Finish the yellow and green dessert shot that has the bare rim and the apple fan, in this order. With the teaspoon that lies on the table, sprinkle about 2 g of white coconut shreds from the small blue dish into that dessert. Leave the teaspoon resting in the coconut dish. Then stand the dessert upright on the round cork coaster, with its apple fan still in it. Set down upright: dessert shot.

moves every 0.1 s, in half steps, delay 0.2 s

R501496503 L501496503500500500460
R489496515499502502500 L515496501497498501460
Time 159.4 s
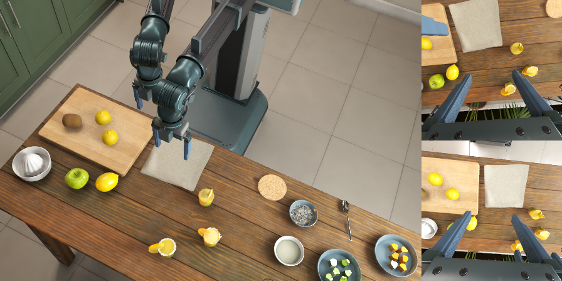C557 R472747435501600500591500458080e474684461 L487747404500600501590500457080e498684426

R474496532496506503500 L541496498492496503460
R455496552494508504500 L569494495486494507460
R442496570493510505500 L588492493481494507468
R434494577495512506500 L597490491480492508500
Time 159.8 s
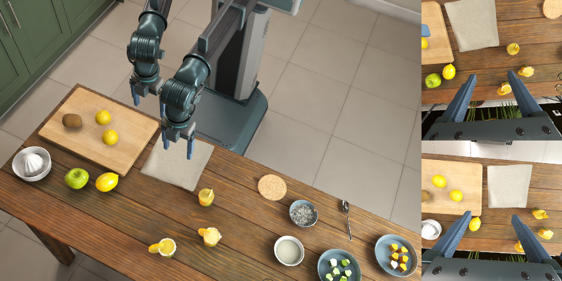C557 R465747443498600497589500454080e470684468 L498747403497600493592500460040e507684429

R432494578495514506500 L600490490480492508500
R432496576492514507500 L600488490481492507500
R434496577492512507500 L600488490482490505500
R434494577495512506500 L602486491482490505500
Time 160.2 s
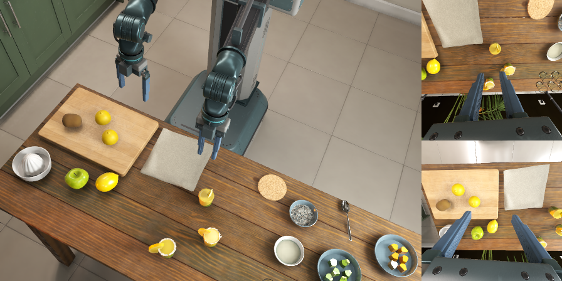C557 R450746460493599492583502445080e461684487 L520745400492597479594500466030e529684437

R432494576495514506500 L602486491484492506500
R432494576494514508500 L600486490485492504500
R434494577494512508500 L601484488485490504500
R434494577495512506500 L600484490485490504500
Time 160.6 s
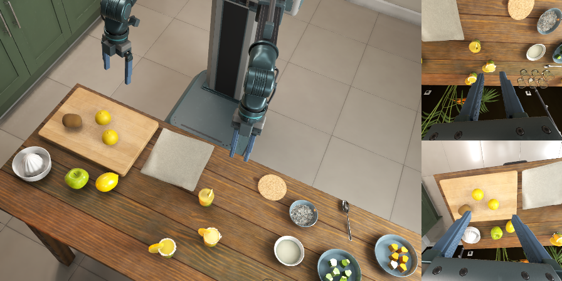C557 R437746474488599489578503438080e452684505 L539743398490594468596500471030e549684443

R434492577495512506500 L602486491488492503500
R434492577494512508500 L602486491488492501500
R434492577494512508500 L603486489488490501500
R433494579495512506500 L602488491490490502500
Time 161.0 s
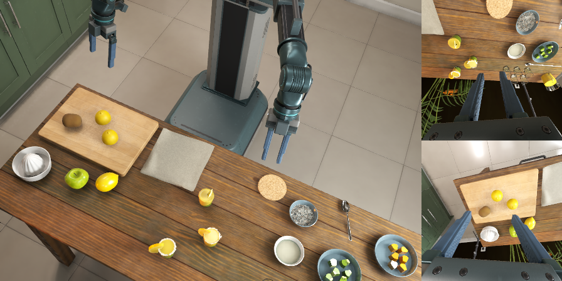C557 R422745490482597486572503431080e444684522 L561741395490590458597500478030e568684447

R433494579495512506500 L602488491490492502500
R434492577492512507500 L600486490490492502500
R436492578492512507500 L602486491491490500500
R436492578495512506500 L602488491491490500500
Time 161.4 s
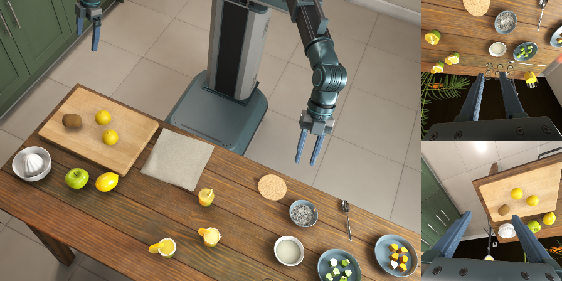C557 R407744507477596483565502424080e437684539 L584738393491587451599501484030e586684448

R433492579495514506500 L602488491491490500500
R433492579495514506500 L603488489491490500500
R435492580495512506500 L603488489492492498500
R436490578494512508500 L602490491494492499500
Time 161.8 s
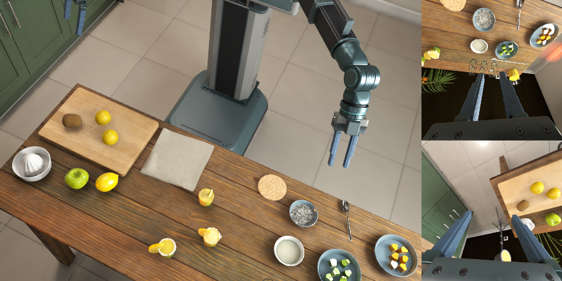C557 R392743524471594481557501418080e429684553 L606736390495584445600501491030e603684449

R436490578496512509500 L602490491496490500500
R444492571497510507500 L593492491496490500500
R454494558496510505500 L574494493
R470496539 L546496496498496499500
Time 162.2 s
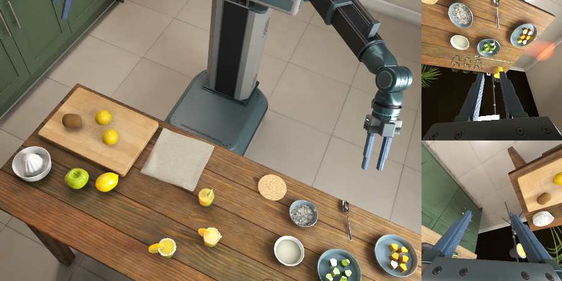C557 R377741541464591479550500413080e422684567 L630735388499581442600500498030e619684447

L518496500
R496498503 L504496502
hold
hold
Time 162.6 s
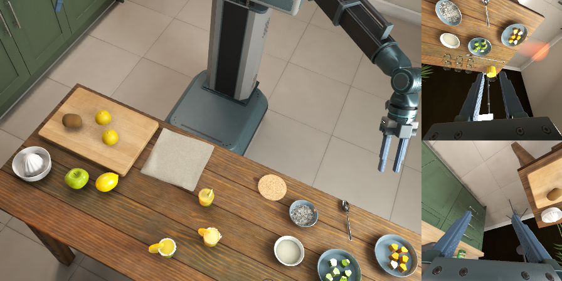C557 R374741545463591480548500412080e420684570 L634735387500581441600500500030e624684447

hold
hold
R501498503 L498496504
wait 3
R501502503 L501502503
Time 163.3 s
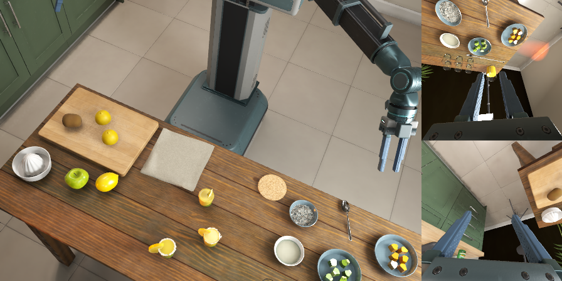C557 R375741545463591480548500412080e420684570 L634735387500581441600500500030e624684447

R501512503e502514501 L501510503e500514500
R499524502e500528500 L501524503e500528500
R499538502e498538499 L499536502e501538498
R499548502e496544498 L500548500e500544496
R499554502e495544496 L500552500e501544494
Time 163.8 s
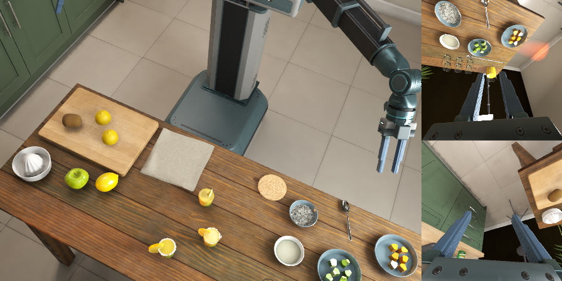C557 R375746545463591480548500412080e420689570 L634740388500581441600500500030e624689447

R499552502e495544496 L499550502e500544496
R501552503e499544497 L499550502e501544498
R501552503e498544499 L501550503e501544498
R501550503e500544500 L501548503e500544500
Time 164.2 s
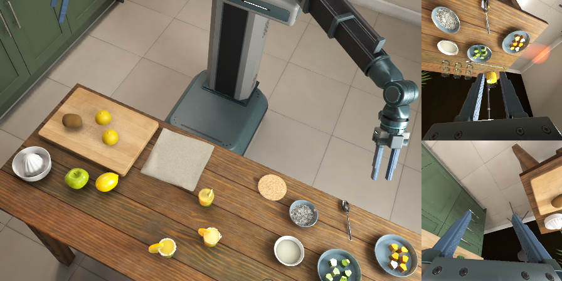C557 R375755545464591480548500412080e419699570 L634749387500582443600500500030e624699446

R499550502e501544498 L501546503e499544502
R499552502e499544497 L499548502e500544500
R500550500e501544498 L499546502e500544500
R502552501e501544498 L499548502e500544500
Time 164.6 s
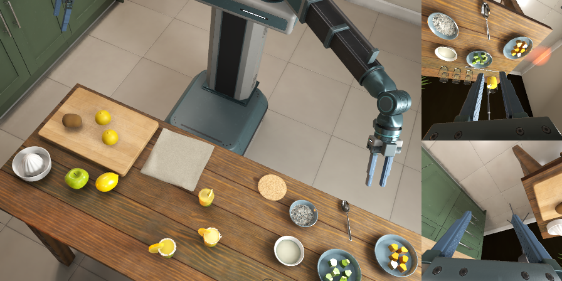C557 R375765545465591480548500412080e419709570 L634759387500582443600500500030e624709446

R501548503e502544501 L501546503e500544500
R499540502e507544503 L501538503e499544506
R499526502e507532503 L499522502e499532506
Re504512502 L499506502e499512502
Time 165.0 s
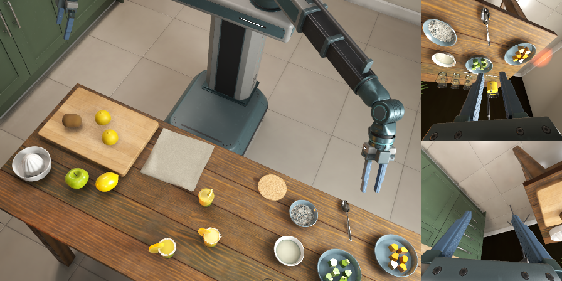C557 R375775545464591480548500412080e419719570 L634769387500582442600500500030e624719447

hold
hold
hold
hold
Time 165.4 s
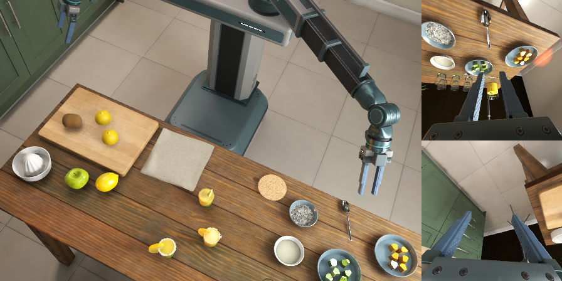C557 R375777545463591480548500412080e420720570 L634771388500581441600500500030e624720447

R501502503 L502500501
R501512503e502514501 L502510501e500514500
R500526500e503528499 L499524502e499528502
R500538500e501538498 L499536502e500538500
R499548502e496542498 L499546502e500542496
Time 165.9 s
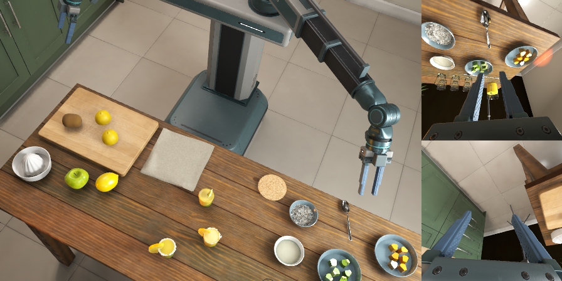C557 R375779545463591480548500412080e420723570 L634773387500581441600500500030e624723447

R499554502e495544497 L501552503e501544494
R499552502e495544497 L499552502e501544494
R501552503e499544497 L500550500e500544496
R501552503e499544497 L500550500e501544498
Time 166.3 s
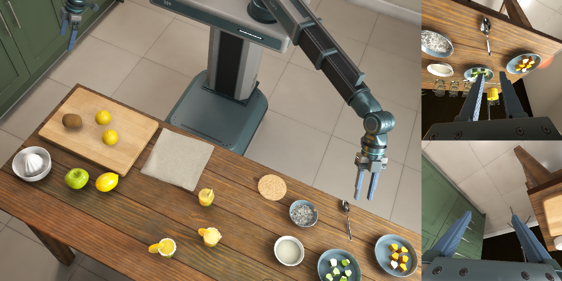C557 R374791545465591480548500412080e419733570 L634785387500582443600500500030e624733446

R500550500e501544498 L501548503e500544500
R500550500e501544498 L499548502e499544502
R501550503e500544500 L499546502e500544500
R501550503e500544500 L499548502e500544500
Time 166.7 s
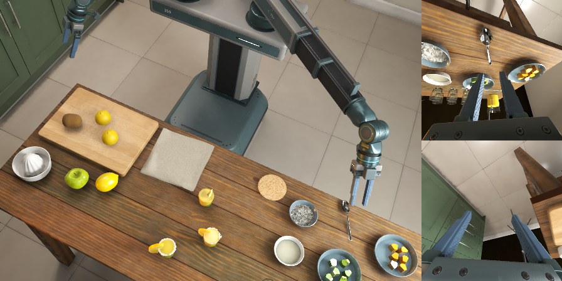C557 R375801545465591480548500412080e419743570 L634795387500582443600500500030e624743446

R499550502e500544500 L501548503e500544500
R499548502e500544500 L501546503e500544500
R499542502e505544503 L501538503e499544506
R502528501e507534503 L500526500e499534506
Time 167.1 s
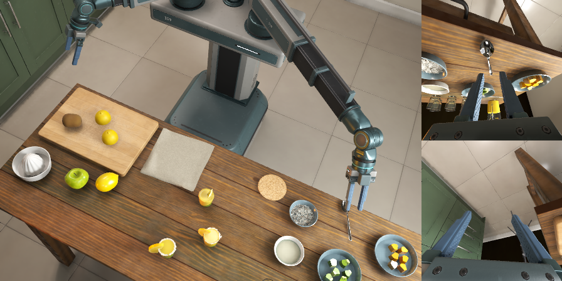C557 R375809545465591480548500412080e419753570 L634804387500582443600500500030e624753446

R502510501e504514500 Le499514502
R499498502e500502500
hold
hold
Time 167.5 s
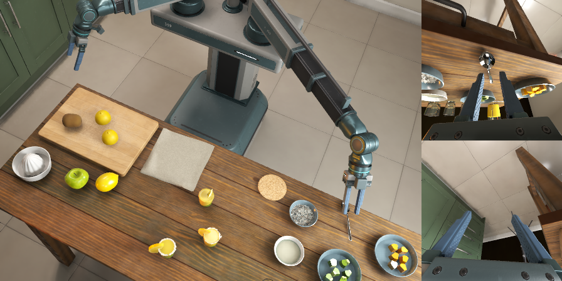C557 R375815545463591480548500412080e420758570 L634809387500581441600500500030e624758447

hold
L494506495506500501486
L491514487513498500500
L493522486520498501500
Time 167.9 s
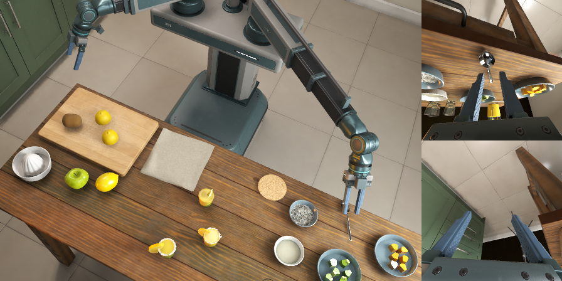C557 R375814545463591480548500412080e420758570 L633809387500582443600500500030e624758446

L497524492522500500500
L499514497516500499500
L500504500
hold
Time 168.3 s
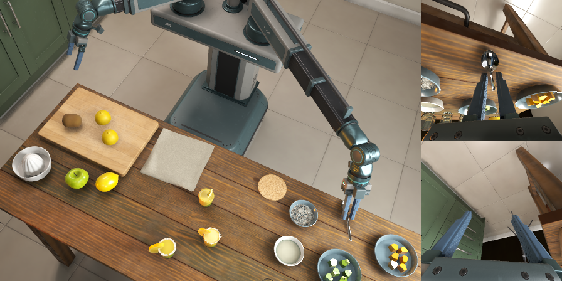C557 R375814545463591480548500412080e420758570 L632814384500589455600500500016e623758436

L499498502500500500484
hold
hold
hold
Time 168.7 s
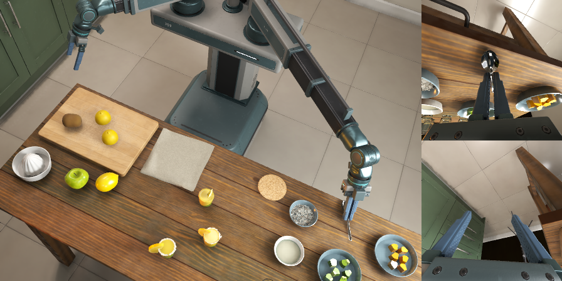C557 R375814545463591480548500412080e420758570 L632814385500590456600500500005e623758436

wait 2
R500494500 L501492503
R500482500e503484499 L501480503e501484503
R501470503e502472501 L500468500e502472501
R501466503e502468501 L500464500e502468501
R499474502e502478501 L499474502e502478501
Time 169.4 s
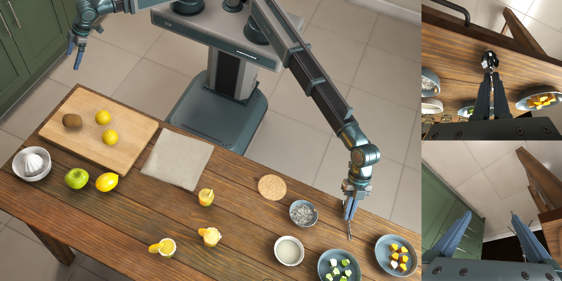C557 R375811545463591480548500412080e420754570 L632811385500589455600500500005e623754436

hold
hold
hold
hold
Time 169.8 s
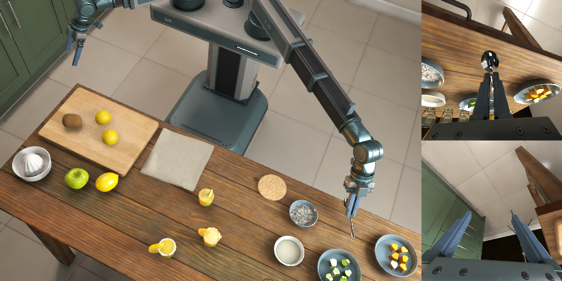C557 R375808545463591480548500412080e420751570 L632808385500590455600500500005e623751436

L500496500500510500500
L501496498500520500500
L499496497499526502500
L499496497500532500500
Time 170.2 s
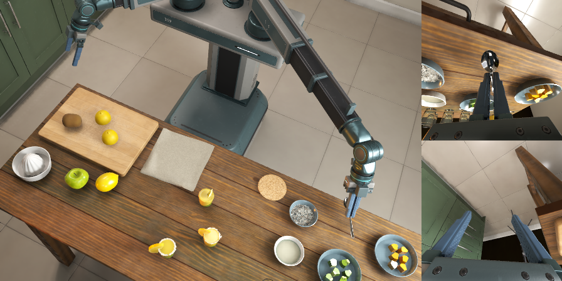C557 R375808545463591480548500412080e420751570 L632808384497589455600500493005e625751435

L497496496500534500500
L497498496500534500500
L497498496500536500500
L499496497500536500500
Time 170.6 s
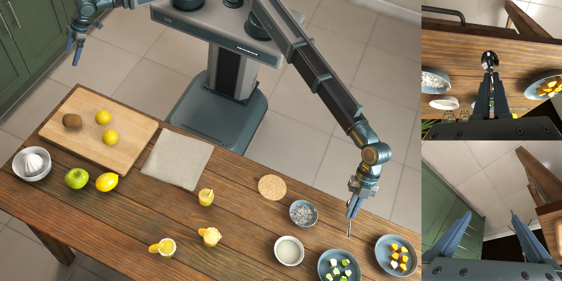C557 R375808545463591480548500412080e420751570 L632808383487589457596500472005e630751433

L499496497500534500500
L497498496500534500500
L497498496500536500500
L497498496500536500500
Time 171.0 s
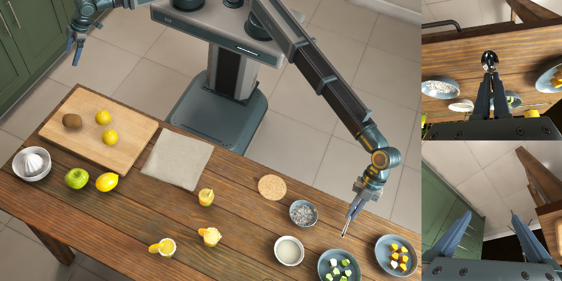C557 R375808545463591480548500412080e420751570 L631808382476589462585500447005e636751428

L497496496500534500500
L499496497500534500500
L499496497500534500500
L498498495500534500500
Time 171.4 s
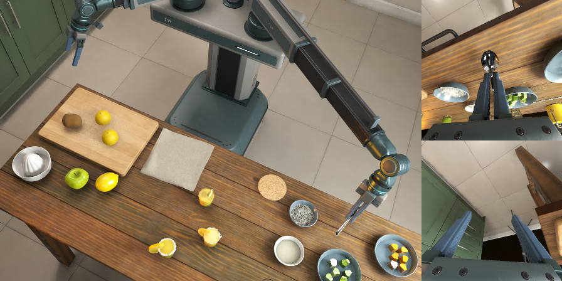C557 R375808545463591480548500412080e420751570 L631808381467589469568500427005e641751422

L497498496500534500500
L497498496500534500500
L499496497500530500500
L498496499500522500500
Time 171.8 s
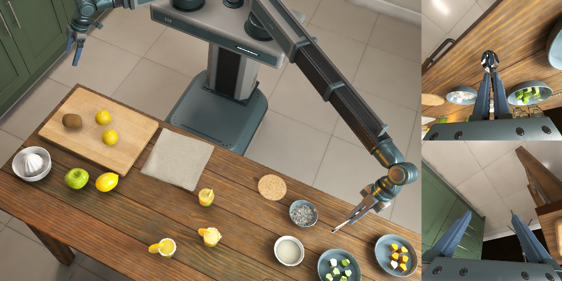C557 R375808545463591480548500412080e420751570 L631808380460589479546500411005e645751415

L499496502500512500500
hold
hold
hold
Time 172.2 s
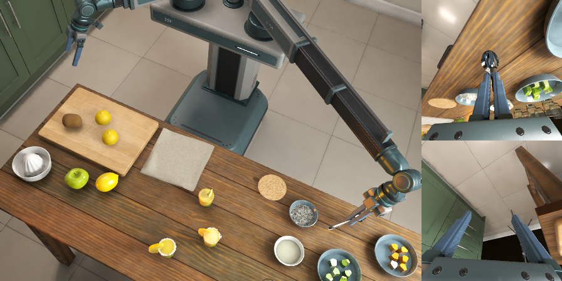C557 R375808545463591480548500412080e420751570 L630808380458589485534500406005e646751412

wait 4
R499502502 L500502500
R499514502e503516499 L500514500e500516500
R502528501e503530499 L499526502e500530500
R502530501e503532499 L501528503e501532503
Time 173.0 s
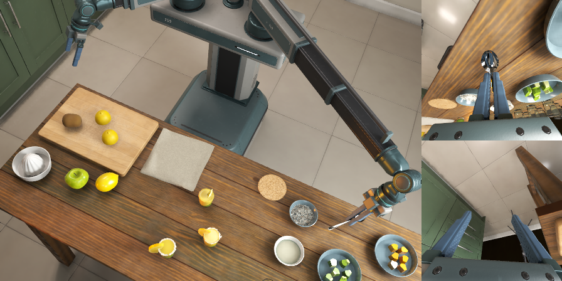C557 R375811545463591480548500412080e420753570 L630810379458589485534500406005e646753412

R499520502e502522501 L501518503e502522501
hold
L499496502
hold
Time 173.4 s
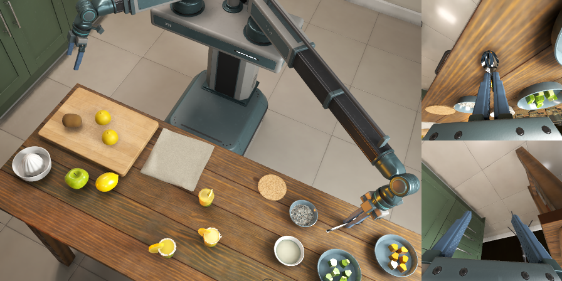C557 R375814545463591480548500412080e420758570 L630814379458589485534500406005e646758412

hold
hold
L499496502500500500511
hold
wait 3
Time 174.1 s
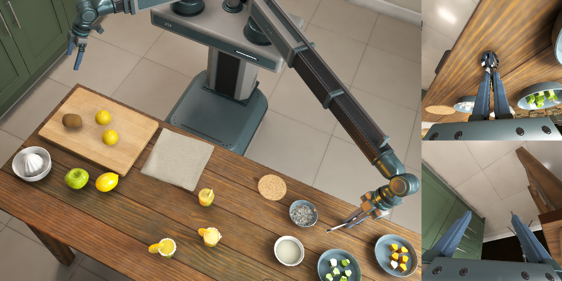C557 R375814545463591480548500412080e420757570 L630814379458589485534500406016e646757412

hold
L499492502498500504500
L499482502494500513500
L501474503492496521514
L501470503491488523500
L498472499491478518500
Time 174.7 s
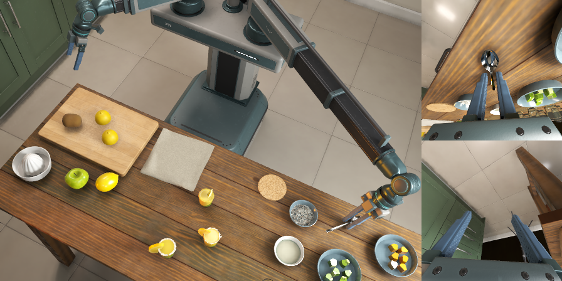C557 R375814545463591480548500412080e420757570 L630811380451585481535500406016e650757414

L497482501495470511500
L497490501497464505500
L497494501499462502500
L497496501498464499500
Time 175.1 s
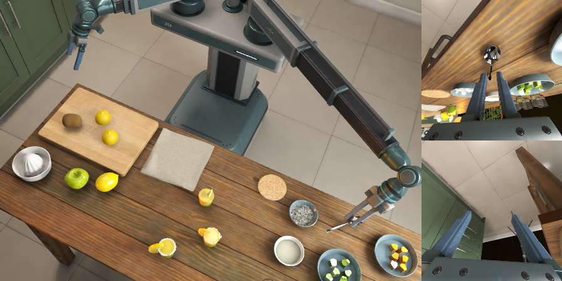C557 R375814545463591480548500412080e420757570 L630807379448579469551500414029e650757422

L497496501498464499500
L497496501500462500500
L497496501500462500500
L497496501500462500500
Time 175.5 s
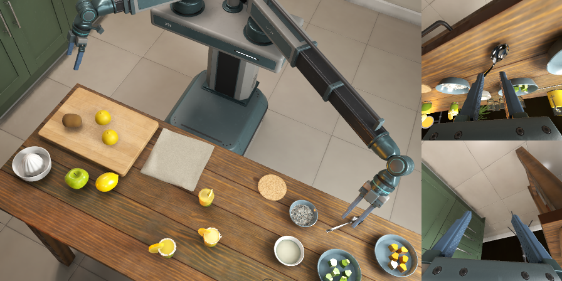C557 R375814545463591480548500412080e420757570 L630807379458579455573500431030e643757430

L499496502500462500500
L497496501498464499500
L497496501498464499500
L497496501500462500500
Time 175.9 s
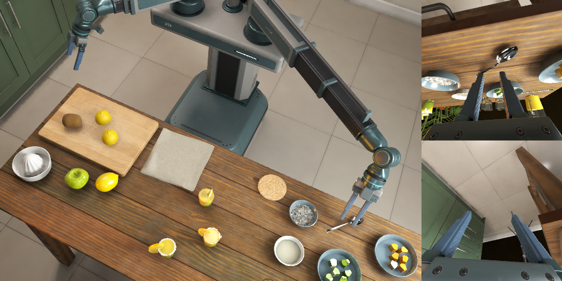C557 R375814545463591480548500412080e420757570 L629807379474579444591500458030e634757436

L498496499500462500500
L497496501500464500500
L499496502500464500500
L497496501500462500500
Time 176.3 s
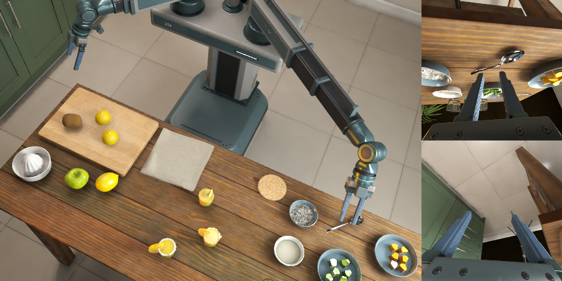C557 R375814545463591480548500412080e420757570 L629807379489579440598500482030e625757440

L497496501500462500500
L497496501500464500500
L497496501500464500500
L497496501500462500500
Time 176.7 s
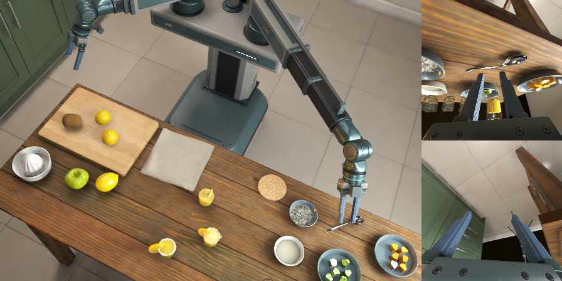C557 R375814545463591480548500412080e420757570 L628807379506579439600500510030e615757440

L498496499500462500500
L498496499499462502500
L499496502499462502500
L497498501500462500500
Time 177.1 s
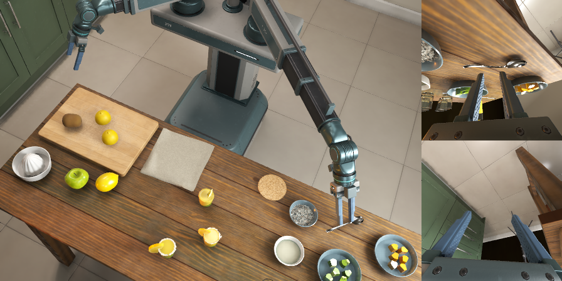C557 R375814545463591480548500412080e420757570 L628807379523579443593500537030e606757438

L497498501500462500500
L498498499500464500500
L499498502500464500500
L497498501500462500500
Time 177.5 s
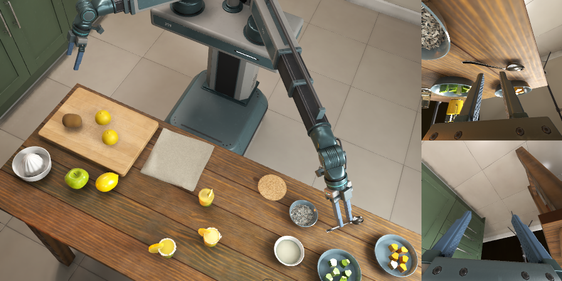C557 R375814545463591480548500412080e420757570 L627807378538579452578500562030e598757432

L497498501500462500500
L497498501499462502500
L499498502499462502500
L498498499500462500500
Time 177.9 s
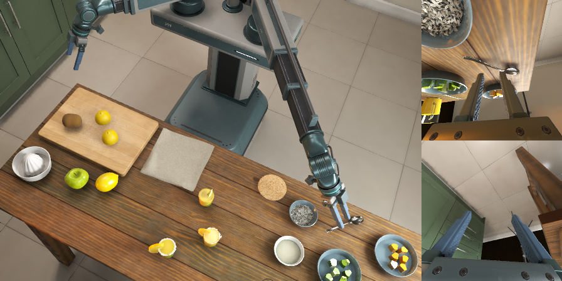C557 R375814545463591480548500412080e420757570 L627807378551579466555500584030e591757424

L498498499500464500500
L499498502500464500500
L499498502500462500500
L497498501500462500500
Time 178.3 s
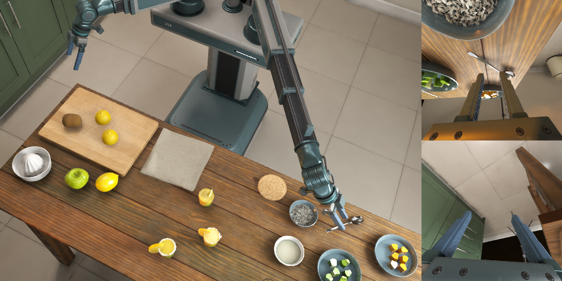C557 R375814545463591480548500412080e420757570 L627807378557579480533500594030e587757415

L497498501499464502500
L499498502500464500500
L500498500500462500500
L498498499499462502500
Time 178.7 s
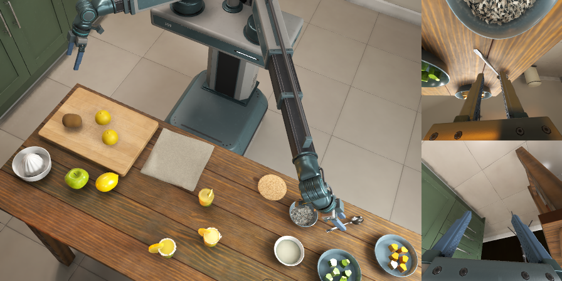C557 R375814545463591480548500412080e420757570 L626808378561580496505501600030e586757404

L497498501499462502500
L499498502502466501500
L499498502502474501500
L499498502500482500500
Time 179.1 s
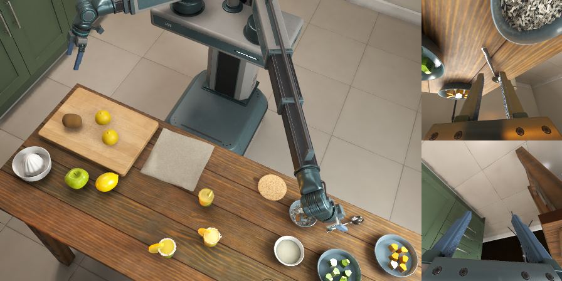C557 R375814545463591480548500412080e420757570 L625808378559580514477501597030e587757393

hold
hold
L501496503
hold
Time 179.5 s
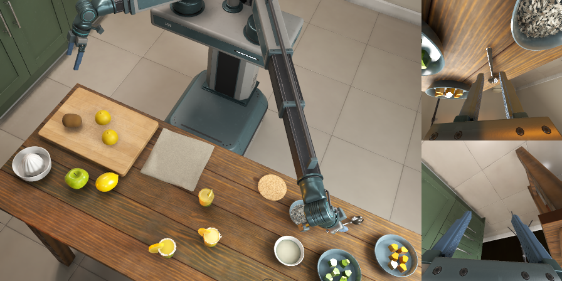C557 R375814545463591480548500412080e420757570 L625808378557580520466500594030e588757390

L502504501497500505494
L504516502495498515500
L505524504492498521500
L501524503491500524500
L499518502493500519500
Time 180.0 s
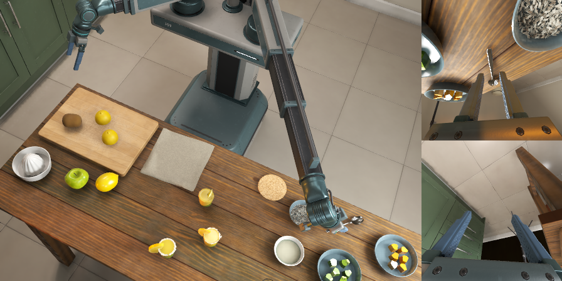C557 R375814545463591480548500412080e420757570 L626810378551584519465500594030e592757392

L501506503496500509500
L499500502
hold
L500496500500500500476
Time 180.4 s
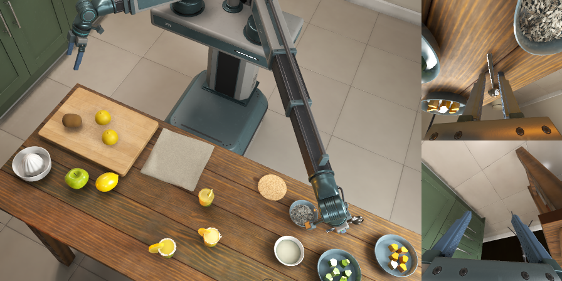C557 R375814545463591480548500412080e420757570 L626814378542590515465500594024e596757394

hold
hold
hold
hold
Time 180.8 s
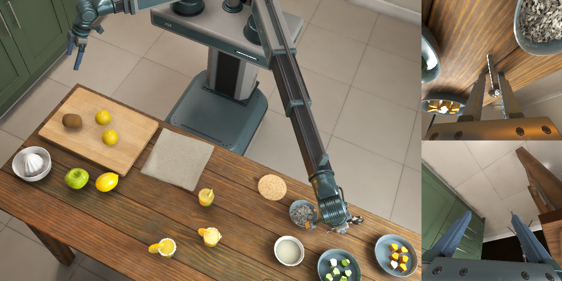C557 R375814545463591480548500412080e420757570 L626814378541590515465500594024e596757393

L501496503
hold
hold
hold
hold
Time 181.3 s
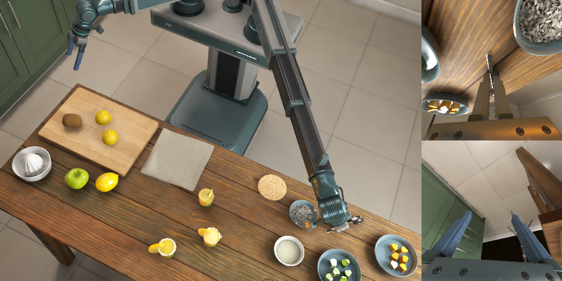C557 R375814545463591480548500412080e420757570 L626814378542590515465500594006e596757393

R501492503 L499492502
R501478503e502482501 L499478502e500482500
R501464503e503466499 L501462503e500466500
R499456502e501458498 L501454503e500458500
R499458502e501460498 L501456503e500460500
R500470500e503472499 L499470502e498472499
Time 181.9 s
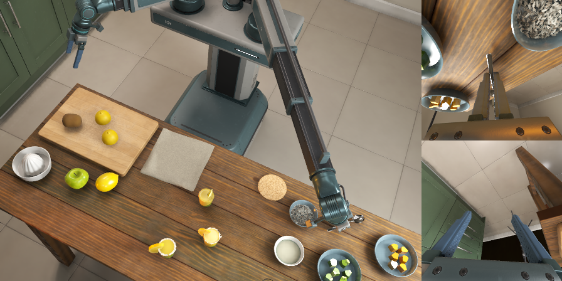C557 R375808545463591480548500412080e420751570 L626808378541590515465500594007e596751393

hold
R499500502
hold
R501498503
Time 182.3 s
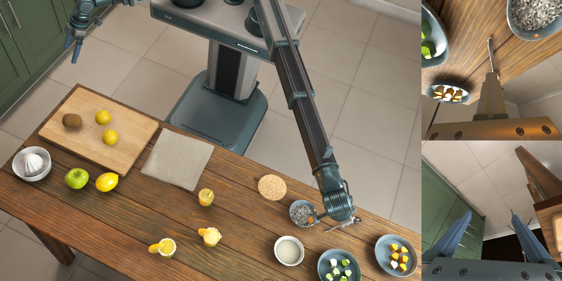C557 R375805545463591480548500412080e420748570 L626804378541590515465500594000e596748393

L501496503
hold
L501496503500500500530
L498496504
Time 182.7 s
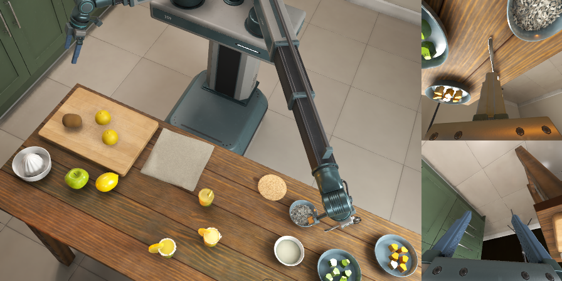C557 R375805545463591480548500412080e420748570 L626804378542590515465500594000e596748393

L496498505499502502500
L496498505
hold
hold
hold
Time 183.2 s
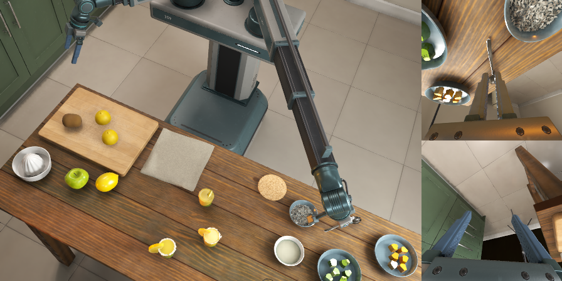C557 R375805545463591480548500412080e420748570 L625805378541590514466500594026e596748394

hold
R499506502e500508500 L501504503e501508498
R499522502e500524500 L501520503e501524498
R501536503e500538500 L499534502e501538498
R501540503e502542501 L500538500e499542497
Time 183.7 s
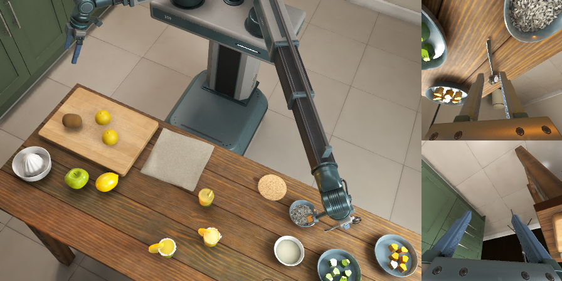C557 R374806545463591480548500412080e420750570 L625806379541590514466500594030e596750394

R499534502e500536500 L500532500e499536497
R499518502e500520500 L501516503e500520500
hold
L501494503500500500500
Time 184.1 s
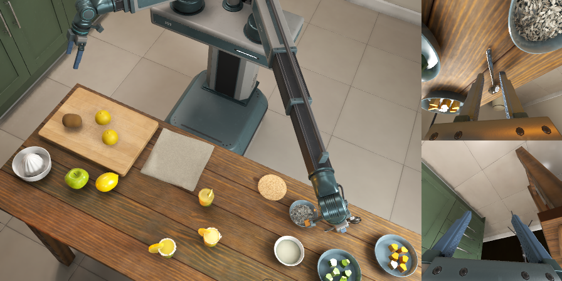C557 R374814545463591480548500412080e420757570 L625814378541590514466500594030e596757394

hold
hold
L499498502499502502494
L500500500498504504470
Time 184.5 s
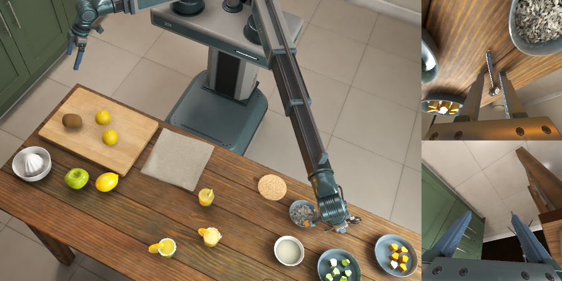C557 R374814545463591480548500412080e420757570 L625814378541590515466500594030e596757394

hold
R502498501 L499498502
hold
hold
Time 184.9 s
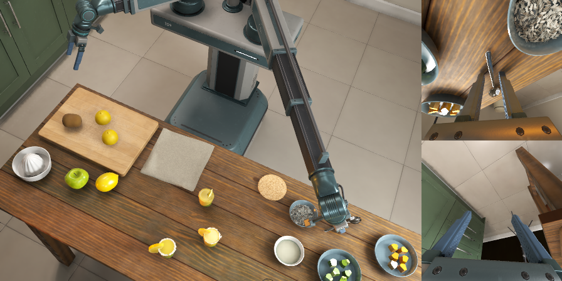C557 R375814545463591480548500412080e420757570 L625814378540591513468500595013e596757395

hold
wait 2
R499494502 L502492501
R499480502e500482500 L502480501e501482498
R501464503e500466500 L501464503e501466498
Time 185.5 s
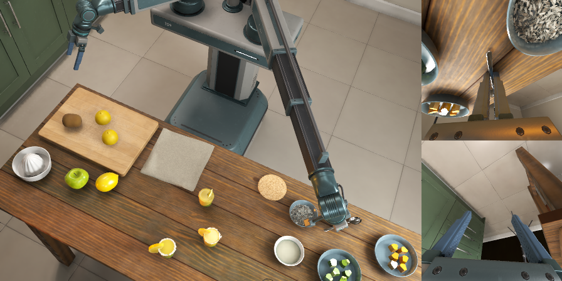C557 R374813545463591480548500412080e420757570 L625814378540591513468500595006e596757395

R501456503e502458501 L499454502e501458498
R499458502e500460500 L499456502e501460498
R499472502e500474500 L499470502e501474498
hold
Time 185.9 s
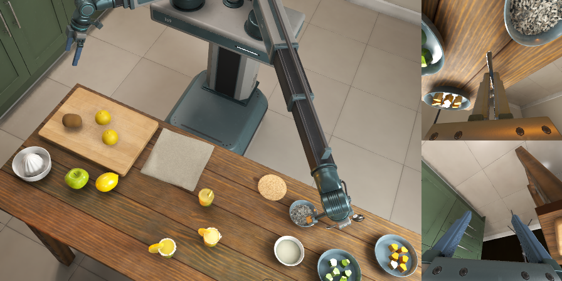C557 R375806545463591480548500412080e420749570 L625806378540591513468500595006e596749395

hold
hold
hold
L492492507500506496500
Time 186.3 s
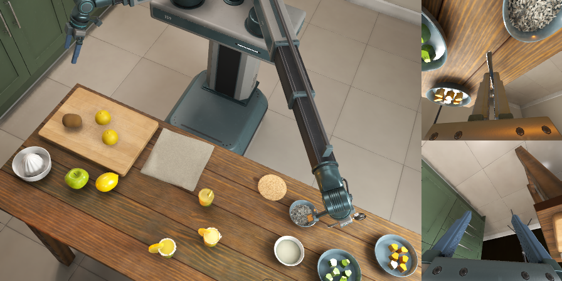C557 R374805545463591480548500412080e420748570 L625805378540591513468500595006e596748395

L481486511500516491500
L472482517500524487500
L467480522499530484500
L464480525494532484500
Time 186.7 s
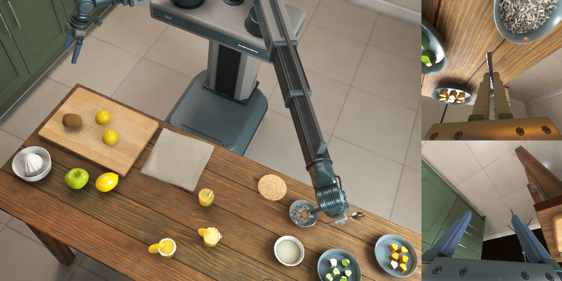C557 R374805545463591480548500412080e420748570 L621803381548587507481502598006e589748400

L464480525493534488500
L464484525494536490500
L466486524492536494500
L466490524490536497500
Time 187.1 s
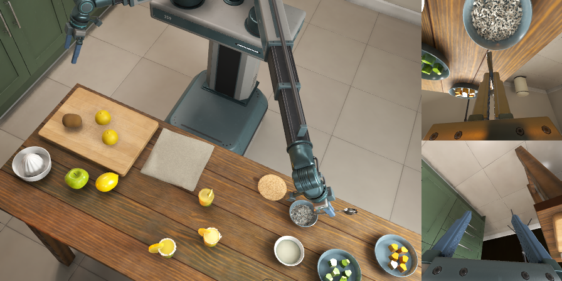C557 R374805545463591480548500412080e420748570 L613800385555583492504507600006e578748415

L466492526491536500500
L468494525493534501500
L470494526492536503500
L473496525493536505500
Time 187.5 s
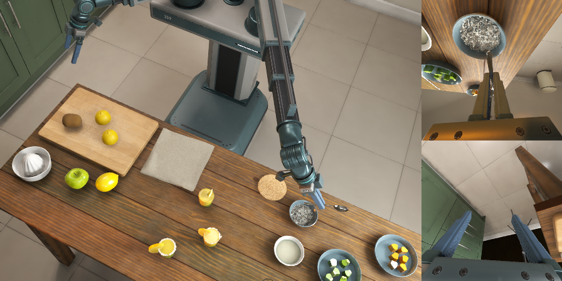C557 R374805545463591480548500412080e420748570 L606799390552581472531513594006e573748433

L474496525493536505500
L474496523494536504500
L474496523496536505500
L476496522495536506500
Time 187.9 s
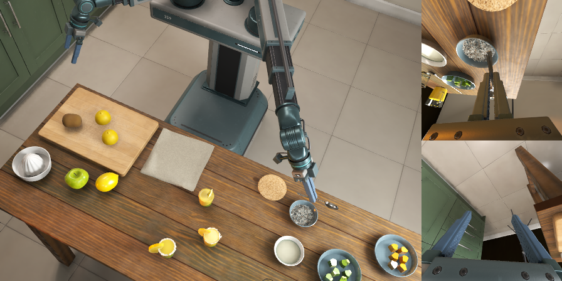C557 R374805545463591480548500412080e420748570 L600798395539580455555519581006e574748448

L478496523495536506500
L481496522497536507500
L482496520497536507500
L482496518498536508500
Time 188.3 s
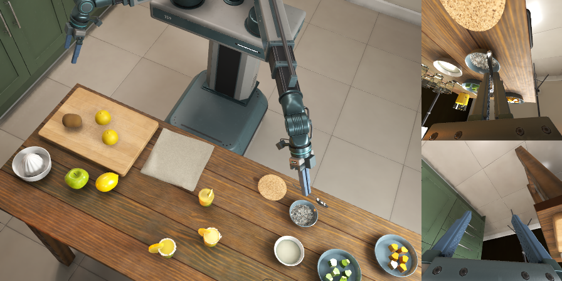C557 R374805545463591480548500412080e420748570 L595798400521580444574525563006e579748460

L482498518500536509500
L485502517503536508500
L485506517507536508500
L486508515509534509500
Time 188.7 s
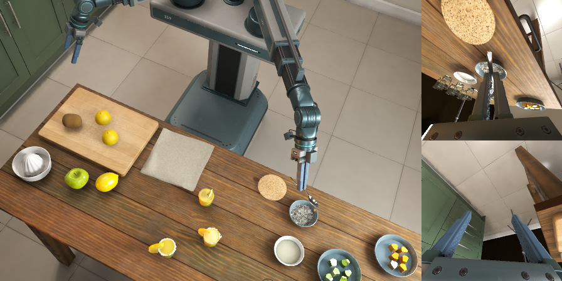C557 R374805545463591480548500412080e420748570 L591798403500581441586530541006e587748465

L485512513514534509500
L489514510517534506500
L489516508519530502500
L492514507517524502500
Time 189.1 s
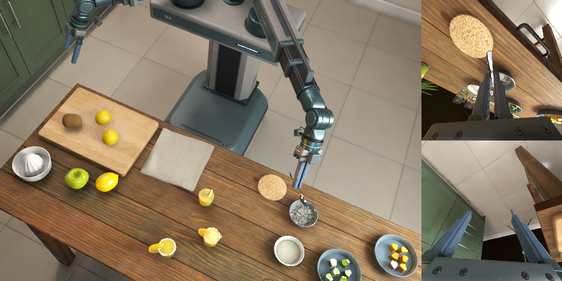C557 R374805545463591480548500412080e420748570 L588801406481585451592533520006e594748461

L493510505513518500500
L498504504509510500500
hold
hold
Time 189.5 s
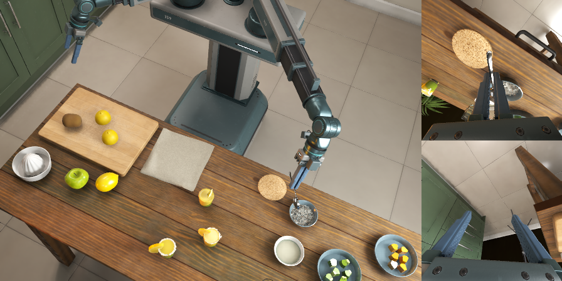C557 R374805545463591480548500412080e420748570 L586804407474589463594531510006e597748454

L499496502
hold
L499498502506498505500
L501498503512498512500
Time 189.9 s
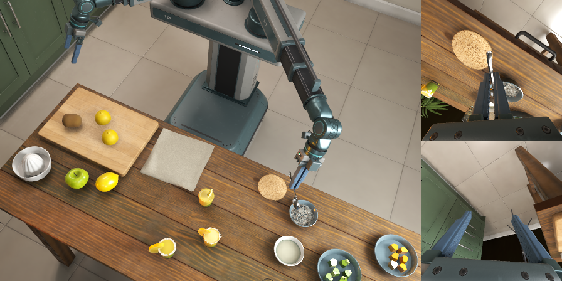C557 R374805545463591480548500412080e420748570 L586804407474589463594532510006e597748454

L501498498518498518500
L499496497525496521500
L500496496530496521500
L503494495531496519500
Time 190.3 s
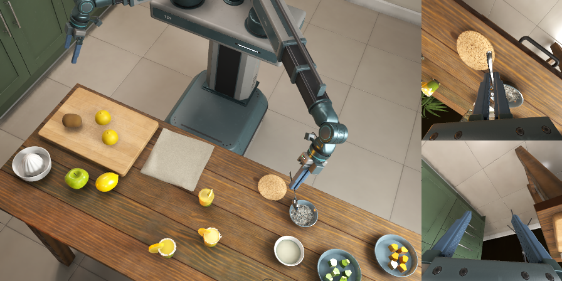C557 R374805545463591480548500412080e420748570 L586804407464590475589541517006e602748447

L504494491531496515500
L505494489531496508500
L505496489529498505500
L506496492522502500500
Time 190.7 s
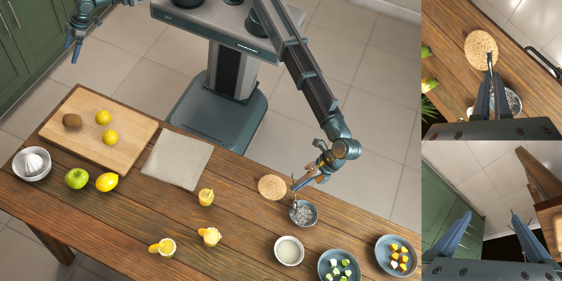C557 R374805545463591480548500412080e420748570 L587804404454589497584545532006e609748432

L512500493509504495500
L519504493495504493500
L523504493488504492500
L526504492488504492500
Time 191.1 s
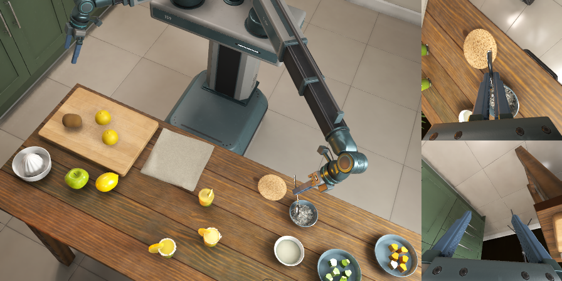C557 R374805545463591480548500412080e420748570 L590804402456590503585541532006e610748425

L528502489492502494500
L528500489494502495500
L526500488494502495500
L522502491495502493500
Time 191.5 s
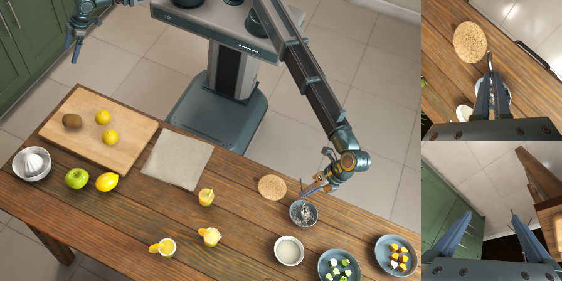C557 R374805545463591480548500412080e420748570 L595805400460592498588539527006e613748426

L518504495490504489500
L513506500484508483500
L507508503482508478500
L503506504483508476500
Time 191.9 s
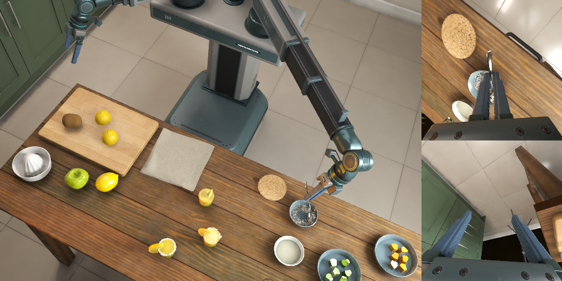C557 R375805545463591480548500412080e420748570 L599807398467594491592534521006e612748428

L503504504483508474500
L503502504484508473500
L504500502487506472500
L504498502491506472500
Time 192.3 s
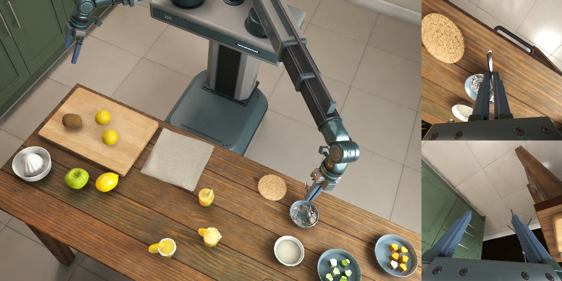C557 R374805545463591480548500412080e420748570 L600809399485597481598517512006e603748435

L504496502494506471500
L501494503497506470500
L497490505493504472500
L493486505489504477500
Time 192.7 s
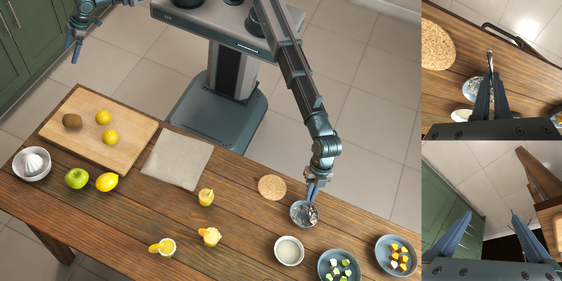C557 R374805545463591480548500412080e420748570 L600809399508597476600493507006e593748438

L491482509487504481500
L487482509487502485500
L486480511483500490500
L486478511479500492500
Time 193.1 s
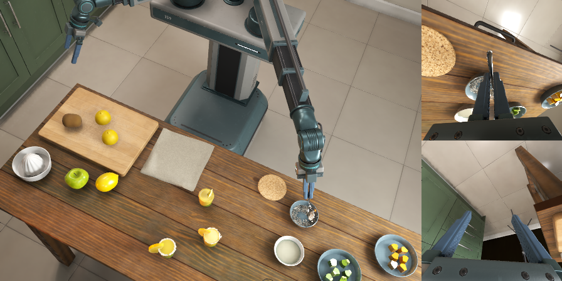C557 R374805545463591480548500412080e420748570 L599806400520593468598481506006e583748445

L487478509482500496500
L490482506486500498500
L494488504491500500500
hold
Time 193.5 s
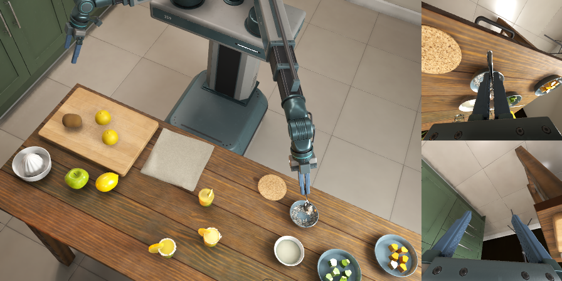C557 R374805545463591480548500412080e420748570 L596802402524587456597478509006e579748454

hold
hold
hold
L488494506498502499500
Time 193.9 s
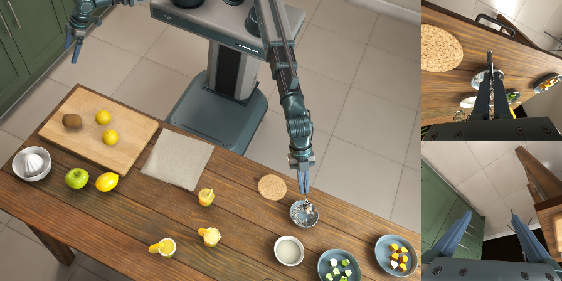C557 R374805545463591480548500412080e420748570 L595802402523586455597478509006e579748455

L473490509495502497500
L451486514490502497500
L434484522490504497500
L419488526494506499500
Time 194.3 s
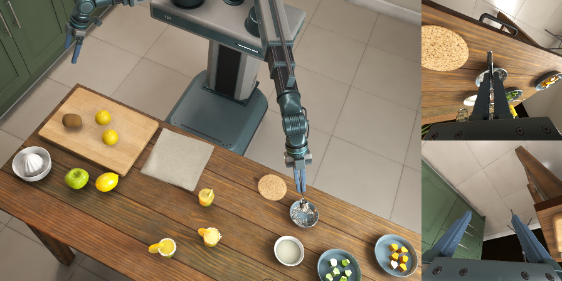C557 R374805545463591480548500412080e420748570 L590800404524584451597477509006e573748459

L410494526497506501500
L407496527498506504500
L407498528498506504500
L407498528501506503500
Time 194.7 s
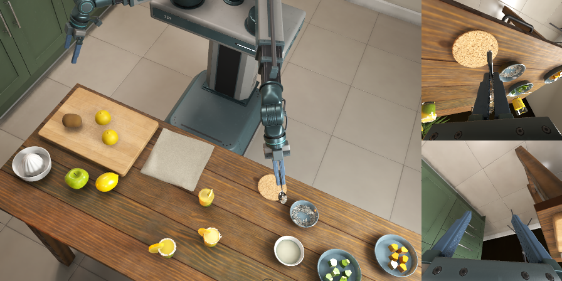C557 R374805545463591480548500412080e420748570 L571799409522582447597477506006e559748467

L407498528501506503500
L408498529499506502500
R502496501 L408498529499508502500
L407498527501508503500
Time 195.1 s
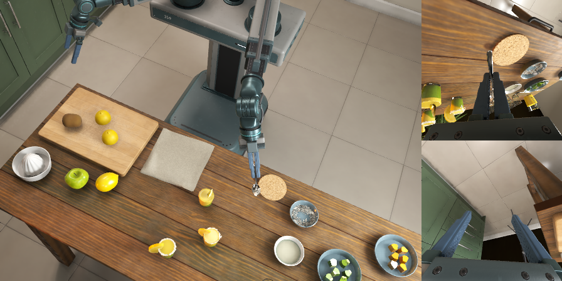C557 R374805545463591480548500412080e420748570 L550799415519582446598479502006e544748473

L407498527500506504500
L412498527500506504500
L419498526501506503500
L438498519
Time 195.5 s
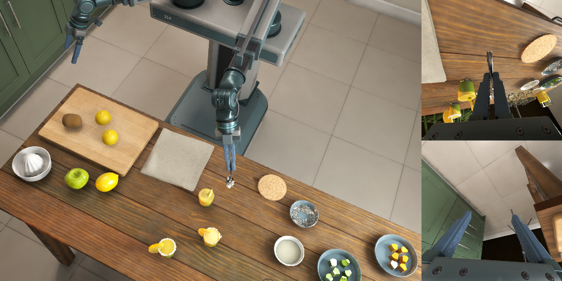C557 R374805545463591480548500412080e420748570 L530799421515582445598480497006e530748479

L458498513499502502500
L479498508
L495498502500502500500
hold
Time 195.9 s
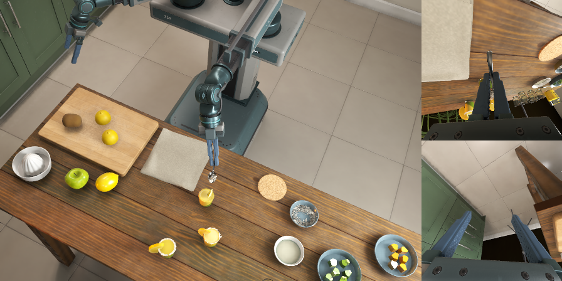C557 R374805545463591480548500412080e420748570 L519799424513582444598481495006e523748481

hold
hold
hold
hold
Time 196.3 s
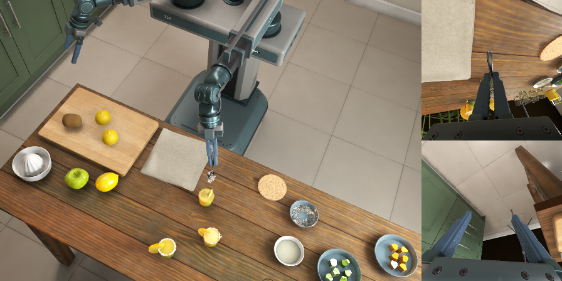C557 R374805545463591480548500412080e420748570 L519799424513582445598481494006e523748481

hold
L504498502
hold
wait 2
L494498490499500502500
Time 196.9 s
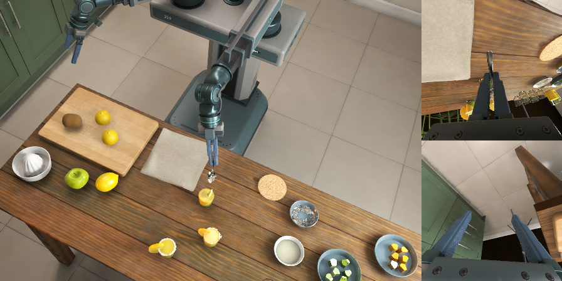C557 R374805545463591480548500412080e420748570 L520800424513582445598481494006e523748481

L485498480500500504500
L477500469500502509500
L473500465499504515500
L474500467500504522500
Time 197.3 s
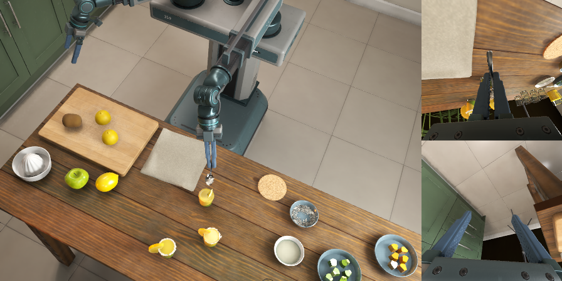C557 R374805545463591480548500412080e420748570 L516800418508583445599486493006e522748477

L478500472502504528500
L486500482504506533500
L494498490508510535500
L500496496510510536500
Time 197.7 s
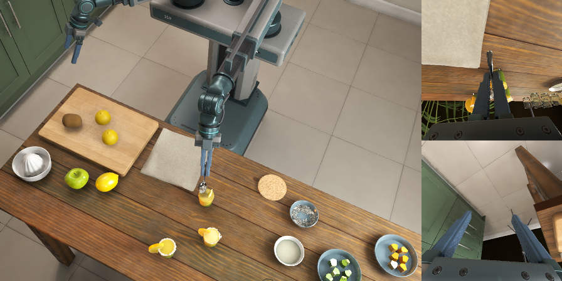C557 R374805545463591480548500412080e420748570 L512801413491584446599504490006e527748470

L501494498512508535500
L498492499516504532500
L498490499518500531500
L496490500518494531500
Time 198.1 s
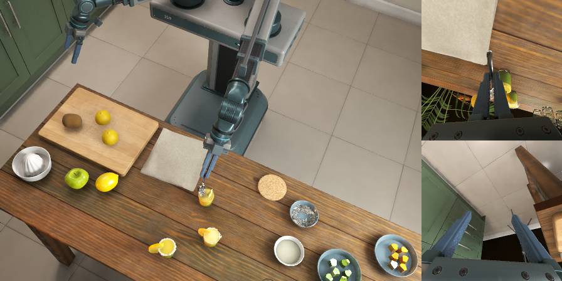C557 R375805545463591480548500412080e420748570 L511800412467583455594531487006e539748465

L491488500517488528500
L489488499517482526500
L489488499517480524500
L489488499516480523500
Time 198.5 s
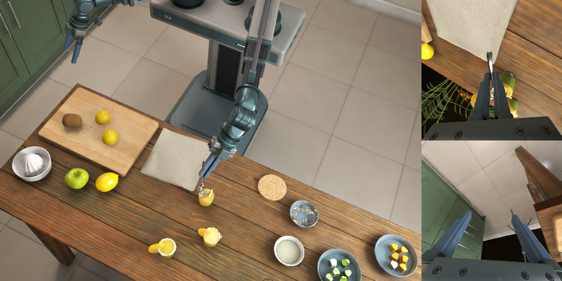C557 R375805545464591480548500412080e420748570 L509798412453580463586551500006e544748460

L490486497514480522500
L490486497515480520500
L492486498515482520500
L492486498513482519500
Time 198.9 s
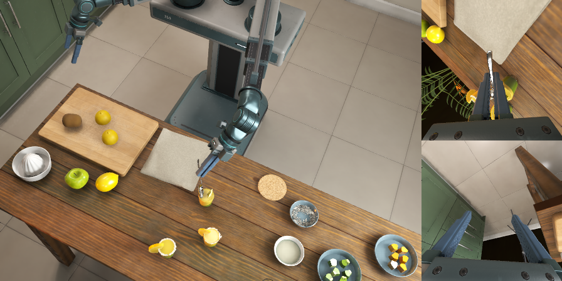C557 R375805545463591480548500412080e420748570 L507795411446576464575563519006e546748458

L495486497513482519500
L495486496513480519500
L495486496514480518500
L495486496514482518500
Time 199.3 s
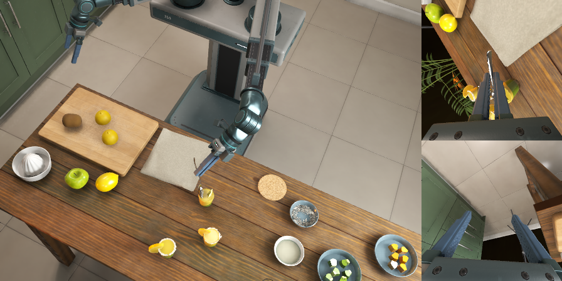C557 R375805545463591480548500412080e420748570 L505793410440572464562570537006e547748457

L498484495514482518500
L499484493516482519500
L498484495516482519500
L498484495516482519500
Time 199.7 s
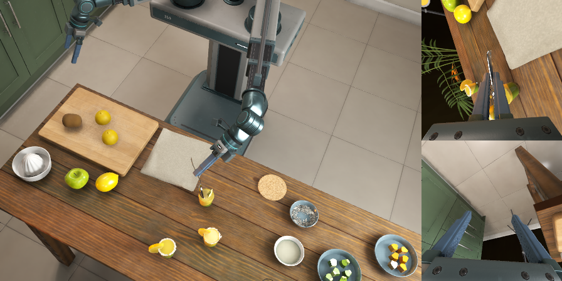C557 R375805545463591480548500412080e420748570 L504790409436568463546572552006e549748456

L499486493516484519500
L499486493516484519500
L499486493516484519500
L501486494516482517500
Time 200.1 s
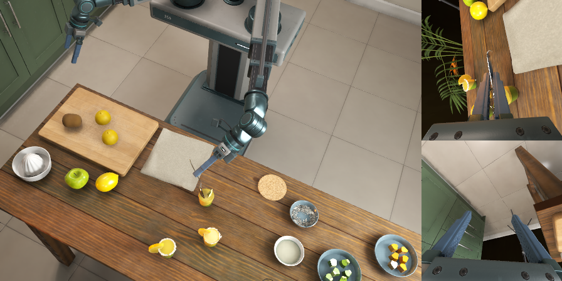C557 R375805545463591480548500412080e420748570 L504787407432563463529569566006e550748455

L502486492516484517500
L503488495515486516500
L502490496512490512500
L501494498505494507500
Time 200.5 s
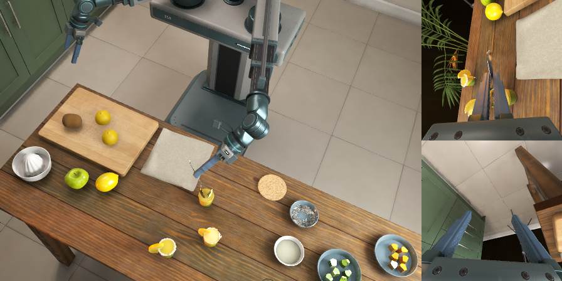C557 R375805545463591480548500412080e420748570 L504785405429559462510562578006e552748454

hold
hold
L500498500493504497500
L500498496486508493500
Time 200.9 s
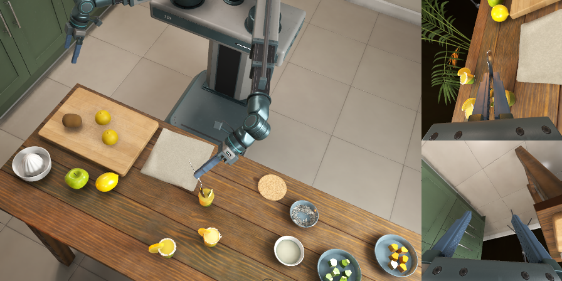C557 R375805545463591480548500412080e420748570 L504785405429559462508561578006e552748453

L501500489481512489500
L502502486476514484500
L507504486474514481500
L511504485474512481500
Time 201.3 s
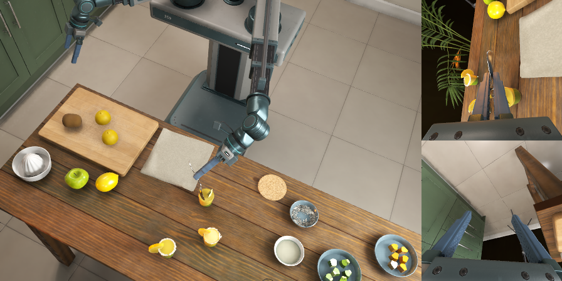C557 R375805545463591480548500412080e420748570 L504785402431560459522571567006e551748452

L523504480476502480500
L536506475481492480500
L556504480487482485500
L574502484494472490500
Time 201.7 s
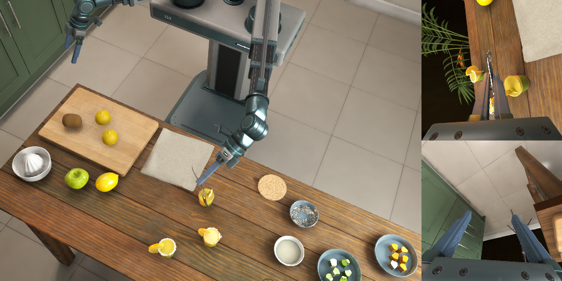C557 R375805545463591480548500412080e420748570 L509787398439562451533576556006e551748453

L582502486495468493500
L582502486497468492500
L583502484497466492500
L584502482498466490500
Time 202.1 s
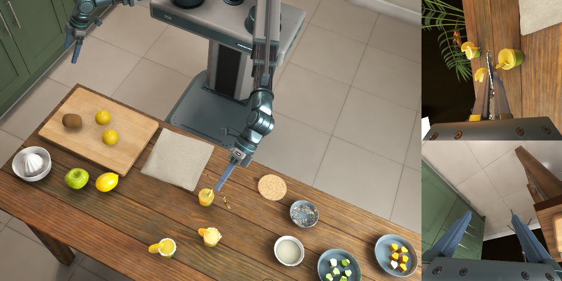C557 R375805545463591480548500412080e420748570 L525788394455564437526576559006e556748458

L583502480498468490500
L586502479498468490500
L586504477500468491500
L586504477501468489500
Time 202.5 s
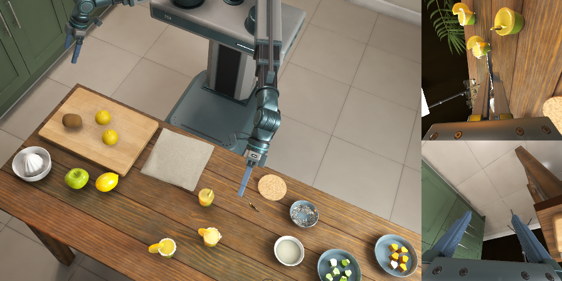C557 R375805545463591480548500412080e420748570 L544789390477565428516576564006e560748460

L589504476501466489500
L589504476503468493500
L582514477511470496500
L575526478518474500500
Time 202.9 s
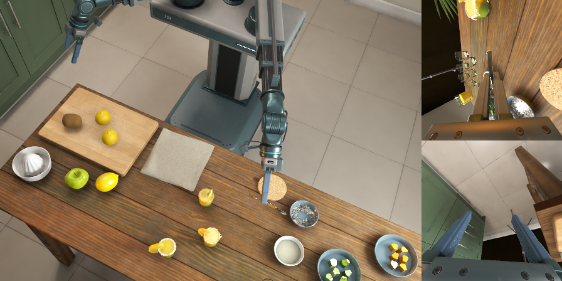C557 R375805545463591480548500412080e420748570 L563790384499568426505574568006e564748455

L563532479522480504500
L550534484525484508500
L534528490521490508500
L520518494514494507500
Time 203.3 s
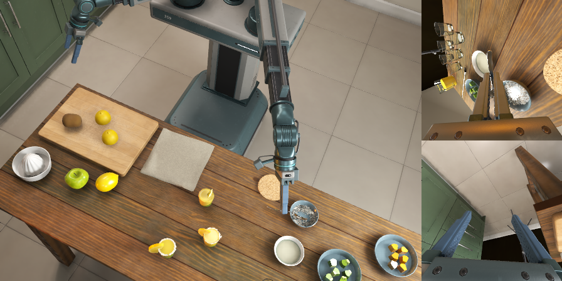C557 R375805545463591480548500412080e420748570 L578798379508580440490560579006e571748443

L510508498
hold
L501498503500500500500
hold
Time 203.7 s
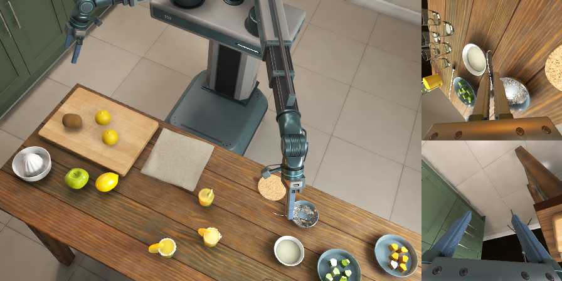C557 R375805545463591480548500412080e420748570 L580800379508583445487556582006e574748438

hold
L504500500501500507500
L512502497503500517500
L514508498506502525500
L512510499511504528500
L510510503513504524500
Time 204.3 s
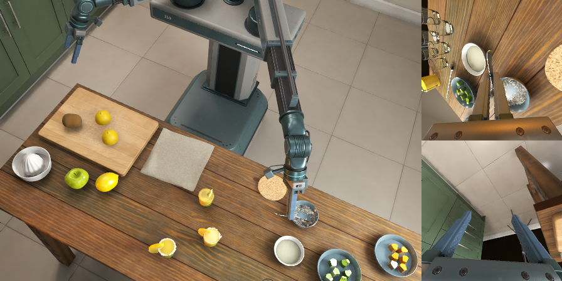C557 R375805545463591480548500412080e420748570 L581801378500584446482553583006e581748436

L512510503515500516500
L512510503512488503500
L515510501509476491500
L515506501508470488500
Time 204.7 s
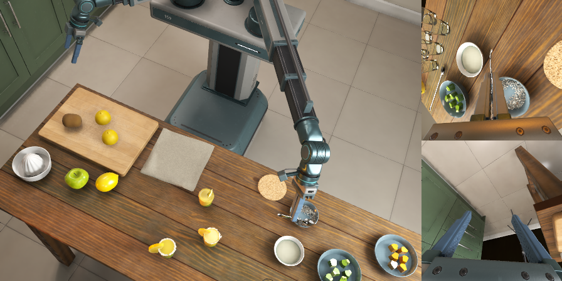C557 R375805545463591480548500412080e420748570 L584803378488588455476542588002e588748431

L515504501507470490500
L513502504505474494500
L512500512503478495500
L507500523503490495500
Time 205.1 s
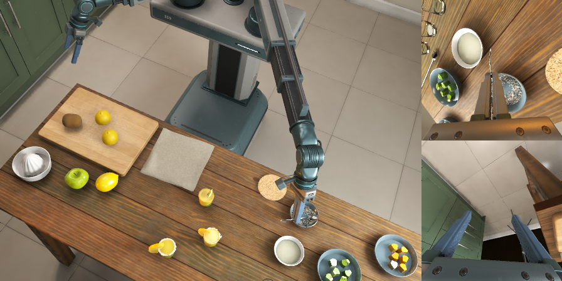C557 R375805545463591480548500412080e420748570 L587805378505591460459539582002e582748428

L502500532502504496500
L497500534504518497500
L493500534504526495500
L492502531504530495500
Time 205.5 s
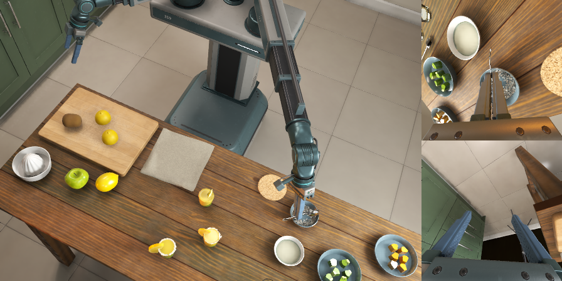C557 R375805545463591480548500412080e420748570 L588805384507592462461538584002e581748433

L491502529505532494500
L492504525509532491500
L494506522511530487500
L496506518514524485500
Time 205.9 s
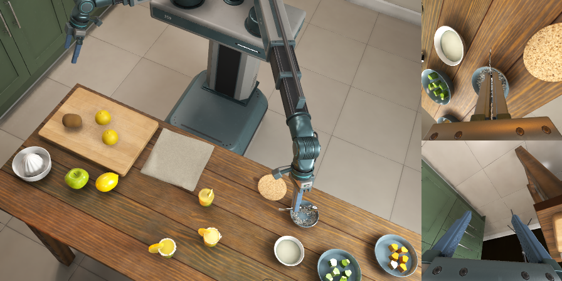C557 R375805545463591480548500412080e420748570 L586806390503594465484535592002e581748437

L497506516517520484500
L497506512519518483500
L499504511520516481500
L502502510522512482500
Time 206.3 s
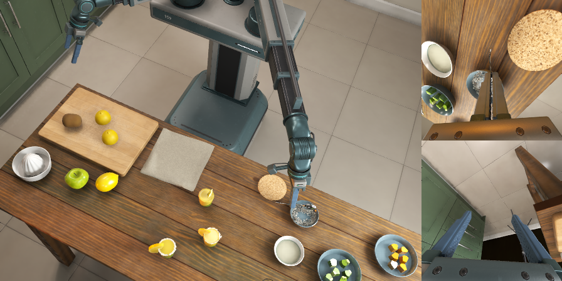C557 R375805545463591480548500412080e420748570 L585808393508596474501526597002e577748434

L501502507526510483500
L502500505528508487500
L500498504528506487500
L497492501528506487500
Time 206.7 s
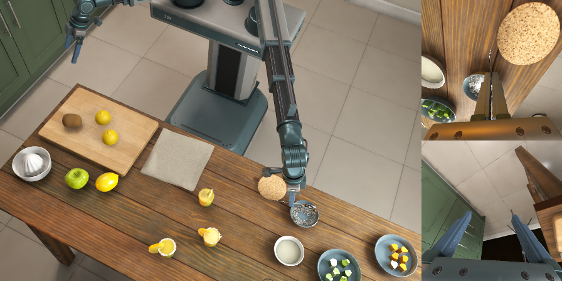C557 R375805545463591480548500412080e420748570 L585809395520598493513504599002e572748424

L494488495525504485500
L493486492520502485500
L491484491515502483500
L489480490508502479500
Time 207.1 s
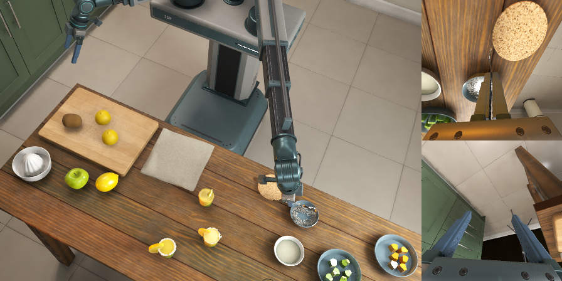C557 R375805545463591480548500412080e420748570 L584808394529595509516486598002e566748412

L490478489504500478500
L492480489501500480500
L494482490497500483500
hold
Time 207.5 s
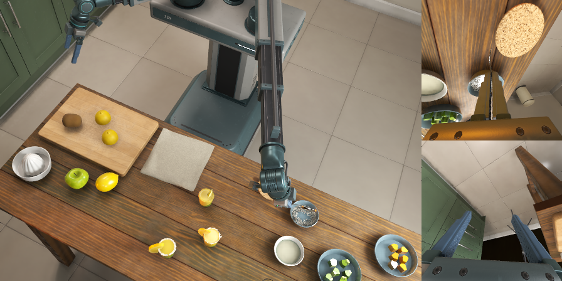C557 R375805545463591480548500412080e420748570 L582804391543589514514478597002e556748407

hold
hold
hold
hold
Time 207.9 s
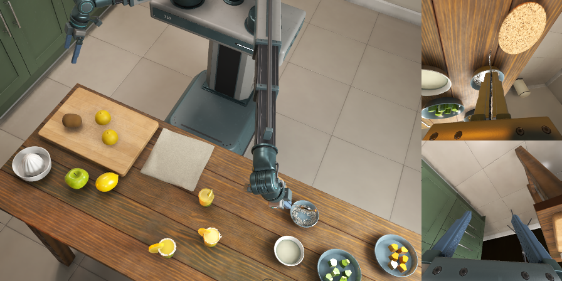C557 R375805545463591480548500412080e420748570 L581802390548587513513478597002e554748407

hold
L517496502506506501500
L538494500513512500500
L555492500520518501500
L564490500526522501500
L572488499526524501500
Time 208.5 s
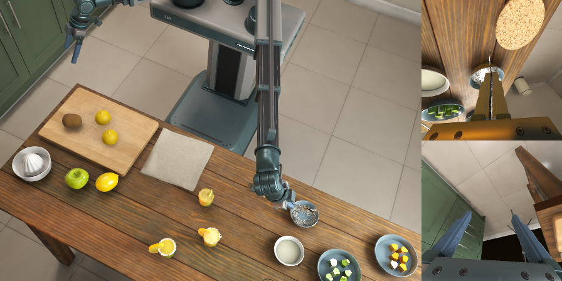C557 R375805545463591480548500412080e420748570 L588802390548586517521470593002e560748405

L574488498526524501500
L574486498526524501500
L572484497526526501500
L575484496526524501500
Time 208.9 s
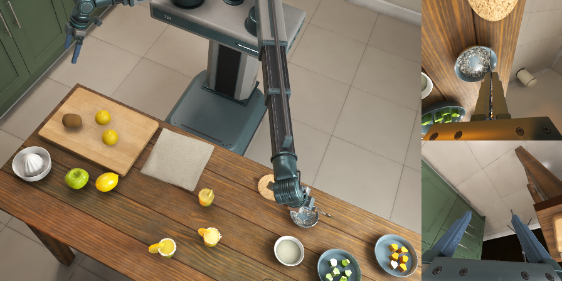C557 R375805545463591480548500412080e420748570 L602800389550583524536455582002e572748399

L576482494526524501500
L577482492527524500500
L574480493527524500500
L563484493521520501500
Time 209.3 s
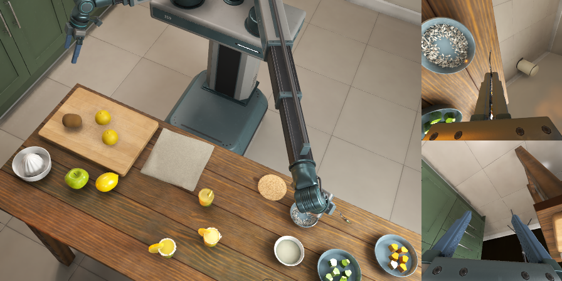C557 R375805545463591480548500412080e420748570 L618797388554579530550441563002e584748393

L549488495515516501500
L528490498509510500500
hold
hold
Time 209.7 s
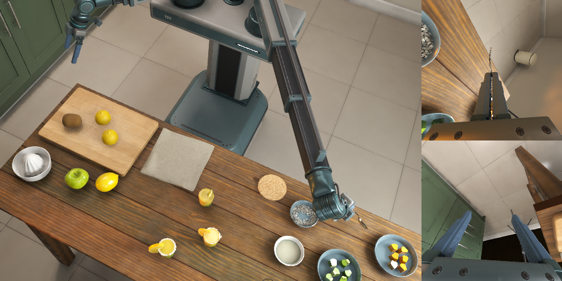C557 R375805545463591480548500412080e420748570 L631795386557575534559434546002e592748390

hold
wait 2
L498498504
hold
hold
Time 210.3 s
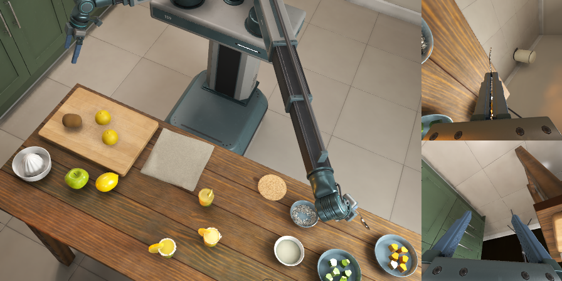C557 R375805545463591480548500412080e420748570 L631794386558574534559433546002e592748390

hold
R499504502 L499502502
R499516502e500518500 L499514502e499518497
R501532503e500532500 L499530502e501532498
R501546503e496542498 L502544501e504542500
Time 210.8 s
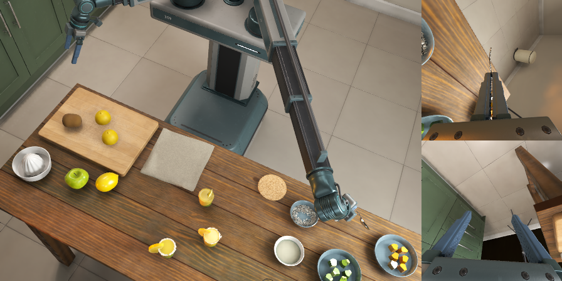C557 R374806545463591480548500412080e420749570 L631796386558574534559433546002e592749390

R499552502e493544497 L502552501e505544503
R500554500e494544495 L501552503e505544503
R502550501e498544499 L499546502e502544501
R501538503e507544503 L499534502e495544496
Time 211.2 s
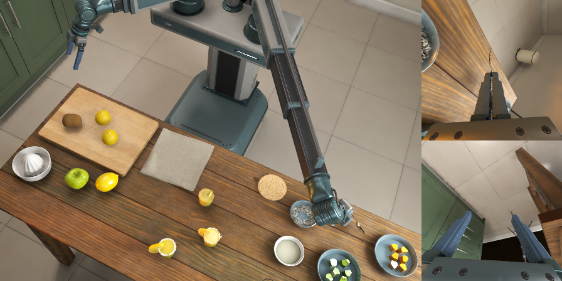C557 R374816545465591480548500412080e419759570 L631807386557575533560434546002e592759390

R501520503e505526503 L499518502e495526496
hold
hold
L501496503
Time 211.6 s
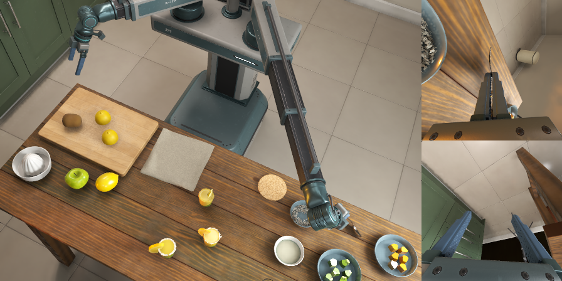C557 R375822545463591480548500412080e420765570 L631812386558574534559433546002e592765390

R499498502
L501496503500500500514
hold
hold
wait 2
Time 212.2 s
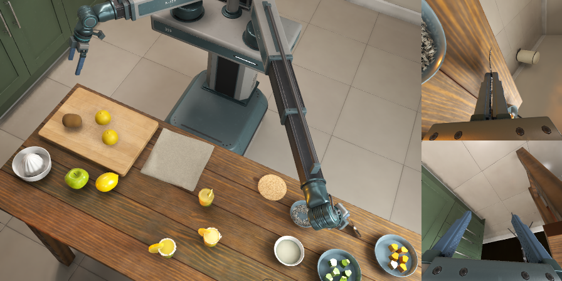C557 R375822545463591480548500412080e420765570 L631812386558574534559433546004e592765390

hold
hold
hold
hold
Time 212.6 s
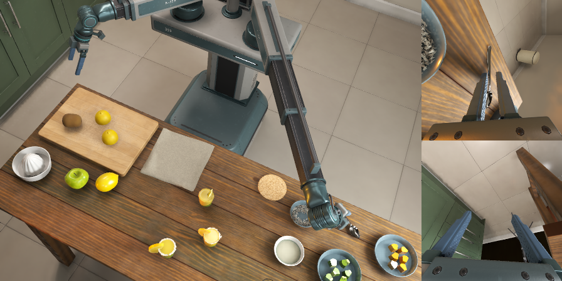C557 R375822545463591480548500412080e420765570 L631812386558574534559433546016e592765390

hold
hold
hold
R501494503 L502494501
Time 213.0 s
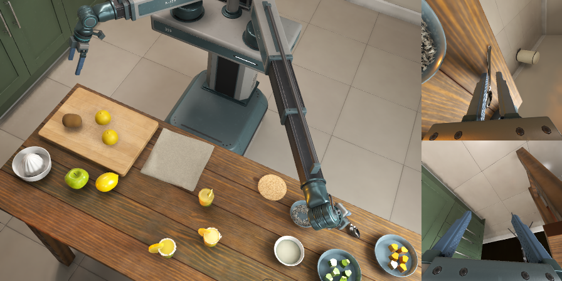C557 R375822545463591480548500412080e420765570 L631812386558574534559433546016e592765390

R501484503e500486500 L502482501e501486498
R499468502e500470500 L501466503e500470500
R500460500e498462499 L499458502e498462499
R502464501e500468500 L499464502e498468499
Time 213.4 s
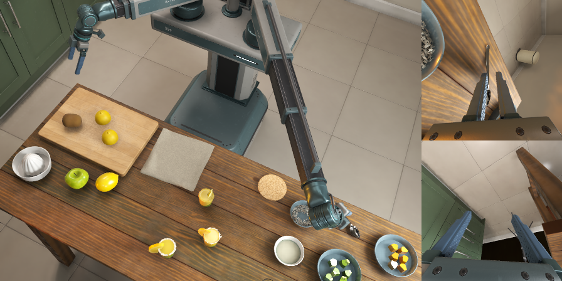C557 R375819545463591480548500412080e420762570 L631808386558574534559433546016e592762390

R501480503e500482500 L499480502e500482500
R499494502 L501492503
hold
hold
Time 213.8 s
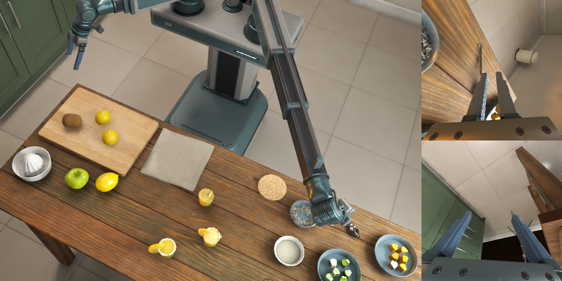C557 R375814545463591480548500412080e420757570 L631804386558574534559433546016e592757390

hold
L499498502493504497514
L496500503485510495500
L496500505478516494500
L497502505473522496500
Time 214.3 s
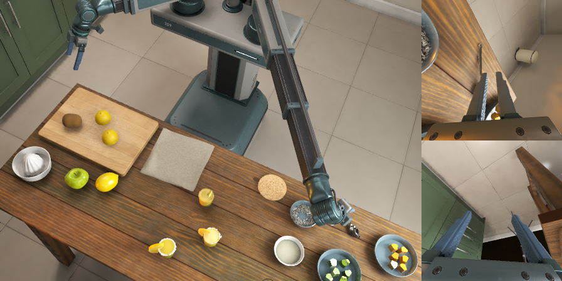C557 R375814545463591480548500412080e420757570 L631804386560575528559435547016e590757394

L496504505470526497500
L496502503471524501500
L496504503469522505500
L498504504469520509500
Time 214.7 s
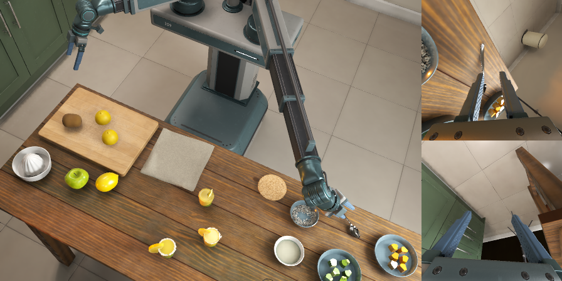C557 R375814545463591480548500412080e420757570 L630805387564576505565442549030e587757411

L496504505469518514500
L496506503469516518500
L498504504470514521500
L498502504471510524500
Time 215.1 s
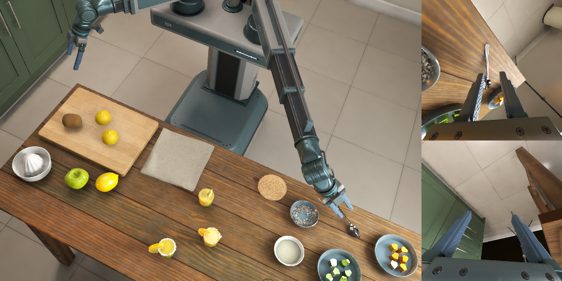C557 R374814545463591480548500412080e420757570 L629807387557579478576460551030e591757428

L498502504473508525500
L496500503476508526500
L496498503479506525500
L498498504486504520500
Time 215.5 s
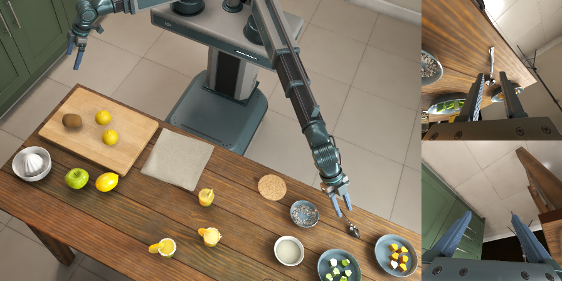C557 R375814545463591480548500412080e420757570 L629808388540581457585485550030e599757440

L499498502492502512500
hold
hold
hold
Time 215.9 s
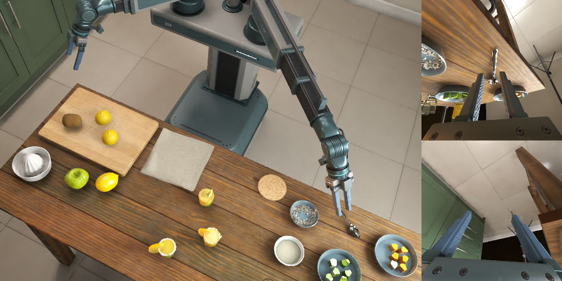C557 R375814545463591480548500412080e420757570 L628808388529581449587500549030e604757444

L503500499502504501494
L505504498505508503500
L511510496509510504500
L512514494513512506500
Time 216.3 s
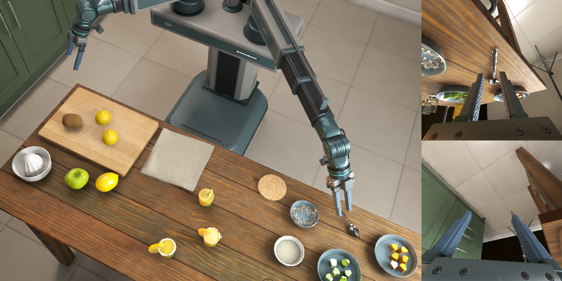C557 R375814545463591480548500412080e420757570 L629809387526582449589500546030e605757443

L509518495516510508500
L504518500516504508500
L502514501514500507500
L499510502511500505500
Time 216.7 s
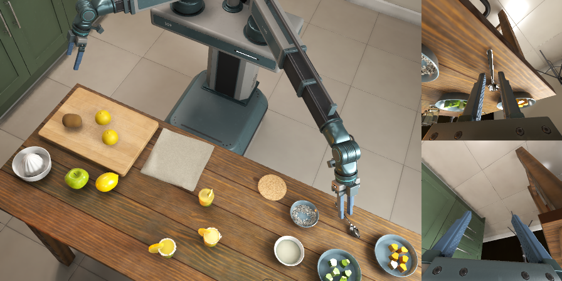C557 R375814545463591480548500412080e420757570 L631813386518589458591500541024e611757437

hold
L499500502503500499500
L501498503500500500476
L501498503500500500500
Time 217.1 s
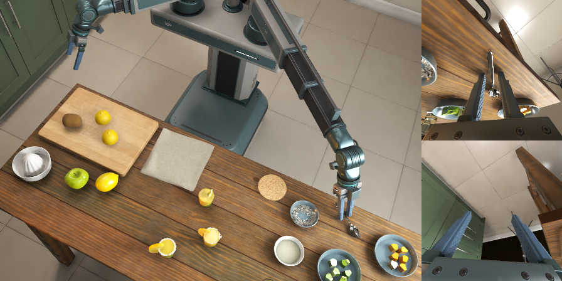C557 R375814545463591480548500412080e420757570 L630814386517591462591500541024e612757434

hold
hold
hold
L502498501
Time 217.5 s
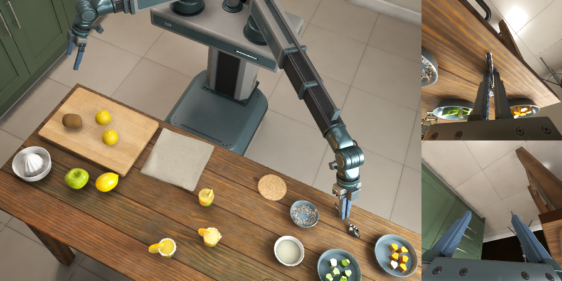C557 R374814545463591480548500412080e420757570 L630814387517591462591500541006e612757434

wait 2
R502494501 L502494501
R501480503e500482500 L502480501e500482500
R499464502e500466500 L500462500e500466500
R499454502e500458500 L499452502e500458500
R499458502e500460500 L499456502e500460500
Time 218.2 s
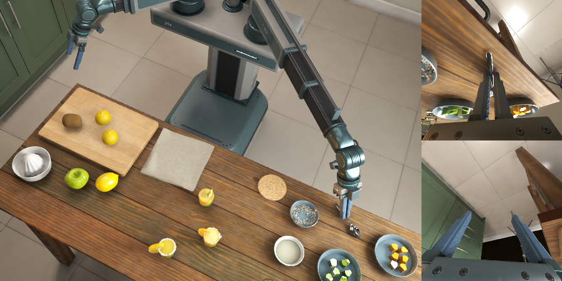C557 R375812545463591480548500412080e420753570 L631812386517591462591500541006e612753434

R501472503e500474500 L499470502e500474500
hold
R500498500
L502498501
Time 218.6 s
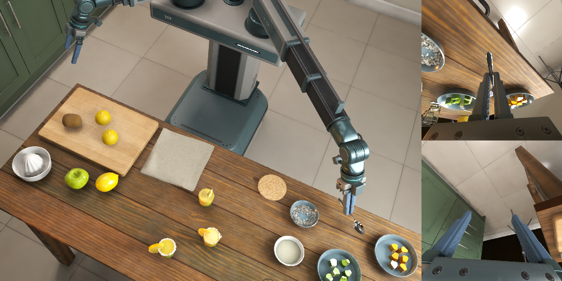C557 R375804545463591480548500412080e420747570 L630805386517591462591500541006e612747434

hold
hold
L488490501493494501500
L473484500487488500500
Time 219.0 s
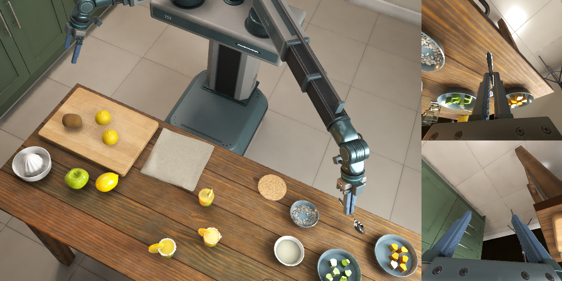C557 R375805545463591480548500412080e420748570 L631805386517591462591500541006e612748434

L458478500479480501500
L450476498477474502500
L444476497478472505500
L440480496480472510500
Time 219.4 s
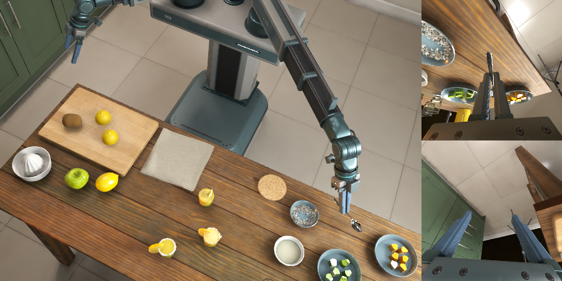C557 R375805545463591480548500412080e420748570 L624802386521586454586506551006e602748439

L438486495482470514500
L438490495486470515500
L439492493488470516500
L441492494488468516500
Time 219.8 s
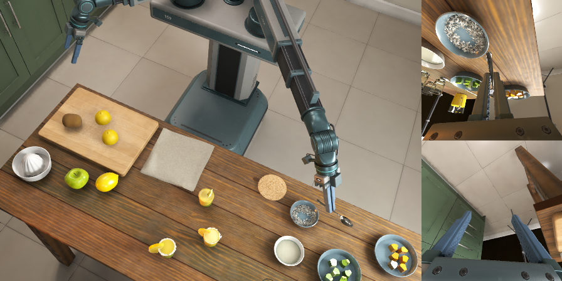C557 R375805545463591480548500412080e420748570 L611799385526581448572520567006e589748442

L442492492489468515500
L442492492489468515500
L444492491488468516500
L446494492488470516500
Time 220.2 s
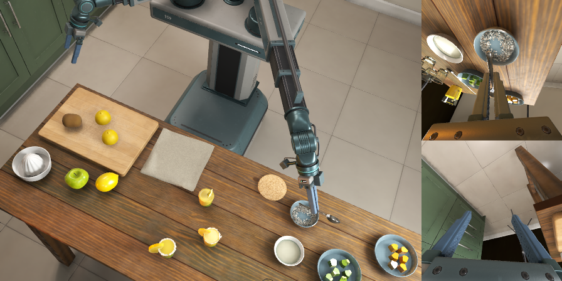C557 R375805545463591480548500412080e420748570 L598798383530580447551533579006e576748440

L448502493492470521500
L452508493498470523500
L460514492501474525500
L466518493505476527500
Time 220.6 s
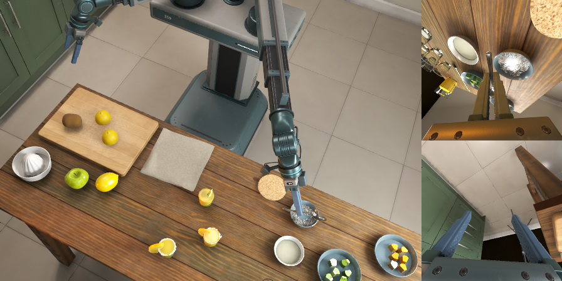C557 R374805545463591480548500412080e420748570 L586798381531580449526544586006e566748437

L476516495507480523500
L484510497506486516500
L491504500503494508500
hold
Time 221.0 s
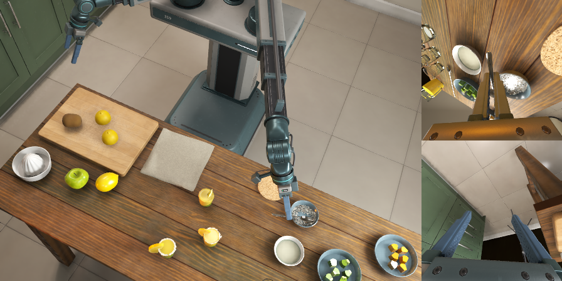C557 R374805545463591480548500412080e420748570 L579802379525587456503544590006e564748431

hold
hold
L500496500496498509500
L500498500491498518500
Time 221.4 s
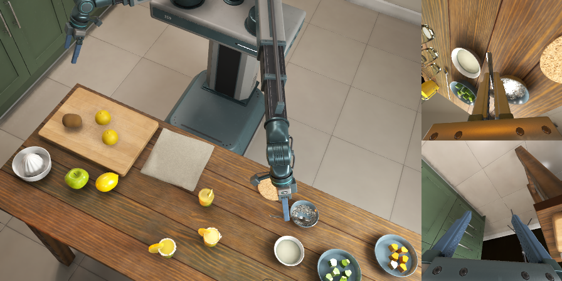C557 R374805545463591480548500412080e420748570 L578803379523587457501544590006e564748430

L504496502491498524500
L506496501490496531500
L509494500492496536500
L511494501496498536500
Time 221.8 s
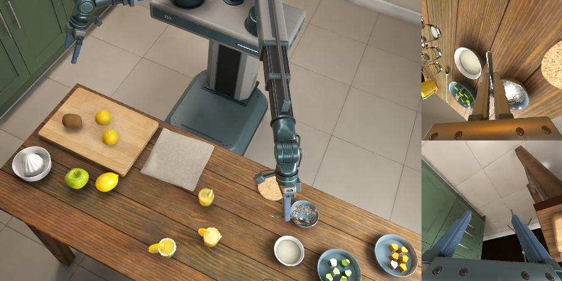C557 R374805545463591480548500412080e420748570 L579803379509587452490548587006e572748434

L512496503501498536500
L513496504507496532500
L517500502507492519500
L518502500506484505500
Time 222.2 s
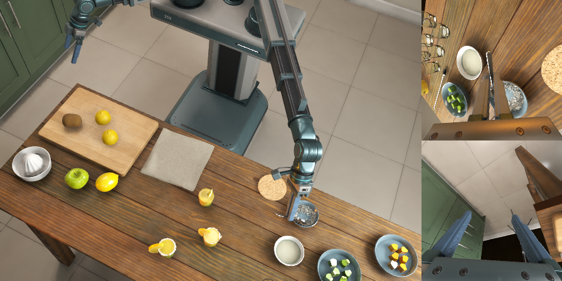C557 R375805545463591480548500412080e420748570 L581802379487587452476544586006e586748434

L520504501506476496500
L519504502506472492500
L515502505504470491500
L514500509503472495500
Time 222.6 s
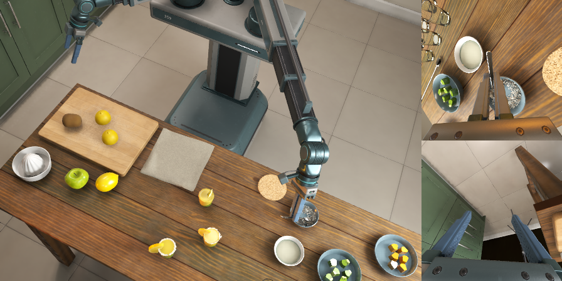C557 R375805545463591480548500412080e420748570 L585804379495589455462540583006e585748432

L509498518502486496500
L504498529504500497500
L499498535504512497500
L496498536504520497500
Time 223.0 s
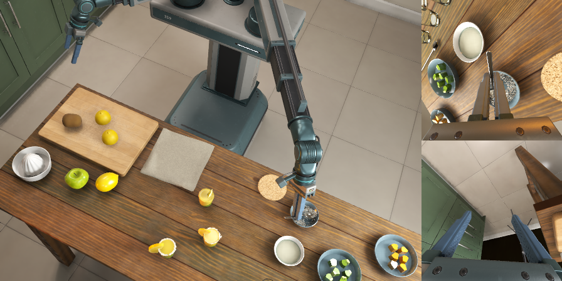C557 R375805545463591480548500412080e420748570 L587804382503590456454540579006e582748434

L493500532504526495500
L492500530505530494500
L492502527506532492500
L493504523508530488500
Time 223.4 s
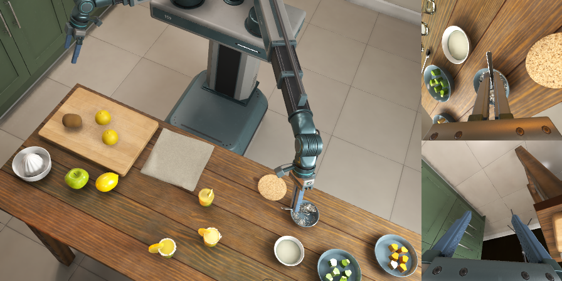C557 R375805545463591480548500412080e420748570 L585805390498591459474539588006e584748440

L493506519510526485500
L495506515513522482500
L497506512515518478500
L499506511516514476500
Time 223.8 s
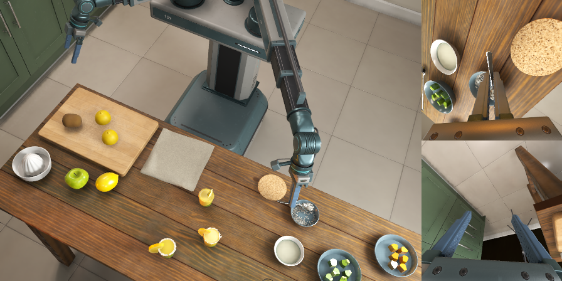C557 R375805545463591480548500412080e420748570 L584807393501594465494535594006e581748440

L498504508519510478500
L499504506521508479500
L499502506523508480500
L500498504525506481500
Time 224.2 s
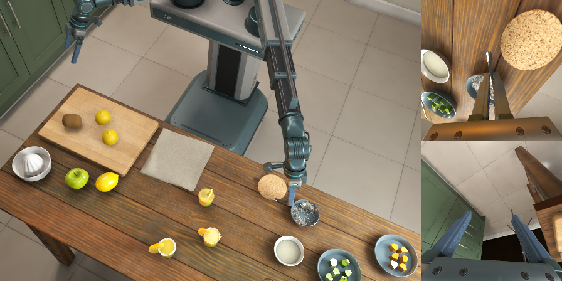C557 R375805545463591480548500412080e420748570 L584808395514597478508521597006e574748433

L496494500522504482500
L494490495520504481500
L492486494517502479500
L491484491514502480500
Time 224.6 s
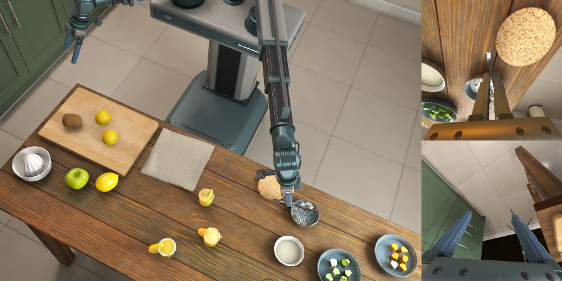C557 R374805545463591480548500412080e420748570 L583808395528596494513503599006e566748424

L490480489508500479500
L490478489501500479500
L491478491500500482500
L493480492498500486500
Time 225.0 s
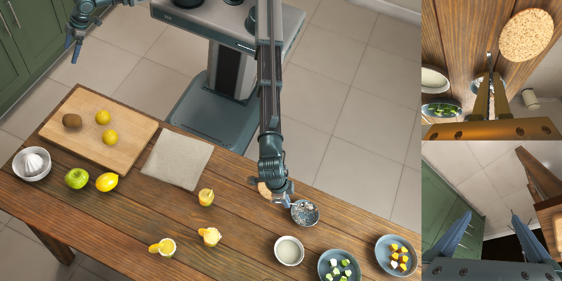C557 R374805545463591480548500412080e420748570 L580804392544590500514494599006e556748417

L496488494498500490500
hold
hold
hold
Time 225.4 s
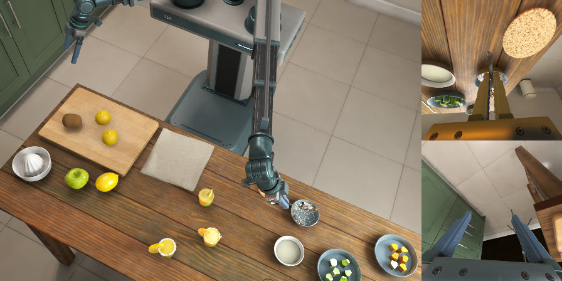C557 R374805545463591480548500412080e420748570 L579802390549587499513494599006e551748416

hold
hold
hold
L489494508499506497500
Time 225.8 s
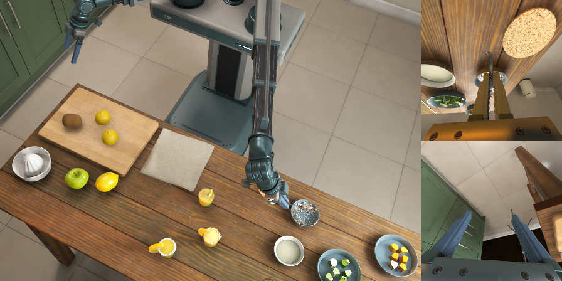C557 R374805545463591480548500412080e420748570 L579802390549587499513494599006e552748416

L476490517498514495500
L458486528497524492500
L443486535497530492500
L437488539496534494500
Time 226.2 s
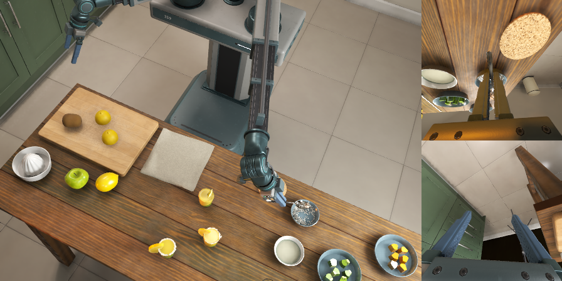C557 R375805545463591480548500412080e420748570 L574801394552585493523494597006e546748423

L435492538496536498500
L437496539497536501500
L438498537499536502500
L440498538499536502500
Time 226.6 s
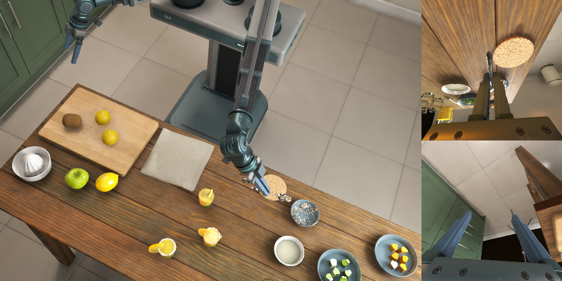C557 R374805545463591480548500412080e420748570 L558800403549583475551495586006e535748440

L441496536497536501500
L443496535496536503500
L443498535498536504500
L444498533499536502500
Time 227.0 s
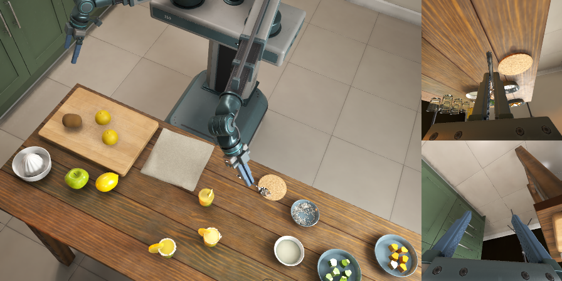C557 R374805545463591480548500412080e420748570 L545800410540583461572497569006e529748456

L445498531499536502500
L446498530498536504500
L448498530498536504500
L449496529499536502500
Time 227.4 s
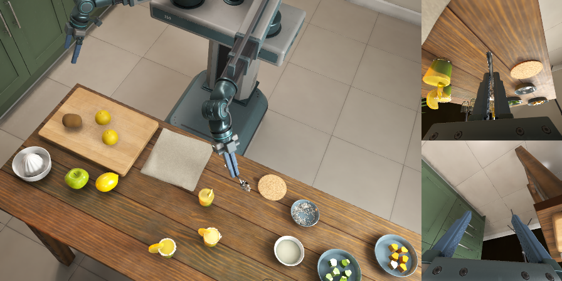C557 R374805545463591480548500412080e420748570 L533800417526583451588499547006e526748469

L451496528499534502500
L452498526499536502500
L453498524501536503500
L460498519501528503500
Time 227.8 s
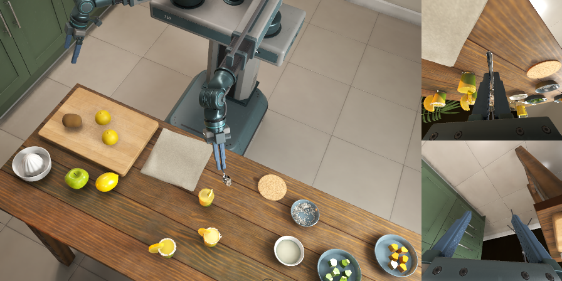C557 R374805545463591480548500412080e420748570 L523800422513583446597500524006e525748478

L472498513501520503500
L486496507499512502500
L496496503
hold
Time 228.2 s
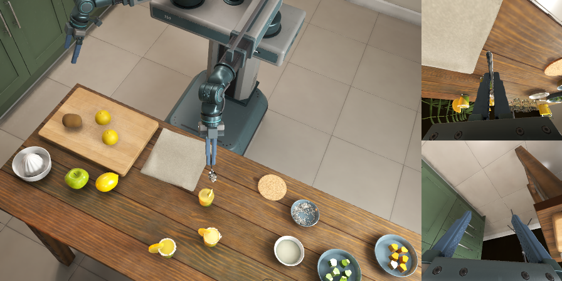C557 R374805545463591480548500412080e420748570 L517800425503583445600501508006e525748482

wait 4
L504498502
hold
L502498501
hold
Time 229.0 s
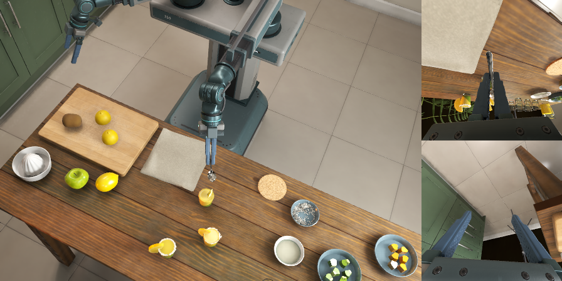C557 R374805545463591480548500412080e420748570 L517800425503583445600502508006e526748482

L500498500
L494498490501500503500
L487498481500500504500
L479498470500502509500
L474498467500504513500
L474498467503504521500
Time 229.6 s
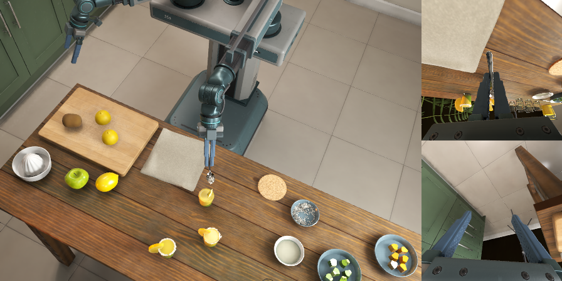C557 R374805545463591480548500412080e420748570 L515800422501583445600504508006e525748478

L478496472504504529500
L484494481507506532500
L494492490509506533500
L497492496512506535500
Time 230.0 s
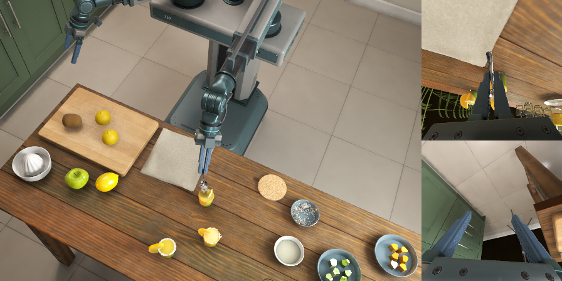C557 R374805545463591480548500412080e420748570 L509800414482583448597524505006e529748470

L499490497515506534500
L499488497516504532500
L498486499518500531500
L496484500519494529500
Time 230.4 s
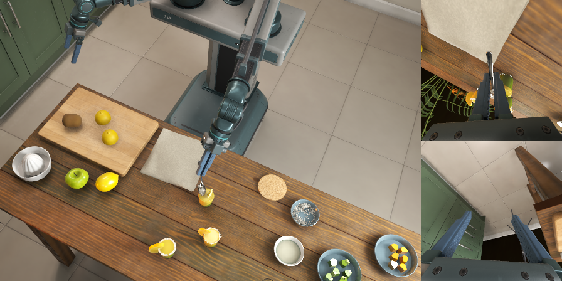C557 R374805545463591480548500412080e420748570 L508798413459581458588547505006e540748464

L495484497518486527500
L493484497517482524500
L490484497518480522500
L490484497516478521500
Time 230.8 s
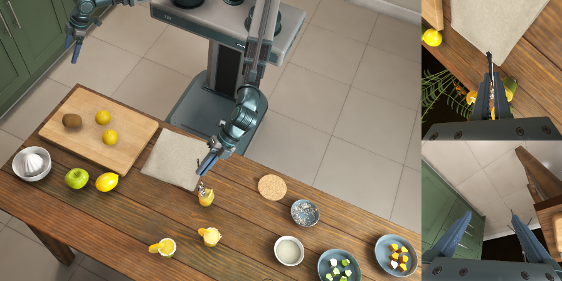C557 R374805545463591480548500412080e420748570 L507796413447577464577561517006e545748459

L493484497515478520500
L494484495514480518500
L494484495514480518500
L494484495514480518500
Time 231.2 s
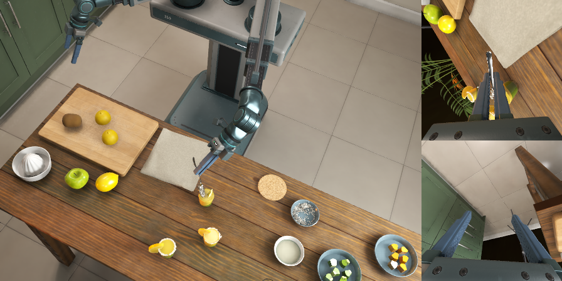C557 R374805545463591480548500412080e420748570 L505793412441572464562569537006e547748458

L495484497514482518500
L495484496514482518500
L497484492514482518500
L498484490514482518500
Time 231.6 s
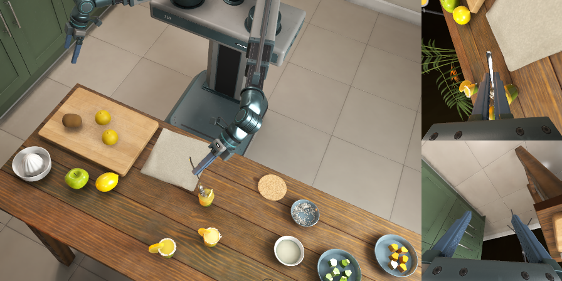C557 R374805545463591480548500412080e420748570 L503790410436568463544571554006e547748458

L498484490516482519500
L500484491516482519500
L501486489515482516500
L501486489515482516500
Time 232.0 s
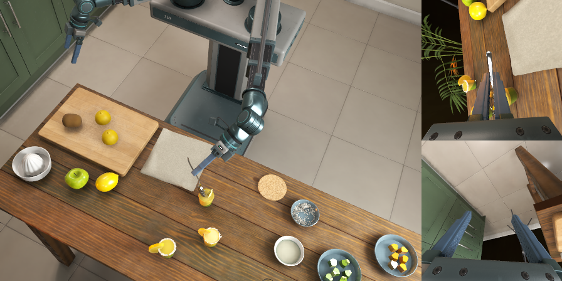C557 R374805545463591480548500412080e420748570 L503787408433563461526569567006e549748457

L501486489516484517500
L503486488516484517500
L506486487518486518500
L506486487518488518500
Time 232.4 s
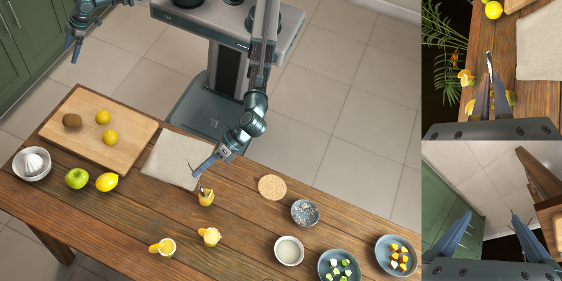C557 R374805545463591480548500412080e420748570 L503785405430560460511563577006e550748455

L506486487520488518500
L504486487520488518500
L504488487521490517500
L506490487518492513500
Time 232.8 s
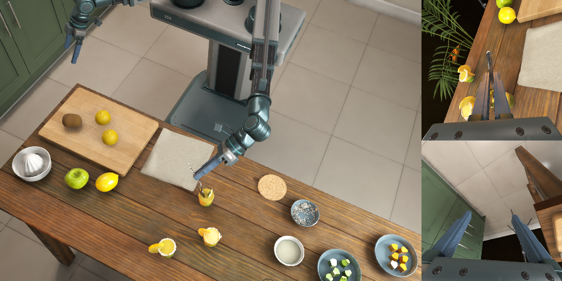C557 R374805545463591480548500412080e420748570 L504783402426556462493550586006e553748450

L505492489514494509500
L502494496508496506500
L502496501
hold
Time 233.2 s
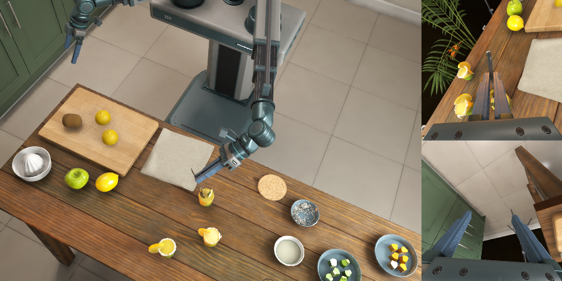C557 R374805545463591480548500412080e420748570 L505782399424554464486540591006e555748447

hold
L499496497491500496500
L497496492482500491500
L496496489475500488500
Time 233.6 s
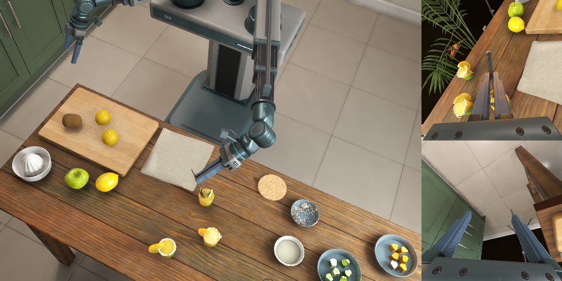C557 R374805545463591480548500412080e420748570 L505781399424554464485540591006e555748447

L498494486470500484500
L503496484469500481500
L510500483472504480500
L536502490476512480500
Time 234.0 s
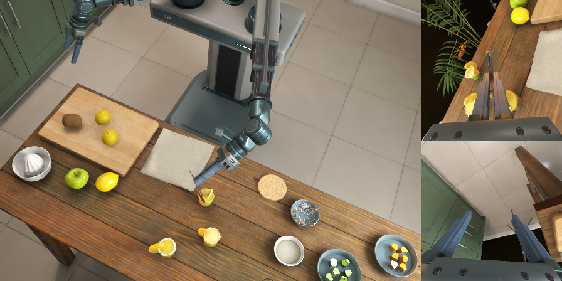C557 R374805545463591480548500412080e420748570 L504781396429553453491558581006e551748451

L563506497481520480500
L587506508485526484500
L599506516490530489500
L606506520490532489500
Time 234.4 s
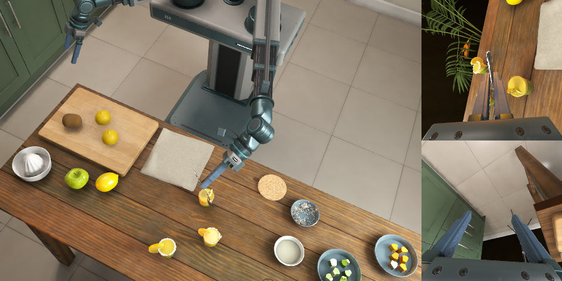C557 R374805545463591480548500412080e420748570 L516783395431556453511572569006e561748449

L607506518488532488500
L606508515488532488500
L606508515488532488500
L607508513488530488500
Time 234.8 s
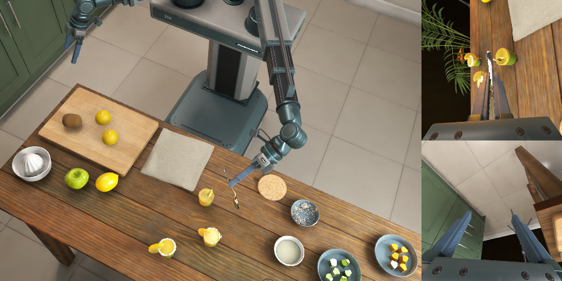C557 R374805545463591480548500412080e420748570 L537784398427558464531575559006e583748445

L607508513487530489500
L608506512487532489500
L606508511487532489500
L600518508492530485500
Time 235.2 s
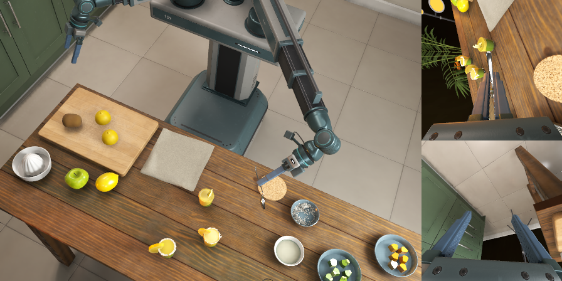C557 R375805545463591480548500412080e420748570 L563786401425561477551577539006e604748440

L592528507497526479500
L573538504501522474500
L555540502508518470500
L533534500508514475500
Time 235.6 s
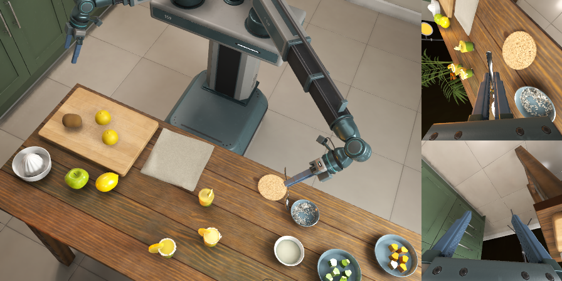C557 R375805545463591480548500412080e420748570 L581791402429569488565571526006e618748433

L520522501507508481500
L508510502
L504502502500500496500
hold
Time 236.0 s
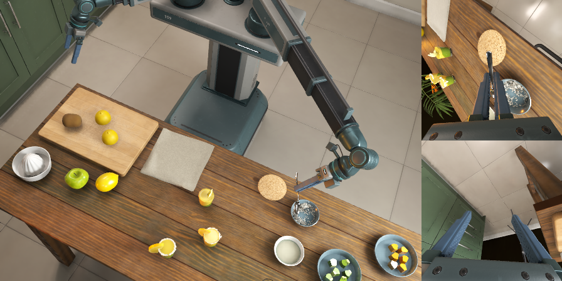C557 R375805545463591480548500412080e420748570 L588798402440580498578559523006e618748427

L499496502
hold
L495498497505496498500
L494502495512492497500
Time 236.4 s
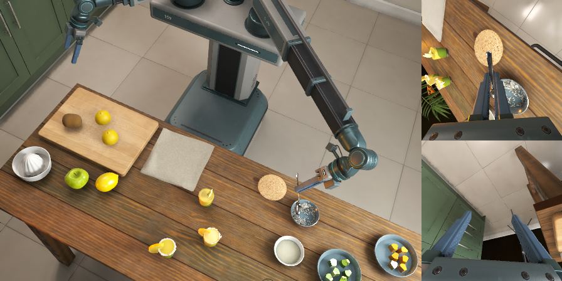C557 R375805545463591480548500412080e420748570 L588798402441581498578558523006e617748428

L494506495521496492500
L496510494526504488500
L502512492523508484500
L506510492517506484500
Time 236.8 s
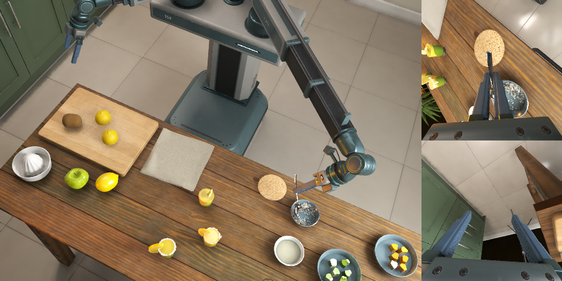C557 R375805545463591480548500412080e420748570 L587800401446584508581549532006e614748420

L503508490504494487500
L500506487494482490500
L500504487492474494500
L501502485491470496500
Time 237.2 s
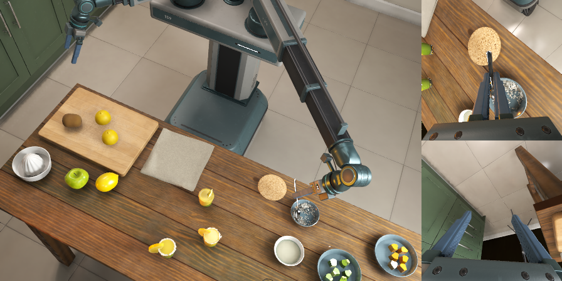C557 R375805545463591480548500412080e420748570 L588803398454588509583539540006e610748416

L507500486493470497500
L511498490495476497500
L520498496496488498500
L528498502496500498500
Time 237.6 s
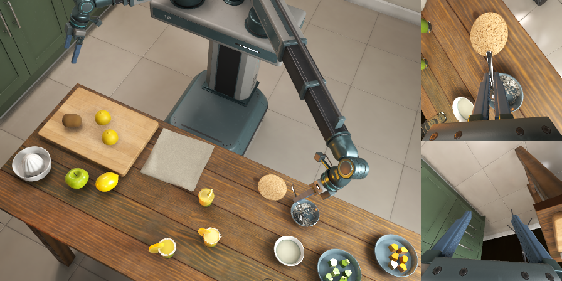C557 R375805545463591480548500412080e420748570 L589804395455589496575540553006e610748421

L532498507497514496500
L532500511497524496500
L530500512495528496500
L528500511494530495500
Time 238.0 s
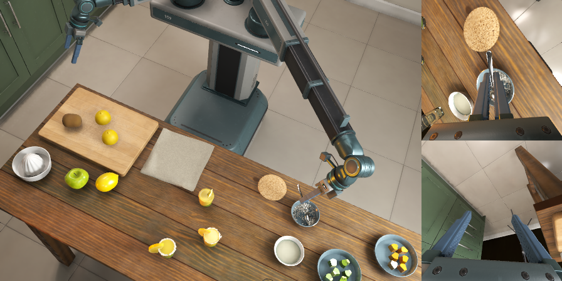C557 R375805545463591480548500412080e420748570 L595804396456590499580540545006e615748421

L523502511490530493500
L519504511487528489500
L517506510484524488500
L514506509482520487500
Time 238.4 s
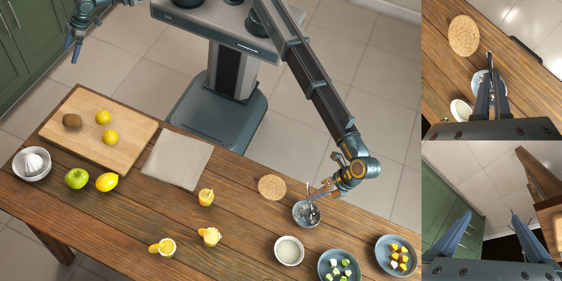C557 R375805545463591480548500412080e420748570 L600805398461592501590538524006e617748421

L511506505481516484500
L509506504477514482500
L507504503478512481500
L505502504480508477500
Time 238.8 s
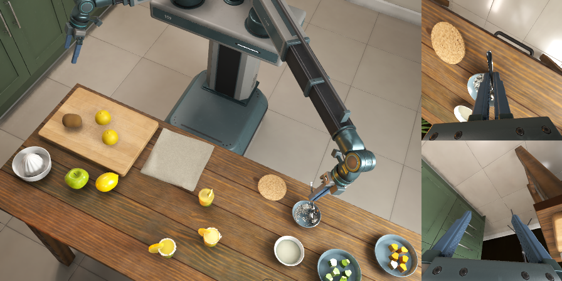C557 R375805545463591480548500412080e420748570 L603808399471595492595530506006e614748428

L504502502483506474500
L503500504483506474500
L497494505483504476500
L494490508480504477500
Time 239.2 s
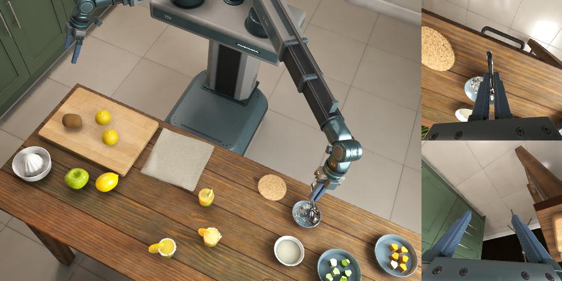C557 R375805545463591480548500412080e420748570 L604809399488597480599512497006e605748436

L491486509481502480500
L489484510481502484500
L487482509480500490500
L486478511478500494500
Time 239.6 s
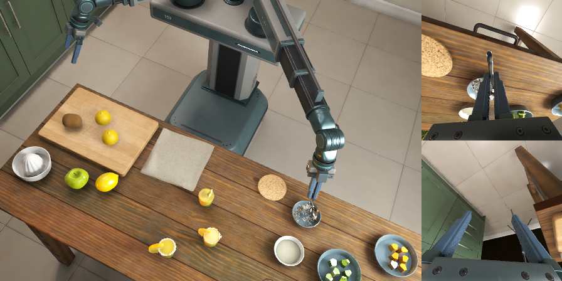C557 R375805545463591480548500412080e420748570 L602807401502594466600496495006e596748446

L487478509481500498500
L489482508484500501500
L496488505490500502500
L499494502
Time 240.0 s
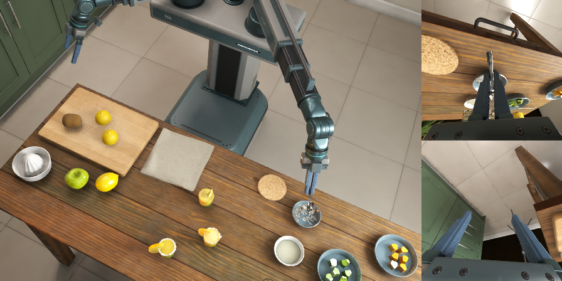C557 R375805545463591480548500412080e420748570 L599803403504588453600493496006e592748456

hold
hold
hold
hold
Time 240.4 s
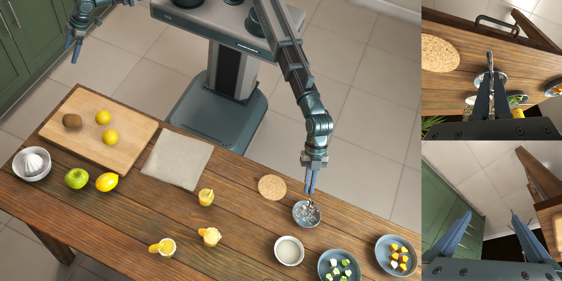C557 R375805545463591480548500412080e420748570 L599803403503588452600494496006e592748457

hold
L499498502
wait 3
L506500501503508499500
L512502499504518495500
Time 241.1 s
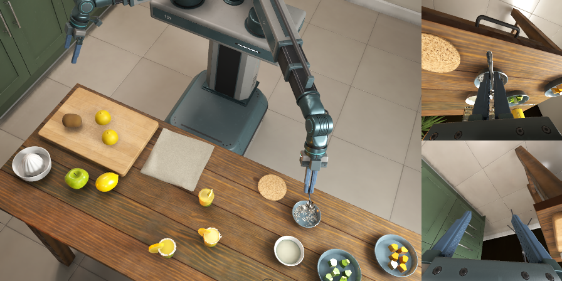C557 R375805545463591480548500412080e420748570 L599803403503588452600494496006e592748457

L518504495507526495500
L521504492508532493500
L525502490506534492500
L525502490505536489500
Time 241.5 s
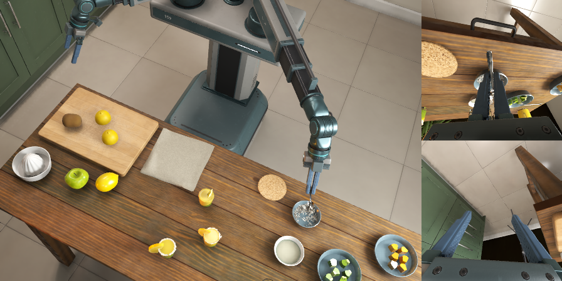C557 R375805545463591480548500412080e420748570 L602804402499590456598491481006e597748453

L523500489503536488500
L522498486501534489500
L522498486501534489500
L520498485499536488500
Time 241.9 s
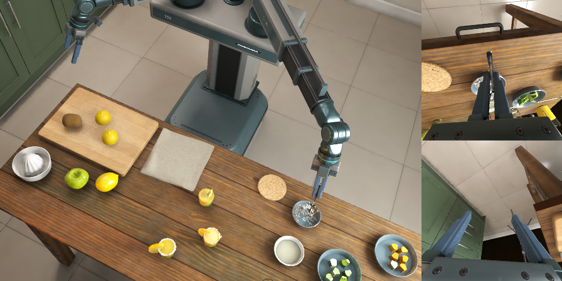C557 R375805545463591480548500412080e420748570 L607805399495591459588485455006e604748448

L519496483497536488500
L519496483497534488500
L518496482495534487500
L517494479494534488500
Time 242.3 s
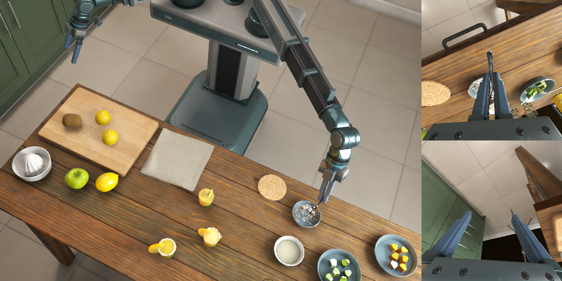C557 R375805545463591480548500412080e420748570 L611805395492591460571477433006e609748444

L517494479494534488500
L517494479493534486500
L512492479493534488500
L510492478493534488500
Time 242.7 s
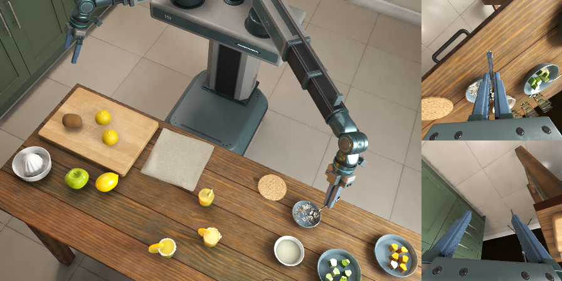C557 R375805545463591480548500412080e420748570 L615805391490591459549468419006e614748440

L511492477493534488500
L509492477491532487500
L505492480491528482500
L502492486491522478500
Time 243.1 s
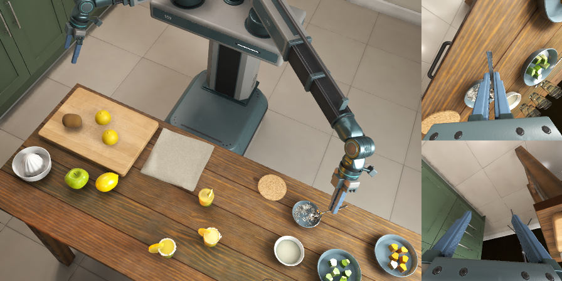C557 R375805545463591480548500412080e420748570 L618804385487589456523460411006e617748436

L497494492493512472500
L495494497494506466500
L494492499498502463500
L491492500502502463500
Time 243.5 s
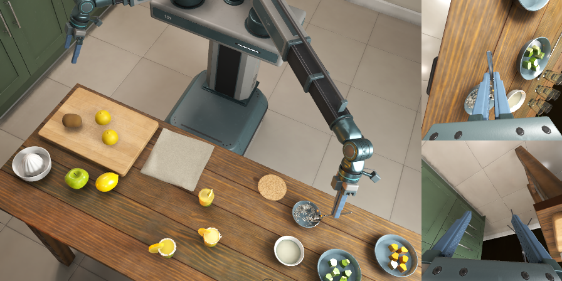C557 R375805545463591480548500412080e420748570 L618803382498588453503453412006e610748436

L487494498507500466500
L487496500510498469500
L485498504510498480500
L484500510507502495500
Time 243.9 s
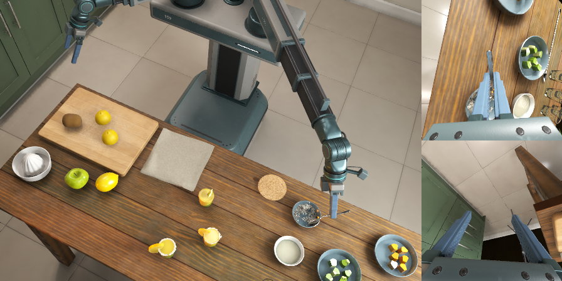C557 R375805545463591480548500412080e420748570 L615802382521587455489457411006e596748434

L484504515505504504500
L483504516502508510500
L482502518502510510500
L483500521501510507500
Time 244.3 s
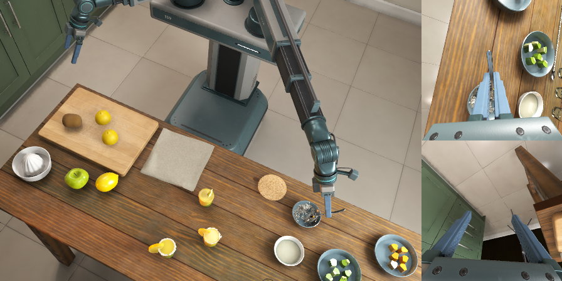C557 R375805545463591480548500412080e420748570 L612803384523588459486461409006e594748435

L484500524502504505500
L487500527502498505500
L490502531503490508500
L494504531503482512500
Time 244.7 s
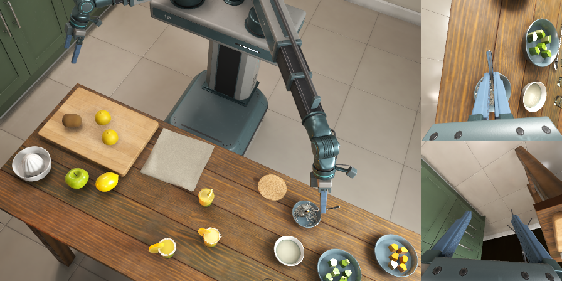C557 R375805545463591480548500412080e420748570 L608804389516590459484461409006e593748439

L500508522507480519500
L504510515510484525500
L505510509511486528500
L503508508513488528500
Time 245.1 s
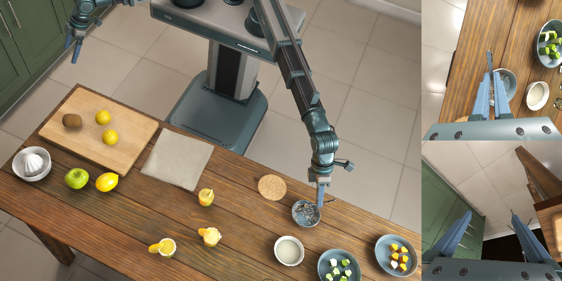C557 R375805545463591480548500412080e420748570 L607806394511593464499464407006e597748440

L503506508516492527500
L501504507517494526500
L501504507520494523500
L500502504524494520500
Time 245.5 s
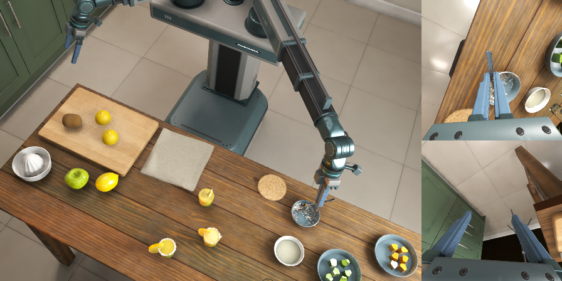C557 R375805545463591480548500412080e420748570 L608808395493596474513475404006e607748435

L503498499524494520500
L508492497522496524500
L512488494517498524500
L511484492514498522500
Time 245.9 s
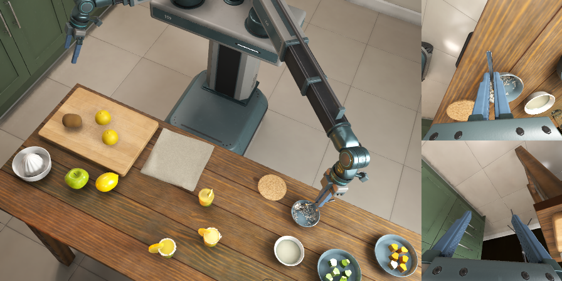C557 R375805545463591480548500412080e420748570 L609808395476597492521497402006e616748424

L511482490508498521500
L511478490502500523500
L509478491497500521500
L508480493497500516500
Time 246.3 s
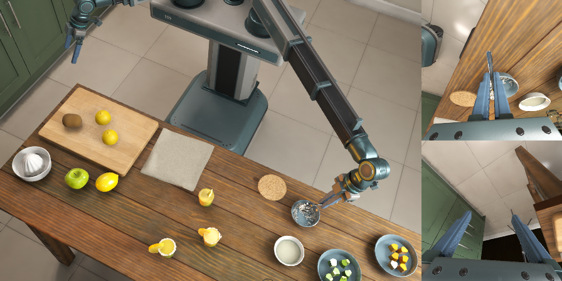C557 R375805545463591480548500412080e420748570 L611806393462592497521506403006e628748418

hold
L503494499499500502500
hold
hold
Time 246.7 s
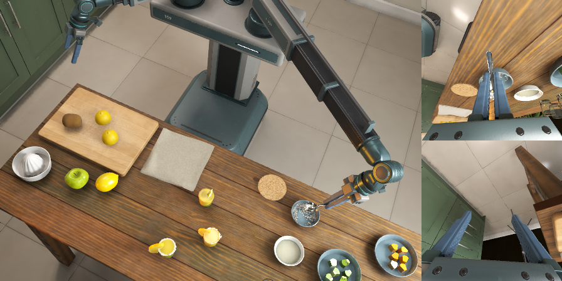C557 R375805545463591480548500412080e420748570 L612803391453588496521507402006e632748417

hold
hold
L487492509498494504500
L470488517497486507500
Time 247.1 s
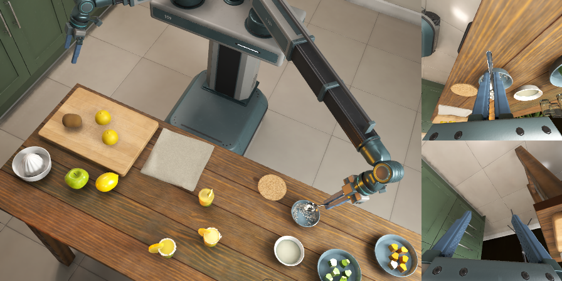C557 R375805545463591480548500412080e420748570 L612803391453588496521507402006e632748417

L451486528496478509500
L437486534496470509500
L429488537497466507500
L426490538498466504500
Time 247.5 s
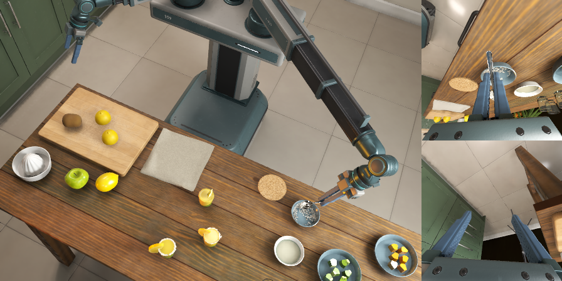C557 R375805545463591480548500412080e420748570 L603801396449585486536506407006e625748428

L425494537497466501500
L425496537497466501500
L423496536498466499500
L422496534498466499500
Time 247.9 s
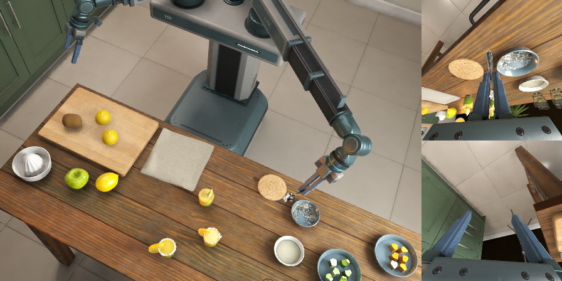C557 R375805545463591480548500412080e420748570 L588800403453584473556505417006e608748446

L423496532498466499500
L421496531500466500500
L419496530500464500500
L419496530498464499500
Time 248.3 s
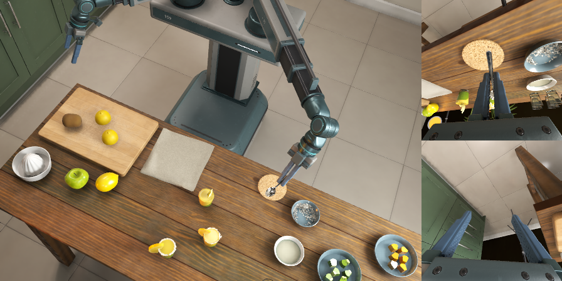C557 R375805545463591480548500412080e420748570 L571800410462584461575504435006e588748460

L420496528498466499500
L418496527500466500500
L417498525500466500500
L418496523500466500500
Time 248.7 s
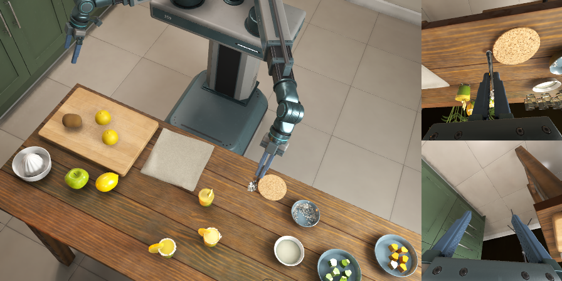C557 R375805545463591480548500412080e420748570 L551800417476584452592503460006e566748472

L416496522500466500500
L416496522500466500500
L417498520500464500500
L421498517500466500500
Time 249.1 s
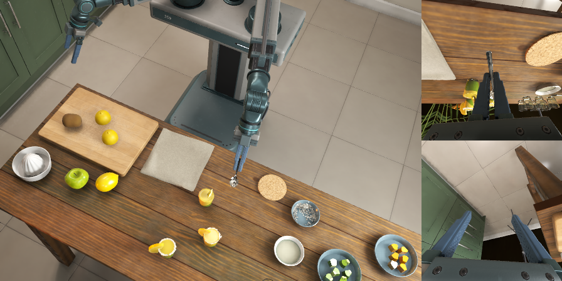C557 R374805545463591480548500412080e420748570 L535800421488584447598502481006e545748479

L434498513500472500500
L451498510501478503500
L473498505501488503500
hold
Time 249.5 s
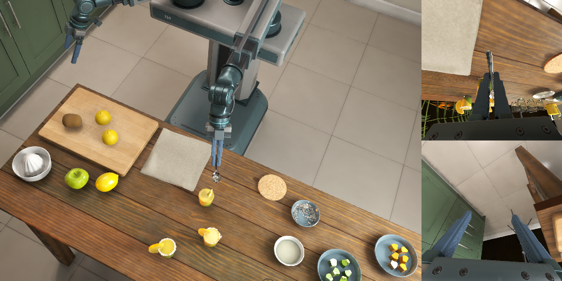C557 R374805545463591480548500412080e420748570 L519800424502584446600501505006e527748481

L502496501500500500500
hold
hold
L495498491
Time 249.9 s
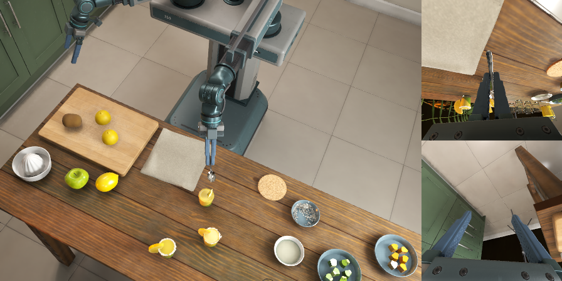C557 R374805545463591480548500412080e420748570 L517800425503584446600502508006e525748481

L487498481500502504500
L478498472500502509500
L474498467500502513500
L474496467501504521500
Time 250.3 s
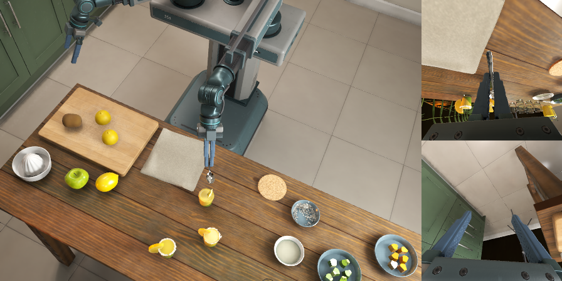C557 R374805545463591480548500412080e420748570 L514800422501584446600504507006e524748477

L478496472504504529500
L486494482507506532500
L494492490509508533500
L497490496510506534500
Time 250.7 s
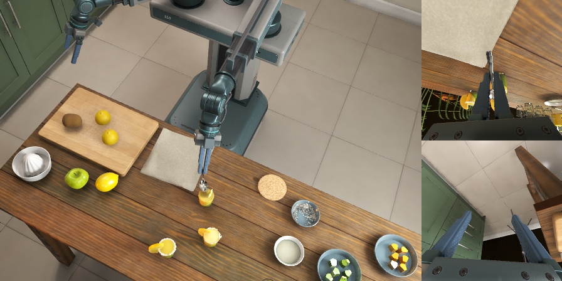C557 R374805545463591480548500412080e420748570 L509800415485584448598521505006e529748470

L498490499515506534500
L498488499518504533500
L499486497518500531500
L496484498517494528500
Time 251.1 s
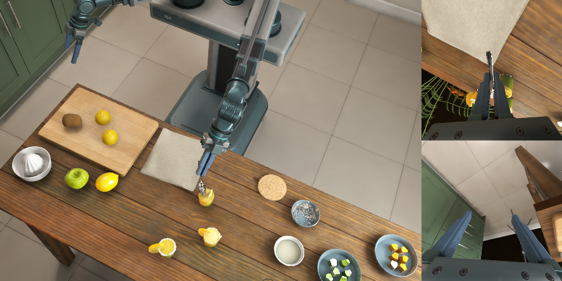C557 R374805545463591480548500412080e420748570 L508799414461582457590544504006e540748464

L495484497518490527500
L492484498519484525500
L491484496518480522500
L490486497517480519500
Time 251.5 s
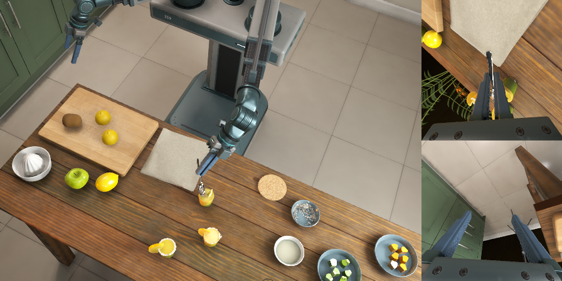C557 R374805545463591480548500412080e420748570 L507796413445577466576562519006e546748459

L492484498516480519500
L493484497516480519500
L494484495516480519500
L494484495514480518500
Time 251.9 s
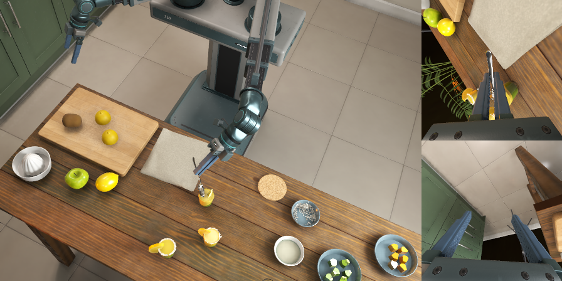C557 R374805545463591480548500412080e420748570 L504793412440572467562569538006e547748457

L495484496514480518500
L496484494514482518500
L497484492514482518500
L497484492515482516500
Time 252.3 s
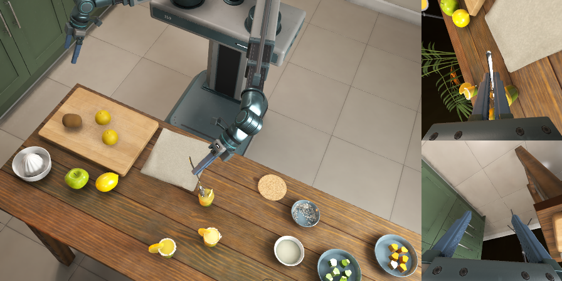C557 R374805545463591480548500412080e420748570 L503791411436569465548571552006e548748457

L497484492515482516500
L500484491515484516500
L501484489516484517500
L501486489516484517500
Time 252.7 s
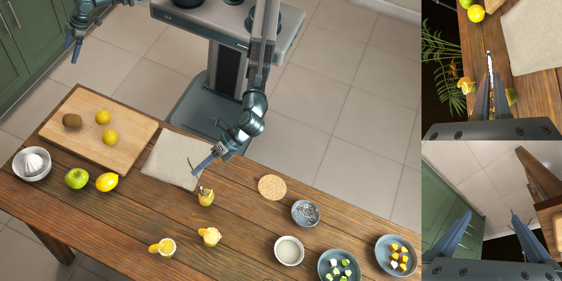C557 R374805545463591480548500412080e420748570 L502788408432564464531569565006e549748455

L501486489516484517500
L503486488516484517500
L506486487518484518500
L506486487519486516500
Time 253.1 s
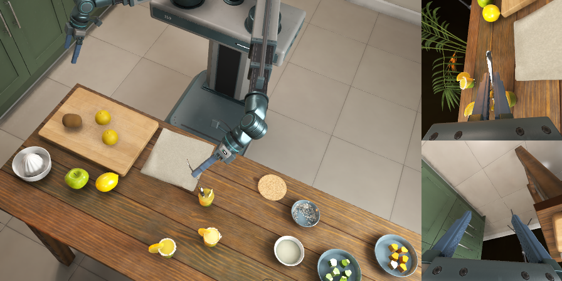C557 R374805545463591480548500412080e420748570 L502785406429560463514563576006e551748453

L504486487519488516500
L504486487521490517500
L504488487522490515500
L504490487518492513500
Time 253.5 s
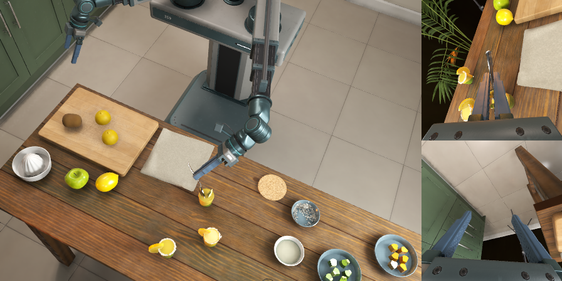C557 R374805545463591480548500412080e420748570 L503783403425556465498552586006e554748449

L504492491514496509500
L504494497509498504500
hold
hold
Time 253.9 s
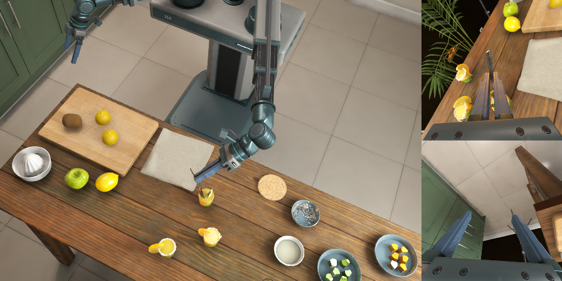C557 R374805545463591480548500412080e420748570 L504782400422554468490540591006e556748445

hold
hold
hold
L498494495490498497500
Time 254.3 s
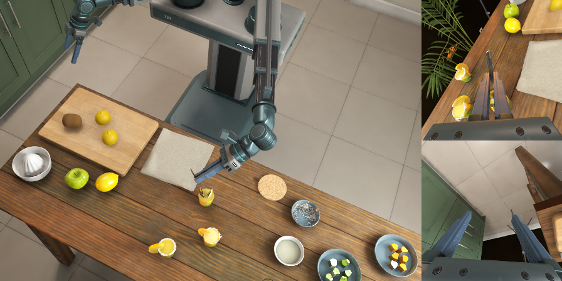C557 R374805545463591480548500412080e420748570 L504782400422554468490539592006e556748445

L497494488483498494500
L499494484476498491500
L502494481469498485500
L506496483467500482500
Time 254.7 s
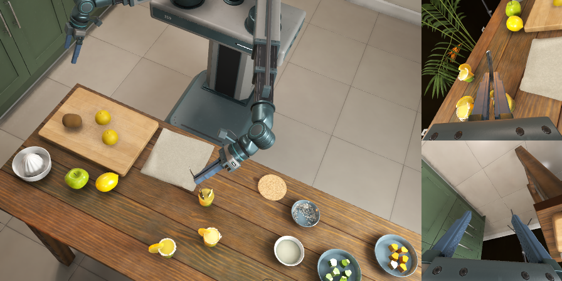C557 R374805545463591480548500412080e420748570 L504781398424554463490547588006e554748446

L511500485470502479500
L521506492474506476500
L531510499477510474500
L548512507480514473500
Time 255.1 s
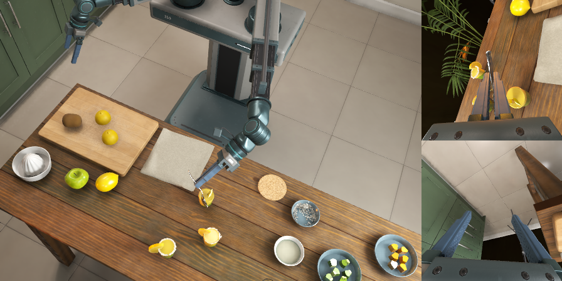C557 R374805545463591480548500412080e420748570 L506782394432555451502568573006e552748450

L560514513482516473500
L566516516483518472500
L566516514483518472500
L565516511484516473500
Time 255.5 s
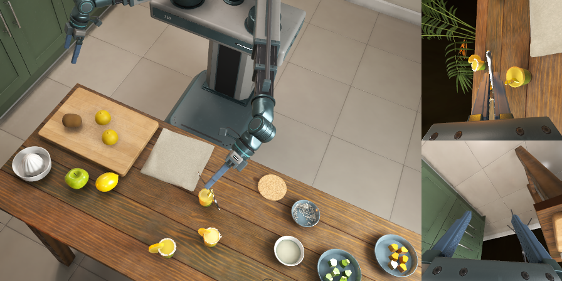C557 R374805545463591480548500412080e420748570 L516785396437559450521575562006e559748453

L564516511485516471500
L565516509485516471500
L565516507486516469500
L568516506486516469500
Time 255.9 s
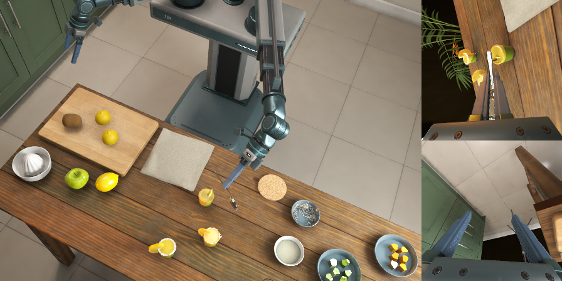C557 R374805545463591480548500412080e420748570 L532790398445567449548575546006e567748455

L568516506486516469500
L570514507488516470500
L570514507489516468500
L572514503491516469500
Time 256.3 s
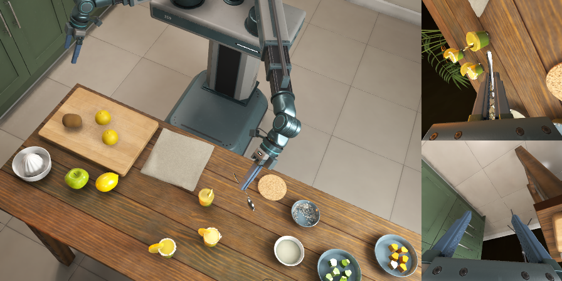C557 R374805545463591480548500412080e420748570 L545793399454572448567567533006e574748457

L572512503491516469500
L574512502491516467500
L574510502491516467500
L576508503493516468500
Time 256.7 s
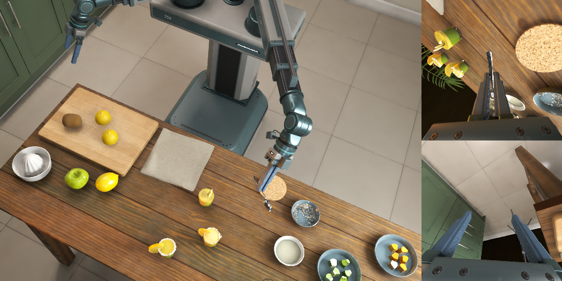C557 R375805545463591480548500412080e420748570 L561796400465578448584551519006e581748458

L576508503493516468500
L577508501496516467500
L575510501499516466500
L575512501502516468500
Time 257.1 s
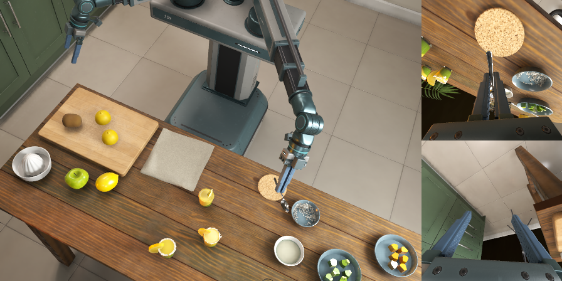C557 R375805545463591480548500412080e420748570 L577799400478582447595529505006e588748458

L572514501507516468500
L562518501515514474500
L544520501520510481500
L524522500526506488500
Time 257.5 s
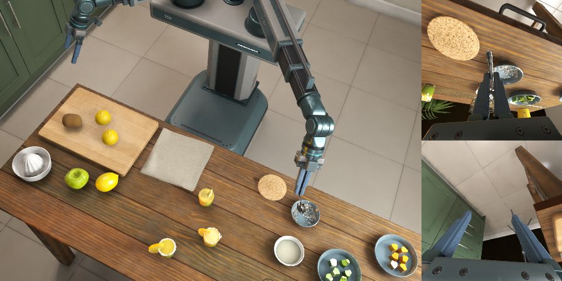C557 R375805545463591480548500412080e420748570 L593802400492587452600506493006e594748454

L508520502528502493500
L500516500526500497500
L498512499523500498500
L500506500519500498500
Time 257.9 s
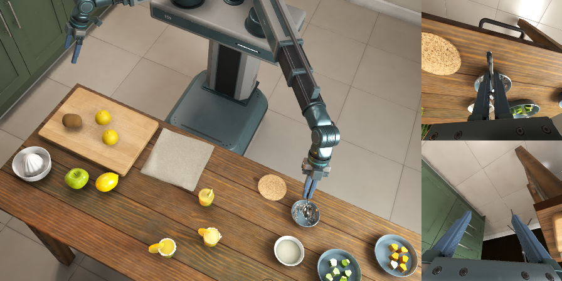C557 R375805545463591480548500412080e420748570 L598807400497595469599500490006e595748442

L500502500513500500500
hold
hold
hold
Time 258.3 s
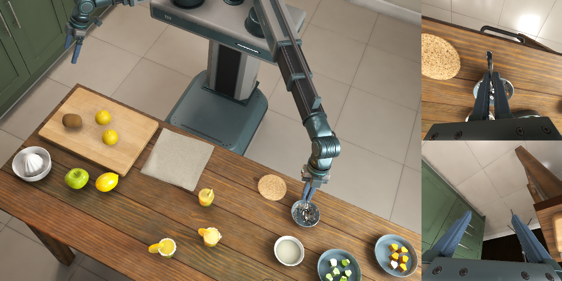C557 R375805545463591480548500412080e420748570 L598809400498598481599500490006e594748436

hold
hold
hold
L500496500500500500516
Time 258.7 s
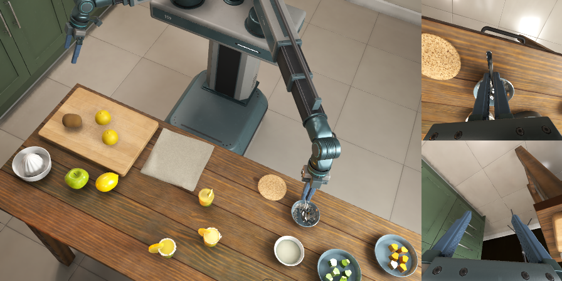C557 R375805545463591480548500412080e420748570 L598809400498598481599500490006e594748436

hold
hold
L501496503
hold
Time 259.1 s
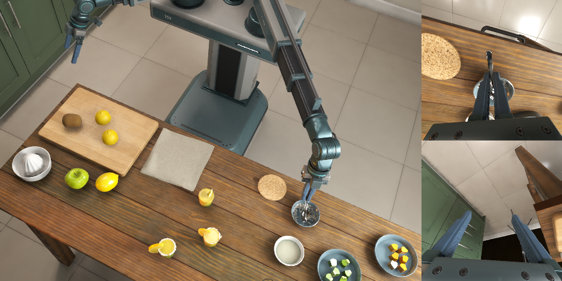C557 R375805545463591480548500412080e420748570 L598809399498598481599500490022e594748436

hold
L501494503496500500500
L501490503487500500500
L500484504477500502500
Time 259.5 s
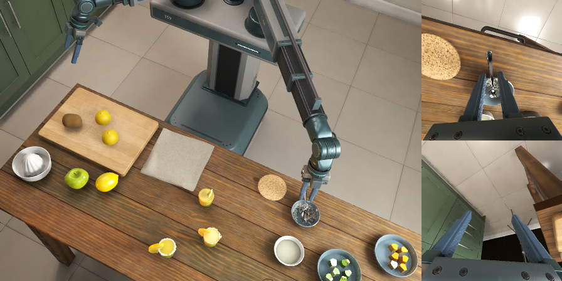C557 R375805545463591480548500412080e420748570 L598809400498598481599500490022e594748437

L501476507470500503500
L501470507467500504500
L500466504465500503500
L495460502465500503500
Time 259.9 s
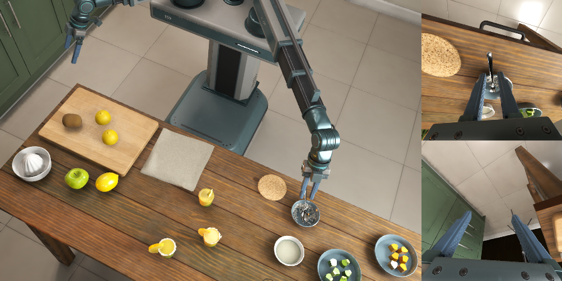C557 R375805545463591480548500412080e420748570 L598806400496593463599500490022e595748450

L488456503464500505500
L467458504470502503540
L434466504477504502540
L410476503486506502540
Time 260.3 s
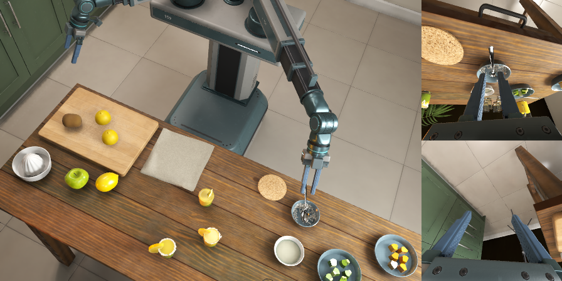C557 R375805545463591480548500412080e420748570 L594797401493579439599500489022e593748464

L401484503490506502540
L400488505493506501537
L398490509495508502500
L398492513497508501500
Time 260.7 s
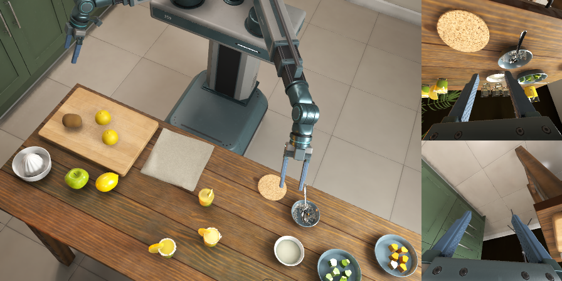C557 R375805545463591480548500412080e420748570 L573794402490573433599500485072e577748469

L400494519497508501500
L402496524499510502500
L404498529502510501500
L405500532502508501500
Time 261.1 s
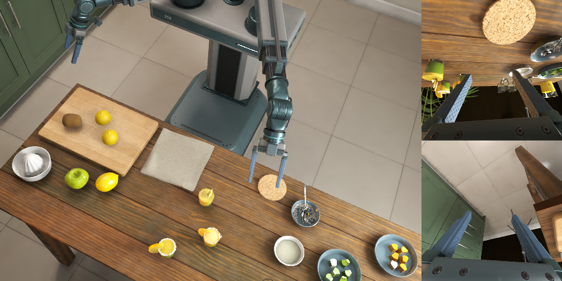C557 R374805545463591480548500412080e420748570 L554793404486572432598500480080e562748473

L404500534503508499500
L406502526503508499500
L406504511504508500500
L421504489504504500500
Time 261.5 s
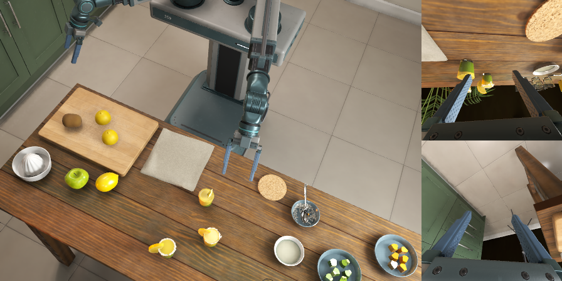C557 R374805545463591480548500412080e420748570 L533793411483573434597499474080e547748477

L444504469504502500500
L468504469504502500500
L489500486
L501496498
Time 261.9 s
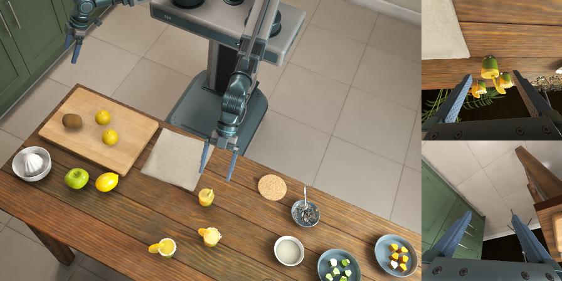C557 R374805545463591480548500412080e420748570 L517795407481575437596500471080e536748470

hold
hold
R502502501 L502502501
R501514503e500516500 L502514501e498516499
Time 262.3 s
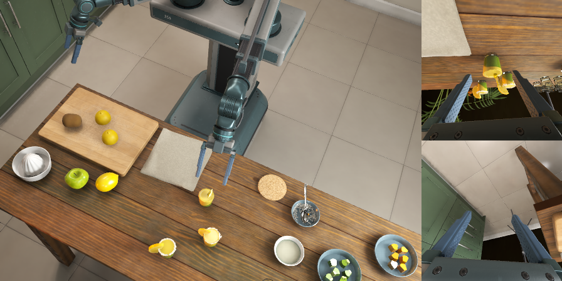C557 R374805545463591480548500412080e420748570 L517795406481575437596500471080e536748469

R501526503e500528500 L502526501e498528499
R502530501e500532500 L499528502e497532501
R502520501e500522500 L499518502e497522501
hold
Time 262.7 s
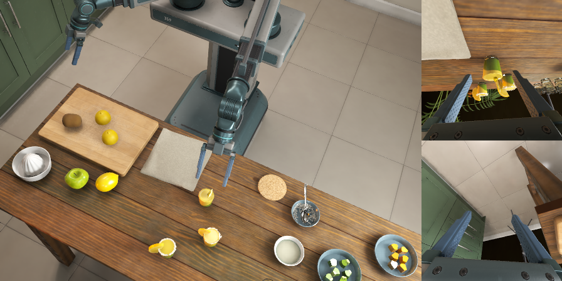C557 R374809545463591480548500412080e420753570 L517799406481576437596500471080e536753469

hold
R500496500 L502496501
hold
hold
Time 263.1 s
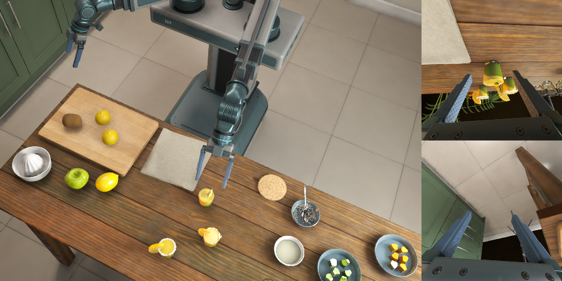C557 R375811545464591480548500412080e420754570 L517801406481575437596500471080e536754469

L499508493505500498500
L495518482513500495500
L491526472519500493500
L490528466523500493500
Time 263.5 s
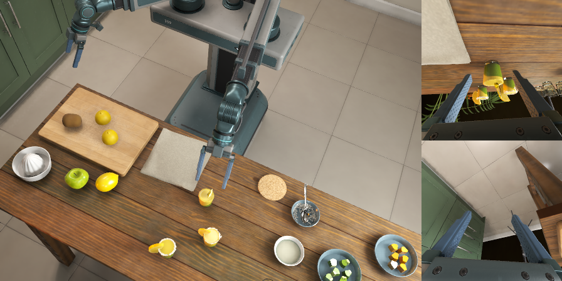C557 R374811545463591480548500412080e420754570 L516802405482578440596500471080e535754465

L490526462523500493500
L490520460520500494500
L492514465516498494500
L492508474511498496500
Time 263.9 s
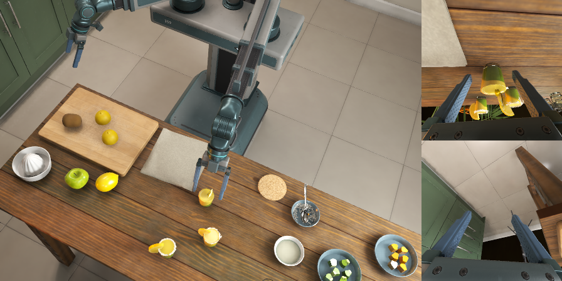C557 R374811545463591480548500412080e420754570 L514808397486587453596500471080e530754448

L495502487505500498500
hold
hold
L502496501500500500494
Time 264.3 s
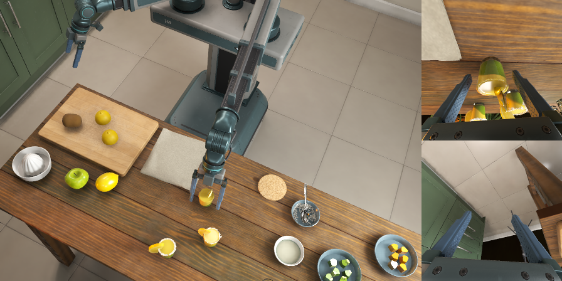C557 R374811545463591480548500412080e420754570 L512811392488591459596500471080e528754441

hold
hold
hold
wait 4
L501498503500500500494
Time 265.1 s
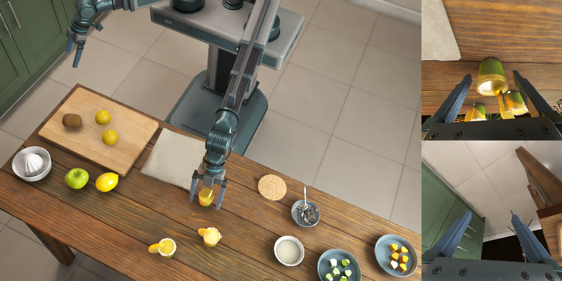C557 R374811545463591480548500412080e420754570 L513811392488591459596500471074e528754441

hold
L501496503500500500494
hold
L502496501500500500494
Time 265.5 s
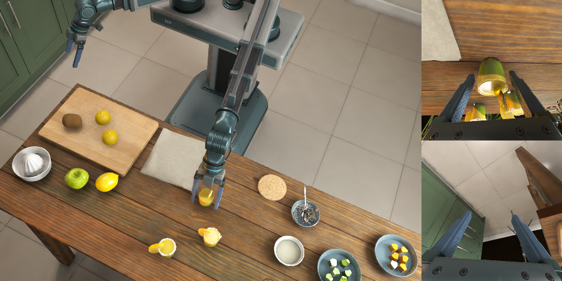C557 R374811545463591480548500412080e420754570 L513811392488591460596500471062e528754441

hold
L502496501500500500494
hold
L499496502500500500494
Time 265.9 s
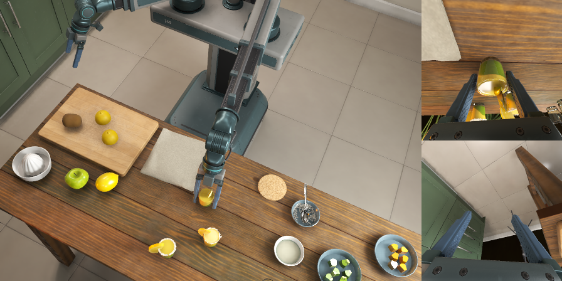C557 R374811545463591480548500412080e420754570 L513811392488591460596500471051e528754441

hold
hold
hold
R501494503 L502492501
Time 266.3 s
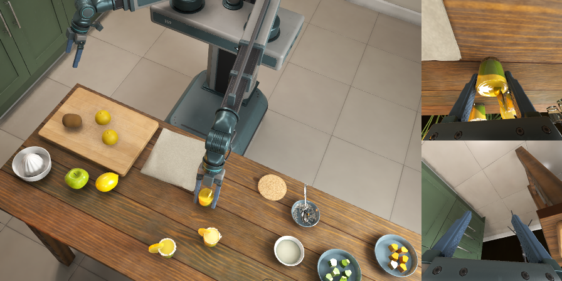C557 R374811545463591480548500412080e420754570 L512811392488591459596500471050e527754441

R501482503e500484500 L502480501e503484499
R502466501e500470500 L502466501e503470499
R502460501e500462500 L501460503e502462501
R501466503e500468500 L501464503e502468501
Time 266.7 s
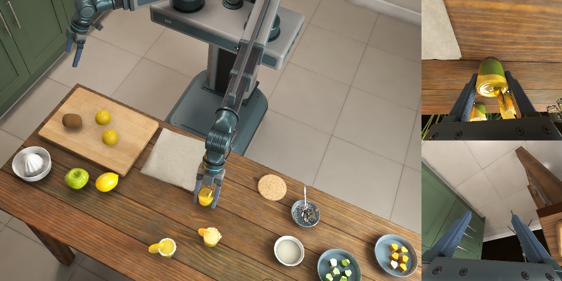C557 R374808545464591480548500412080e420750570 L512808392488591460596500471050e527750441

R501482503 L501480503
hold
hold
hold
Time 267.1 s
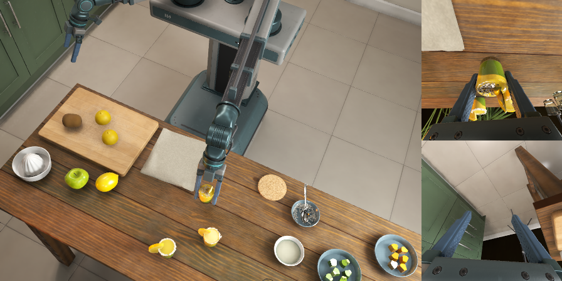C557 R374803545464591480548500412080e420746570 L513803392488591460596500471050e527746441

hold
hold
hold
hold
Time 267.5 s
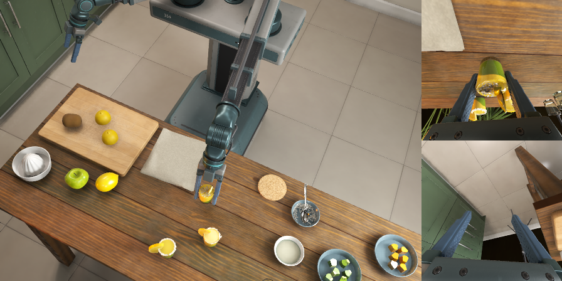C557 R374803545464591480548500412080e420746570 L512803392488591460596500471050e527746441

hold
L507496503
L513496504
L523496507
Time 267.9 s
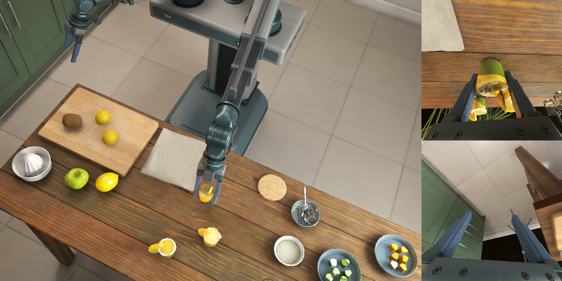C557 R374803545464591480548500412080e420746570 L513803392488591460596500471050e528746442

L532496511
L546496515
L556496518
L566496520
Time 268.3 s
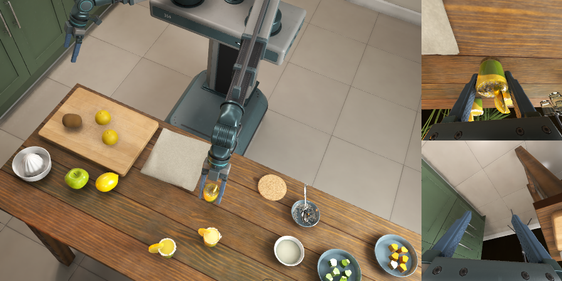C557 R374803545464591480548500412080e420746570 L518803394488591459596500471050e534746444

L572496521
L578496522
L582498524
L584498525
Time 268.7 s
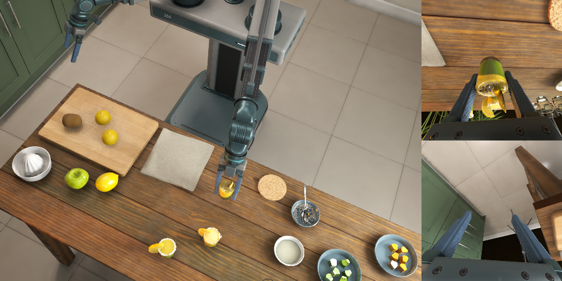C557 R374803545464591480548500412080e420746570 L533803398488591459596500471050e547746448

L584496525
L580496523
L576498523
L568498519
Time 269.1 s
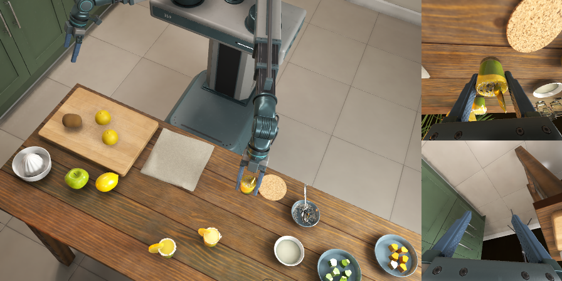C557 R375803545464591480548500412080e420746570 L551803403488591459596500471050e562746454

L560498518
L549498514
L539496512
L525496508
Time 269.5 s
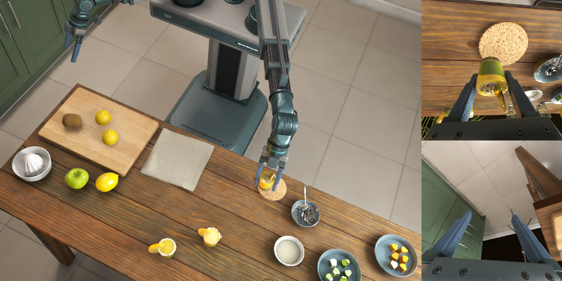C557 R375803545464591480548500412080e420746570 L565803407488591460596500471050e573746457

L515498505
L507498503
hold
hold
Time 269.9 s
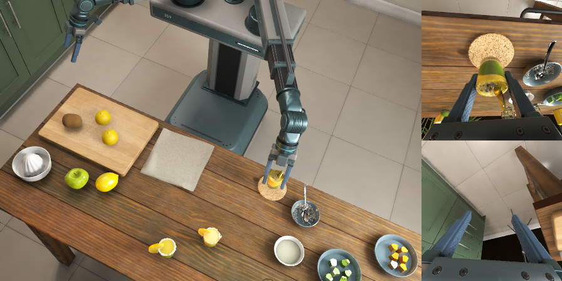C557 R375803545464591480548500412080e420746570 L570803408488591460596500471050e576746458

hold
hold
hold
hold
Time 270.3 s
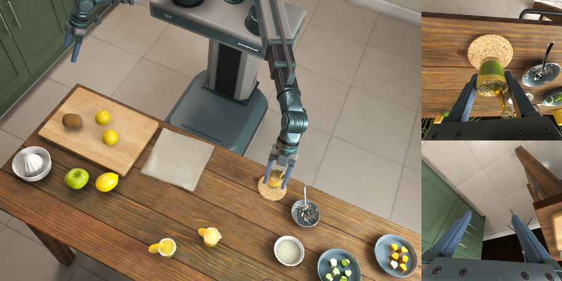C557 R375803545464591480548500412080e420746570 L570803408488591460596500471050e576746458

R500506500e500508500 L501506503e500508500
R500520500e500522500 L501520503e500522500
R501530503e500532500 L502530501e500532500
R501528503e500530500 L500526500e500530500
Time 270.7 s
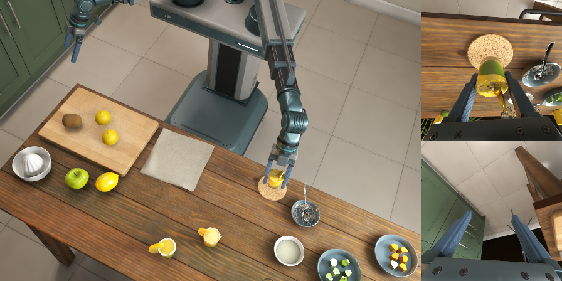C557 R375804545463591480548500412080e420748570 L570804408488591460596500471050e576748458

Re500516500 L499512502e500516500
hold
hold
hold
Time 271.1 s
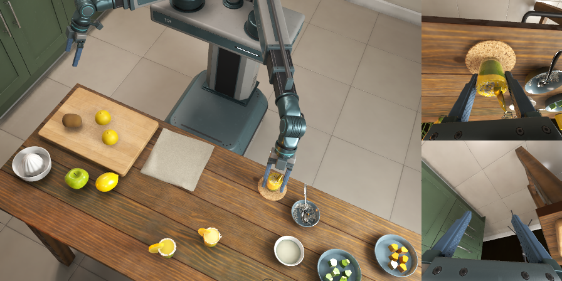C557 R375809545463591480548500412080e420752570 L570809408488591459596500471050e576752458

hold
L502498501500500500529
hold
hold
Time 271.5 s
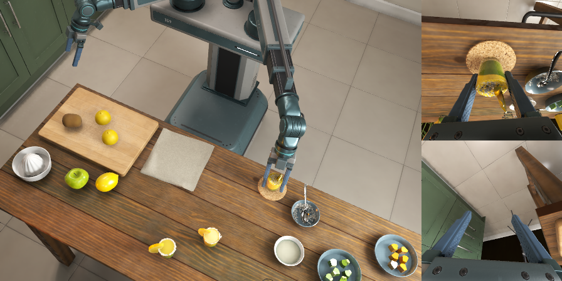C557 R375809545463591480548500412080e420752570 L570809408488591460596500471050e576752458

hold
hold
hold
L504492515494500504500
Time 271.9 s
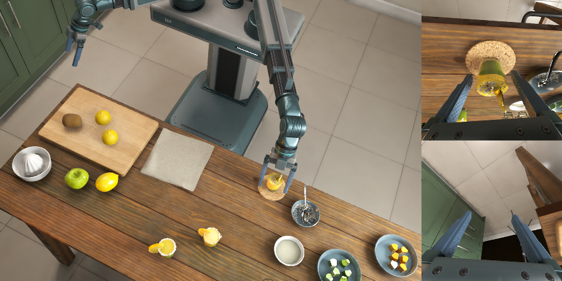C557 R375809545463591480548500412080e420752570 L570809408488591460596500471079e576752458

L511476541480500506500
L519464567469500509500
L524456580466500510500
L521462568474500508500
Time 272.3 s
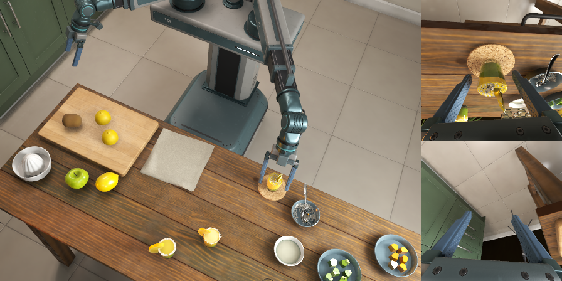C557 R375809545463591480548500412080e420752570 L572806414486586451596500471079e579752473

L510480534487500505500
hold
L501498498
hold
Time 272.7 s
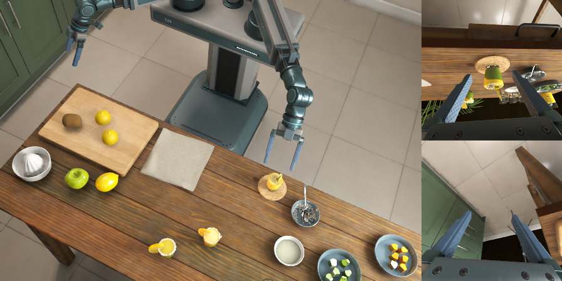C557 R375809545463591480548500412080e420752570 L575800425481577439596500471079e582752487

hold
hold
hold
hold
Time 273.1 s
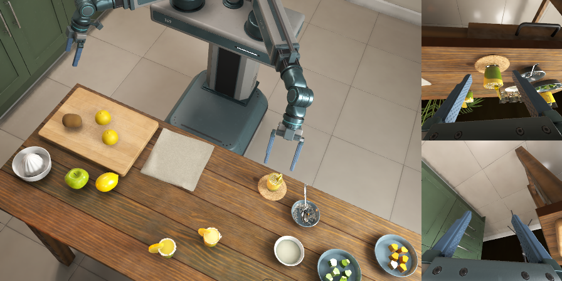C557 R375809545463591480548500412080e420752570 L575800424481577439596500471079e582752487

hold
hold
hold
hold
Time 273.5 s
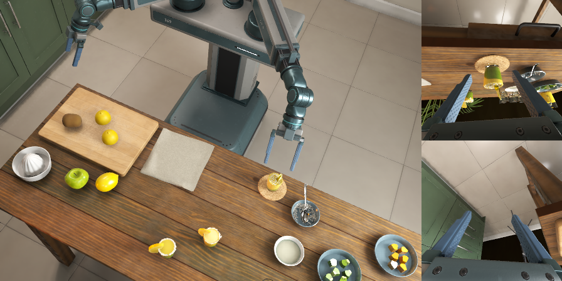C557 R375809545463591480548500412080e420752570 L575800424481577439596500471079e582752487

hold
hold
hold
hold
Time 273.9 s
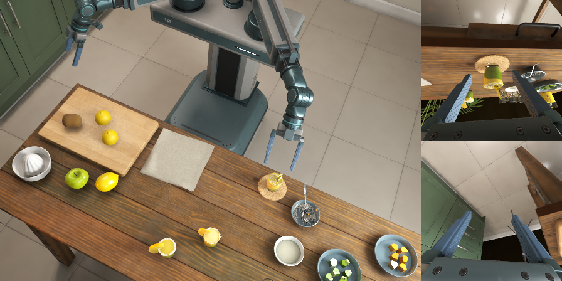C557 R375809545463591480548500412080e420752570 L575800424481577439596500471079e582752487

hold
hold
hold
hold
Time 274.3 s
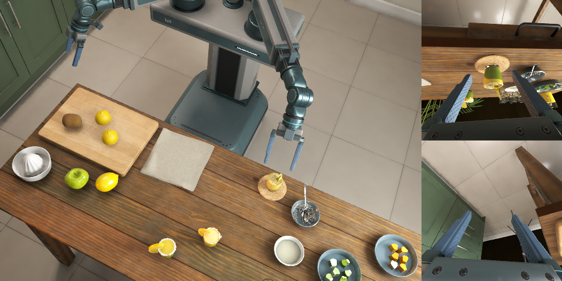C557 R375809545463591480548500412080e420752570 L575800424481577439596500471079e582752487

hold
hold
hold
hold
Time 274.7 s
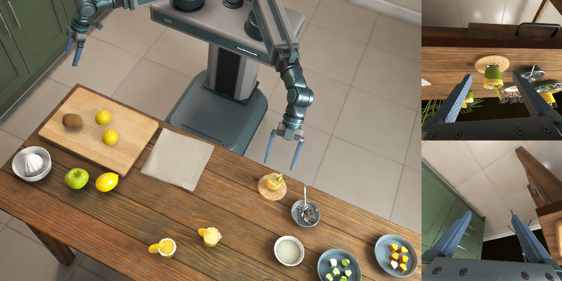C557 R375809545463591480548500412080e420752570 L575800424481577439596500471079e582752487

done
